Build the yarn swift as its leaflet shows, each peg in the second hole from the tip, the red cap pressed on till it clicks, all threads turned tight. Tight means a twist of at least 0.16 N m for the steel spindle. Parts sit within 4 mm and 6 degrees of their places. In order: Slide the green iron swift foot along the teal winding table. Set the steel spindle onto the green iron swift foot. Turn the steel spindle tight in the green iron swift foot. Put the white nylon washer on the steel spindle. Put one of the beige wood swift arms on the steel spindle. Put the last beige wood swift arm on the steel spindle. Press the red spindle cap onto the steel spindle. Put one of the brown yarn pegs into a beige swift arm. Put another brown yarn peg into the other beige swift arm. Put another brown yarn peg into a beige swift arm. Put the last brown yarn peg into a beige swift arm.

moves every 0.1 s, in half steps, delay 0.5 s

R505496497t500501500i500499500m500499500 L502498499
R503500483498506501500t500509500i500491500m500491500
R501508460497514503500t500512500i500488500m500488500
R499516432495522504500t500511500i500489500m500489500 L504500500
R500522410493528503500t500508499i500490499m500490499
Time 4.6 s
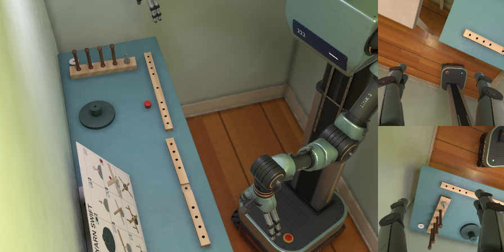C550 R455814680500600500559500419126t500425646i512574647m488574647e526736650 L552814427500600500441500581126t500575645i512426647m488426647e613782471

R499526402491532504500t500506500i500489500m500489500
R496524401491532504500t500506500i500489500m500489500
R497526398490532502500t500506500i500488500m500488500
R496526401490532502500t500507500i500489500m500489500
R496526401488534503500t500508500i500496500m500496500
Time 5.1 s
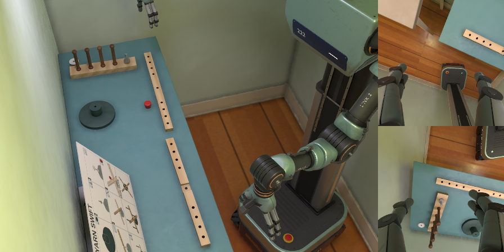C550 R454818667498600497546498411103t500439646i512559647m488559647e529734654 L552814427500600500441500581126t500575645i512426647m488426647e613782471

R497524402488534503500t500509500i500496500m500496500
R496524401490532502500t500509500
R496526401489532501500t500501500i500495500m500495500
R496526401489532501500t500512499i500486498m500486498
R496526401489532501500t500500499i500499500m500499500
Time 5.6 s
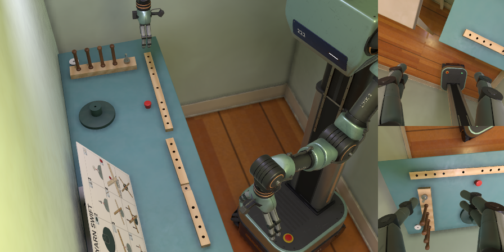C550 R452826640493599490518491402078t500449646i512544647m488544647e531742652 L552814427500600500441500581126t500575645i512426647m488426647e613782471

R496526401489532501500t500514498i500493499m500493499
R496526405489530501500t500498500i500507501m500507501
R498520419489526501500
R499514441491518500500
R500506467496510500500
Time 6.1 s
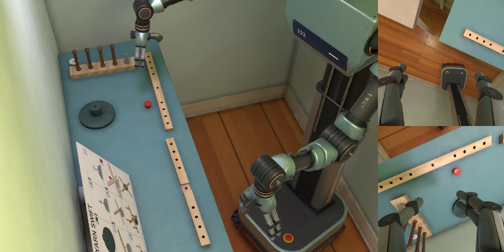C550 R450834613489598483488482402057t500460645i512534646m488534646e532758642 L552814427500600500441500581126t500575645i512426647m488426647e613782471

R501502488
R504498498500502500500
hold
hold
hold
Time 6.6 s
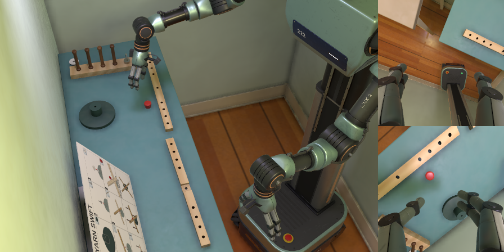C550 R448839594485596478468474409065t500459645i512541647m488541647e532768631 L552814427500600500441500581126t500575645i512426647m488426647e613782471

hold
hold
R507496501
hold
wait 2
B501499500
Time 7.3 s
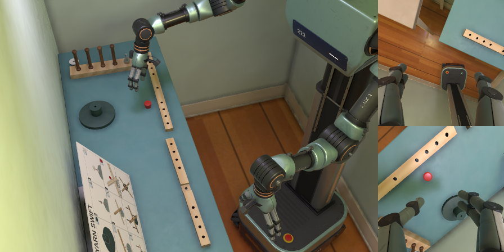C550 R448839594485596478467474409065t500458645i512541647m488541647e532768631 L552814427500600500441500581126t500575645i512426647m488426647e613782471

B506494498
B515485494
R498500501 B526475490
B535467488
B541461485
B543458484
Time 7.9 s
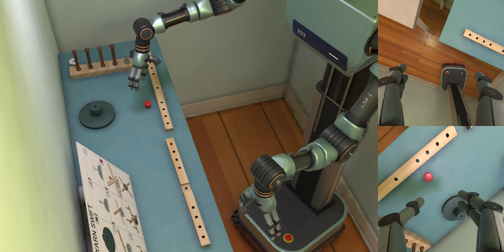C550 R448838595485596478467474409065t500458645i512541647m488541647e531768632 L551814427500600500441500581126t500575645i512426647m488426647e612782471

B540461485
B536465487
B527473490
B519482493
B508492496
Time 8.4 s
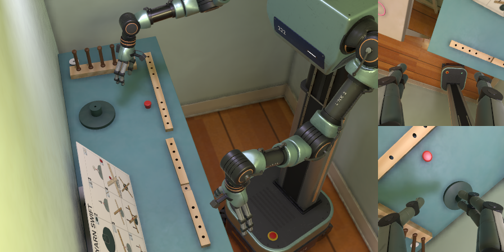C550 R424839607485597479463475411065t500458645i512541647m488541647e510768639 L519814435501600500445500584126t500575645i512426647m488426647e582781476

hold
hold
hold
hold
hold
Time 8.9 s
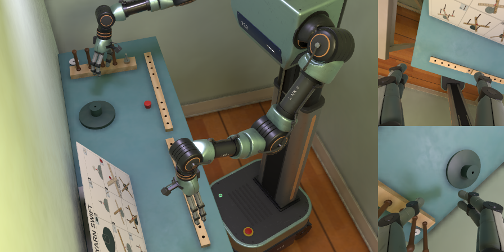C550 R408839617484596479460474412065t500458645i512541647m488541647e495768647 L497814442501600500448501585126t500575645i512426647m488426647e562782480

hold
hold
hold
hold
R503498492496510500500
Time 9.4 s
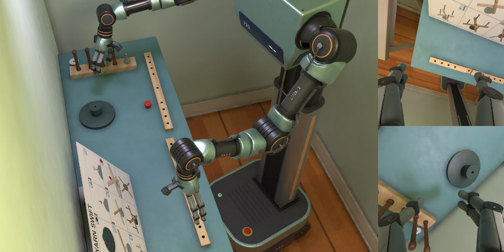C550 R409838617483596480460474412065t500458645i512541647m488541647e495768646 L498814441500600500448500585126t500575645i512426647m488426647e562782480

R499502483491522500500
R498504477488530499500
R499502474486532498500
R498502472484534499500
R500502471483536497500
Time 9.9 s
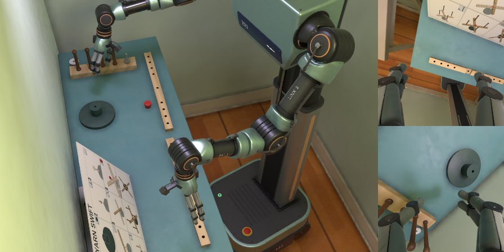C550 R409839617483596479459474412065t500458645i512541647m488541647e495768647 L498814441500600500448500585126t500575645i512426647m488426647e562782480

R500502471483536497500
R499502474485534496500
R498504472482534495500
R498504472482534495500
R498504472482534495500 L502498499
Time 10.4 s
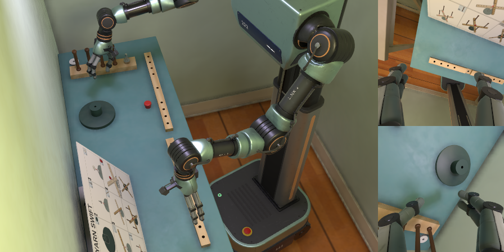C550 R407840609478593472433465434065t500458645i512541647m488541647e497770645 L498814441500600500448500585126t500575645i512426647m488426647e562782480

R499502474482534495500
R499502474481534493500
R498502472480532494500
R498504472479532492500
R500504471481532491500
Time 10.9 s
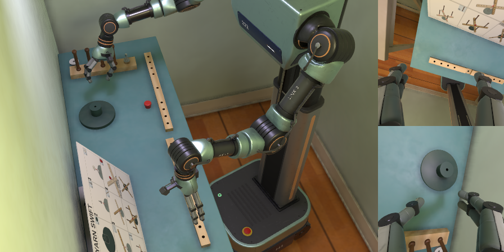C550 R406842602473590466416461462065t500458645i512541647m488541647e498773643 L498814441500600500448500585126t500575645i512426647m488426647e562782480

R498504472481532491500
R498502472479530492500
R498504472479530492500
R498504472478530490500
R499504474478530490500
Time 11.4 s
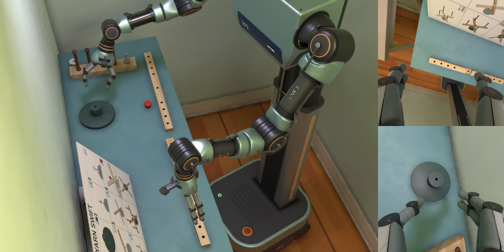C550 R405843594467585459407464500065t500458645i512541647m488541647e499775639 L498814441500600500448500585126t500575645i512426647m488426647e562782480

R499506474478530490500
R499510474477530489500
R499508474477528489500
R500512476476528487500
R500514480477526489500
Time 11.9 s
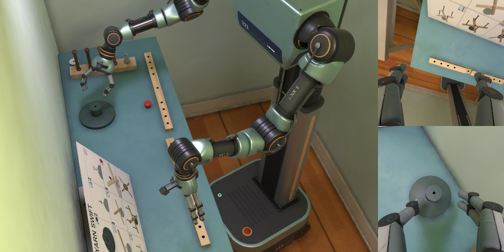C550 R404845587462580453408474529065t500458645i512541647m488541647e500778636 L498814441500600500448500585126t500575645i512426647m488426647e562782480

R500518487483520492500
R502518495491510495500
R504512498497504497500
R502504499
hold
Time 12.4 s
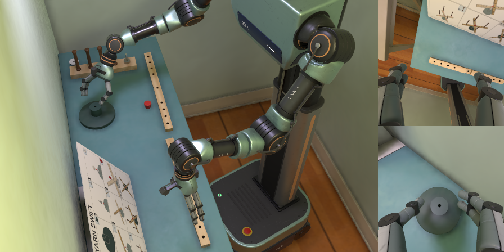C550 R403849580457573447419496559065t500458645i512541647m488541647e501781631 L498814441500600500448500585126t500575645i512426647m488426647e562782480

hold
hold
R506516508
R508534516
R507542515
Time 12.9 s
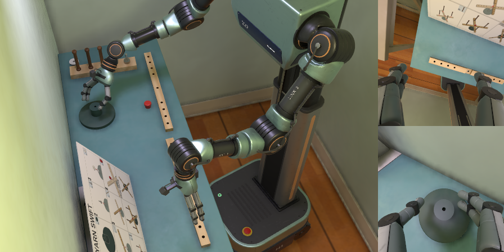C550 R402852579457572446422500563065t500458645i512541647m488541647e501781629 L498814441500600500448500585126t500575645i512426647m488426647e562782480

R503540507
R503534503
R503524501
R503512501
hold
hold
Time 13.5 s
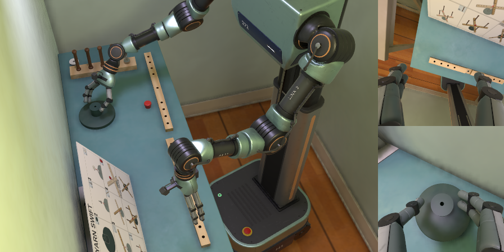C550 R403859582457572446422500563065t500458645i512541647m488541647e499781625 L498814441500600500448500585126t500575645i512426647m488426647e562782480

Rt500504500i500496500m500496500
Rt500512500i500488500m500488500
Rt500512500
Rt500512500i500488500m500488500
Rt500503499i500497499m500497499
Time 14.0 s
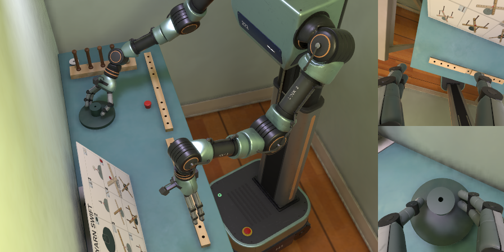C550 R403864582457572446422500563065t500459645i512541647m488541647e497781622 L498814441500600500448500585126t500575645i512426647m488426647e562782480

Rt500512496i500491497m500491497
Rt500524491i500482494m500481494 L503498501
Rt500532486i500476491m500475491
hold
Rt500532486i500476492m500474491
hold
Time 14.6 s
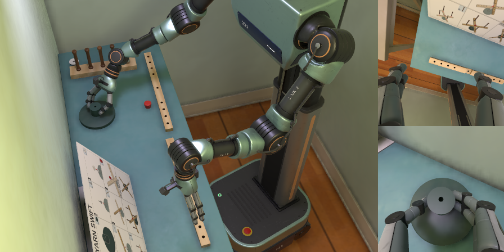C550 R403864582457572446422500563040t500471645i512528646m488529646e497781622 L498814441500600500448500585126t500575645i512426647m488426647e562782480

hold
R513496499
R524494495
R540494491
R556494487t500529487i500473490m500471490
R570494485t500527488i500470489m500468489
R579494481497500499500t500527487i500471490m500469490
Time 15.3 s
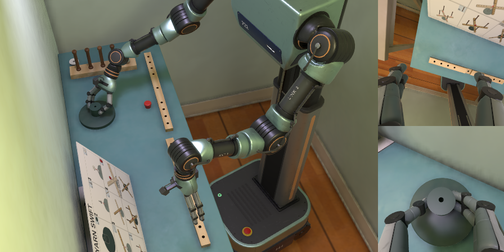C550 R403864582456572447422499563037t500473644i512527646m488528646e498781623 L498814441500600500448500585126t500575645i512426647m488426647e562782480

R580494478
R578494477
R573494477
R570494479
R560492481
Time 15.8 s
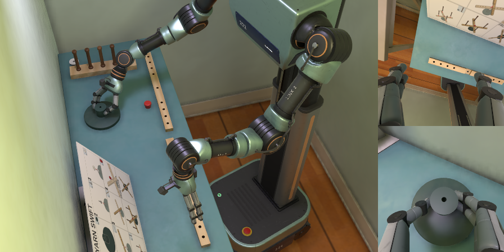C550 R413864580455572447422498563037t500477644i512530647m488532647e509785629 L497814442501600500448500585126t500575645i512426647m488426647e562782480

R549494486
R525494493
R505496497
hold
R500496500
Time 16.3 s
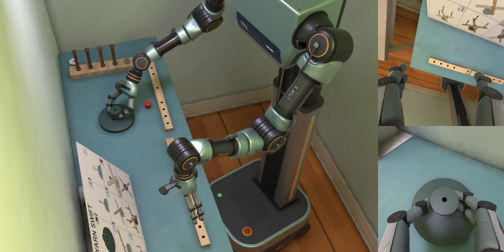C550 R428864575455572447422498563036t500478643i512531647m488532647e522787633 L497814442501600500448500585126t500575645i512426647m488426647e562782480

hold
Rt500528487i500472491m500470491
hold
hold
R499496498
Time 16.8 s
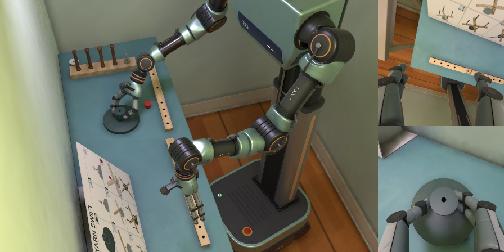C550 R430864575456572447422499563036t500477644i512530647m488531647e522787633 L498814441500600500448500585126t500575645i512426647m488426647e562782480

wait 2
Rt500515495i500486497m500485497
Rt500501500i500499500m500500501
Rt500499500i500501500m500501500
Rt500498500i500503500m500503500
Rt500497500i500504500m500503500
Rt500491500i500507499m500508499
Rt500485501i500510500m500509500
Rt500488501i500507500m500505500
R503498501m500502500
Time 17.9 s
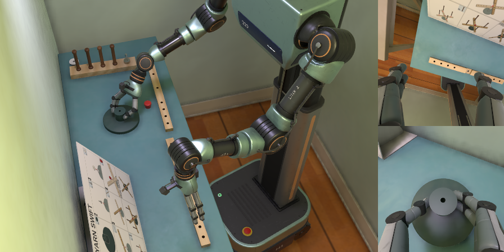C550 R429864575456572446422499563041t500474644i512531647m488533647e522787633 L498814441500600500448500585126t500575645i512426647m488426647e562782480

hold
hold
hold
hold
hold
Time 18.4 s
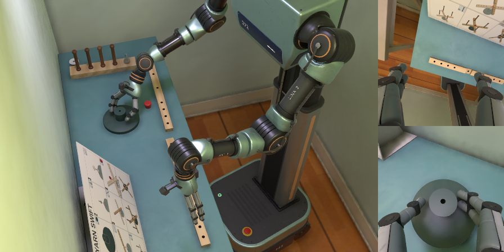C550 R429864574456572446422500563064t500459645i512540647m488541647e522787633 L498814441500600500448500585126t500575645i512426647m488426647e562782480

R503498501
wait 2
R503468501
R503442503503498501500t500504501i500496500m500496500
R502442514511488506500t500505501i500490500m500489500
R502462528519478509500t500505500i500494500
R502474537525472511500t500505500i500495500m500495500
R501484541525472511500t500505500i500496500m500497500
R500488542523472511500t500504499i500496499m500497499
R500488544522472510500t500512497i500489498m500489498
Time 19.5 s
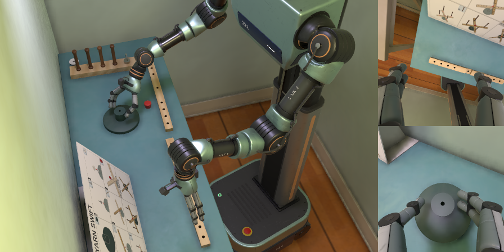C550 R430856576457573447420496560058t500462646i512537647m488537647e522785639 L498814441500600500448500585126t500575645i512426647m488426647e562782480

R501490546524470509500t500502500i500499500m500499500
R500490544524470509500
R500492544521470508500
R500492544521470508500i500502500
R500494544521470508500t500499500
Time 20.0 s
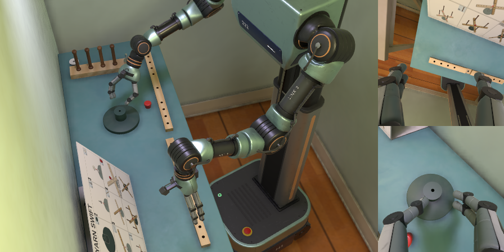C550 R429852587462580454409477535041t500470645i512528646m488528646e519779648 L498814441500600500448500585126t500575645i512426647m488426647e562782480

R500492544520468506500m500501500
R501492546520468506500
R501492546520468506500
R500494544520468504500
R500492544520468504500
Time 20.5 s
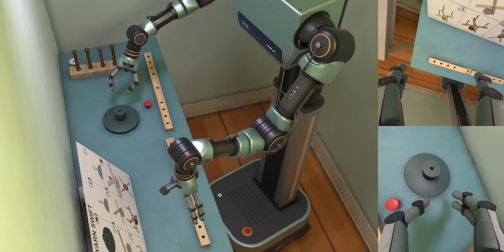C550 R429850600468587462406465499043t500469646i512530647m488529647e515772655 L498814441500600500448500585126t500575645i512426647m488426647e562782480

R500492544520466504500
R501492546520466504500
R500492544517468503500
R503492545516466501500
R503492545518464501500
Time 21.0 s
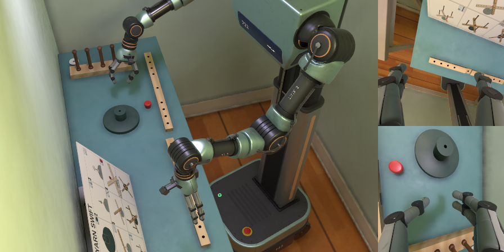C550 R428849611474591468412464468044t500469646i512530647m488530647e512766660 L498814441500600500448500585126t500575645i512426647m488426647e562782480

R500492544516466501500
R499492545516466501500
R500492544515466500500
R502492543515464500500
R500492544515464500500
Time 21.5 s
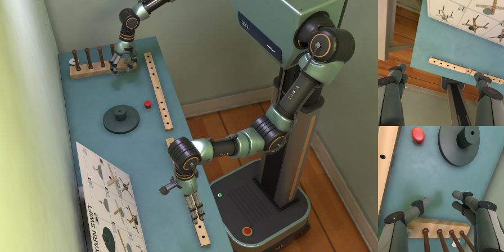C550 R428848624481595476428470437044t500469646i512530647m488530647e508760663 L498814441500600500448500585126t500575645i512426647m488426647e562782480

R503494545514464498500
R501492546514464496500
R500492544514464496500
R500494542512466497500
R502496543512464497500
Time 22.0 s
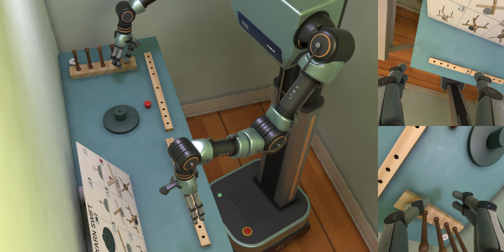C550 R428846636487598485453481414044t500469646i512530647m488530647e506756665 L498814441500600500448500585126t500575645i512426647m488426647e562782480

R502498543511464495500
R502500543513464494500
R501506541511466495500
R502514528507476497500
R501520513505486497500
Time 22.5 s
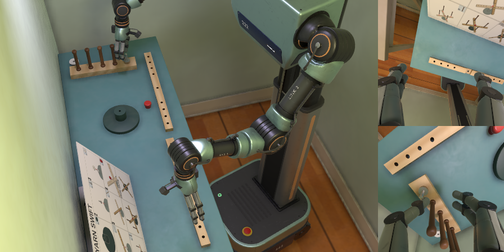C550 R428846648494600493484492402044t500469646i512530647m488530647e503755665 L498814441500600500448500585126t500575645i512426647m488426647e562782480

R503514503504492498500
hold
hold
R502498499
hold
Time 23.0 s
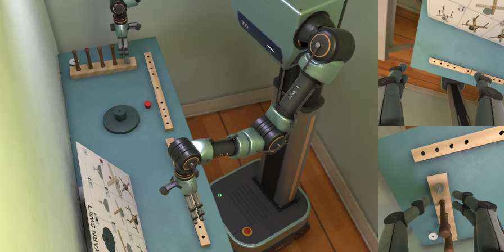C550 R427849657500600500510500401044t500469646i512530647m488530647e501759661 L498814441500600500448500585126t500575645i512426647m488426647e562782480

hold
R506520504
R506546508
R504556505
R503552501
R503542501
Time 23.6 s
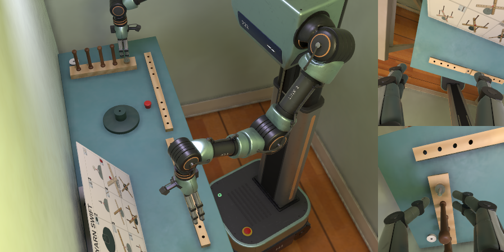C550 R427850657500600501511501401044t500469646i512530647m488530647e501760659 L498814441500600500448500585126t500575645i512426647m488426647e562782480

R503528501
R504512500
hold
hold
Rt500504500i500496500m500496500
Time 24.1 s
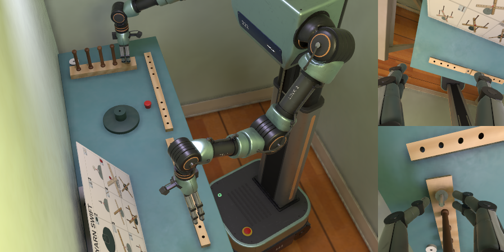C550 R428863658500600500511500401044t500469646i512530647m488530647e498767650 L498814441500600500448500585126t500575645i512426647m488426647e562782480

R502496499t500505500i500495500m500495500
Rt500505500i500495500m500495500
Rt500505500i500495500m500495500
Rt500505500i500495500m500495500
Rt500505500i500495500m500495500
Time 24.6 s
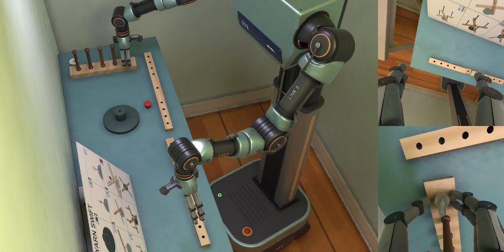C550 R428865658500600500511500401043t500469646i512530647m488530647e497768648 L498814441500600500448500585126t500575645i512426647m488426647e562782480

Rt500505500i500495500m500495500
Rt500505500i500495500m500495500
Rt500505499i500496499m500496499
Rt500518493i500486495m500487495
Rt500529485i500477490m500478490
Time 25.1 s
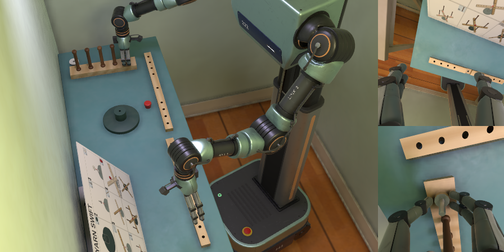C550 R428865658500600501511501401028t500477645i512522647m488522647e497768648 L498814441500600500448500585126t500575645i512426647m488426647e562782480

Rt500532482i500475489m500475489
Ri500474488m500474489
hold
Ri500473488
hold
hold
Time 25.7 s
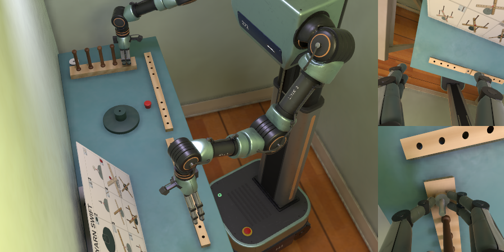C550 R428865658500600501511501401020t500482645i512519646m488519646e497768648 L498814441500600500448500585126t500575645i512426647m488426647e562782480

hold
hold
R504496498
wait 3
R504478498
R504462494500496500500
R511456471498486501500
R522458442498476501500
R529464419500470500500
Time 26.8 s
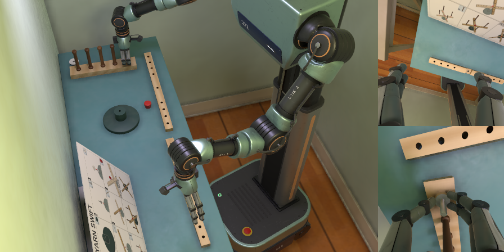C550 R428865658500600501511501401019t500482644i512519646m488519646e497768648 L498814441500600500448500585126t500575645i512426647m488426647e562782480

R532470406500468500500
R531474400500466500500
R528478403500466500500
R522478400499464498500
R514476401499464498500
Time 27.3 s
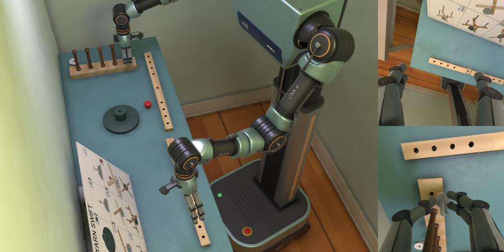C550 R431856648500600501526501403019t500483644i512519646m488519646e504765657 L498814442500600500448500585126t500575645i512426647m488426647e562782480

R507476400500466500500
R500478399500466500500
R492476396498466501500
R484476399500466500500
R479478402500466500500
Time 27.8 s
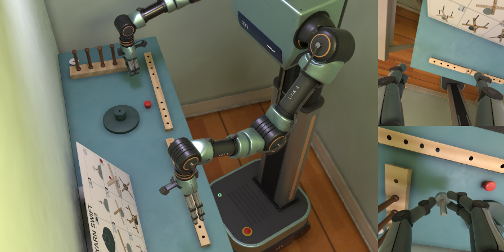C550 R437850621500600501556501417019t500483644i512519646m488519646e508772652 L498814441500600500448500585126t500575645i512426647m488426647e562782480

R475480403500464500500
R474484406500466500500
R477490412500468500500
R486506436500478500500
R495518469500488500500
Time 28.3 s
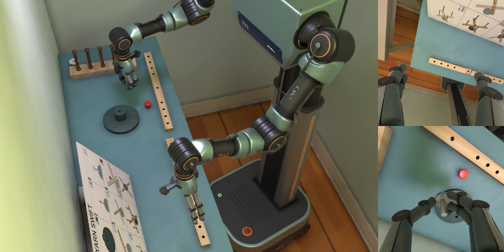C550 R433844592500600500581500441019t500483644i512519646m488519646e505783630 L498814441500600500448500585126t500575645i512426647m488426647e562782480

R500516491
hold
R501500502
hold
hold
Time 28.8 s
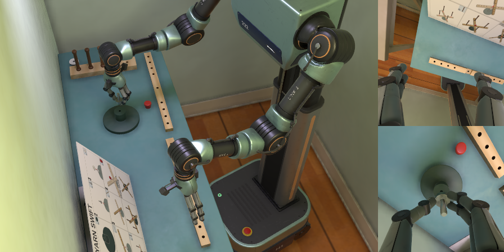C550 R429846575500600501591500459019t500483644i512519646m488519646e500785610 L498814441500600500448500585126t500575645i512426647m488426647e562782480

hold
hold
hold
R503498503
R503498503
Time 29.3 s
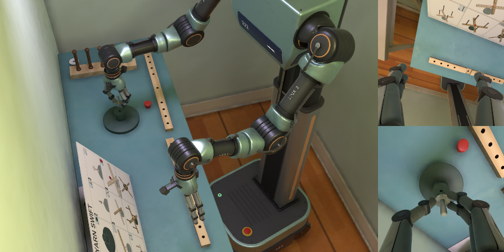C550 R428846575500600500591500459019t500483644i512519646m488519646e500785610 L498814441500600500448500585126t500575645i512426647m488426647e562782480

Rt500529484m500473488
hold
hold
R501516502
R501534502
R502534499
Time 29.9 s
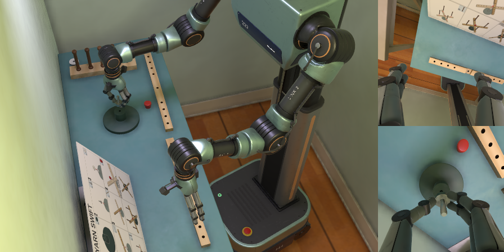C550 R428847575500600500591500459019t500482644i512519646m488519646e500785610 L498814441500600500448500585126t500575645i512426647m488426647e562782480

R502524499
R502514499
R503508501
R501504502
R503504501
hold
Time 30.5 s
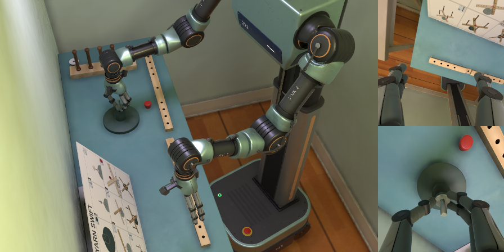C550 R428854576500600500591500459019t500482644i512519646m488519646e500785608 L498814441500600500448500585126t500575645i512426647m488426647e562782480

R503500501
hold
hold
R503498503501544502500t500525488i500478490m500478491
R503498503501588502500t500519492i500482493m500483493
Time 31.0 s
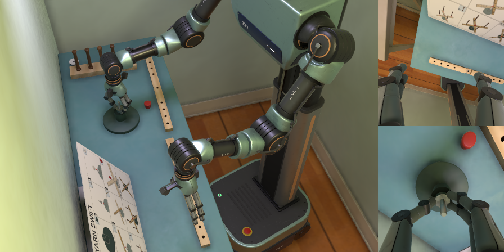C550 R428856575500600500591500459019t500482645i512519646m488518646e500785608 L498814441500600500448500585126t500575645i512426647m488426647e562782480

R505498502501604502500t500513495i500487495m500487495
R504496500501606502500t500511496i500489496m500489496
R504496500500608500500t500509497i500491497m500491497
R504496500498606501500t500509498i500492498m500493498
R504496500498610501500t500508498i500493498
R504498500500608500500t500508498m500494498
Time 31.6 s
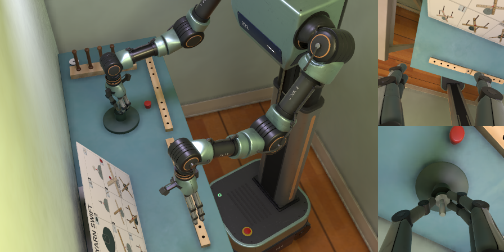C550 R428856576500600500567500426020t500481645i512519646m488518646e501785608 L498814441500600500448500585126t500575645i512426647m488426647e562782480

R504498500500608500500t500506498i500494498m500495498
R504498500500608500500t500505499i500496499m500496499
R504498500500608500500t500504499m500497499
R504498498500610500500t500503499i500497499
R502498499499610503500m500497499
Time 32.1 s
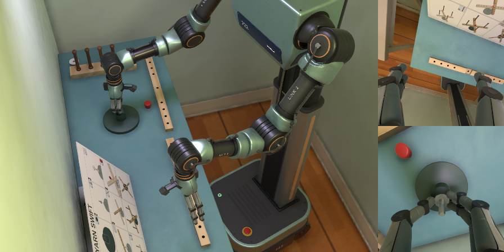C550 R429855576500600500475500403022t500480646i512519646m488519646e501786608 L498814441500600500448500585126t500575645i512426647m488426647e562782480

R502498499499608503500t500503499i500498499
R502498499500606500500
R502498499500608500500t500504499i500497499
R502498499500608500500t500505498i500496499m500496499
R502498499498606501500t500506498i500495499
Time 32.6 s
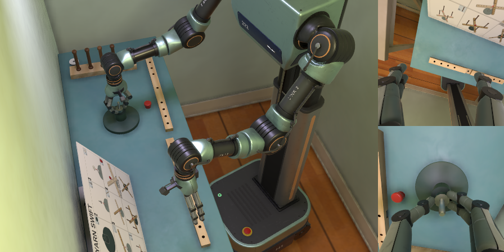C550 R429855575500600500405500469023t500480646i512519647m488519647e501786608 L498814441500600500448500585126t500575645i512426647m488426647e562782480

R502498499498608501500m500495499
R500498500501608502500t500506498
R500498500500608500500
R501498502500608500500
R501498502500610500500t500505499
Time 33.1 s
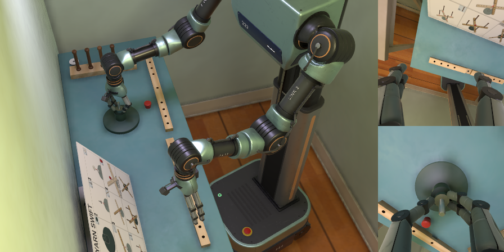C550 R429856575500600500429500570022t500480646i512519647m488519647e501786608 L498814441500600500448500585126t500575645i512426647m488426647e562782480

R501498502500608500500i500496499m500496499
R501498502500606500500
R501498502501598502500t500504499i500497499m500497499
R503498501501564502500i500498499m500498499
Rt500503499
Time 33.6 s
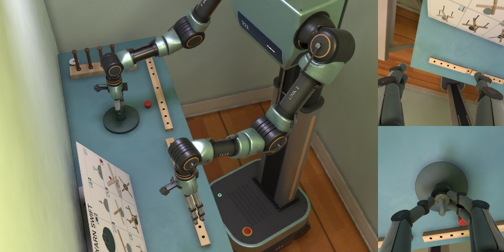C550 R429856575500600500521500598022t500480646i512519647m488519647e501786608 L498814441500600500448500585126t500575645i512426647m488426647e562782480

hold
hold
R503498501500498500500t500502500i500499500m500499500
R503498501500496500500t500501500i500500501m500500501
R503498501500494500500t500499500i500502500m500502500
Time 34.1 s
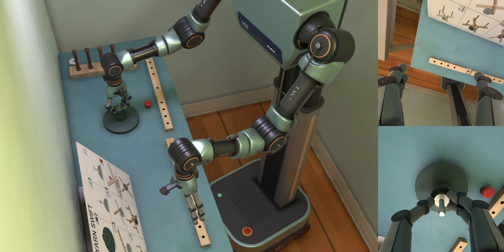C550 R428856575499600500577500564023t500479646i512519647m488519647e501786608 L498814441500600500448500585126t500575645i512426647m488426647e562782480

R503498501500486500500t500497500i500503500m500503500
R503498501500450500500t500496500i500504500m500504500
R502498499500412500500i500503500m500503500
R502498499500392500500
R504498498500390500500
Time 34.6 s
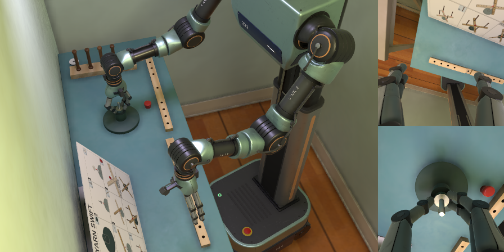C550 R428856575499600500575500566025t500478646i512520647m488520647e501786608 L498814441500600500448500585126t500575645i512426647m488426647e562782480

R504498500500390500500t500500499
R504498500500386500500
R503496501500386500500
R503496501500388500500
R503498503500388500500
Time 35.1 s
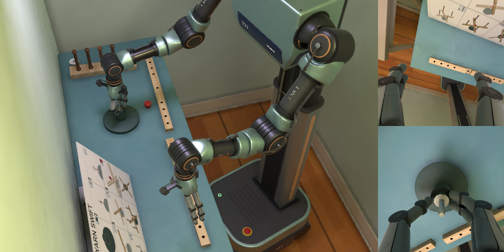C550 R429856575500600500500500600032t500474646i512524647m488524647e501786608 L498814441500600500448500585126t500575645i512426647m488426647e562782480

R503498503500388500500
R503498501500388500500
R503498501500390500500
R503498501500388500500
R501498502501388502500
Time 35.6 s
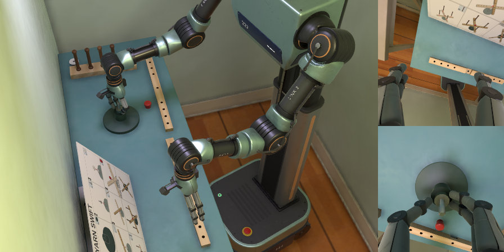C550 R429856575500600500414500550032t500475645i512524647m488524647e501786608 L498814441500600500448500585126t500575645i512426647m488426647e562782480

R501498502501388502500
R501498502502390499500
R501496502502390499500
R503496501500390500500
R503498501500388500500
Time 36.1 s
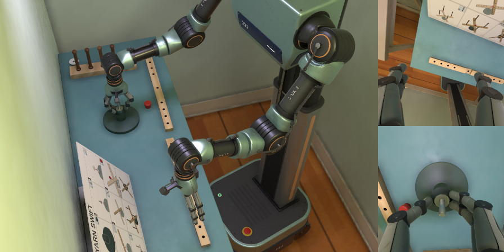C550 R429856575499600500413500451032t500475645i512524647m488524647e501786608 L498814441500600500448500585126t500575645i512426647m488426647e562782480

R501498502500386500500
R500498500500388500500
R500498500500388500500
R502498499500386500500
R502498499500388500500t500504500i500495500m500495500
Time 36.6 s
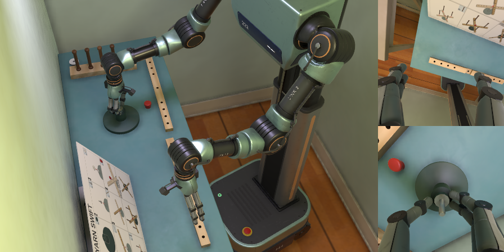C550 R429856576500600500486500401032t500475645i512524647m488524647e501786608 L498814441500600500448500585126t500575645i512426647m488426647e562782480

R502498499502390499500t500505500
R502498499500396500500t500505500
R502496499500434500500t500503499i500497499m500497499
R503496501501476502500t500510496i500492497m500493497
R502498499t500515494i500488496m500488496
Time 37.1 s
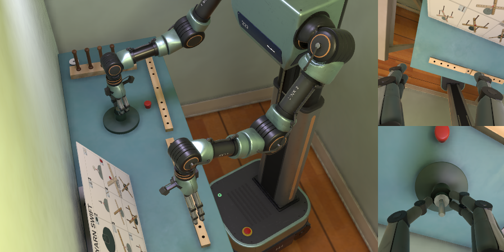C550 R429856575500600500578500437031t500475645i512523647m488523647e501786608 L498814441500600500448500585126t500575645i512426647m488426647e562782480

R502498499500508500500t500513495i500490496m500489496
R503496501500546500500t500512496i500491497m500490497
R503496501500588500500t500509497i500493498m500492498
R503496501500608500500t500510497
R503496501498612501500
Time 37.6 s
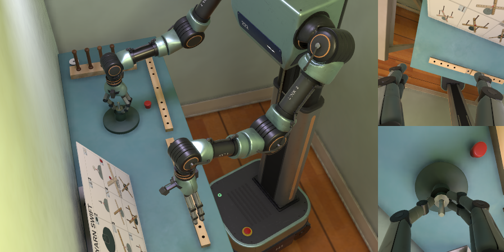C550 R428856575500600500599500483022t500480645i512518646m488519646e501786608 L498814441500600500448500585126t500575645i512426647m488426647e562782480

R503496501499614503500
R503496501500614500500t500511496i500492498m500491497
R503498501500616500500t500508497i500494498m500493497
R503498501500612500500t500509497m500492497
R503496501500612500500i500493498
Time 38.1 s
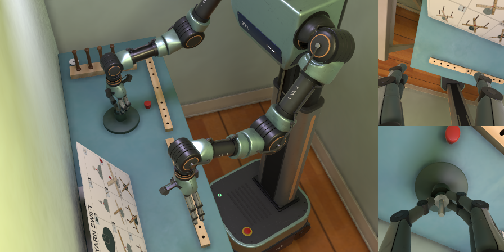C550 R429856575500600500553500415022t500480645i512518646m488519647e501786608 L498814441500600500448500585126t500575645i512426647m488426647e562782480

R503496501500614500500t500508497i500494498m500493498
R503498501500614500500t500509497i500493498m500492498
R504498500501614502500t500508497i500494498m500493498
R504496500501614502500t500509497i500493498m500492498
R503498501500612500500t500510496i500492497m500491497
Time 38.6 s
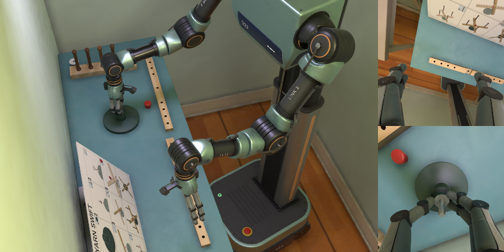C550 R429856575500600500453500412022t500480645i512518646m488519646e501786608 L498814441500600500448500585126t500575645i512426647m488426647e562782480

R503498501498614501500t500509497i500493498m500492497
R503496501498612501500t500510497m500491497
R503496501500612500500i500493498
R502498499500614500500
R502498499500612500500
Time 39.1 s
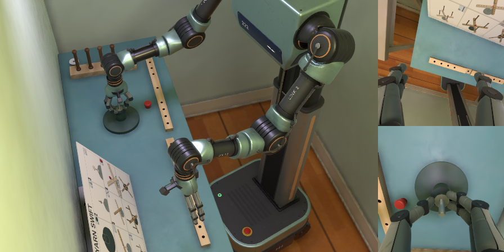C550 R429856575500600501401500486022t500480645i512518646m488519647e501786608 L498814441500600500448500585126t500575645i512426647m488426647e562782480

R503496501500614500500
R503498501500612500500t500509497i500494498m500493498
R503498501500612500500t500508497
R503496501501614502500
R503498501501614502500
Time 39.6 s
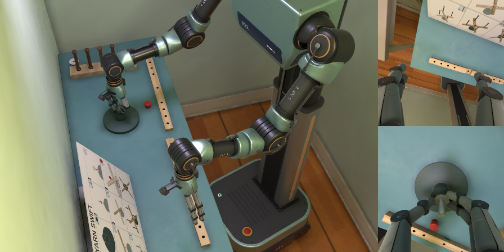C550 R429856575500600500438500579021t500480645i512518646m488519646e501786608 L498814441500600500448500585126t500575645i512426647m488426647e562782480

R503498501500612500500
R503496501498604501500
R503498501500566500500
R502498499500526500500t500510497m500493498
Rt500507498i500496499m500495499
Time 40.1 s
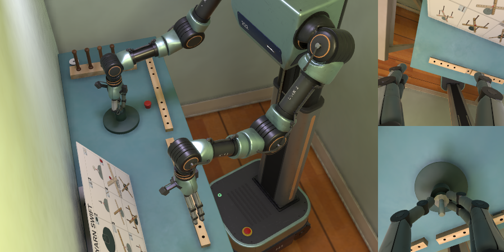C550 R429856575500600501537500593022t500479645i512518646m488519646e501786607 L498814441500600500448500585126t500575645i512426647m488426647e562782480

hold
Rt500505498i500497499m500496499
R503496501500496500500t500502499i500499499m500498499
R503496501500494500500t500499500i500501500m500501500
R502498499500494500500t500498500i500502500m500502500
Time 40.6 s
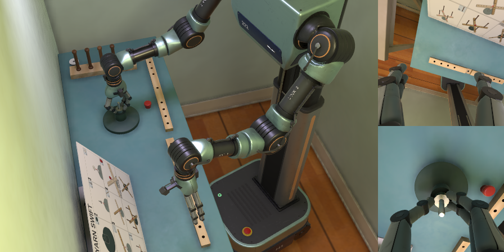C550 R428856575500600500577500563022t500479645i512518646m488519647e501785607 L498814441500600500448500585126t500575645i512426647m488426647e562782480

R502498499500488500500t500497500i500503500m500503500
R502496499500452500500t500497500i500503500m500503500
R503496501500412500500t500499500
R504498500500392500500t500499500i500502500m500502500
R504498500500390500500i500502500
R504498500500390500500m500501500
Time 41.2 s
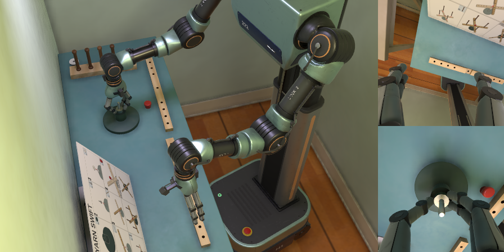C550 R428856575500600500573500568027t500477645i512520646m488521647e500785607 L498814441500600500448500585126t500575645i512426647m488426647e562782480

R503498501500388500500
R503498501500388500500
R503498501500386500500
R503498503500390500500
R503498503500388500500
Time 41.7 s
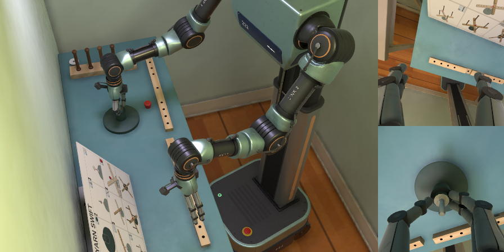C550 R429856575500600501480499598032t500475645i512524646m488524647e501786607 L498814441500600500448500585126t500575645i512426647m488426647e562782480

R503498501500390500500
R503498501500390500500
R503498501500390500500
R502498504500390500500
R501496502500390500500
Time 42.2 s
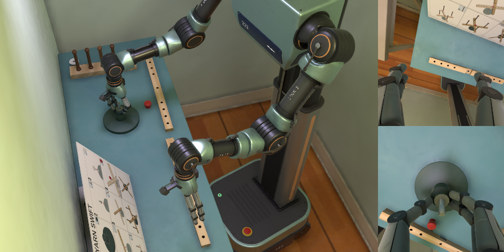C550 R429856575500600501409499541032t500475645i512524647m488524647e501786608 L498814441500600500448500585126t500575645i512426647m488426647e562782480

R501496502502388499500
R503498501502388499500
R503498501500388500500
R502498499500388500500
R500498500500388500500
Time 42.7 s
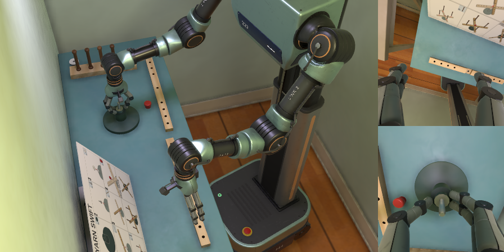C550 R429856575500600500417500444032t500475645i512524647m488524647e501786608 L498814441500600500448500585126t500575645i512426647m488426647e562782480

R500498500500388500500
R501498502500390500500t500504500i500496500m500495500
R500498500500390500500i500495500
R502498499500396500500t500505500
R502496499500434500500t500503499i500497499m500497499
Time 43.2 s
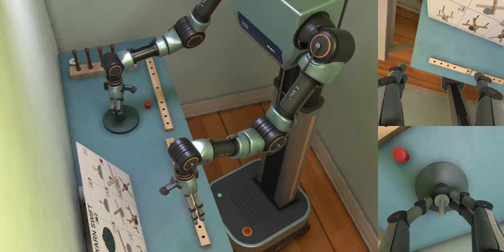C550 R429856575500600500518500402032t500475645i512524647m488524647e501786608 L498814441500600500448500585126t500575645i512426647m488426647e562782480

Rt500511496i500492497m500491497
Rt500519492i500486495m500485494
R503498501501508502500
R503496501501546502500t500518493i500487496m500485495
R503496501500588500500t500517493i500488496m500486495
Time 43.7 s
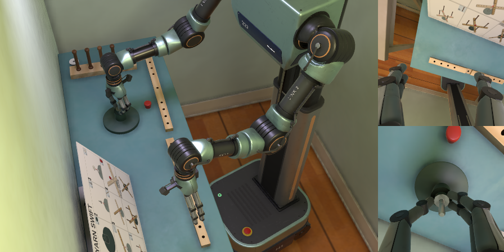C550 R428856575500600500582500443024t500479645i512520647m488520647e501785608 L498814441500600500448500585126t500575645i512426647m488426647e562782480

R503496501500608500500t500516494
R504496500500612500500i500489497m500487496
R504496500500612500500t500515495
R503496501500612500500i500490497m500488496
R503498501500612500500t500514495m500489496
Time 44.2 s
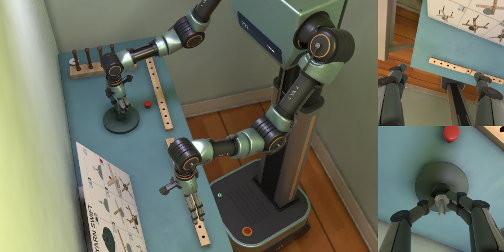C550 R428856576500600500560500420021t500481645i512518646m488518646e501786608 L498814441500600500448500585126t500575645i512426647m488426647e562782480

R504498500501612502500t500512495i500492497m500490496
R504498500501614502500t500511496i500493498m500491497
R503498501498612501500t500510497
R502498499498612501500t500509497i500493498m500492498
R502498499500612500500t500507497i500495498m500493498
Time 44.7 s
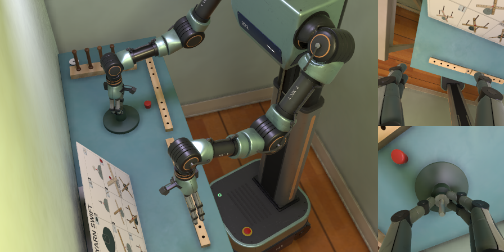C550 R429856576500600500462500407021t500480645i512518646m488519646e501786608 L498814441500600500448500585126t500575645i512426647m488426647e562782480

R502498499500612500500t500508497
R502498499500612500500i500494498
R502498499500610500500t500510496m500492497
R502498499500612500500t500511496i500493498m500491497
R503498501501612502500i500492498
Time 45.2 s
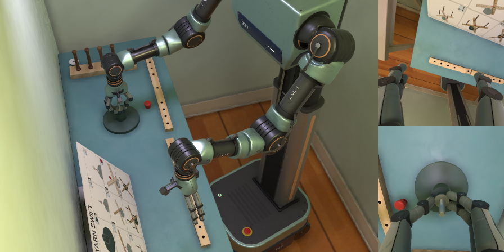C550 R429856575500600500400500497022t500480645i512519646m488519646e501786608 L498814441500600500448500585126t500575645i512426647m488426647e562782480

R503496501501612502500t500512496m500490497
R503498501498612501500
R501498502498612501500
R501498502500614500500
R503498501500612500500
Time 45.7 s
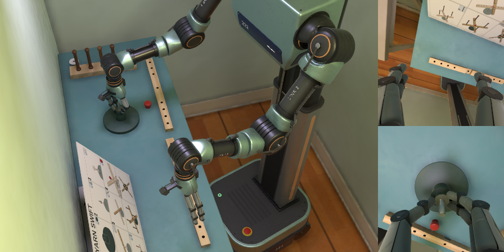C550 R429856575500600501438500579021t500480645i512519646m488519646e501786607 L498814441500600500448500585126t500575645i512426647m488426647e562782480

R503498501500612500500t500510496i500493498m500492497
R501498502500606500500i500494498
R503498501500566500500m500492498
R503496501500526500500t500507498i500497499m500495499
Ri500496499
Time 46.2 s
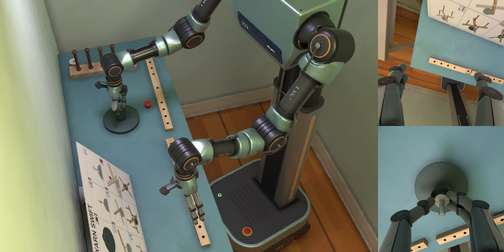C550 R429856575500600500537500593021t500480645i512518646m488519646e501786607 L498814441500600500448500585126t500575645i512426647m488426647e562782480

Rt500509497m500493498
Rt500506498i500497499m500495498
R503498501500498500500t500502500i500499500m500498500
R503498501500494500500t500499500i500501500m500501500
R502498499501494502500t500498500i500502500m500502500
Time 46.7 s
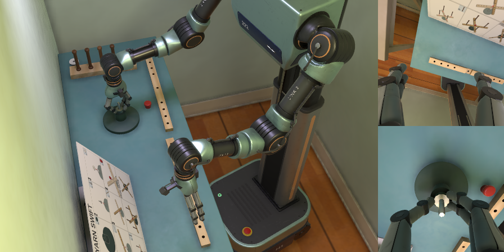C550 R428856575500600500577500563022t500480645i512518646m488519647e500785607 L498814441500600500448500585126t500575645i512426647m488426647e562782480

R502498499501488502500t500497500i500504500m500504500
R502498499500452500500
R503498501500412500500m500503500
R504496500500394500500i500502500
R504496500500388500500t500499500
R504498500500386500500
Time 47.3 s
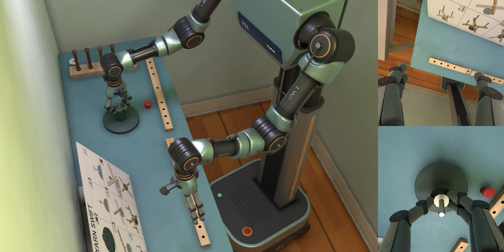C550 R428856575500600501573500568027t500477645i512521646m488521647e501786607 L498814441500600500448500585126t500575645i512426647m488426647e562782480

R503500501500388500500
R503498501500388500500
R503498501500388500500
R503498503502390499500
R503498503502388499500
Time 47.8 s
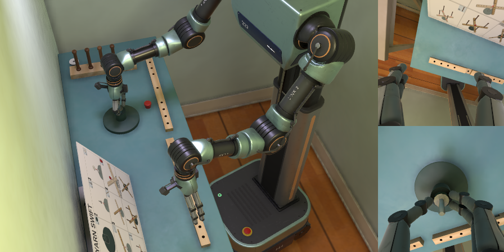C550 R429856575499600500479499598032t500475646i512524646m488524647e501786607 L498814441500600500448500585126t500575645i512426647m488426647e562782480

R503498501500388500500
R503498501499390498500
R503496501500390500500
R503496501500388500500
R501498502500386500500
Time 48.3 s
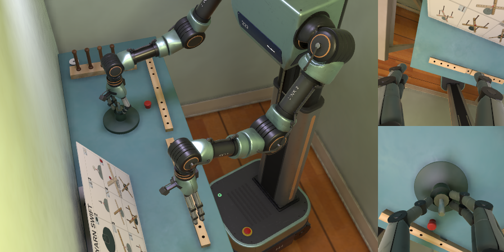C550 R429856575500600501409499541032t500475646i512524646m488524647e501786608 L498814441500600500448500585126t500575645i512426647m488426647e562782480

R501498502500388500500
R501498502500390500500
R501498502502388499500
R500498500500390500500
R502498499500390500500
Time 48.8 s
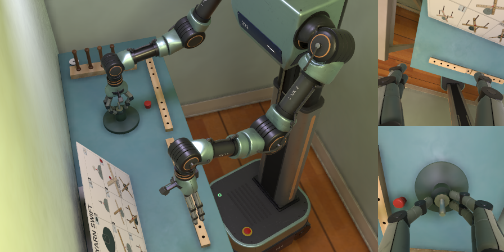C550 R429856575500600500418500443032t500475646i512524646m488524647e501786608 L498814441500600500448500585126t500575645i512426647m488426647e562782480

R503498501500388500500
R502498499500388500500t500504500i500496500m500495500
R500498500500388500500t500505500i500495500
R500496500500396500500t500505500
R502496499501436502500t500507498i500495499m500494498
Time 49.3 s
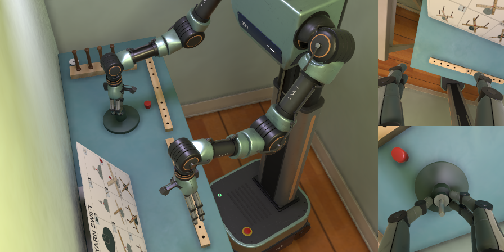C550 R429856576500600500517500401032t500475646i512524646m488524647e501786608 L498814441500600500448500585126t500575645i512426647m488426647e562782480

Rt500514495i500491497m500489496
R503498501500496500500t500515494i500489496m500488496
R503496501500508500500t500512495i500491497m500490497
R503496501500546500500t500512495i500491497m500490497
R504496500500588500500t500512496
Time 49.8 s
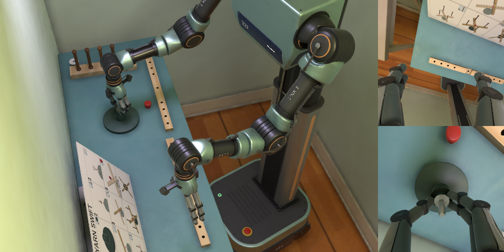C550 R428856575500600500583501444023t500479645i512520646m488519647e501785608 L498814441500600500448500585126t500575645i512426647m488426647e562782480

R504496500500608500500t500511496i500492498
R504496500498612501500
R504496500498614501500m500491497
R504496500500612500500
R504496500500614500500t500510497i500493498
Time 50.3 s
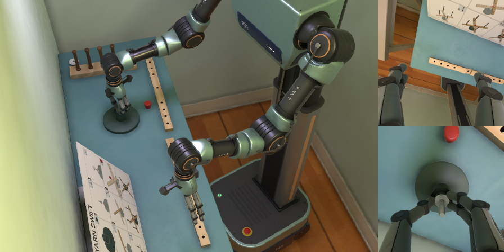C550 R428856576500600500560500420021t500480645i512519646m488519646e501786608 L498814441500600500448500585126t500575645i512426647m488426647e562782480

R504496500500614500500m500492498
R503496501500614500500
R502498499500612500500t500509497
R502498499501614502500t500508497i500494498m500493498
R502496499501612502500t500507497i500495498m500494498
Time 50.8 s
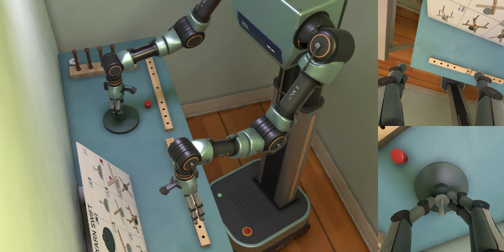C550 R429856575500600500452500412021t500480645i512519646m488519646e501786608 L498814441500600500448500585126t500575645i512426647m488426647e562782480

R502498499500614500500t500507498
R502498499498614501500t500506498i500496499
R502496499498612501500t500508497i500495498
R503496501500612500500t500509497i500494498m500493498
R502496499500612500500
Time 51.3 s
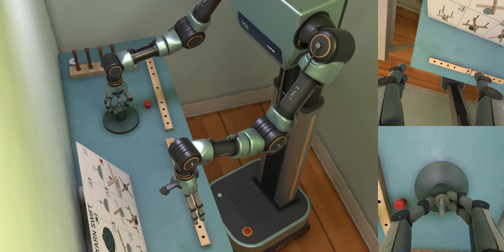C550 R429856575500600501401500486022t500480645i512519646m488519647e501786608 L498814441500600500448500585126t500575645i512426647m488426647e562782480

R502496499500614500500
R503496501500614500500
R501496502500614500500
R501496502501614502500
R503496501501614502500
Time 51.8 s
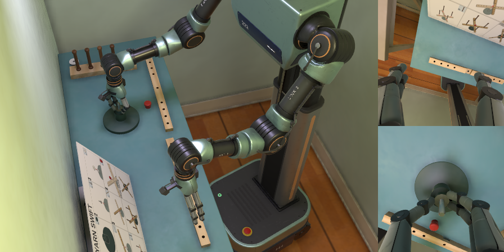C550 R429856575500600500438500578022t500480645i512519646m488519647e501786607 L498814441500600500448500585126t500575645i512426647m488426647e562782480

R503496501500614500500
R501496502500606500500
R503496501500566500500
hold
hold
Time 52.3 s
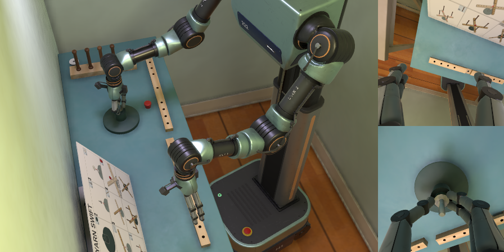C550 R429856575500600500547500588022t500480645i512519646m488519647e501786607 L498814441500600500448500585126t500575645i512426647m488426647e562782480

hold
R503496501500498500500t500504499i500497499m500497499
R503496501500496500500t500501500i500499500m500499500
R503496501501494502500t500499500i500502500m500502500
R503496501501486502500t500497500i500503500m500503500
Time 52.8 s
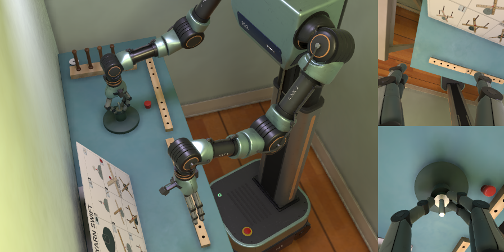C550 R428857575500600500577500564022t500480645i512519646m488519647e501785607 L498814441500600500448500585126t500575645i512426647m488426647e562782480

R504498498500452500500t500497500i500504500m500504500
R504498498500416500500
R502498499500398500500m500503500
R503498501500394500500
R504498500500392500500t500499500i500501500
R504498500500392500500
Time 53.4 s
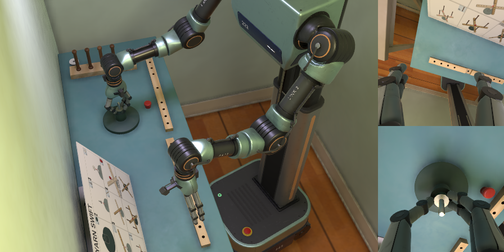C550 R428856575500600501570500571027t500477646i512521646m488521647e501786607 L498814441500600500448500585126t500575645i512426647m488426647e562782480

R503498501500392500500
R503498503500392500500
R503498503500394500500
R503498501502392499500
R503498501502392499500
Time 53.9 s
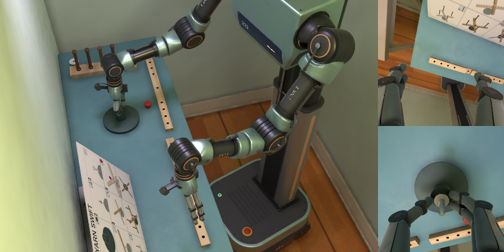C550 R429856575499600500474500597032t500475646i512524647m488525647e501786607 L498814441500600500448500585126t500575645i512426647m488426647e562782480

R503496501500392500500
R503496503500392500500
R503498503500394500500
R503498501500394500500
R501498502500392500500
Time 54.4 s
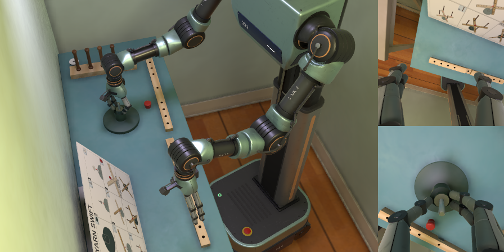C550 R429856575500600501408500540032t500475646i512524647m488525647e501786607 L498814441500600500448500585126t500575645i512426647m488426647e562782480

R501498502500392500500
R501498502500392500500
R500498500500392500500
R500498500500392500500
R502498499500394500500
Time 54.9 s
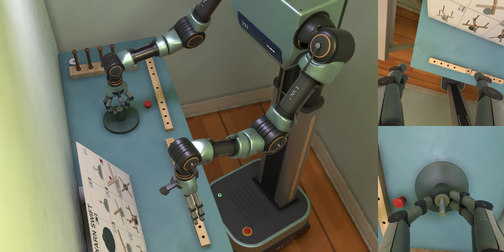C550 R429856575500600500417500444032t500475646i512524647m488525647e501786608 L498814441500600500448500585126t500575645i512426647m488426647e562782480

R502496499500390500500
R500496500500392500500
R500498500501392502500
R502498499501392502500
R502498499502394499500t500505500i500496500m500495500
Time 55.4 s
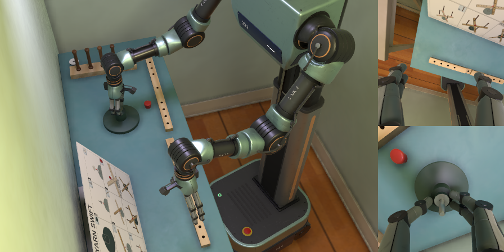C550 R429856576500600500502500400032t500475646i512524647m488525647e501786608 L498814441500600500448500585126t500575645i512426647m488426647e562782480

R502498499502394499500t500506500i500495500m500494500
R502498499500400500500t500506500i500495500
R502496499500436500500t500501500i500495500m500494500
R503496501500476500500t500502499i500499500m500499499
Rt500515495i500491497m500490497
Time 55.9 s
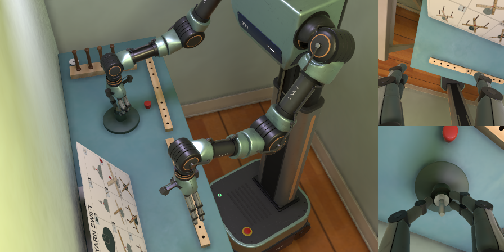C550 R428856575500600500585500447032t500475646i512524647m488525647e501785608 L498814441500600500448500585126t500575645i512426647m488426647e562782480

Rt500527487i500482492m500482492
Rt500534481i500475489m500474489
R503496501500508500500m500475488
R503496501500544500500m500474488
R505496502501580502500i500475489
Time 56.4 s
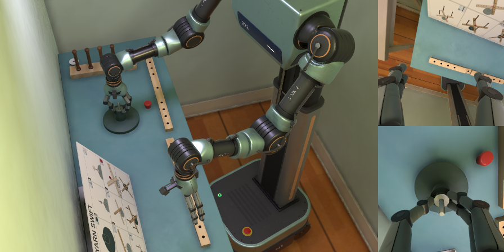C550 R428856575500600500600500503024t500478646i512520647m488519647e501785607 L498814441500600500448500585126t500575645i512426647m488426647e562782480

R505496502499600503500
R505496502498604501500
R504496500500604500500
R504496500500602500500
R504496500500606500500
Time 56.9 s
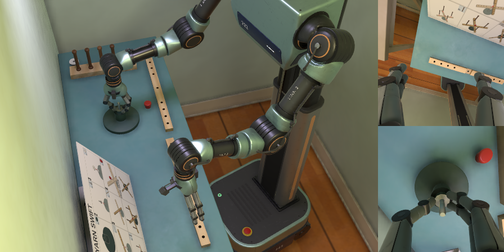C550 R428857575500600500598500482019t500482645i512518646m488518646e500785607 L498814441500600500448500585126t500575645i512426647m488426647e562782480

R504496500500604500500
R504494500501604502500
R504494500501604502500
R504496498500602500500
R504494498500604500500
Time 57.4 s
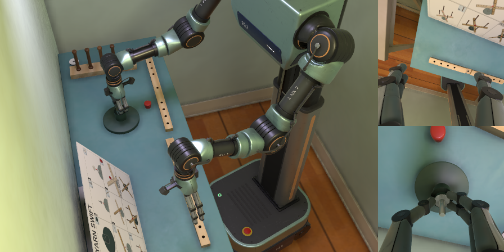C550 R428857576500600500542500409019t500482645i512518646m488518646e501785608 L498814441500600500448500585126t500575645i512426647m488426647e562782480

R504494498500604500500
R504496498500604500500
R502494499500604500500
R502494499501604502500
R502494499501606502500
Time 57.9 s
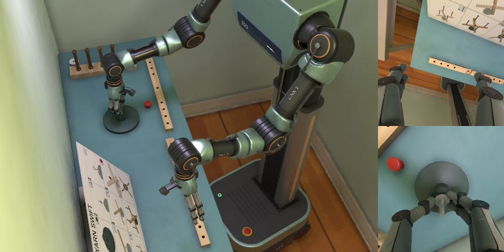C550 R429857576500600500450500413019t500482645i512518646m488518646e501786608 L498814441500600500448500585126t500575645i512426647m488426647e562782480

R502494499500604500500
R502494499500602500500
R500496500500606500500
R500496500500606500500
R501496502498600501500
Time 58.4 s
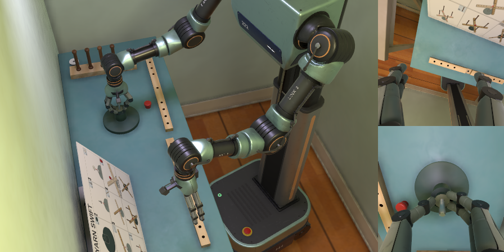C550 R429857575500600500400500492019t500482645i512518646m488518646e501786608 L498814441500600500448500585126t500575645i512426647m488426647e562782480

R501496502501586502500
R501496502500570500500
R501498502500562500500
R501498502500562500500
R503496501500562500500
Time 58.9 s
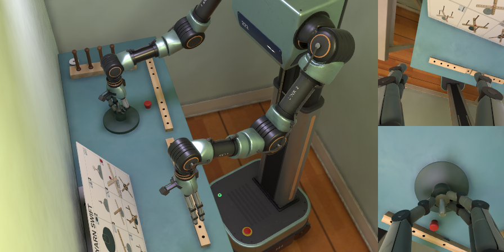C550 R429857575500600500436500577019t500482645i512518646m488518646e501786607 L498814441500600500448500585126t500575645i512426647m488426647e562782480

R503498501500560500500
R503498501500538500500
hold
hold
Rt500524489i500482493m500479492
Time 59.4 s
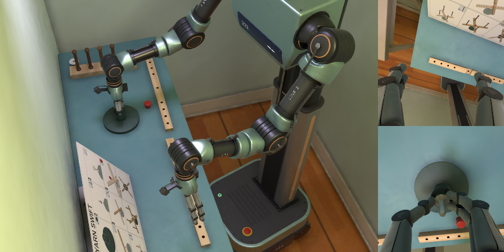C550 R429857575500600500494500600019t500482645i512518646m488518646e501786607 L498814441500600500448500585126t500575645i512426647m488426647e562782480

Rt500509497i500494498m500492498
Rt500499500i500501500m500501500
R505498502t500498500i500502500m500502500
Rt500498500i500503500m500503500
Rt500497500i500504500m500504500
Rt500490500i500511500m500509500
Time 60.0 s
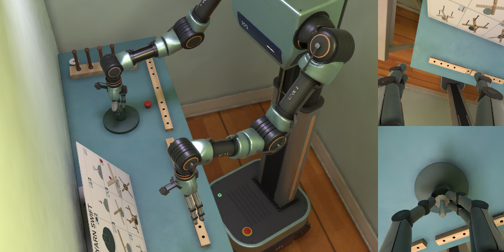C550 R428857575500600501515499599021t500481645i512517646m488520647e501785607 L498814441500600500448500585126t500575645i512426647m488426647e562782480

Rt500490500
Rt500494500i500507500
Ri500502500
hold
hold
hold
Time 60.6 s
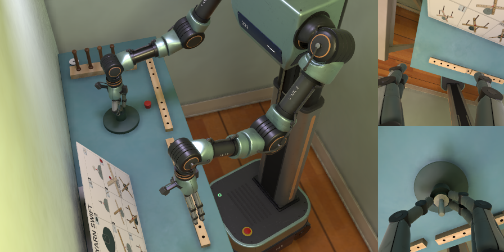C550 R429857575500600501516499599037t500472646i512526646m488527647e501786607 L498814441500600500448500585126t500575645i512426647m488426647e562782480

hold
Rt500494502i500506502m500506502
Rt500480504i500521504m500520503
Rt500467502i500533502m500530502
Rt500465498i500532499m500536498
Rt500475496i500525496m500526496
Rt500486497
Rt500494498
hold
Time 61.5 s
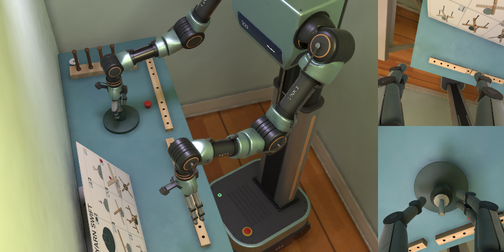C550 R429857575500600500516500599081t500450650i512549650m488548650e501785607 L498814441500600500448500585126t500575645i512426647m488426647e562782480

R503492501t500500499m500501500
R503468501
R503442503500502500500
R514420516500510500500
R528410533500518500500t500505500i500496500m500495500
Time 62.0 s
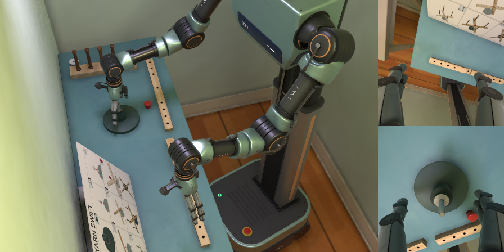C550 R429857575500600500516500599126t500425646i512573647m488573646e501785607 L498814441500600500448500585126t500575645i512426647m488426647e562782480

R541410551500524500500t500514501i500488500m500488500
R549420563500528500500i500488500m500488500
R552428566499528498500t500510500i500489500m500489500
R551432562499526498500t500506500i500489500m500489500
R541446551499520498500t500505500i500489500m500489500
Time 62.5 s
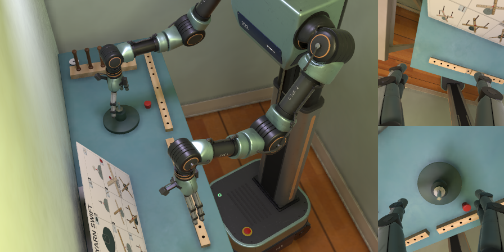C550 R431841578499600500523500597126t500426645i512572647m488573647e502786615 L498814441500600500448500585126t500575645i512426647m488426647e562782480

R530462537499514498500t500505500i500489500m500489500
R516480517499508498500t500506499i500489497m500489497
Rt500507500i500488493m500488493
Rt500508500i500487487m500487487
Rt500509497i500495493m500495493
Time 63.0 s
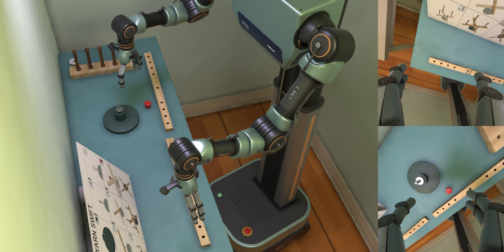C550 R443823594499600500544500590094t500442646i512553647m488554647e505777643 L498814441500600500448500585126t500575645i512426647m488426647e562782480

Rt500509494i500496493m500496493
Rt500509491i500498496m500498496
Rt500506492
Rt500504494 B501495501
Rt500503495 B502486503
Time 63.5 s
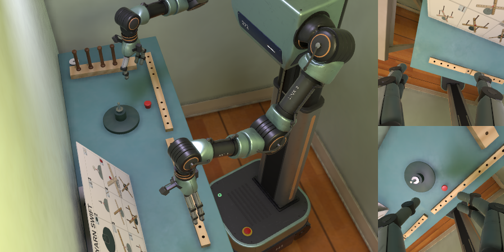C550 R445821596500600500547500588065t500453645i512535636m488535636e505773648 L498814441500600500448500585126t500575645i512426647m488426647e562782480

Rt500504497m500499499 B503476506
R497502508t500505501i500496499m500496499 B504466508
Rt500501500i500500499m500501500 B505456510
Rt500499499i500501500m500501501 B507447512
Rt500499497m500502500 B508442513
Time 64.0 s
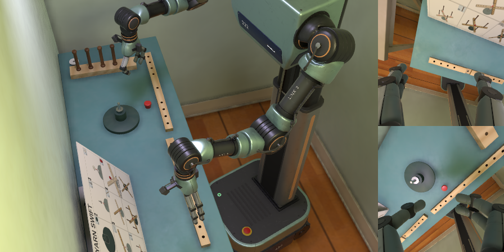C550 R444820596499600500547500588052t500464634i512533632m488533632e503773649 L497814442500600500448500585126t500575645i512426647m488426647e561782482

B508437514
B508434515
B509433516
B509432516
B509434515
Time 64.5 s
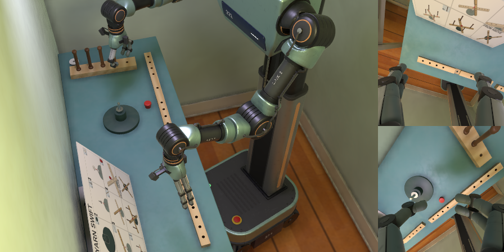C550 R427820611500600500544500590049t500466632i512533632m488533632e484773665 L486814459500600500444500583126t500575645i512426647m488426647e548782500

B508438514
B508444513
B506450512
B505460509
B504469507
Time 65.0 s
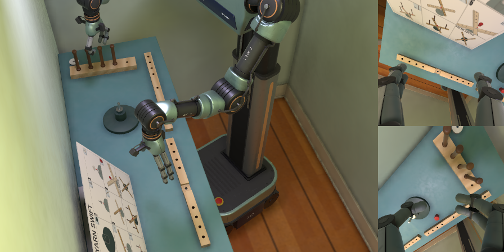C550 R401820630500600500538500592050t500466631i512533632m488533632e455773687 L469814481500600500440500580126t500575645i512426647m488426647e529782526

B503479505
B501489503
hold
hold
hold
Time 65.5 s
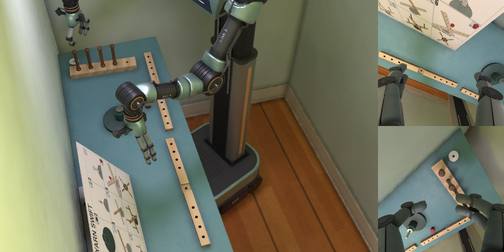C550 R382821642500600500535500594050t500466631i512533632m488533632e435773701 L456814496501600500437501577126t500575645i512426647m488426647e515782543

hold
hold
R490518516500504500500
R480536529500510500500
R473556541500514500500
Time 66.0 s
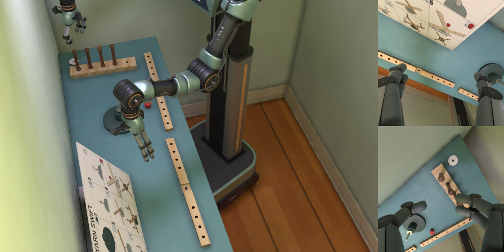C550 R381820643500600500534500594050t500466631i512533632m488533632e432773703 L456814497500600500436500577126t500575645i512426647m488426647e513782545

R467568548500516500500
R466576551500518500500
R465578549499518503500
R468582546499518503500
R474584539501518502500
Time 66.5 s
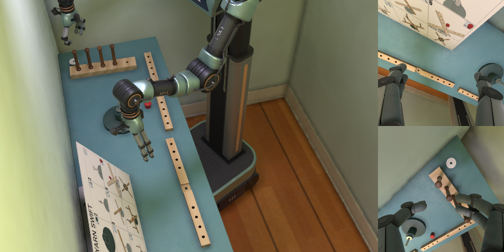C550 R376830650500600500541500591050t500466631i512533632m488533632e433772705 L455814498500600500436500577126t500575645i512426647m488426647e513782545

R479588532501518502500
R486584522501516502500
R492566512501512502500
R498544505
R503520501499502503500 L504498500
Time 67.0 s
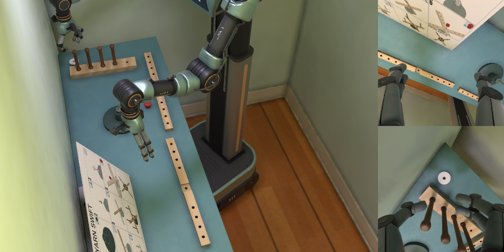C550 R367853662501600500556500583050t500466631i512533632m488533632e434775702 L455814498500600500436500577126t500575645i512426647m488426647e513782545

R504506500
hold
hold
hold
hold
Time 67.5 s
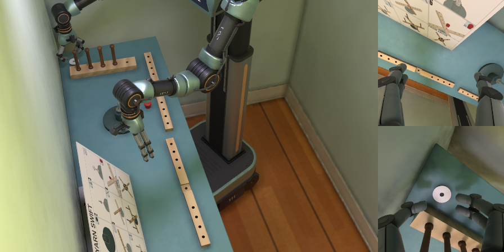C550 R365866664500600499562500578050t500466631i512533632m488533632e434779693 L455814497500600500436500577126t500575645i512426647m488426647e513782545

hold
R502498499
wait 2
R502514499502502499500
R502532499
R502536499
R501528502
R502522499
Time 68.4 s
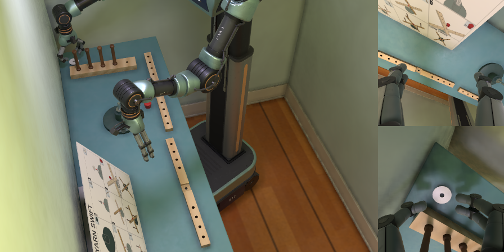C550 R365866664500600499562501578050t500466631i512533632m488533632e434779693 L455814498500600500436500577126t500575645i512426647m488426647e513782545

R504516500
R503506501
hold
hold
Rt500504499i500496499m500496499
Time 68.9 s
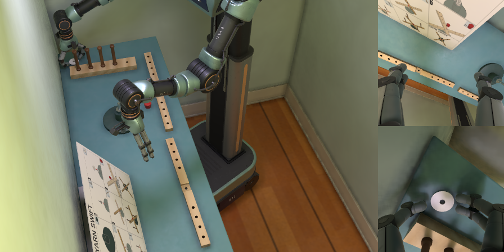C550 R365875664500600500563500578050t500466631i512533632m488533632e433781687 L455814497500600500436500577126t500575645i512426647m488426647e513782545

Rt500505499i500495499m500495499
R502500499t500504499
Rt500504500i500495500m500495500
Rt500506500i500495500m500495500
Ri500495500m500495500
Rt500500499i500499500m500499500
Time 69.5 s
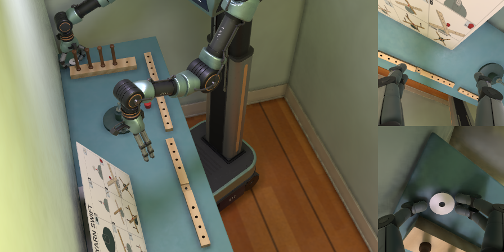C550 R365876664500600500563500578044t500469630i512530631m488530631e432781686 L455814497500600500436500577126t500575645i512426647m488426647e513782545

Rt500501498i500498499m500498499
Rt500502498
Rt500504499i500497499m500497499
hold
hold
R503490501
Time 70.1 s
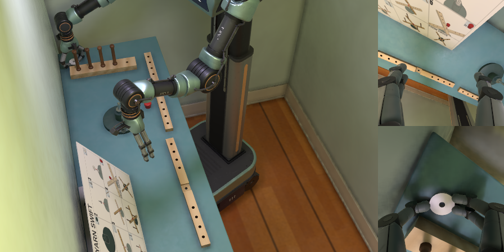C550 R365876664500600500563500578037t500472630i512526631m488526631e432781686 L455814497500600500436500577126t500575645i512426647m488426647e513782545

R503480501
R503470501500498500500
R502460499500496500500
R505440497500492500500
R507418492498486501500
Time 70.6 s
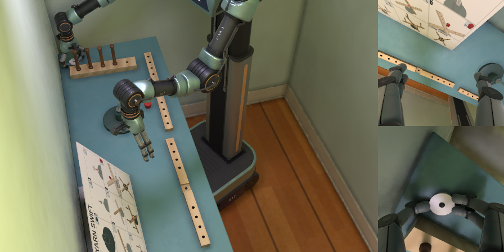C550 R365876664500600500563500578036t500473629i512526630m488526630e433781686 L455814497500600500436500577126t500575645i512426647m488426647e513782545

R514406487500484500500
R521400479500482500500
R526404470499482498500
R530404464499482498500
R536410459499484498500
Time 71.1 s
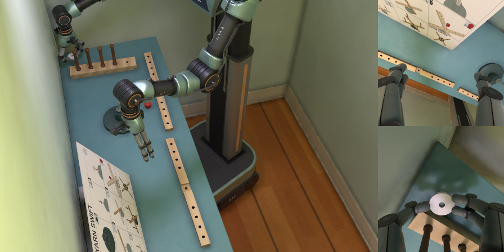C550 R365863663500600500558500582036t500473629i512526630m488526630e434779695 L455814498500600500436500577126t500575645i512426647m488426647e513782545

R538416454499484498500
R543418449500482500500
R543428449500484500500
R535448462501488497500
R523464474501492497500
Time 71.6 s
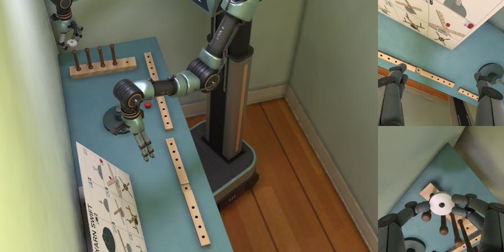C550 R372837655500600500544500590036t500473629i512526630m488526630e433772706 L455814498500600500436500577126t500575645i512426647m488426647e513782545

R513480485500496500500
hold
hold
R503498501
hold
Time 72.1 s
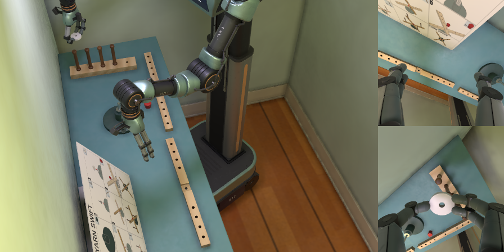C550 R381821643500600500532500595036t500473629i512526630m488526630e432773704 L455814497500600500436500577126t500575645i512426647m488426647e513782545

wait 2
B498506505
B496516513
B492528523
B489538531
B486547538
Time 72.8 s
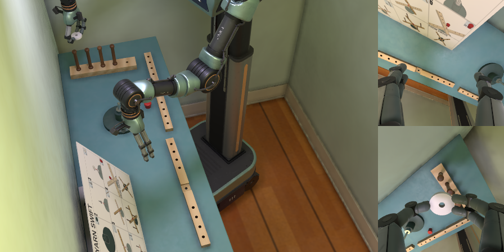C550 R382820643500600500532500595036t500473629i512526630m488526630e433773703 L455814498500600500436500577126t500575645i512426647m488426647e513782545

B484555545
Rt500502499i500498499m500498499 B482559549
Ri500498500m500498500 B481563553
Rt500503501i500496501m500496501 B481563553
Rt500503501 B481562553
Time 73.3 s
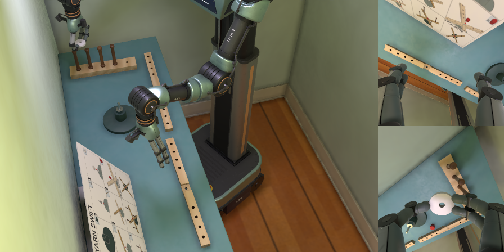C550 R392821625500600500524500597035t500473629i512525630m488525630e440773686 L476814486501600500431501572126t500575645i512426647m488426647e536782535

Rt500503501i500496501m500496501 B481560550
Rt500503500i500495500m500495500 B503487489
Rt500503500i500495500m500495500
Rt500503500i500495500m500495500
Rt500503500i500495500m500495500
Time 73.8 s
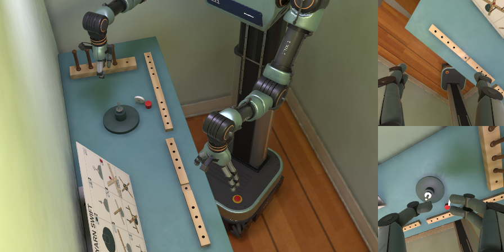C550 R425820583500600500506500600026t500478629i512521630m488521630e460773652 L534814462500600500418500558126t500575645i512426647m488426647e582782522

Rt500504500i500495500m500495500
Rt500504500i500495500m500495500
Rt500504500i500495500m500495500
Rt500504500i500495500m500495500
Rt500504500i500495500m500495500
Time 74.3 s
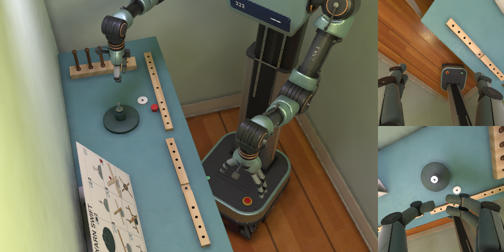C550 R423822587500600500507500600015t500482629i512514631m488514631e457772657 L531813465501600500419501558126t500575645i512426647m488426647e574781525

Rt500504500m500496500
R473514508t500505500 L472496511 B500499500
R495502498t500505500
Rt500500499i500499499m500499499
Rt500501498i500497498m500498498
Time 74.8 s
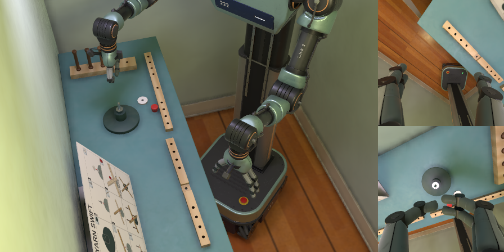C550 R430818581498600501505499600002t500488630i512507631m488507631e459773655 L540814460499600501418498557126t500575645i512426647m488426647e578782523

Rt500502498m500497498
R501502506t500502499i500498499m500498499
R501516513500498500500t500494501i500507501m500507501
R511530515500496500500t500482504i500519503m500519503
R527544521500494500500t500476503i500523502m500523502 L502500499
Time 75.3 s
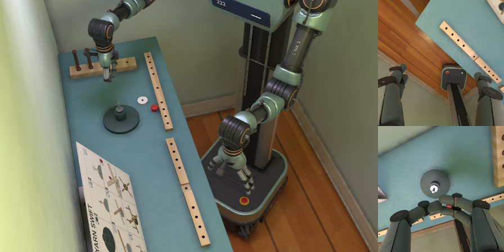C550 R426820582500600500506500600000t500492629i512504630m488504630e459774654 L536814461500600500418500557126t500575645i512426647m488426647e579782523

R540550524500494500500t500479502i500521501m500521501
R544556528498494501500i500515500m500515500
R540560530498494501500m500509500
R536560530500494500500
R537562527500492500500t500500499
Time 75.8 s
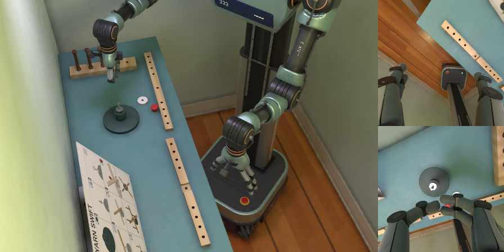C550 R427825584500600500504500600014t500482631i512514632m488514632e462775657 L535814462501600500418500557126t500575645i512426647m488426647e578782523

R539564526500492500500
R539562528500494500500
R538560529500494500500
R534560526500494500500
R530558522500494500500
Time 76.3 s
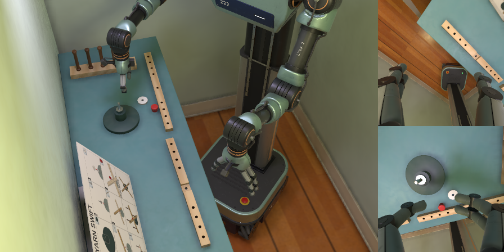C550 R439843592500600500497500600050t500466632i512532632m488533632e474778664 L535814461500600500418500557126t500575645i512426647m488426647e579782523

R523554516498494501500
R513538509
R506524504
R503512501501500502500
hold
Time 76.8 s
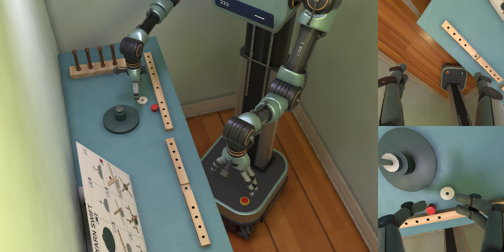C550 R448860599500600500491500600049t500466631i512533632m488533632e486782666 L536814461500600500418500557126t500575645i512426647m488426647e578782523

hold
hold
hold
hold
R498500501
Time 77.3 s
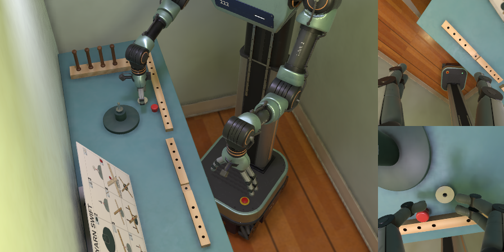C550 R449866600499600500489500599049t500466631i512533632m488533632e490783664 L535814461500600500418500557126t500575645i512426647m488426647e578782523

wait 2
R503500503
R502516508
R500532515
R501534511
R503530505
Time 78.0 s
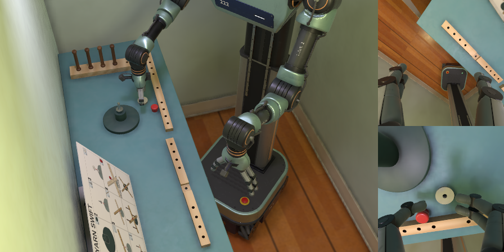C550 R449866600499600500489500599049t500466631i512533632m488533632e490784664 L535814461500600500418500557126t500575645i512426647m488426647e579782523

R501524502
R500518500
R502508499
hold
Rt500505499i500495499m500495499 L501498502
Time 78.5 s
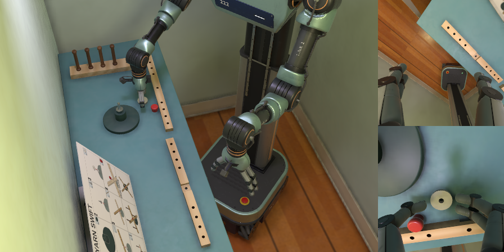C550 R449874602500600500489500599049t500466631i512533632m488533632e491785663 L535814461500600500418500557126t500575645i512426647m488426647e579782523

hold
hold
Rt500506500i500495500m500495500
Rt500506500i500495500m500495500
Rt500503500i500495500m500498500
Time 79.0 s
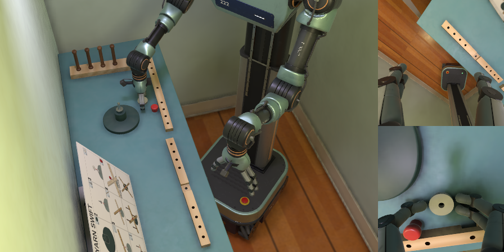C550 R449876602499600500489500599048t500467630i512532631m488532631e492786661 L536814461500600500418500557126t500575645i512426647m488426647e578782523

Rt500500499i500499500
Rt500502498i500498499m500498499
hold
Rt500504498i500498499m500497499
hold
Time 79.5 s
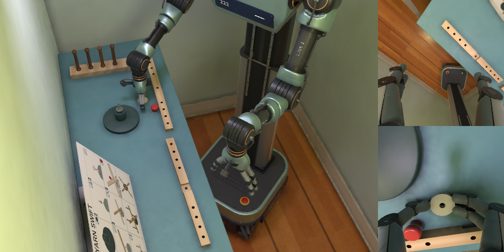C550 R449876602499600500489500599036t500473630i512526631m488527630e492786661 L535814461500600500418500557126t500575645i512426647m488426647e578782523

Rt500503499
hold
R501494502
R501486502
R501474502
R502466499
R497450495
R491430486
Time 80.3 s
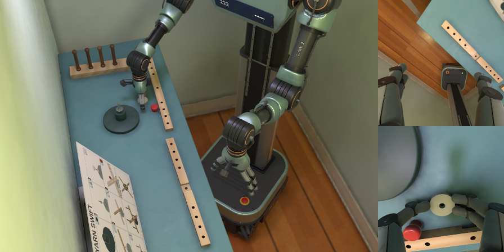C550 R449876602499600500489500599036t500473629i512526630m488527630e492785661 L535814461500600500418500557126t500575645i512426647m488426647e578782523

R480416472
R468416455
R458428442
R449438429
R446452426
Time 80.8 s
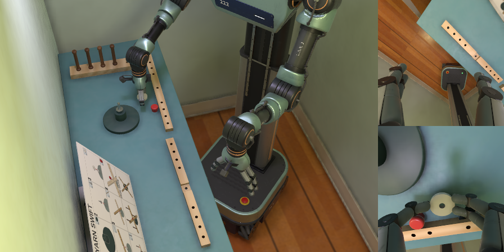C550 R448867601499600500489500599036t500473629i512526630m488527630e488782666 L535814461500600500418500557126t500575645i512426647m488426647e578782523

R444460422
R456480439
R473502462
R491514484
R500508496
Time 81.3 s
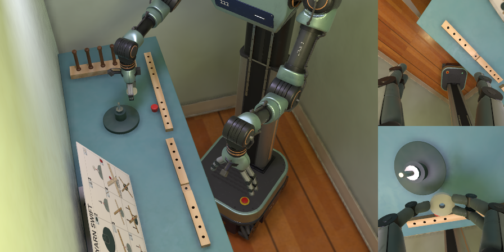C550 R437848587499600500489500599036t500473629i512526630m488527630e477785653 L535814461500600500418500557126t500575645i512426647m488426647e578782523

R501502502
hold
hold
hold
R500504500
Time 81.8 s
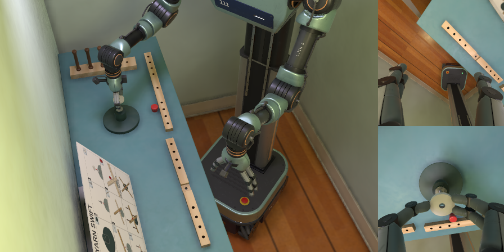C550 R429846575500600500489500599036t500473629i512526630m488527630e475787640 L535814461500600500418500557126t500575645i512426647m488426647e579782523

R499508498501500502500
R499512498
R502512499
R503516501
R503520501
R501524502
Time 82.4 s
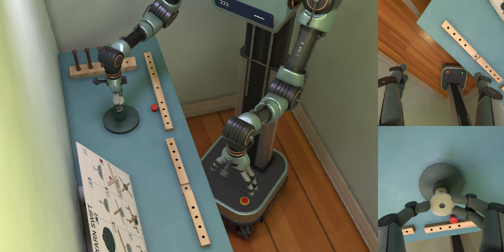C550 R429847575499600500489500599036t500473629i512526630m488527630e475787640 L535814461500600500418500557126t500575645i512426647m488426647e578782523

R501524502
R503522501
R503518501
R503512501
R501506502
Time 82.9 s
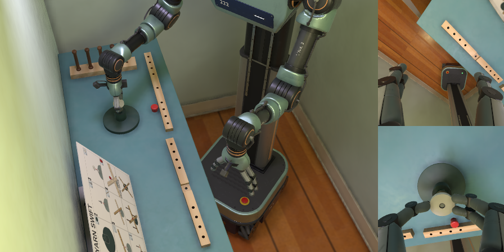C550 R428852575499600500489499599036t500473629i512526630m488527630e477788638 L535814461500600500418500557126t500575645i512426647m488426647e579782523

R501502502
hold
R503498501
hold
hold
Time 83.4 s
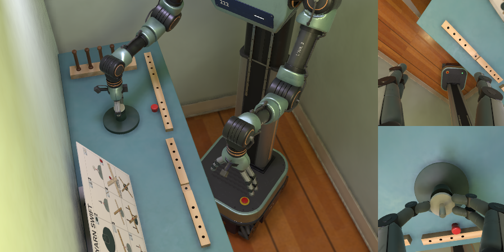C550 R428858575499600500489499599036t500473629i512526630m488527630e478789637 L535814461500600500418500557126t500575645i512426647m488426647e579782523

hold
Rt500501500i500499499m500498499
Rt500501500i500499500m500499500
Rt500498500i500502500m500502500
Rt500497500i500503500m500503500
Rt500496500i500504500m500504500
Rt500495501i500506501m500505501
hold
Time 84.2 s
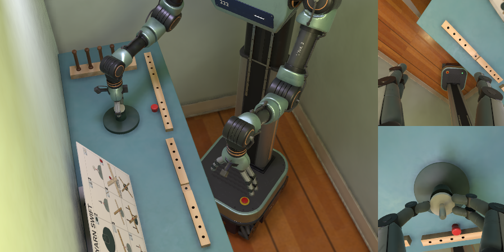C550 R428858575499600500489499599037t500473630i512526630m488527630e478789637 L535814461500600500418500557126t500575645i512426647m488426647e578782523

Ri500503501m500502501
hold
hold
R503478501
R503456501
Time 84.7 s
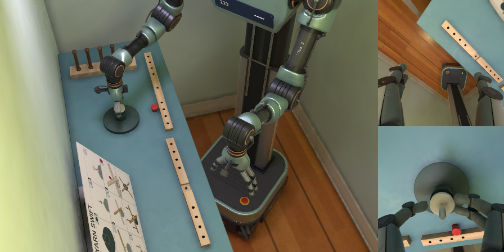C550 R428858575499600500489499599048t500467630i512532631m488532631e478789637 L535814461500600500418500557126t500575645i512426647m488426647e578782523

R501436502
R501426502
R501436502
R503460501
R502478499
hold
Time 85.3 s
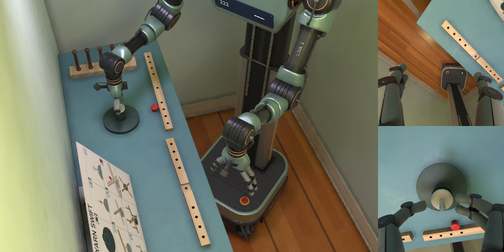C550 R428850575499600500489499599050t500466630i512533632m488533632e476788639 L535814461500600500418500557126t500575645i512426647m488426647e578782523

hold
hold
Rt500498502i500502502m500502502
Rt500491509i500511509m500511509
Rt500477515i500525515m500525515
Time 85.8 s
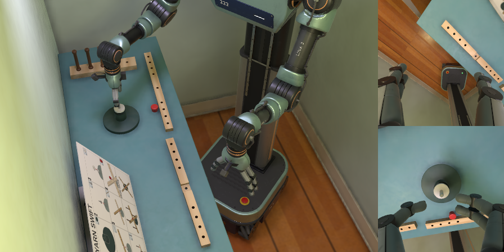C550 R428840575499600500489499599050t500466630i512533632m488533632e473786641 L535814461500600500418500557126t500575645i512426647m488426647e578782523

Rt500470513i500532512m500532512
Rt500473507i500527506m500527506
Rt500482500i500515501m500515501
Rt500490499i500507500m500507500
Rt500495499
hold
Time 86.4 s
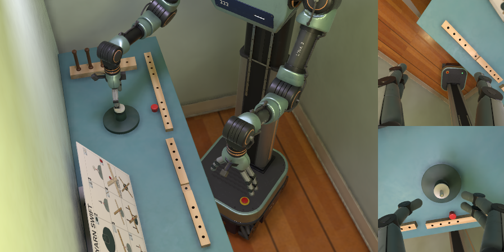C550 R428840575499600500489499599107t500439646i512563647m488563647e473786641 L535814461500600500418500557126t500575645i512426647m488426647e578782523

R504486494500494500500t500511500i500492500m500491500
R511466482497486499500t500512500i500488500m500488500
R522464457496476500500t500510499i500490499m500490499
R535486427496468500500t500507499i500491499m500490499
R541510406494464501500t500506499i500490499m500489499
R543530403494464501500t500506500i500489500m500488500
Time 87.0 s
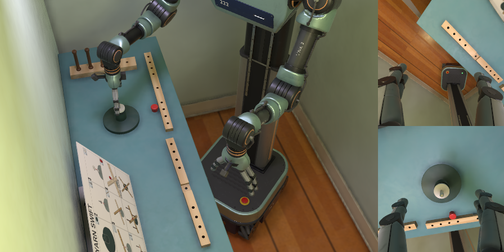C550 R428840575499600501489499599126t500425646i512574647m488574647e473786640 L535814461500600500418500557126t500575645i512426647m488426647e579782523

R540546411494464501500t500506500i500488500m500488500
R537560422495462503500t500507500i500487500m500487500
R526560446495468503500t500508500i500488500m500488500
R517552470495476503500t500508500i500488500m500488500
R507534490496486502500t500508500i500488500m500489500
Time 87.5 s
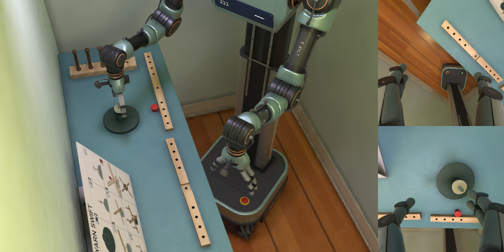C550 R437839555500600495460504592094t500442645i512554646m488553646e482791622 L535814461500600500418500557126t500575645i512426647m488426647e578782523

R503516501t500509500i500495500m500495500
R499502503498500501500t500509500i500495500m500496500
Rt500511500
Rt500503500i500496500m500496500
Rt500514497i500487497m500487497
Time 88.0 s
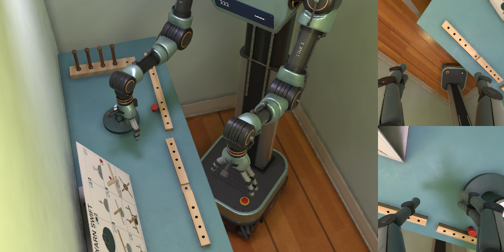C550 R443852541501600492439507579068t500452646i512538647m488537647e489791611 L535814461500600500418500557126t500575645i512426647m488426647e579782523

Rt500503500i500498500m500498500
Rt500513498i500493499m500493499 B500504503
Rt500498501i500506501m500507501 B497515511
B493531523
Ri500506501m500506501 B489544532
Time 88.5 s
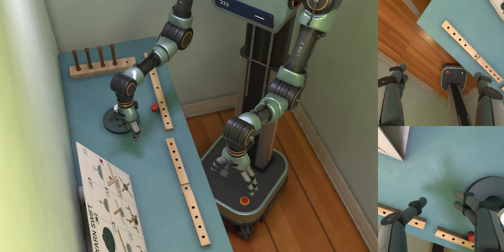C550 R443854541500600491438507578045t500466645i512528646m488528646e489791611 L535814461500600500418500557126t500575645i512426647m488426647e579782523

B487550537
B486552538
B489543531
B492531523
B496514511
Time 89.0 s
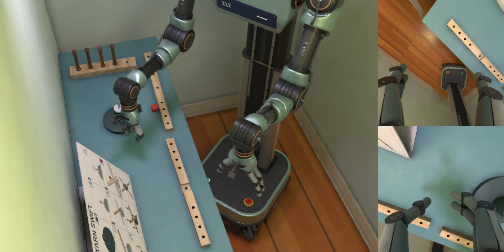C550 R452854533502600491435508575043t500470645i512529646m488530646e500791603 L548814458501600500416501554126t500575645i512426647m488426647e594782519

hold
hold
hold
hold
hold
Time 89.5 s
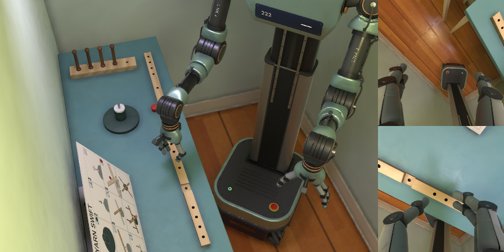C550 R487853513501600492426506567045t500468645i512531647m488531647e520791589 L592814448499600500410499544126t500575645i512426647m488426647e622782516

hold
hold
hold
hold
R503500497498490501500
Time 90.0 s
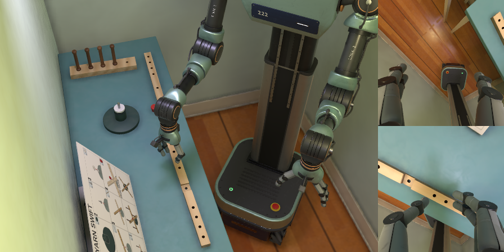C550 R484854513502600491427507567045t500468645i512531647m488531647e519791590 L588814449500600500410500544126t500575645i512426647m488426647e622782516

R507500492496480502500
R510500489495474503500
R512500488494468501500
R511500486494464501500
R509502485493464503500
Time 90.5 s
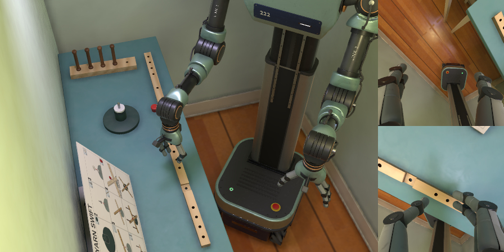C550 R484854513502600491426507567045t500468645i512531647m488531647e520791589 L589814449500600500410500544126t500575645i512426647m488426647e622782516

R509502485493466503500
R511502486493464503500
R511502486493464503500
R511504486493466503500
R511504486491466504500
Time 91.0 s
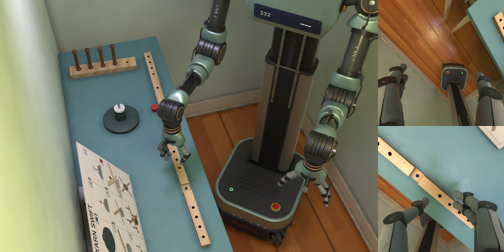C550 R487854509503599486409509540045t500468645i512531647m488531647e521791588 L589814449500600500410500544126t500575645i512426647m488426647e622782516

R509504487492466506500
R508506488492466506500
R508506488492464506500
R508508490492466506500
R507512492492468506500
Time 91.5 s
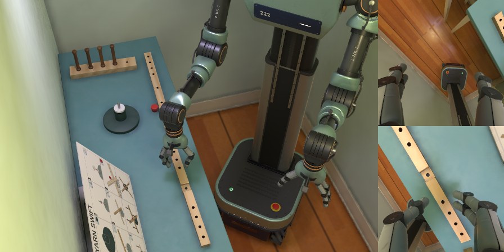C550 R490856504505598481401507508045t500468645i512531647m488531647e522791587 L589814449500600500410500544126t500575645i512426647m488426647e622782516

R505514496495478503500
R502516499496490502500
R501510502498496501500
R502504504
R501500502
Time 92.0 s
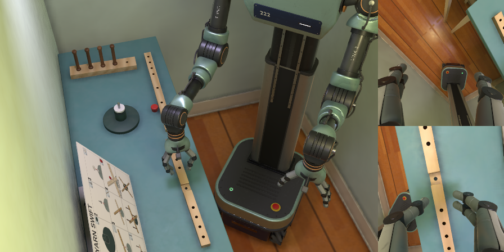C550 R492858501507597477402502479045t500468645i512531647m488531647e523791586 L589814449500600500410500544126t500575645i512426647m488426647e622782516

hold
hold
R504514505
R507528510
R506534508
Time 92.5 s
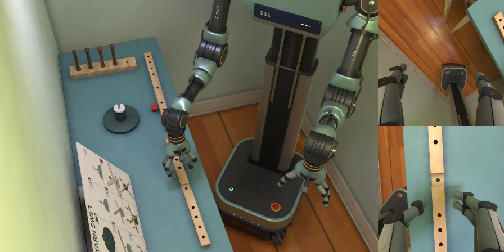C550 R492861501508597475404500471045t500468645i512531647m488531647e522791586 L589814449500600500410500544126t500575645i512426647m488426647e622782516

R504532505
R501526502
R502520504
R501510502
hold
hold
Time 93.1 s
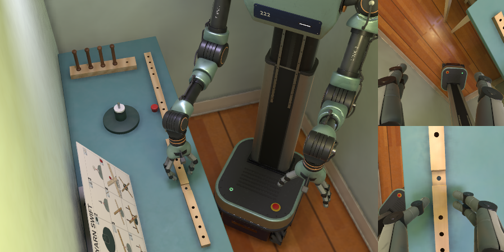C550 R493868502508597475404500471045t500468645i512531647m488531647e522791585 L589814449500600500410500544126t500575645i512426647m488426647e622782516

Rt500504500i500496500m500496500
Rt500512500i500488500m500488500
Ri500488500
Rt500510500i500489500m500488500
Rt500506498i500496498m500497499
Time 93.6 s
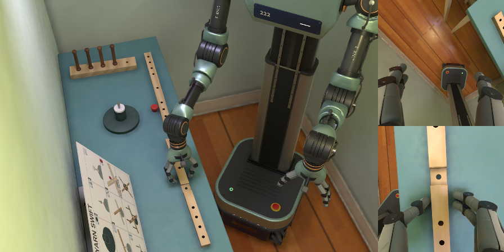C550 R493871502507597475404500471045t500468645i512531647m488531646e522790585 L589814449500600500410500544126t500575645i512426647m488426647e622782516

Rt500519491i500486494m500488495
Rt500530484i500477490m500479491
Rt500529484i500476489m500478490
Rt500526488i500477491m500479492
Rt500521491i500480493m500482494
hold
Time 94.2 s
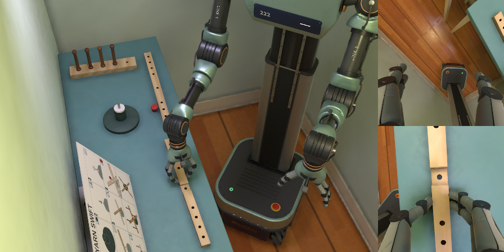C550 R493871502507597475404500471026t500479645i512522646m488522646e522790585 L589814449500600500410500544126t500575645i512426647m488426647e622782516

hold
R502478504
R500456504
R493428508500494500500
R485412516500486500500t500523490i500478492m500481494
R468410535497482499500t500526488i500476490m500478492
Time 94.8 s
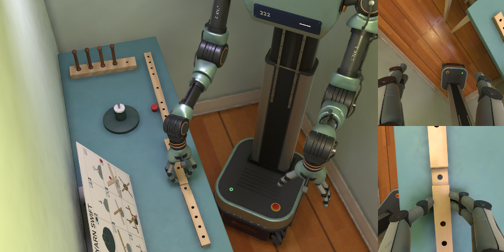C550 R493871502507597475404500471026t500479644i512522646m488522646e522790585 L589814449500600500410500544126t500575645i512426647m488426647e622782516

R450420554497480499500t500529486i500473489m500476491
R435432570499480498500t500530485i500472488m500475490
R429448575499480498500
R428462577499480498500
R423470582499478498500
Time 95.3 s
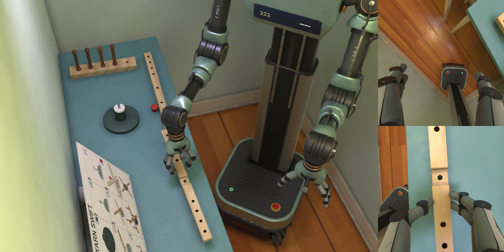C550 R490854505509596475407500464026t500479644i512522647m488522646e520792591 L589814449500600500410500544126t500575645i512426647m488426647e622782516

R424478583497478499500
R425482581497480499500
R426486583499480498500
R426490583499480498500
R426492583497480499500
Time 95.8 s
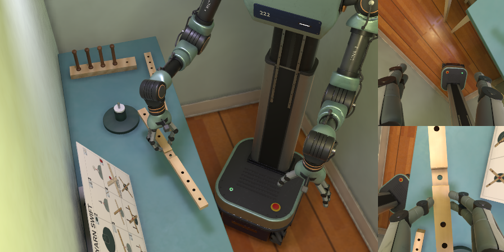C550 R473842523514596477414500448025t500479644i512522647m488522646e499787610 L589814449500600500410500544126t500575645i512426647m488426647e622782516

R424492583497480499500
R422490584499480498500
R426490583500480500500
R424492583498480501500
R428494582498480501500
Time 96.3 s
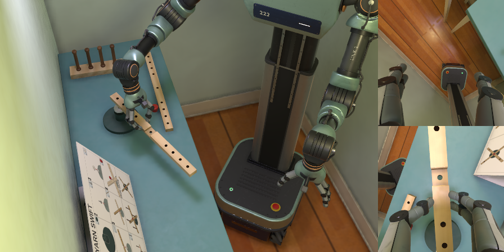C550 R452838545520596479426500433025t500479644i512522647m488522646e481772627 L589814449500600500410500544126t500575645i512426647m488426647e622782516

R428496582500480500500
R431502576500480500500
R451514556499484498500
R477524531500490500500
R494518511
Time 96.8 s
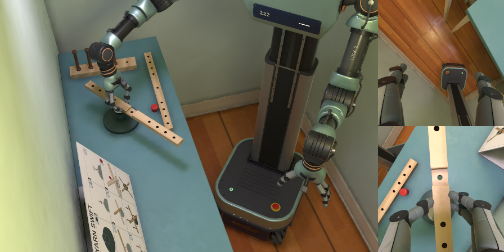C550 R429837569524595482441500419025t500479644i512522647m488522646e471759632 L589814449500600500410500544126t500575645i512426647m488426647e622782516

R502506504
hold
R504496500500500500500
R503496501
hold
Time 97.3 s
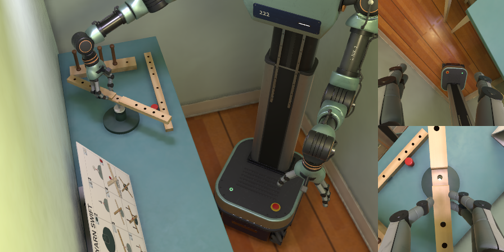C550 R418841581527595484451500413025t500479644i512522647m488522646e469759625 L589814449500600500410500544126t500575645i512426647m488426647e622782516

hold
R504502500497500499500
R505506502494500501500
R505508502
R503508503
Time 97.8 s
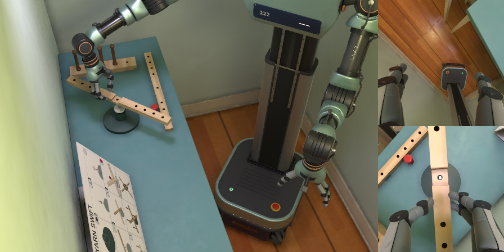C550 R418842582527595485451500413025t500479644i512522647m488522646e469760625 L589814449500600500410500544126t500575645i512426647m488426647e622782516

R504506500
R504504500
hold
hold
hold
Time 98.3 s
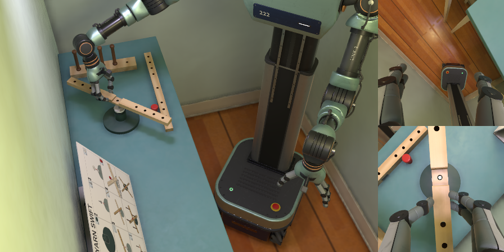C550 R418844582526595482451497413025t500479644i512522646m488522646e470760624 L589814449500600500410500544126t500575645i512426647m488426647e622782516

hold
hold
R502504504
R503512503
R503516501
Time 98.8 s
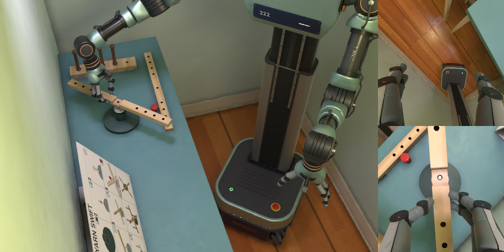C550 R418845581527595482451497413025t500479644i512522647m488522646e470761624 L589814449500600500410500544126t500575645i512426647m488426647e622782516

R503516501
R503514501
R503510503
R503504501
R503502501
hold
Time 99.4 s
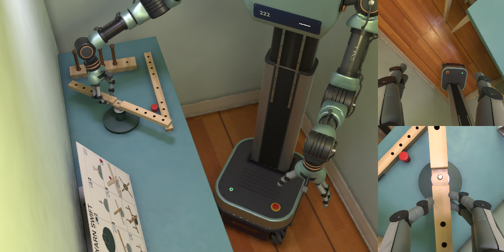C550 R418848581527595482451497413025t500479644i512522646m488522646e470763620 L589814449500600500410500544126t500575645i512426647m488426647e622782516

hold
hold
Rt500516494i500485495m500487496
Rt500501500i500499500m500499500
Rt500499500i500501500m500501500
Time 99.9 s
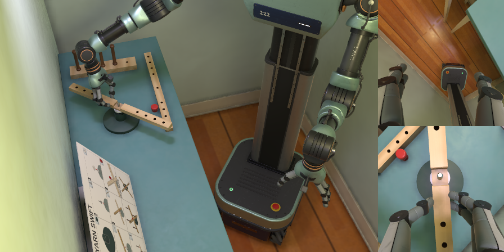C550 R418851581527595482451497413025t500479644i512522646m488522646e471763618 L589814449500600500410500544126t500575645i512426647m488426647e622782516

Rt500498500i500503500m500503500
Rt500497500i500503500m500503500
Rt500493500i500507500m500507500
Rt500492500
Rm500504500
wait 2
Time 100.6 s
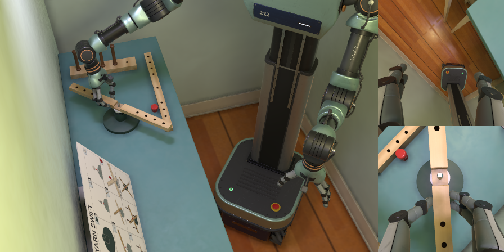C550 R418851581527595482451497413031t500476645i512525647m488525646e471763618 L589814449500600500410500544126t500575645i512426647m488426647e622782516

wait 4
R505496502
hold
hold
hold
R503474501
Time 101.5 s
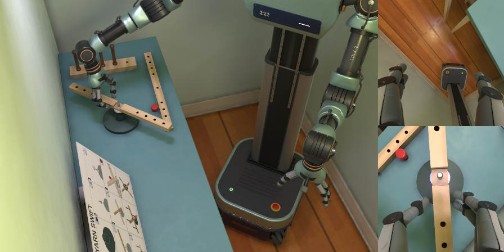C550 R418851581527595482451497413046t500468645i512531647m488531646e471763618 L589814449500600500410500544126t500575645i512426647m488426647e622782516

R508452498
R532448488
R560454477
R578464468
R588470462
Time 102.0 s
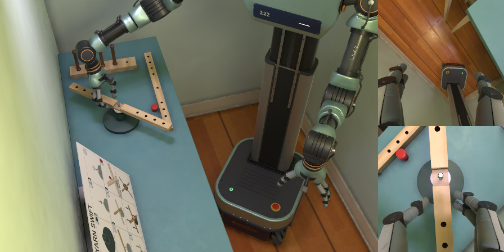C550 R418848581526595482451497413046t500468645i512531647m488531646e471763621 L589814449500600500410500544126t500575645i512426647m488426647e622782516

R589476459
R589478459
R583480464
R582480467
R567482473
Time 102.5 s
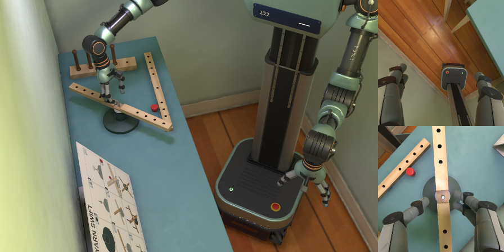C550 R433839575526595483451497413046t500468645i512531647m488531646e471756637 L589814449500600500410500544126t500575645i512426647m488426647e622782516

R546486481
R524492489
hold
hold
hold
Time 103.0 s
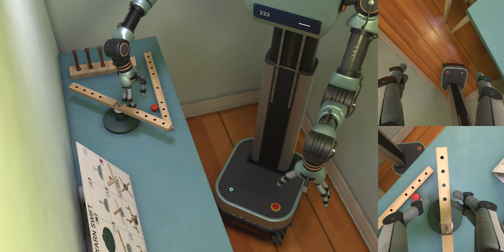C550 R454834565526595483451497413046t500468645i512531647m488531646e472753643 L589814449500600500410500544126t500575645i512426647m488426647e622782516

hold
B499498494
B496495480
R502498504 B493491464
B490486449
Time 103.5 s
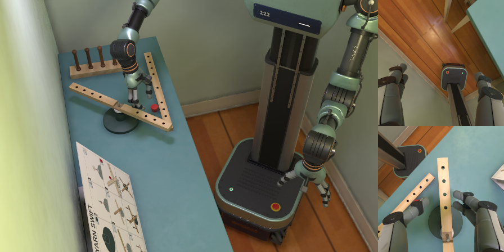C550 R457834564527595482451497413046t500468645i512531647m488531646e473754643 L589814449500600500410500544126t500575645i512426647m488426647e622782516

B487483439
B485482432
B485482431
B486482433
R507496497501500502500 B488484439
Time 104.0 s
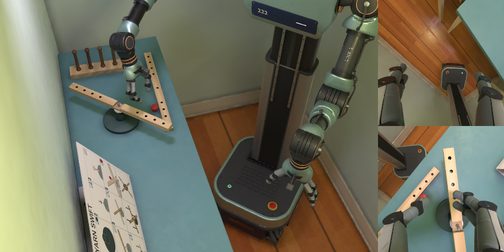C550 R452833585524595480441498419046t500468645i512531647m488531646e476753659 L569814455500600500416500554126t500575645i512426647m488426647e612782518

B490486447
B493490462
B496494479
hold
hold
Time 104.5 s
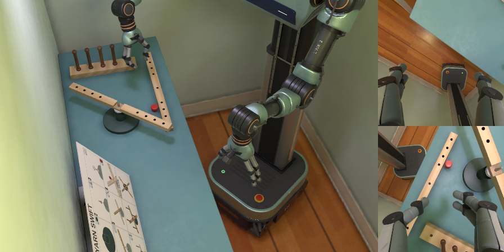C550 R448834628519595474424497435046t500468645i512531647m488531646e490753698 L533814476500600500430500572126t500575645i512426647m488426647e587782527

R503496497
hold
hold
hold
hold
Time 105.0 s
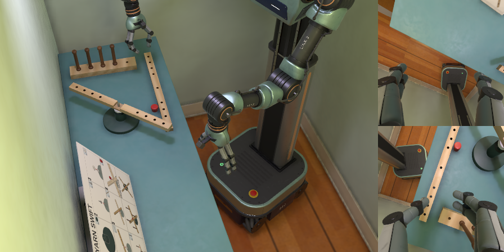C550 R449834642517595473420497441046t500468645i512531647m488531646e496754708 L522814483500600500436500577126t500575645i512426647m488426647e580782531

hold
hold
hold
R515518489503510501500
R527540477504520500500
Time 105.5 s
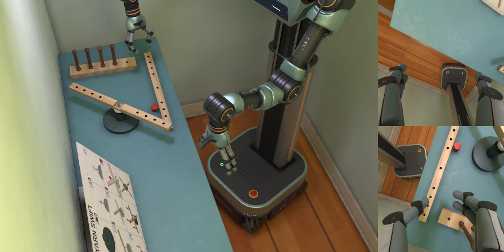C550 R449834642517595473420497440046t500468645i512531647m488531646e496753708 L523814484500600500436500577126t500575645i512426647m488426647e580782531

R538560463504528500500
R545570455505532502500
R547578454507536501500
R541576459507534501500
R528564474503526501500
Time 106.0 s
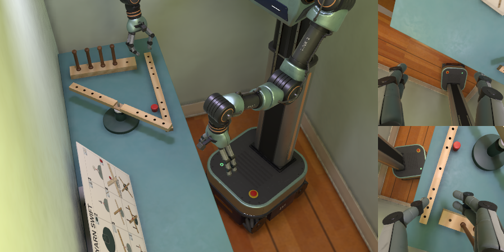C550 R452840638514595474414499448046t500468645i512531647m488531646e500759706 L523814483500600500436500577126t500575645i512426647m488426647e580782531

R513542490501514502500
R505524497
R503508501
R501500502500500500500
hold
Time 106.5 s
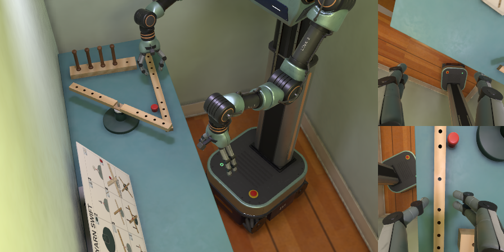C550 R461858629507597475404500473046t500468645i512531647m488531646e516779693 L523814483500600500436500577126t500575645i512426647m488426647e580782531

hold
hold
hold
hold
R501498502
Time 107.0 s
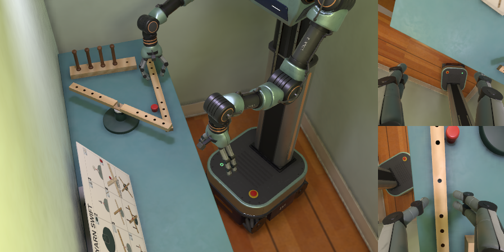C550 R461861629506597475403500475046t500468645i512531647m488531646e517781691 L523814483500600500436500577126t500575645i512426647m488426647e580782531

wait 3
R503514505
R502528508
R503534505
R502532504
R503526501
R503520501
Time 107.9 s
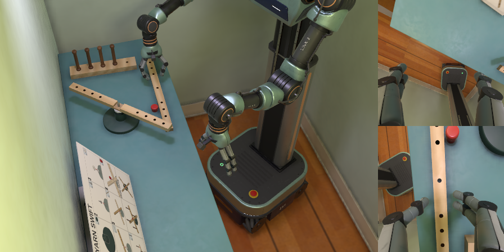C550 R461864630506597475403500475046t500468645i512531647m488531646e517781691 L523814483500600500436500577126t500575645i512426647m488426647e580782531

R503510501
hold
Rm500501501
Rt500503501i500495500m500497501
Rt500511501i500487500m500489501
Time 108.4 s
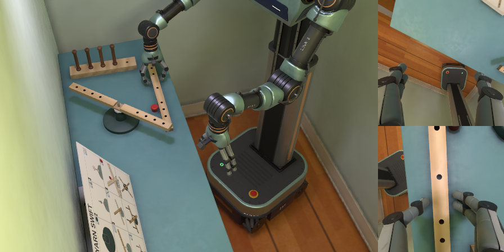C550 R461871630507597475403500475046t500468645i512531647m488531646e518784686 L523814483500600500436500577126t500575645i512426647m488426647e580782531

Rt500511500m500488500
Rt500511500i500494500m500487500
Rt500500499m500494499
Rt500508497i500493497m500495498
Rt500521492i500483494m500486495
Rt500532485i500475490m500477491
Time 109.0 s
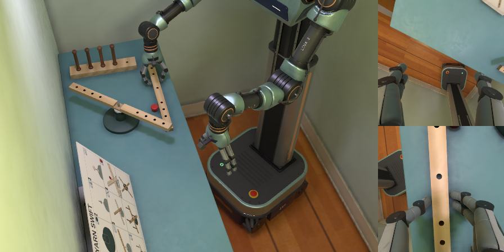C550 R461871630506597475403500475029t500476646i512522647m488522647e519784686 L523814483500600500436500577126t500575645i512426647m488426647e580782531

Rt500534482i500473488m500475489
Rt500533483i500472488m500474489
hold
hold
R503482501
R503462501
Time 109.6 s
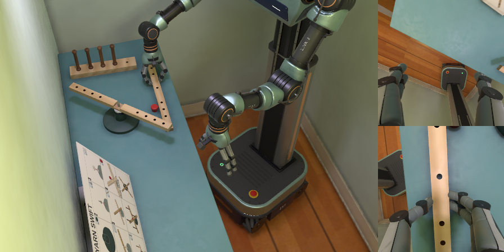C550 R461871630506597475403500475026t500478645i512521647m488521646e519784686 L523814483500600500436500577126t500575645i512426647m488426647e580782531

R503436505
R505416511
R507400515
R508398516500504500500
R505396511498514501500
R499404498497526499500
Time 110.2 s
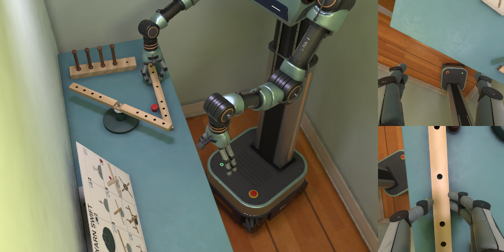C550 R461866630506597475403500475025t500479645i512521647m488521646e518781691 L523814483500600500436500577126t500575645i512426647m488426647e580782531

R481434465497530499500
R464464431496532500500
R453484412496532500500
R449494409498532501500
R451500408498532501500
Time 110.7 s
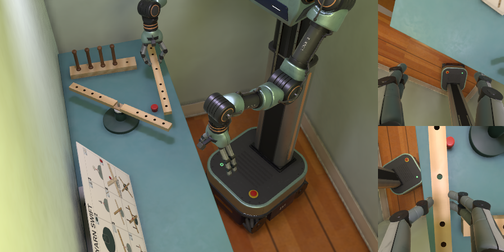C550 R462838633503597475401499485025t500479645i512521647m488521646e506759710 L523814483500600500436500577126t500575645i512426647m488426647e580782531

R452500410496532502500
R451498408496534502500 L503498503
R452500410496534502500
R454508414496532502500
R459518424499528503500
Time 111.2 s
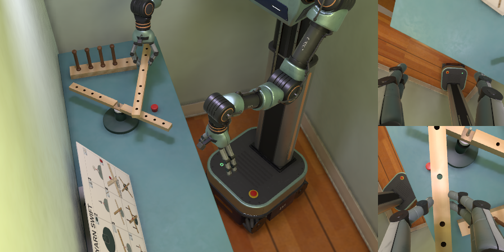C550 R451834614496596473401499512025t500479645i512521647m488521646e508781685 L523814483500600500436500577126t500575645i512426647m488426647e580782531

R476528452499520503500
R492532482499510503500
R501522502499504503500
R503508505
R502500504
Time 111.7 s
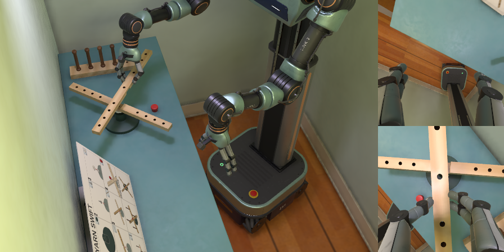C550 R436836588487595473410500543025t500479645i512521647m488521646e506788653 L523814483500600500436500577126t500575645i512426647m488426647e580782532

R500498500498500501500
R502496499
hold
R503498503
R502506504
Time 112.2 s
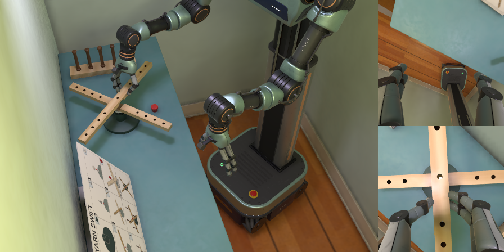C550 R435842586485595474412499547025t500479645i512521647m488521646e507789650 L523814483500600500436500577126t500575645i512426647m488426647e580782532

R503512503500500500500
R503514501
R502510499500502500500
R502508499
R503508501
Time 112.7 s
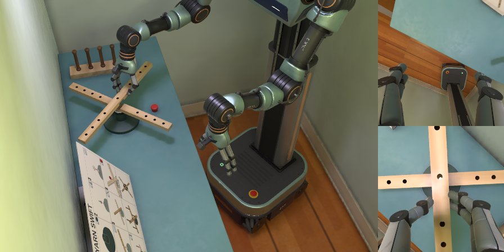C550 R435842586485595473412499547025t500479645i512521647m488521646e507789650 L523814483500600500436500577126t500575645i512426647m488426647e580782532

R503508501
R503506501
hold
R503498501
hold
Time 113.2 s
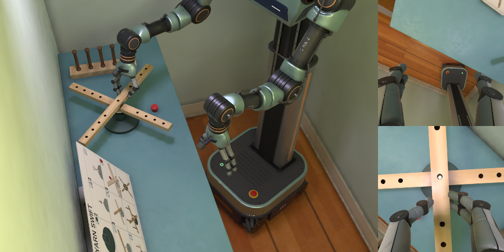C550 R435846586485595474412500548025t500479645i512521647m488521646e507789649 L523814483500600500436500577126t500575645i512426647m488426647e580782532

hold
R503504501
R503510501
R503512501
R503512501
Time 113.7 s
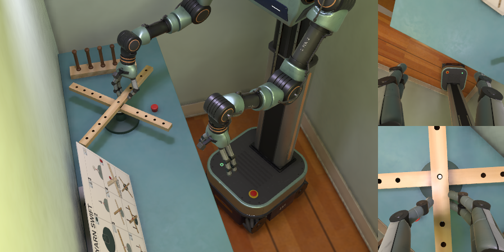C550 R435847586485595474412500548025t500479645i512521647m488521646e507789649 L523814483500600500436500577126t500575645i512426647m488426647e580782532

R503508501
hold
hold
R503498501t500525489i500478491m500480492
Rt500509497i500492498m500493498
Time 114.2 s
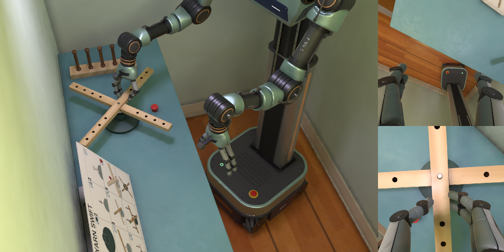C550 R435851586485595474412500548025t500479645i512521647m488521646e508789649 L523814483500600500436500577126t500575645i512426647m488426647e580782532

Rt500499500i500501500m500501500
Rt500498500i500502500m500502500
Rt500497500i500503500m500503500
Rt500497500i500504500m500504500
Rt500492500i500508500m500507500
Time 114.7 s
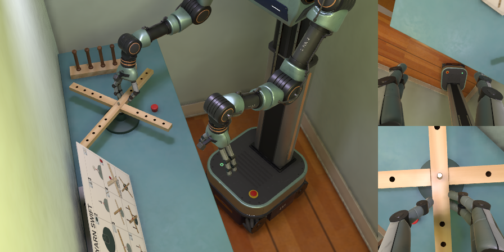C550 R435851586485595474412500548026t500478645i512521647m488521646e508789648 L523814483500600500436500577126t500575645i512426647m488426647e580782532

Rt500494500
Ri500504499
Rt500498500
Rt500499500
hold
hold
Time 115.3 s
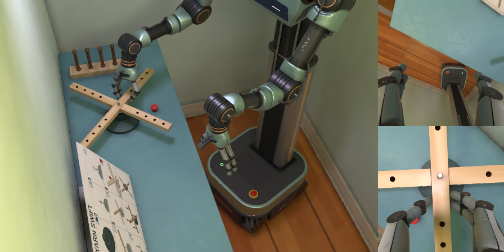C550 R435851586485595474412500548040t500471645i512529647m488528647e508789648 L523814483500600500436500577126t500575645i512426647m488426647e580782531

R503474501
R507450501499502503500
R528438504494506505500
R558444506489508509500
R583470508485510511500
R596502508483512510500
R592534508483512510500
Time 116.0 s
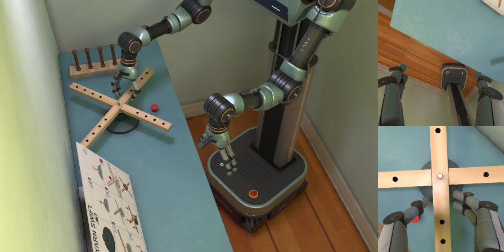C550 R435846586484595473413499549046t500468645i512531646m488531647e508789650 L523814483500600500436500577126t500575645i512426647m488426647e580782531

R580556507483512510500
R555572505483510510500
R535578504484508509500
R517566503488506508500
R508542503493504503500
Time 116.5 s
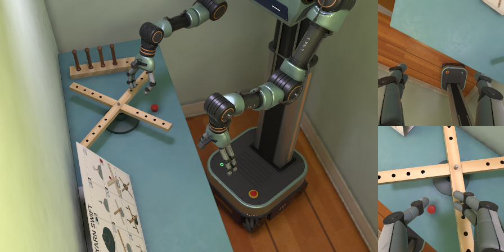C550 R455842588473589464418498557046t500468645i512531646m488531647e531794661 L523814483500600500436500577126t500575645i512426647m488426647e580782531

R503520503
R503508501
hold
hold
hold
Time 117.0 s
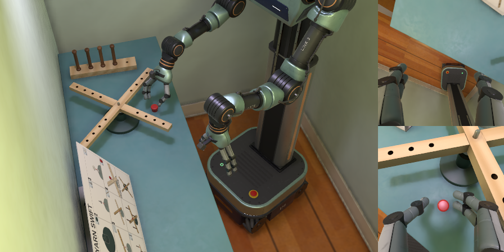C550 R463860588464582456422500563046t500468645i512531646m488531647e544793664 L523814483500600500436500577126t500575645i512426647m488426647e580782531

R502512508
R504528514
R504536514
R503534507
R502526504
R503518501
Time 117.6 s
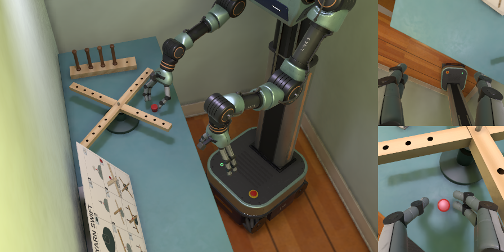C550 R463862588464582456422500563046t500468645i512531646m488531647e543793664 L523814483500600500436500577126t500575645i512426647m488426647e580782531

R503510501
hold
hold
Rt500504500i500496500m500496500
Rt500512500i500489500m500488500
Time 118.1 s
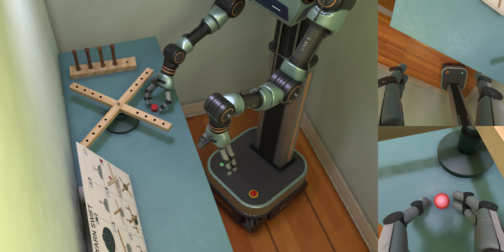C550 R464870590464582456422500563046t500468645i512531646m488531647e542793663 L523814483500600500436500577126t500575645i512426647m488426647e580782531

Rt500512500i500489500
Rt500507500i500493500m500493500
Rt500508497i500494498m500493498
Rt500517493i500487496m500486495
Rt500523490i500482494m500482494
Rm500483494
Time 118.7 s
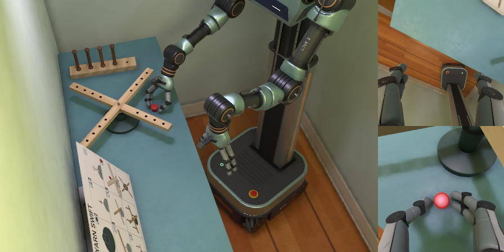C550 R464870590464582456422500563028t500477645i512523646m488523647e542793663 L523814483500600500436500577126t500575645i512426647m488426647e580782531

Rm500483494
Ri500483494
hold
R500496500i500484494m500484494
R500482500
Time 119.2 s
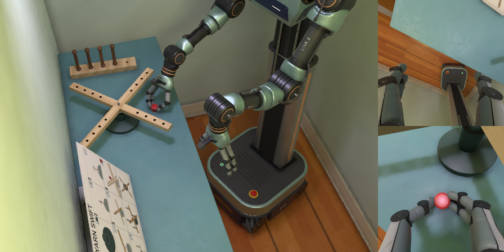C550 R464870590464582456422500563021t500481644i512520646m488519646e542793663 L523814483500600500436500577126t500575645i512426647m488426647e580782531

R500464500
R498440501
R493422499
R481410493
R469410486t500523489i500481493m500482493
R448418478t500526487i500479492m500480492
R432434472t500521491i500483494m500484494
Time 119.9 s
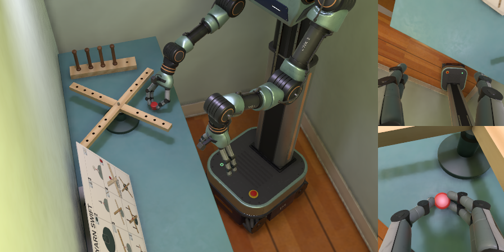C550 R463863590464582456422500563021t500481644i512519646m488519646e543793665 L523814483500600500436500577126t500575645i512426647m488426647e580782531

R418450465t500520491i500484494
R413468463
R411480464
R416488466
R443504478t500522490i500483494m500483494
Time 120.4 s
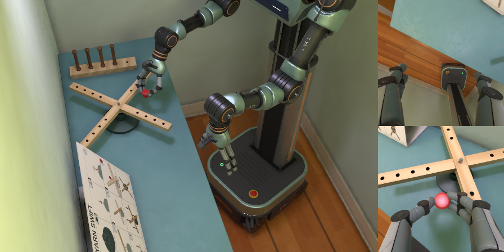C550 R450840584464582456422500563021t500481644i512519646m488519646e533793664 L523814483500600500436500577126t500575645i512426647m488426647e580782531

R475518489t500525488i500480492m500481492
R495516498t500527486i500478491m500478491
Rt500522490i500482494m500483494
R503500501t500520492i500484495m500485495
Ri500484494
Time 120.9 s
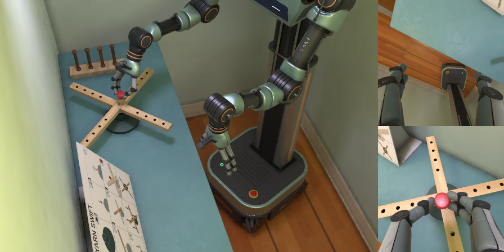C550 R431838576464582456422500563021t500481644i512519646m488519646e514791653 L523814483500600500436500577126t500575645i512426647m488426647e580782531

hold
hold
R503504501
R504512500t500519492i500485495m500485495
R504514500
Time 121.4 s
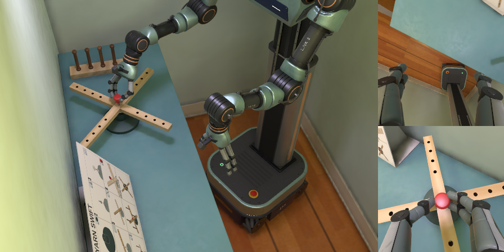C550 R430840576464582456422500563021t500481645i512519646m488519646e513791651 L523814483500600500436500577126t500575645i512426647m488426647e580782532

R503512501
R503510501t500518492m500486495
R503506501
R501504502
hold
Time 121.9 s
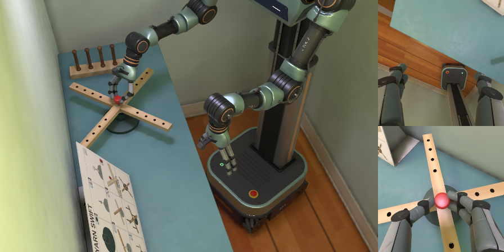C550 R430843576464582456422500563021t500481645i512519646m488519646e514791651 L523814483500600500436500577126t500575645i512426647m488426647e580782531

hold
hold
hold
hold
hold
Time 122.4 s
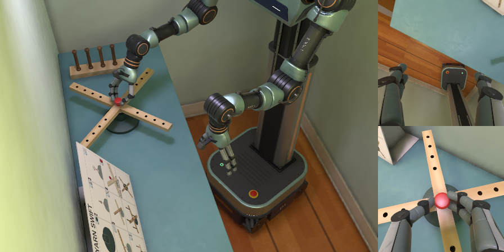C550 R430845576464582455422500563021t500481645i512519646m488519646e514791651 L523814483500600500436500577126t500575645i512426647m488426647e580782531

hold
R501504502
R501510502
R502512504t500520492i500484494m500485495
R502512504502500499500t500522490i500482493m500483494
R502514504t500525488i500479492m500481493
R502514504t500526487i500478491m500480492
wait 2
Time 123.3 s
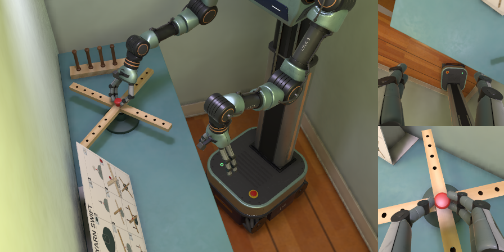C550 R430845575464582455422500563021t500481645i512519646m488519646e514791650 L523814483500600500436500577126t500575645i512426647m488426647e580782531

R500506504
R502498504
R502494504
R502492504
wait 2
Rt500514494i500488496m500489496
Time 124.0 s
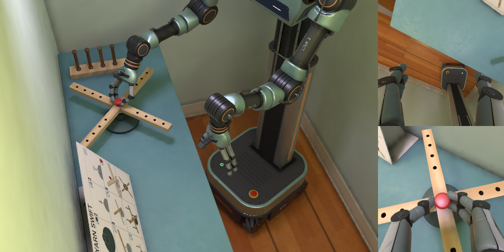C550 R430846575464582455422500563020t500482644i512519646m488519646e514791650 L523814483500600500436500577126t500575645i512426647m488426647e580782531

R501492502t500499500i500499500m500499500
Rt500499500i500501500m500501500
Rt500498500i500503500m500503500
Rt500498500i500504500m500504500
Rt500492500i500508500m500508500
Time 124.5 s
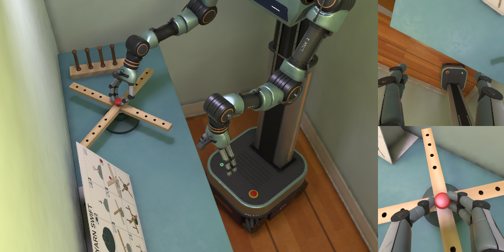C550 R430846576465582456422500563021t500481644i512519646m488519646e514791650 L523814483500600500436500577126t500575645i512426647m488426647e580782532

Rt500491500i500508500m500510499
Rm500507500
Rt500496500
Ri500502500
hold
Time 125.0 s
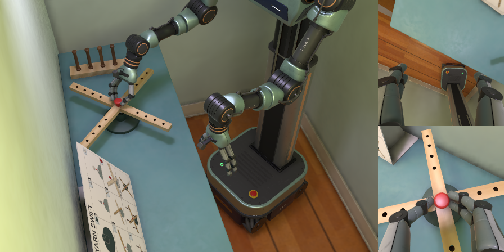C550 R430845576464582456422500563031t500476645i512524646m488524647e514791650 L523814483500600500436500577126t500575645i512426647m488426647e580782532

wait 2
R503472505500502500500
R500448515500506500500t500503500i500496500m500496500
R493450547500514500500t500504500m500495500
R489462580502524499500i500496500m500495500
R485476597502528499500t500504500i500496500m500495500
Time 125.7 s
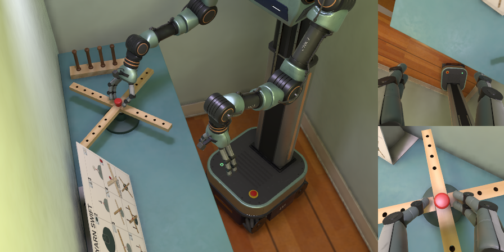C550 R430844576464582456422500563045t500468645i512531646m488531647e514791650 L523814483500600500436500577126t500575645i512426647m488426647e580782531

R483484602502528499500t500500501i500500501m500499500
R483490602500528500500t500508499i500494499m500494499
R482490599501528502500t500502500i500498500m500499500
R483488598501528502500t500508497i500493498m500493498
R485488602499528503500t500499501i500500501m500501501
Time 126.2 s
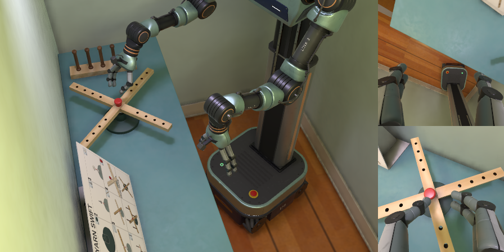C550 R427835591458583463433499574036t500473645i512526646m488526647e513790664 L523814483500600500436500577126t500575645i512426647m488426647e580782531

R485490602499528503500t500498501i500501501
R484490600499528503500m500503501
R484490600498530505500i500501500
R484490600498528505500
R485496597498528505500
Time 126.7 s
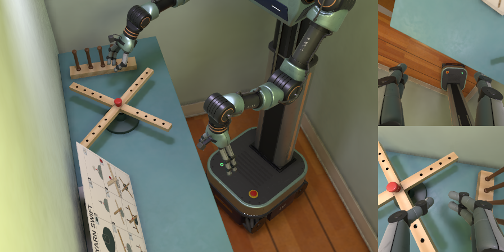C550 R422832618449582475455499589025t500479644i512521646m488520646e509779688 L523814483500600500436500577126t500575645i512426647m488426647e580782531

R486502590498526505500
R492514563500520504500
R497522532499510503500
R501516511
R503504503500502500500
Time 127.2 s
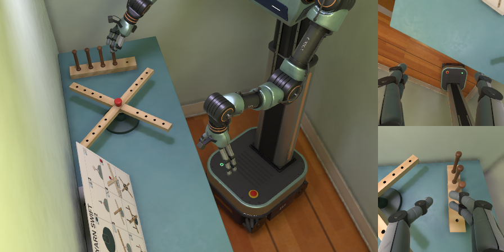C550 R417830645441580488480500598030t500476645i512523647m488523647e503759708 L523814483500600500436500577126t500575645i512426647m488426647e580782531

hold
hold
hold
hold
R504498498
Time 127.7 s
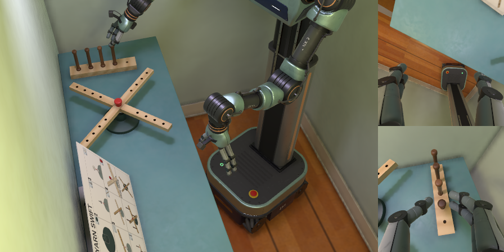C550 R415835655439579493489500599030t500476645i512523647m488523647e503757710 L523814483500600500436500577126t500575645i512426647m488426647e580782531

R505496497
hold
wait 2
R504514500
R504532500
R504534500
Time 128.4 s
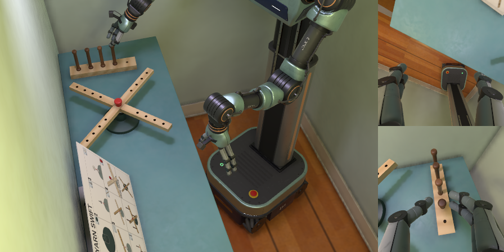C550 R415834655439579493489500599030t500476645i512523647m488523647e504757710 L523814483500600500436500577126t500575645i512426647m488426647e580782531

R504524498
R504512498
hold
hold
Rt500504500i500496500m500496500
Rt500505500i500495500m500495500
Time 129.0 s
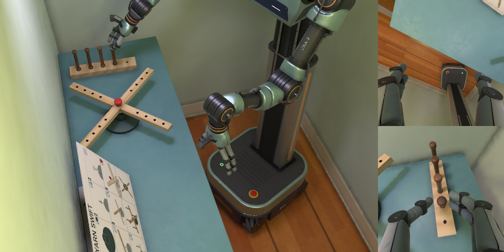C550 R416841654439579493489500599030t500476645i512523647m488523647e507764706 L523814483500600500436500577126t500575645i512426647m488426647e580782531

Ri500495500m500495500
Rt500505500i500495500m500495500
Rt500505500i500495500m500495500
Ri500495500m500495500
Rt500505500i500495500m500495500
Rt500501500i500499500m500499500
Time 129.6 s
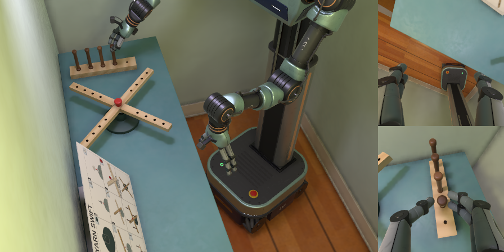C550 R416842654439579493489500599021t500480645i512519647m488519647e508765706 L523814483500600500436500577126t500575645i512426647m488426647e580782531

Rt500505498i500497498m500497498
Rt500508496i500494497m500494497
Rt500510496i500492497m500492497
hold
Rm500492497
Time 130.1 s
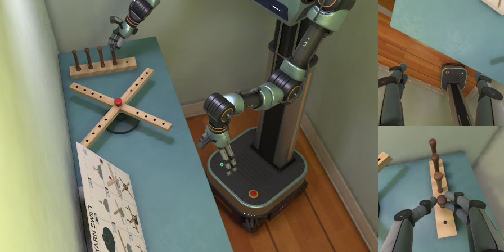C550 R416842654439579493489500599014t500484646i512515647m488515647e508765706 L523814483500600500436500577126t500575645i512426647m488426647e580782531

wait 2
R503480501
R505460497
R521444479501494502500
R537438456500490500500
R553444438500488500500
R563452427500488500500
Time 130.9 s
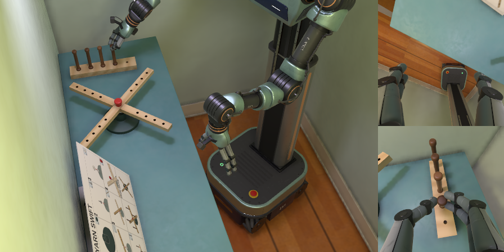C550 R416842654439579493489500599012t500485645i512514646m488514646e507764707 L523814483500600500436500577126t500575645i512426647m488426647e580782531

R568456423500486500500
R569456420500486500500
R567458421500486500500
R569458420500486500500
R569464420500486500500
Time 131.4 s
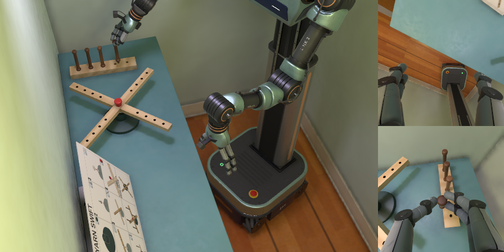C550 R424828644439579489482500598012t500485645i512514646m488514646e505757711 L523814483500600500436500577126t500575645i512426647m488426647e580782531

R565472422500486500500
R547492445500490500500
R526512470500494500500
R511516491
hold
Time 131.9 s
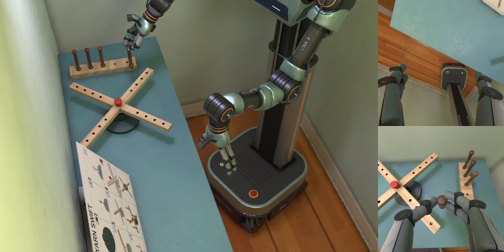C550 R442817623441579482470500595012t500485645i512514646m488514646e519775700 L523814483500600500436500577126t500575645i512426647m488426647e580782531

R501502502
hold
hold
hold
R504504500501500502500
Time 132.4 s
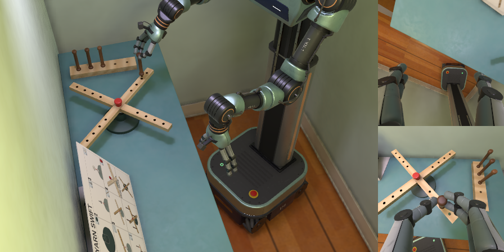C550 R450817612442579478464499593012t500485645i512514646m488514646e531785688 L523814483500600500436500577126t500575645i512426647m488426647e580782531

R505512502503500505500
R505514502
R503512501
R502512499
R502514499
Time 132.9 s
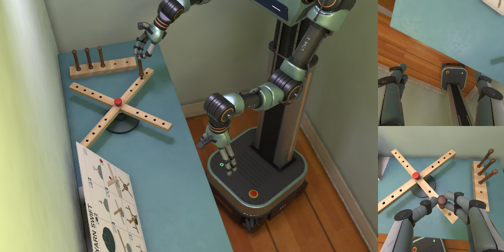C550 R450818612442579478464499593012t500485645i512514646m488514646e532786687 L523814483500600500436500577126t500575645i512426647m488426647e580782531

R501514502
R501510502
R503504501
R503500501
hold
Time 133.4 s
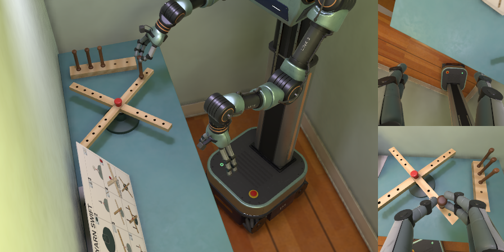C550 R451822612441578479464498593012t500485645i512514646m488514646e537787684 L523814483500600500436500577126t500575645i512426647m488426647e580782531

hold
hold
hold
R501500502
hold
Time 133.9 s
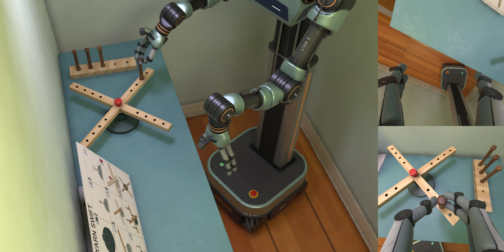C550 R451824612441578479464498593012t500485645i512514646m488514646e537787684 L523814483500600500436500577126t500575645i512426647m488426647e580782531

hold
hold
Rt500505498i500496499m500496499
Rt500499500i500499500m500499500
Rt500498500i500501500m500502500
Rt500497500i500503500m500503500
Rt500497500i500504500m500504500
Rt500493500i500508500m500507500
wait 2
Rm500502500
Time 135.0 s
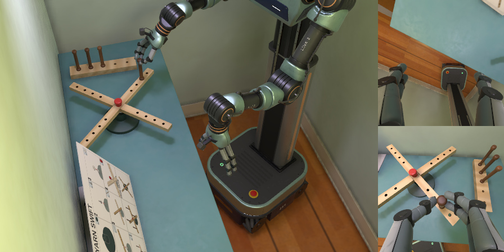C550 R451824612441578479464498593015t500483645i512515647m488515647e537787685 L523814483500600500436500577126t500575645i512426647m488426647e580782531

hold
Rm500501500
hold
hold
R501474502498502501500
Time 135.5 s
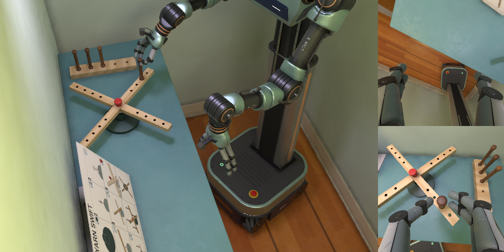C550 R451824612441578479464498593030t500476645i512523647m488523647e537787685 L523814483500600500436500577126t500575645i512426647m488426647e580782531

R494452507
R469452528499506503500
R443468548499510503500
R430490559499512503500
R426508563499512503500
R426520563499510503500
R429522561497510503500
R431524560498512505500
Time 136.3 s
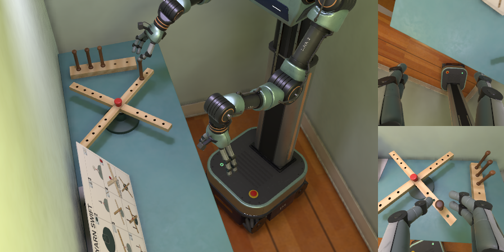C550 R444816617439577481468498595030t500476645i512523647m488524647e523780695 L523814483500600500436500577126t500575645i512426647m488426647e580782531

R431526560500512504500
R431526560500510504500
R429528561498510505500
R434532557497510503500
R443536548497510503500
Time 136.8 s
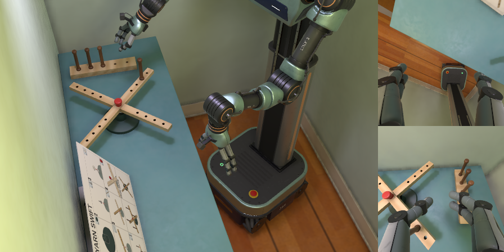C550 R423821634435575486478499598030t500476645i512523647m488524647e506763707 L523814483500600500436500577126t500575645i512426647m488426647e580782531

R464534532
R487530515501504502500
R499518503501502502500
R503506501
hold
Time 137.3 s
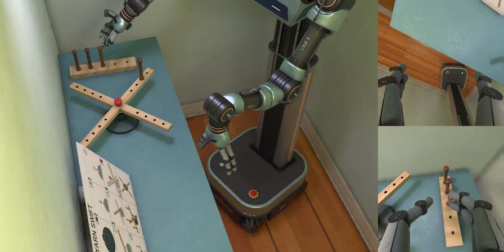C550 R406829648432573491487500599030t500476645i512523647m488524647e502763704 L523814483500600500436500577126t500575645i512426647m488426647e580782531

hold
hold
R503508501
R503520501
R502524499
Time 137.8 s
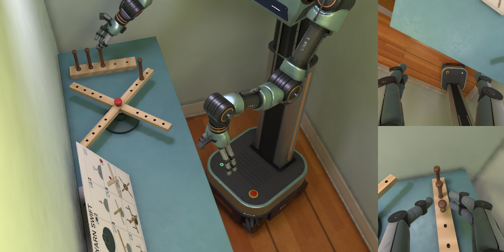C550 R402835652431572492489500599030t500476645i512523647m488524647e504767701 L523814483500600500436500577126t500575645i512426647m488426647e580782531

R502522499
R503518501
R504514500
R504506498
hold
hold
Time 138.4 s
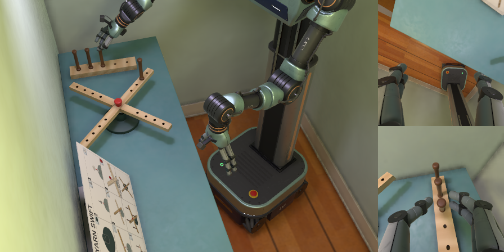C550 R402839652431572492489500599030t500476645i512523647m488524647e505771698 L523814483500600500436500577126t500575645i512426647m488426647e580782531

Rt500504500i500496500m500496500
Ri500495500m500495500
Rt500505500i500495500m500495500
Rt500505500i500495500m500495500
Rt500504500i500495500m500495500
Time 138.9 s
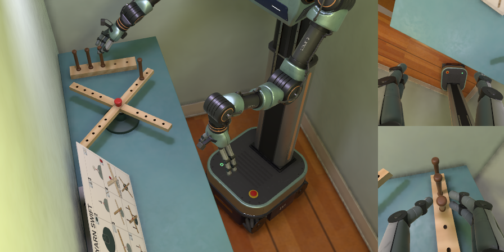C550 R402842652431572492489500599030t500476645i512523647m488523647e506773696 L523814483500600500436500577126t500575645i512426647m488426647e580782531

Rt500504500i500495500m500495500
Rt500504500i500495500m500495500
Rt500499500i500499500m500497500
Rt500504499i500497499m500497499
Rt500508497i500495498m500495498
Rt500512496i500493497m500493497
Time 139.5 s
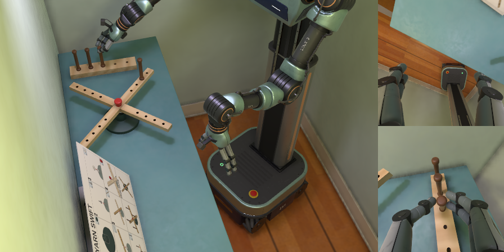C550 R402842652431572492489500599015t500483645i512515647m488516647e506773696 L523814483500600500436500577126t500575645i512426647m488426647e580782531

Rt500510496i500493497
Rt500511496i500492497m500491497
Rt500510496
hold
R503494501
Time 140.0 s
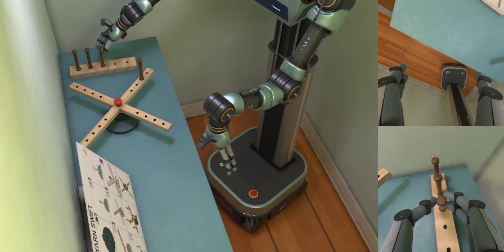C550 R402842652431572492489500599012t500485645i512514647m488514647e506773696 L523814483500600500436500577126t500575645i512426647m488426647e580782531

R503482501
R503466497
R500450480
R495444460
R490446436
R488454417
R487458409
R488460407
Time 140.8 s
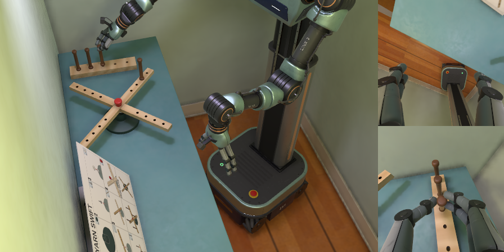C550 R402838651431572492489500599012t500485645i512513646m488514647e504770699 L523814483500600500436500577126t500575645i512426647m488426647e580782531

R487462405
R489464408
R487464409
R486462407
R487470409
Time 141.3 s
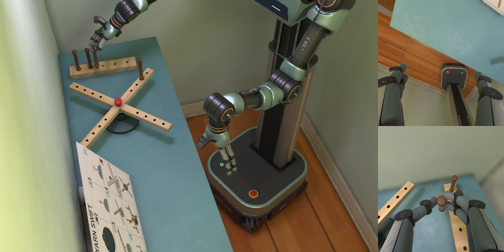C550 R399825632431572492489500599012t500485645i512513646m488514647e501778683 L523814483500600500436500577126t500575645i512426647m488426647e580782531

R489478415
R495496441
R498514472
R501514493
hold
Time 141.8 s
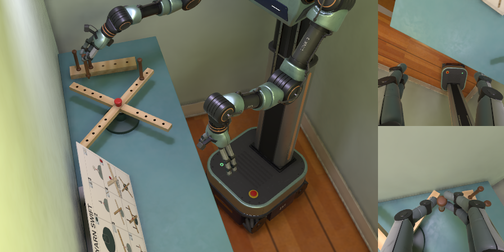C550 R394816604431572492489500599012t500485645i512513646m488514647e498784656 L523814483500600500436500577126t500575645i512426647m488426647e580782532

R502500504
hold
hold
hold
R502504499503500501500
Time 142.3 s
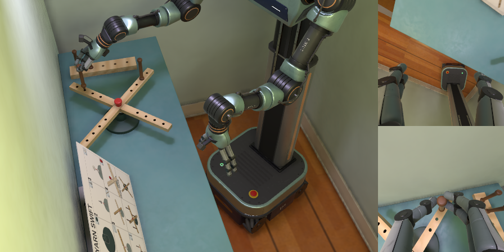C550 R393817595431572493489500599012t500485645i512513646m488514647e497784647 L523814483500600500436500577126t500575645i512426647m488426647e580782532

R502510499506500499500
R504512498504500500500
R503512501
R503514501
R503512501
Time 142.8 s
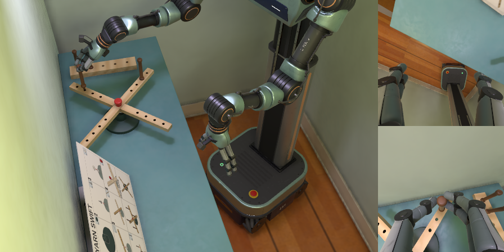C550 R392818596431572493489500599012t500485645i512513646m488514647e497784647 L523814483500600500436500577126t500575645i512426647m488426647e580782532

R503512501
R503510501
R503504501
hold
hold
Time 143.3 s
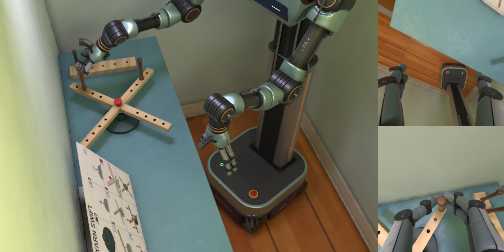C550 R392822595431572494489497599012t500485645i512513646m488514647e498784645 L523814483500600500436500577126t500575645i512426647m488426647e580782532

hold
Rt500505498i500496499m500495498
Rt500499500i500499500m500499500
Rt500498500i500502500m500502500
Rt500498500i500503500m500503500
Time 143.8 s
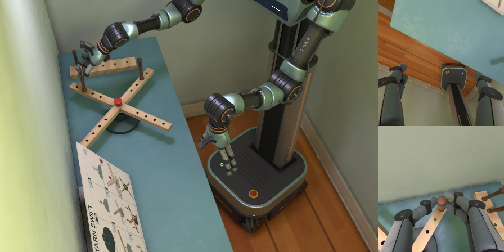C550 R393824595431572494489497599012t500485645i512513646m488514647e498784645 L523814483500600500436500577126t500575645i512426647m488426647e580782532

Rt500497500i500504500m500504500
Rt500493500i500508500m500508500
hold
hold
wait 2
Ri500501500
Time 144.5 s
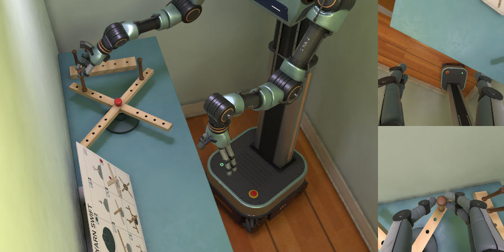C550 R393824595431572494489497599019t500481646i512517647m488518647e498784645 L523814483500600500436500577126t500575645i512426647m488426647e580782532

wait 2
R502474504
R501450513
R499454547
R496472581
R495496599498500501500
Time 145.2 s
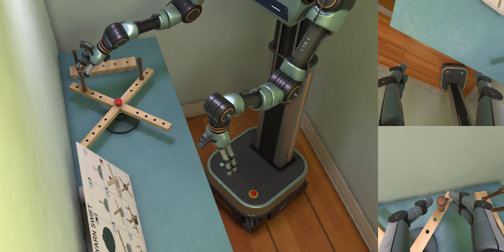C550 R393824595431572494489497599031t500475646i512523647m488524647e498784645 L523814483500600500436500577126t500575645i512426647m488426647e580782532

R495514604
R495526599497500499500
R494530597
R495532595
R496534597498500501500
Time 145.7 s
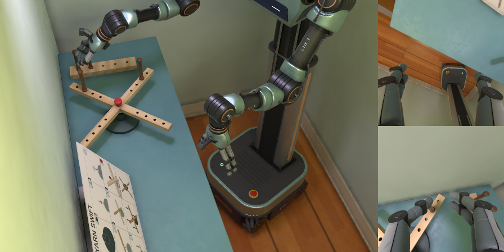C550 R392816610431572494489497599031t500475646i512524647m488524647e496783661 L523814483500600500436500577126t500575645i512426647m488426647e580782531

R497536594
R498540587
R500540557
R501534526
R502518504
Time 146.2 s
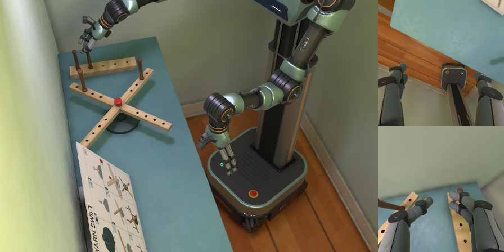C550 R389825636431572493489499599031t500475646i512524647m488524647e496775684 L523814483500600500436500577126t500575645i512426647m488426647e580782531

R504504498
R504498498
hold
hold
hold
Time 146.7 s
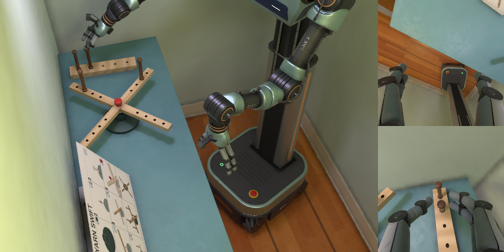C550 R389835649431572493489500599031t500475646i512524647m488524647e497772690 L523814483500600500436500577126t500575645i512426647m488426647e580782531

hold
R504496498
hold
hold
hold
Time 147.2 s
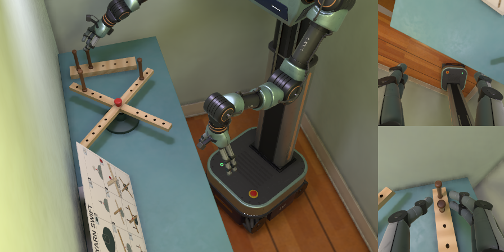C550 R389835649431572493489500599031t500475646i512524647m488524647e498773690 L523814483500600500436500577126t500575645i512426647m488426647e580782531

R504514498
R503530497
R503534497
R504526498
R504512500
hold
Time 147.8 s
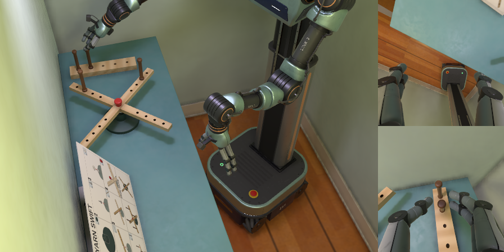C550 R389837649431572493489500599031t500475646i512524647m488524647e498773689 L523814483500600500436500577126t500575645i512426647m488426647e580782531

hold
Rt500505500i500496500m500494500
Ri500495500
Rt500505500i500495500m500494499
Rt500505500i500495500m500493499
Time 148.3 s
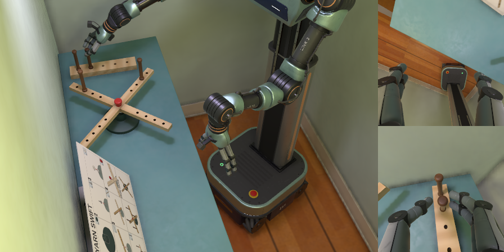C550 R389842648431572493489500599031t500475646i512524647m488524647e498776685 L523814483500600500436500577126t500575645i512426647m488426647e580782531

Rt500505500i500495500m500494500
Rt500505500i500495500m500495500
Rt500503500i500495500m500495500
Rt500503499i500498499m500498499
Rt500507497i500495498m500495498
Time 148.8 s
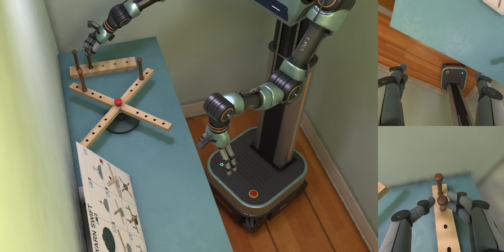C550 R389842648431572493489500599017t500482646i512518647m488516647e498776685 L523814483500600500436500577126t500575645i512426647m488426647e580782531

Rt500511495i500493497m500493497
Rm500492497
Rt500511496i500492497m500491497
hold
hold
R502478499
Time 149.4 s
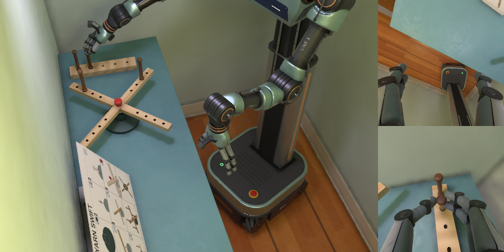C550 R389842648431572493489500599012t500485645i512515647m488513647e498776685 L523814483500600500436500577126t500575645i512426647m488426647e580782531

R504458498
R511434491500490500500
R523422478500478500500
R542426457500472500500
R557440438500470500500
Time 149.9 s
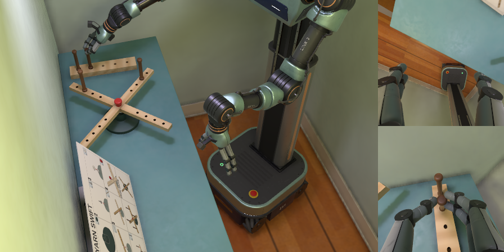C550 R389842648431572493489500599011t500485645i512515647m488513647e498776686 L523814483500600500436500577126t500575645i512426647m488426647e580782531

R567452425500468500500
R568466423500468500500
R569476420500468500500
R571480419498468501500
R571486419499468498500
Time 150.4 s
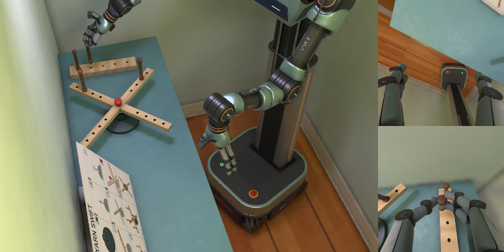C550 R397824639433572480471499596011t500486645i512515646m488513647e498766698 L523814484500600500436500577126t500575645i512426647m488426647e580782531

R572488418499466498500
R572488416500466500500
R572490416500468500500
R572490416500468500500
R571490419500468500500
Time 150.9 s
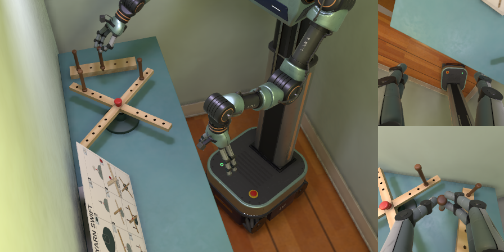C550 R415818618442572462445499583011t500486645i512515646m488513647e502769699 L523814483500600500436500577126t500575645i512426647m488426647e580782531

R571490419500468500500
R568488418499468498500
R571490419499468498500
R570490417500468500500
R570490417500468500500
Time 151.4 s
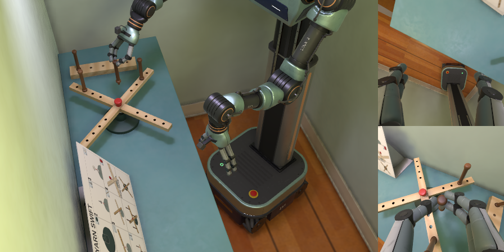C550 R432816597454572448424499565011t500486645i512515646m488513647e511782686 L523814483500600500436500577126t500575645i512426647m488426647e580782531

R572490416500468500500
R569496420500468500500
R564504424500470500500
R546516446500478500500
R525524473499486498500
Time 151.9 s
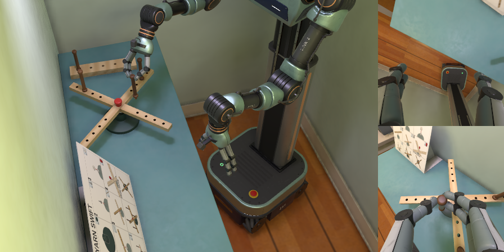C550 R451814575471572437409499541011t500486645i512515646m488513647e523792664 L523814483500600500436500577126t500575645i512426647m488426647e580782531

R510518493
R503508501
hold
hold
Rt500510496m500490496
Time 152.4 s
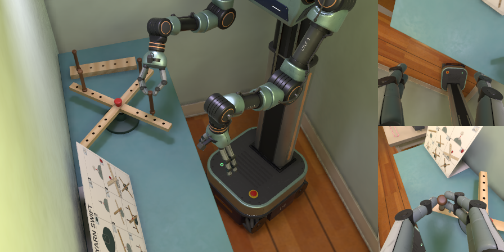C550 R466816556487572432402499517011t500486645i512515646m488513647e533794645 L523814483500600500436500577126t500575645i512426647m488426647e580782532

hold
hold
hold
R500498504
R500498504
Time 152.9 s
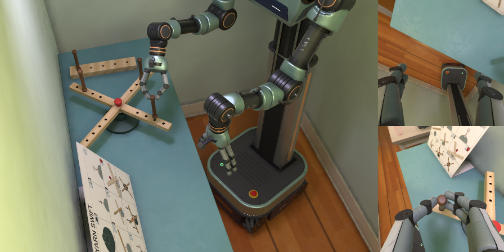C550 R467818555489572432401500516011t500486645i512515646m488513647e533794645 L523814483500600500436500577126t500575645i512426647m488426647e580782531

hold
hold
R502504504500500504500
R503510505501500506500
R504514505
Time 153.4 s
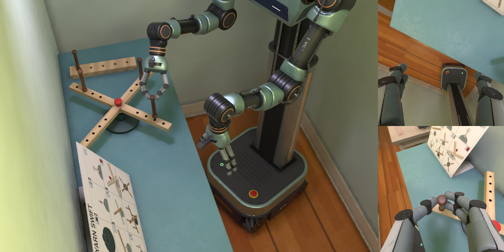C550 R466818556489572432401500516011t500485645i512515646m488513647e533794645 L523814483500600500436500577126t500575645i512426647m488426647e580782531

R503514503501500502500
R503514501
R501514502
R501512502
R501510502
hold
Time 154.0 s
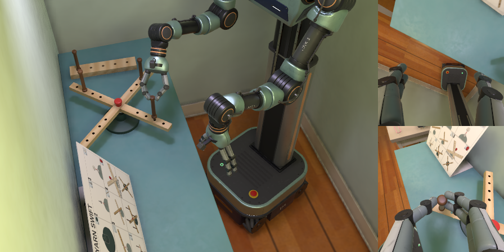C550 R467820556487572432401497516011t500485645i512515646m488513647e535794646 L523814483500600500436500577126t500575645i512426647m488426647e580782531

R503502501
hold
hold
hold
Rt500505498i500496499m500495498
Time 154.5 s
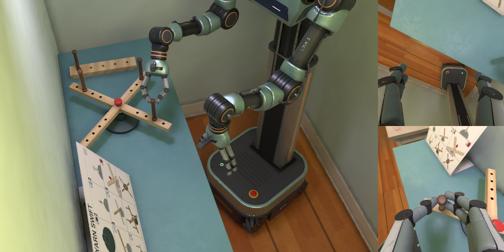C550 R467824556487572432401497516011t500485645i512515646m488513647e535794646 L523814483500600500436500577126t500575645i512426647m488426647e580782531

Rt500501500i500499500m500499500
Rt500499500i500502500m500502500
Rt500497500i500503500m500503500
Rt500496500i500504500m500504500
R501498502t500492500i500508500m500509500
Ri500506500
hold
Rm500502500
hold
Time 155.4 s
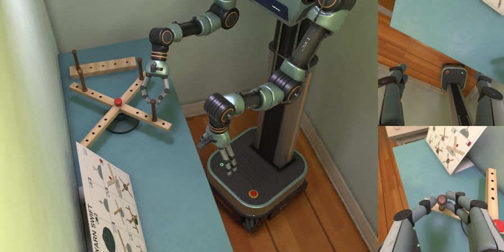C550 R467824556487572432401497516019t500481646i512518647m488517647e535794646 L523814483500600500436500577126t500575645i512426647m488426647e580782531

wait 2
R498470505502504499500
R491444513502510499500
R469444534504518498500
R445460558506524495500
R432480571506528495500
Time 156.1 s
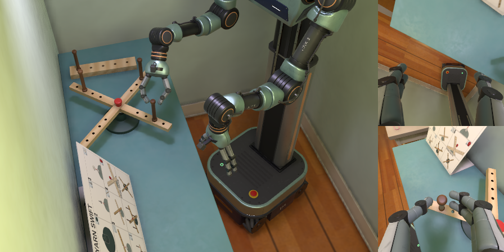C550 R467824556487572432401497516031t500475646i512524647m488524647e535794646 L523814483500600500436500577126t500575645i512426647m488426647e580782531

R425494576505530497500
R425506576505530497500
R427510576505530497500
R430512572504530498500
R428514573504532498500
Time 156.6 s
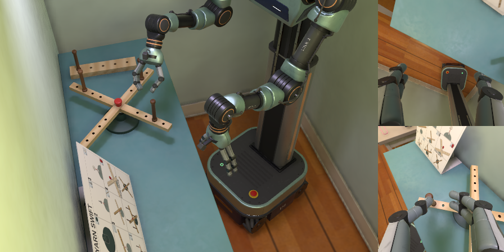C550 R456813567477576438405498533031t500475646i512524647m488524647e525794654 L523814483500600500436500577126t500575645i512426647m488426647e580782531

R428514573502532499500
R429514575503532501500
R427514576503532501500
R427514576501530502500
R428514573499530503500
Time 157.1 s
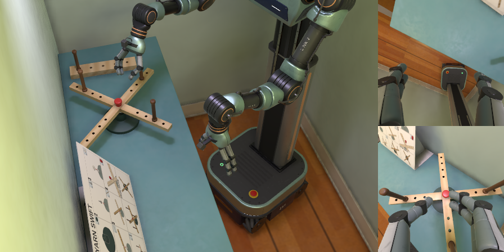C550 R435817587464579450418499558031t500475646i512524647m488524647e511787673 L523814483500600500436500577126t500575645i512426647m488426647e580782531

R431514574499532503500
R430512572500532504500
R430512572500530504500
R428512573500530504500
R428514573498532505500
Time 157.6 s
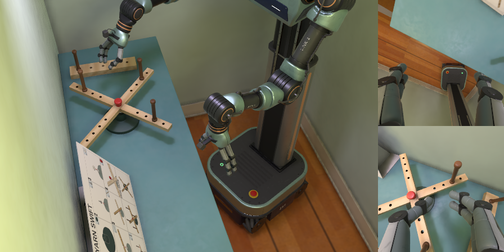C550 R412821609450579464440499580031t500475646i512524647m488524647e501779683 L523814483500600500436500577126t500575645i512426647m488426647e580782531

R428514573497532508500
R430514572497530508500
R430518572497530508500
R437524564497528508500
R457530544498520505500
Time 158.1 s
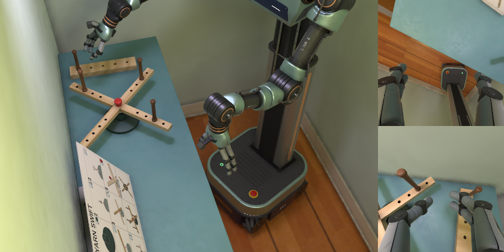C550 R394825627440577478463498593031t500475646i512524647m488524647e495774685 L523814483500600500436500577126t500575645i512426647m488426647e580782531

R480530523499512503500
R496518506499506503500
R503506501
hold
hold
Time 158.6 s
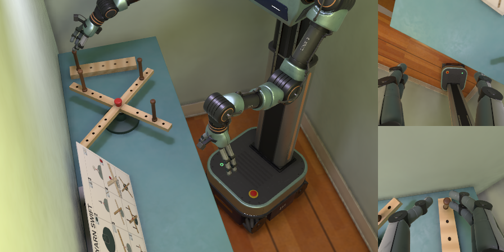C550 R376832645432573491487500599031t500475646i512524647m488524647e489773678 L523814483500600500436500577126t500575645i512426647m488426647e580782531

hold
hold
hold
hold
R505496497
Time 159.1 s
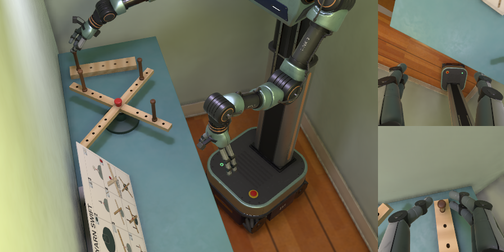C550 R375835646431572492489500599031t500475646i512524647m488524647e489773676 L523814483500600500436500577126t500575645i512426647m488426647e580782532

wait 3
R504508498
R505520497
R504524500
R504522500
R504518500
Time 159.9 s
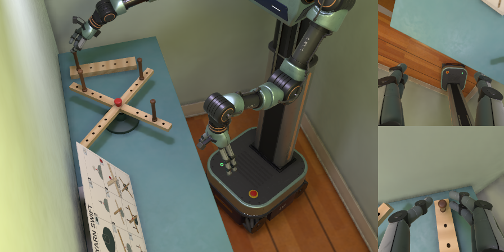C550 R375835645431572492489500599031t500475646i512524647m488524647e489774676 L523814483500600500436500577126t500575645i512426647m488426647e580782531

R503514501
hold
hold
R504496498
Rt500506500i500494500m500494500
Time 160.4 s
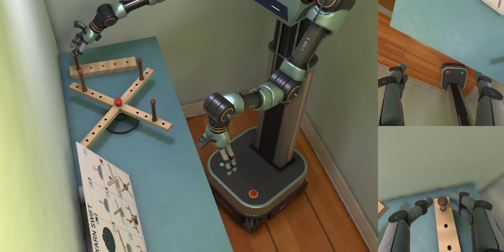C550 R376841645431572492489500599031t500475646i512524647m488524647e489775673 L523814483500600500436500577126t500575645i512426647m488426647e580782531

hold
Rt500506500i500494500m500494500
Rt500506500i500494500m500493500
Rt500506500i500494500m500494500
Rt500506500i500494500m500493500
Rt500503499i500498499m500497499
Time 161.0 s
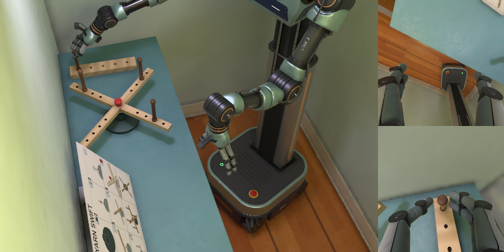C550 R376842645431572492489500599026t500478646i512521647m488521647e489775672 L523814483500600500436500577126t500575645i512426647m488426647e580782531

Rt500506497i500495498m500495498
Rt500510495i500492496m500492496
Rt500511495m500491496
Ri500492497
hold
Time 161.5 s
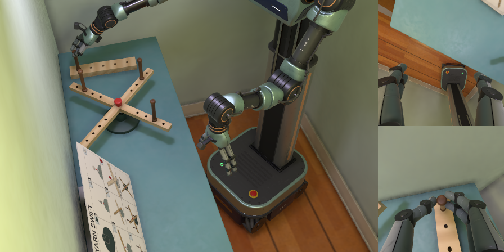C550 R376842645431572492489500599013t500484647i512515648m488514648e489775672 L523814483500600500436500577126t500575645i512426647m488426647e580782531

hold
R503478501
R502456499
R503432497500494500500
R506414489500486500500
R507408468500482500500
R507414448500482500500
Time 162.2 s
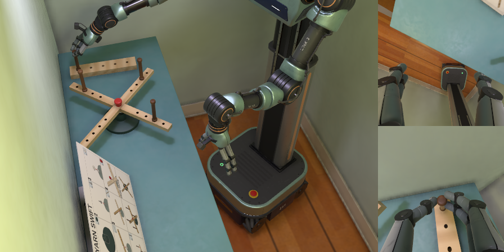C550 R376842645431572492489500599012t500485645i512514646m488514647e489775673 L523814483500600500436500577126t500575645i512426647m488426647e580782531

R508430426500482500500
R510448407500480500500
R512468397500480500500
R511480394500482500500
R513490395500482500500
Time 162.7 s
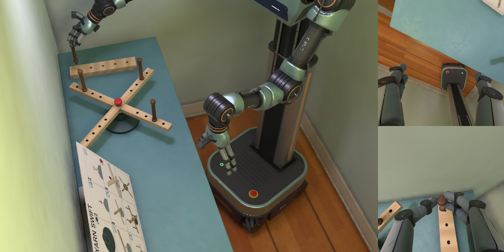C550 R376822640432572486480500598011t500485645i512514646m488514647e488770682 L523814484500600500436500577126t500575645i512426647m488426647e580782531

R517494393498480501500
R522496395498480501500
R527496397500480500500
R532496397500480500500
R536496397500482500500
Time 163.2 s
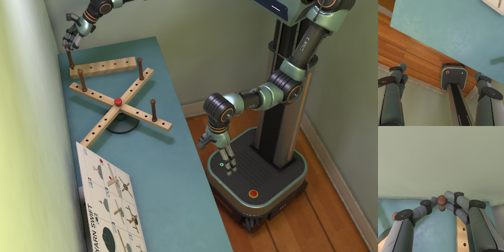C550 R378813615436572475463500593011t500485645i512514646m488514647e486774667 L523814483500600500436500577126t500575645i512426647m488426647e580782531

R542496399500482500500
R544496405500482500500
R549496405500480500500
R552496408498480501500
R554496407498480501500
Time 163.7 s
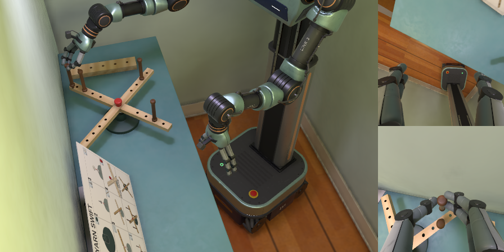C550 R386812583442572462445500584011t500485645i512514646m488514647e487777647 L523814483500600500436500577126t500575645i512426647m488426647e580782532

R553498410500482500500
R555502409500482500500
R552510417500482500500
R537518441500486500500
R520524471500492500500
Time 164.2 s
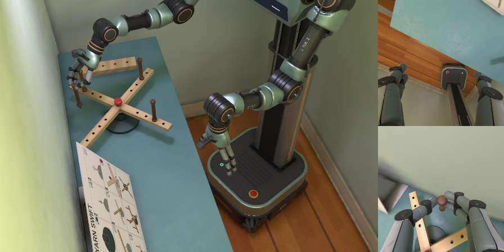C550 R398812557449572452431500573011t500485645i512514646m488514647e493779632 L523814483500600500436500577126t500575645i512426647m488426647e580782532

R509520491
hold
hold
hold
hold
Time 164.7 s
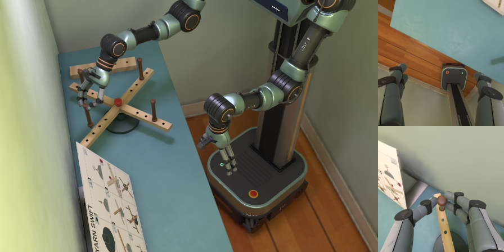C550 R409815539456572447423500563011t500485645i512514646m488514647e497777621 L523814483500600500436500577126t500575645i512426647m488426647e580782532

hold
hold
R500498504
hold
hold
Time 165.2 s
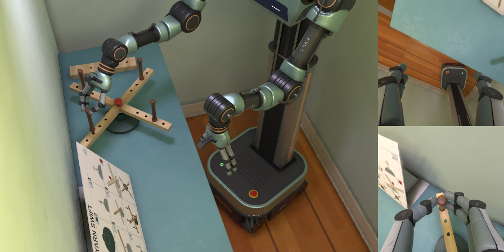C550 R409817538457572446422500563011t500485645i512514646m488514647e497777620 L523814483500600500436500577126t500575645i512426647m488426647e580782532

R503498501
hold
hold
R503504501503500501500
R503510503503500503500
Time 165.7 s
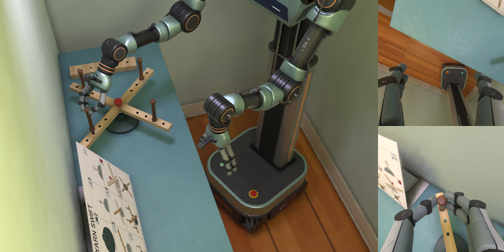C550 R409818539457572446422500563011t500485645i512514646m488514647e497777621 L523814483500600500436500577126t500575645i512426647m488426647e580782532

R503512501
R503512501
R501512502
R502514504
R502512504
R503510503
R503504501
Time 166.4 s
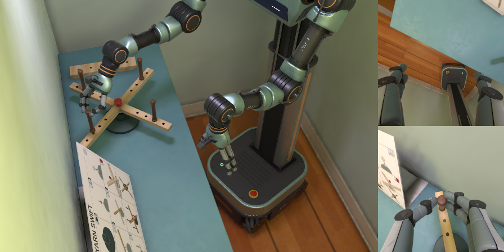C550 R409820539456572447422498563011t500485645i512514646m488514647e497777620 L523814483500600500436500577126t500575645i512426647m488426647e580782532

R503500501
hold
hold
Rt500505498i500496498m500496498
Rt500501500i500499500m500499500
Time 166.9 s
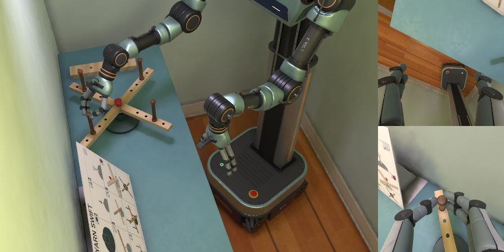C550 R409824539456572447422498563011t500485645i512514646m488514647e497777620 L523814483500600500436500577126t500575645i512426647m488426647e580782532

Rt500499500i500501500m500501500
Rt500497500i500503500m500503500
Rt500496500i500504500m500504500
Rt500492500i500508500m500509500
Rm500507500
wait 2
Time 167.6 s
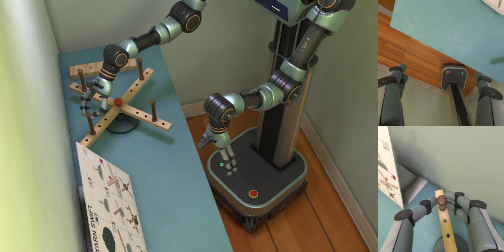C550 R409824539456572447422498563016t500483646i512516647m488516647e497777620 L523814483500600500436500577126t500575645i512426647m488426647e580782532

hold
hold
hold
R503478503
R508456507t500496500i500503500m500503500
R526440523t500488500i500512500m500512500
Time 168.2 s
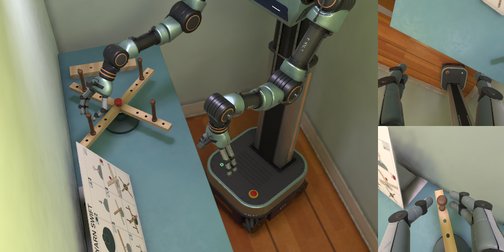C550 R409824539456572447422498563031t500475646i512524647m488524647e497777620 L523814483500600500436500577126t500575645i512426647m488426647e580782532

R544436539t500480500i500520500m500520500
R558436550t500482500i500518500m500518500
R560442554m500512499
R559448552
R555454547
R544466537
R526478523
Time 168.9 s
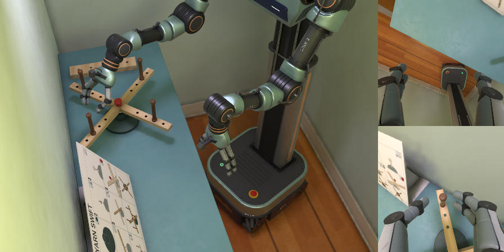C550 R415811544455572447422498563060t500461646i512538647m488537647e504783627 L523814483500600500436500577126t500575645i512426647m488426647e580782532

R515488513
hold
hold
hold
hold
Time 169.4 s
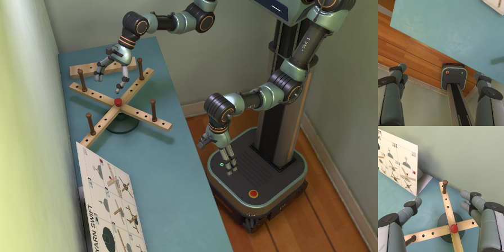C550 R429800556455572447422498563075t500453646i512545647m488546647e511789635 L523814483500600500436500577126t500575645i512426647m488426647e580782531

hold
hold
hold
hold
hold
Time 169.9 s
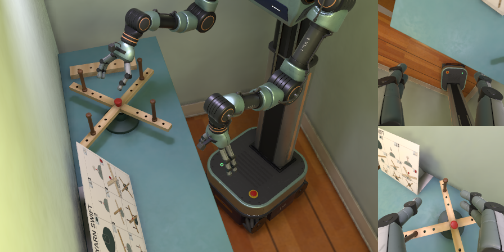C550 R430799557456572447422498563075t500453646i512545647m488546647e512789635 L523814483500600500436500577126t500575645i512426647m488426647e580782531

hold
hold
hold
hold
hold
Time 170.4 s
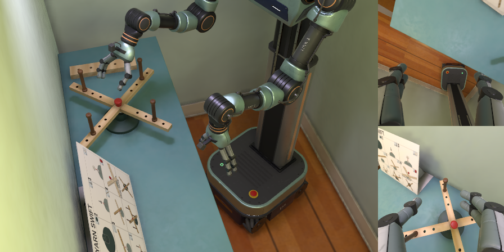C550 R430799557456572447422498563075t500453646i512545647m488546647e512789635 L523814483500600500436500577126t500575645i512426647m488426647e580782532

done
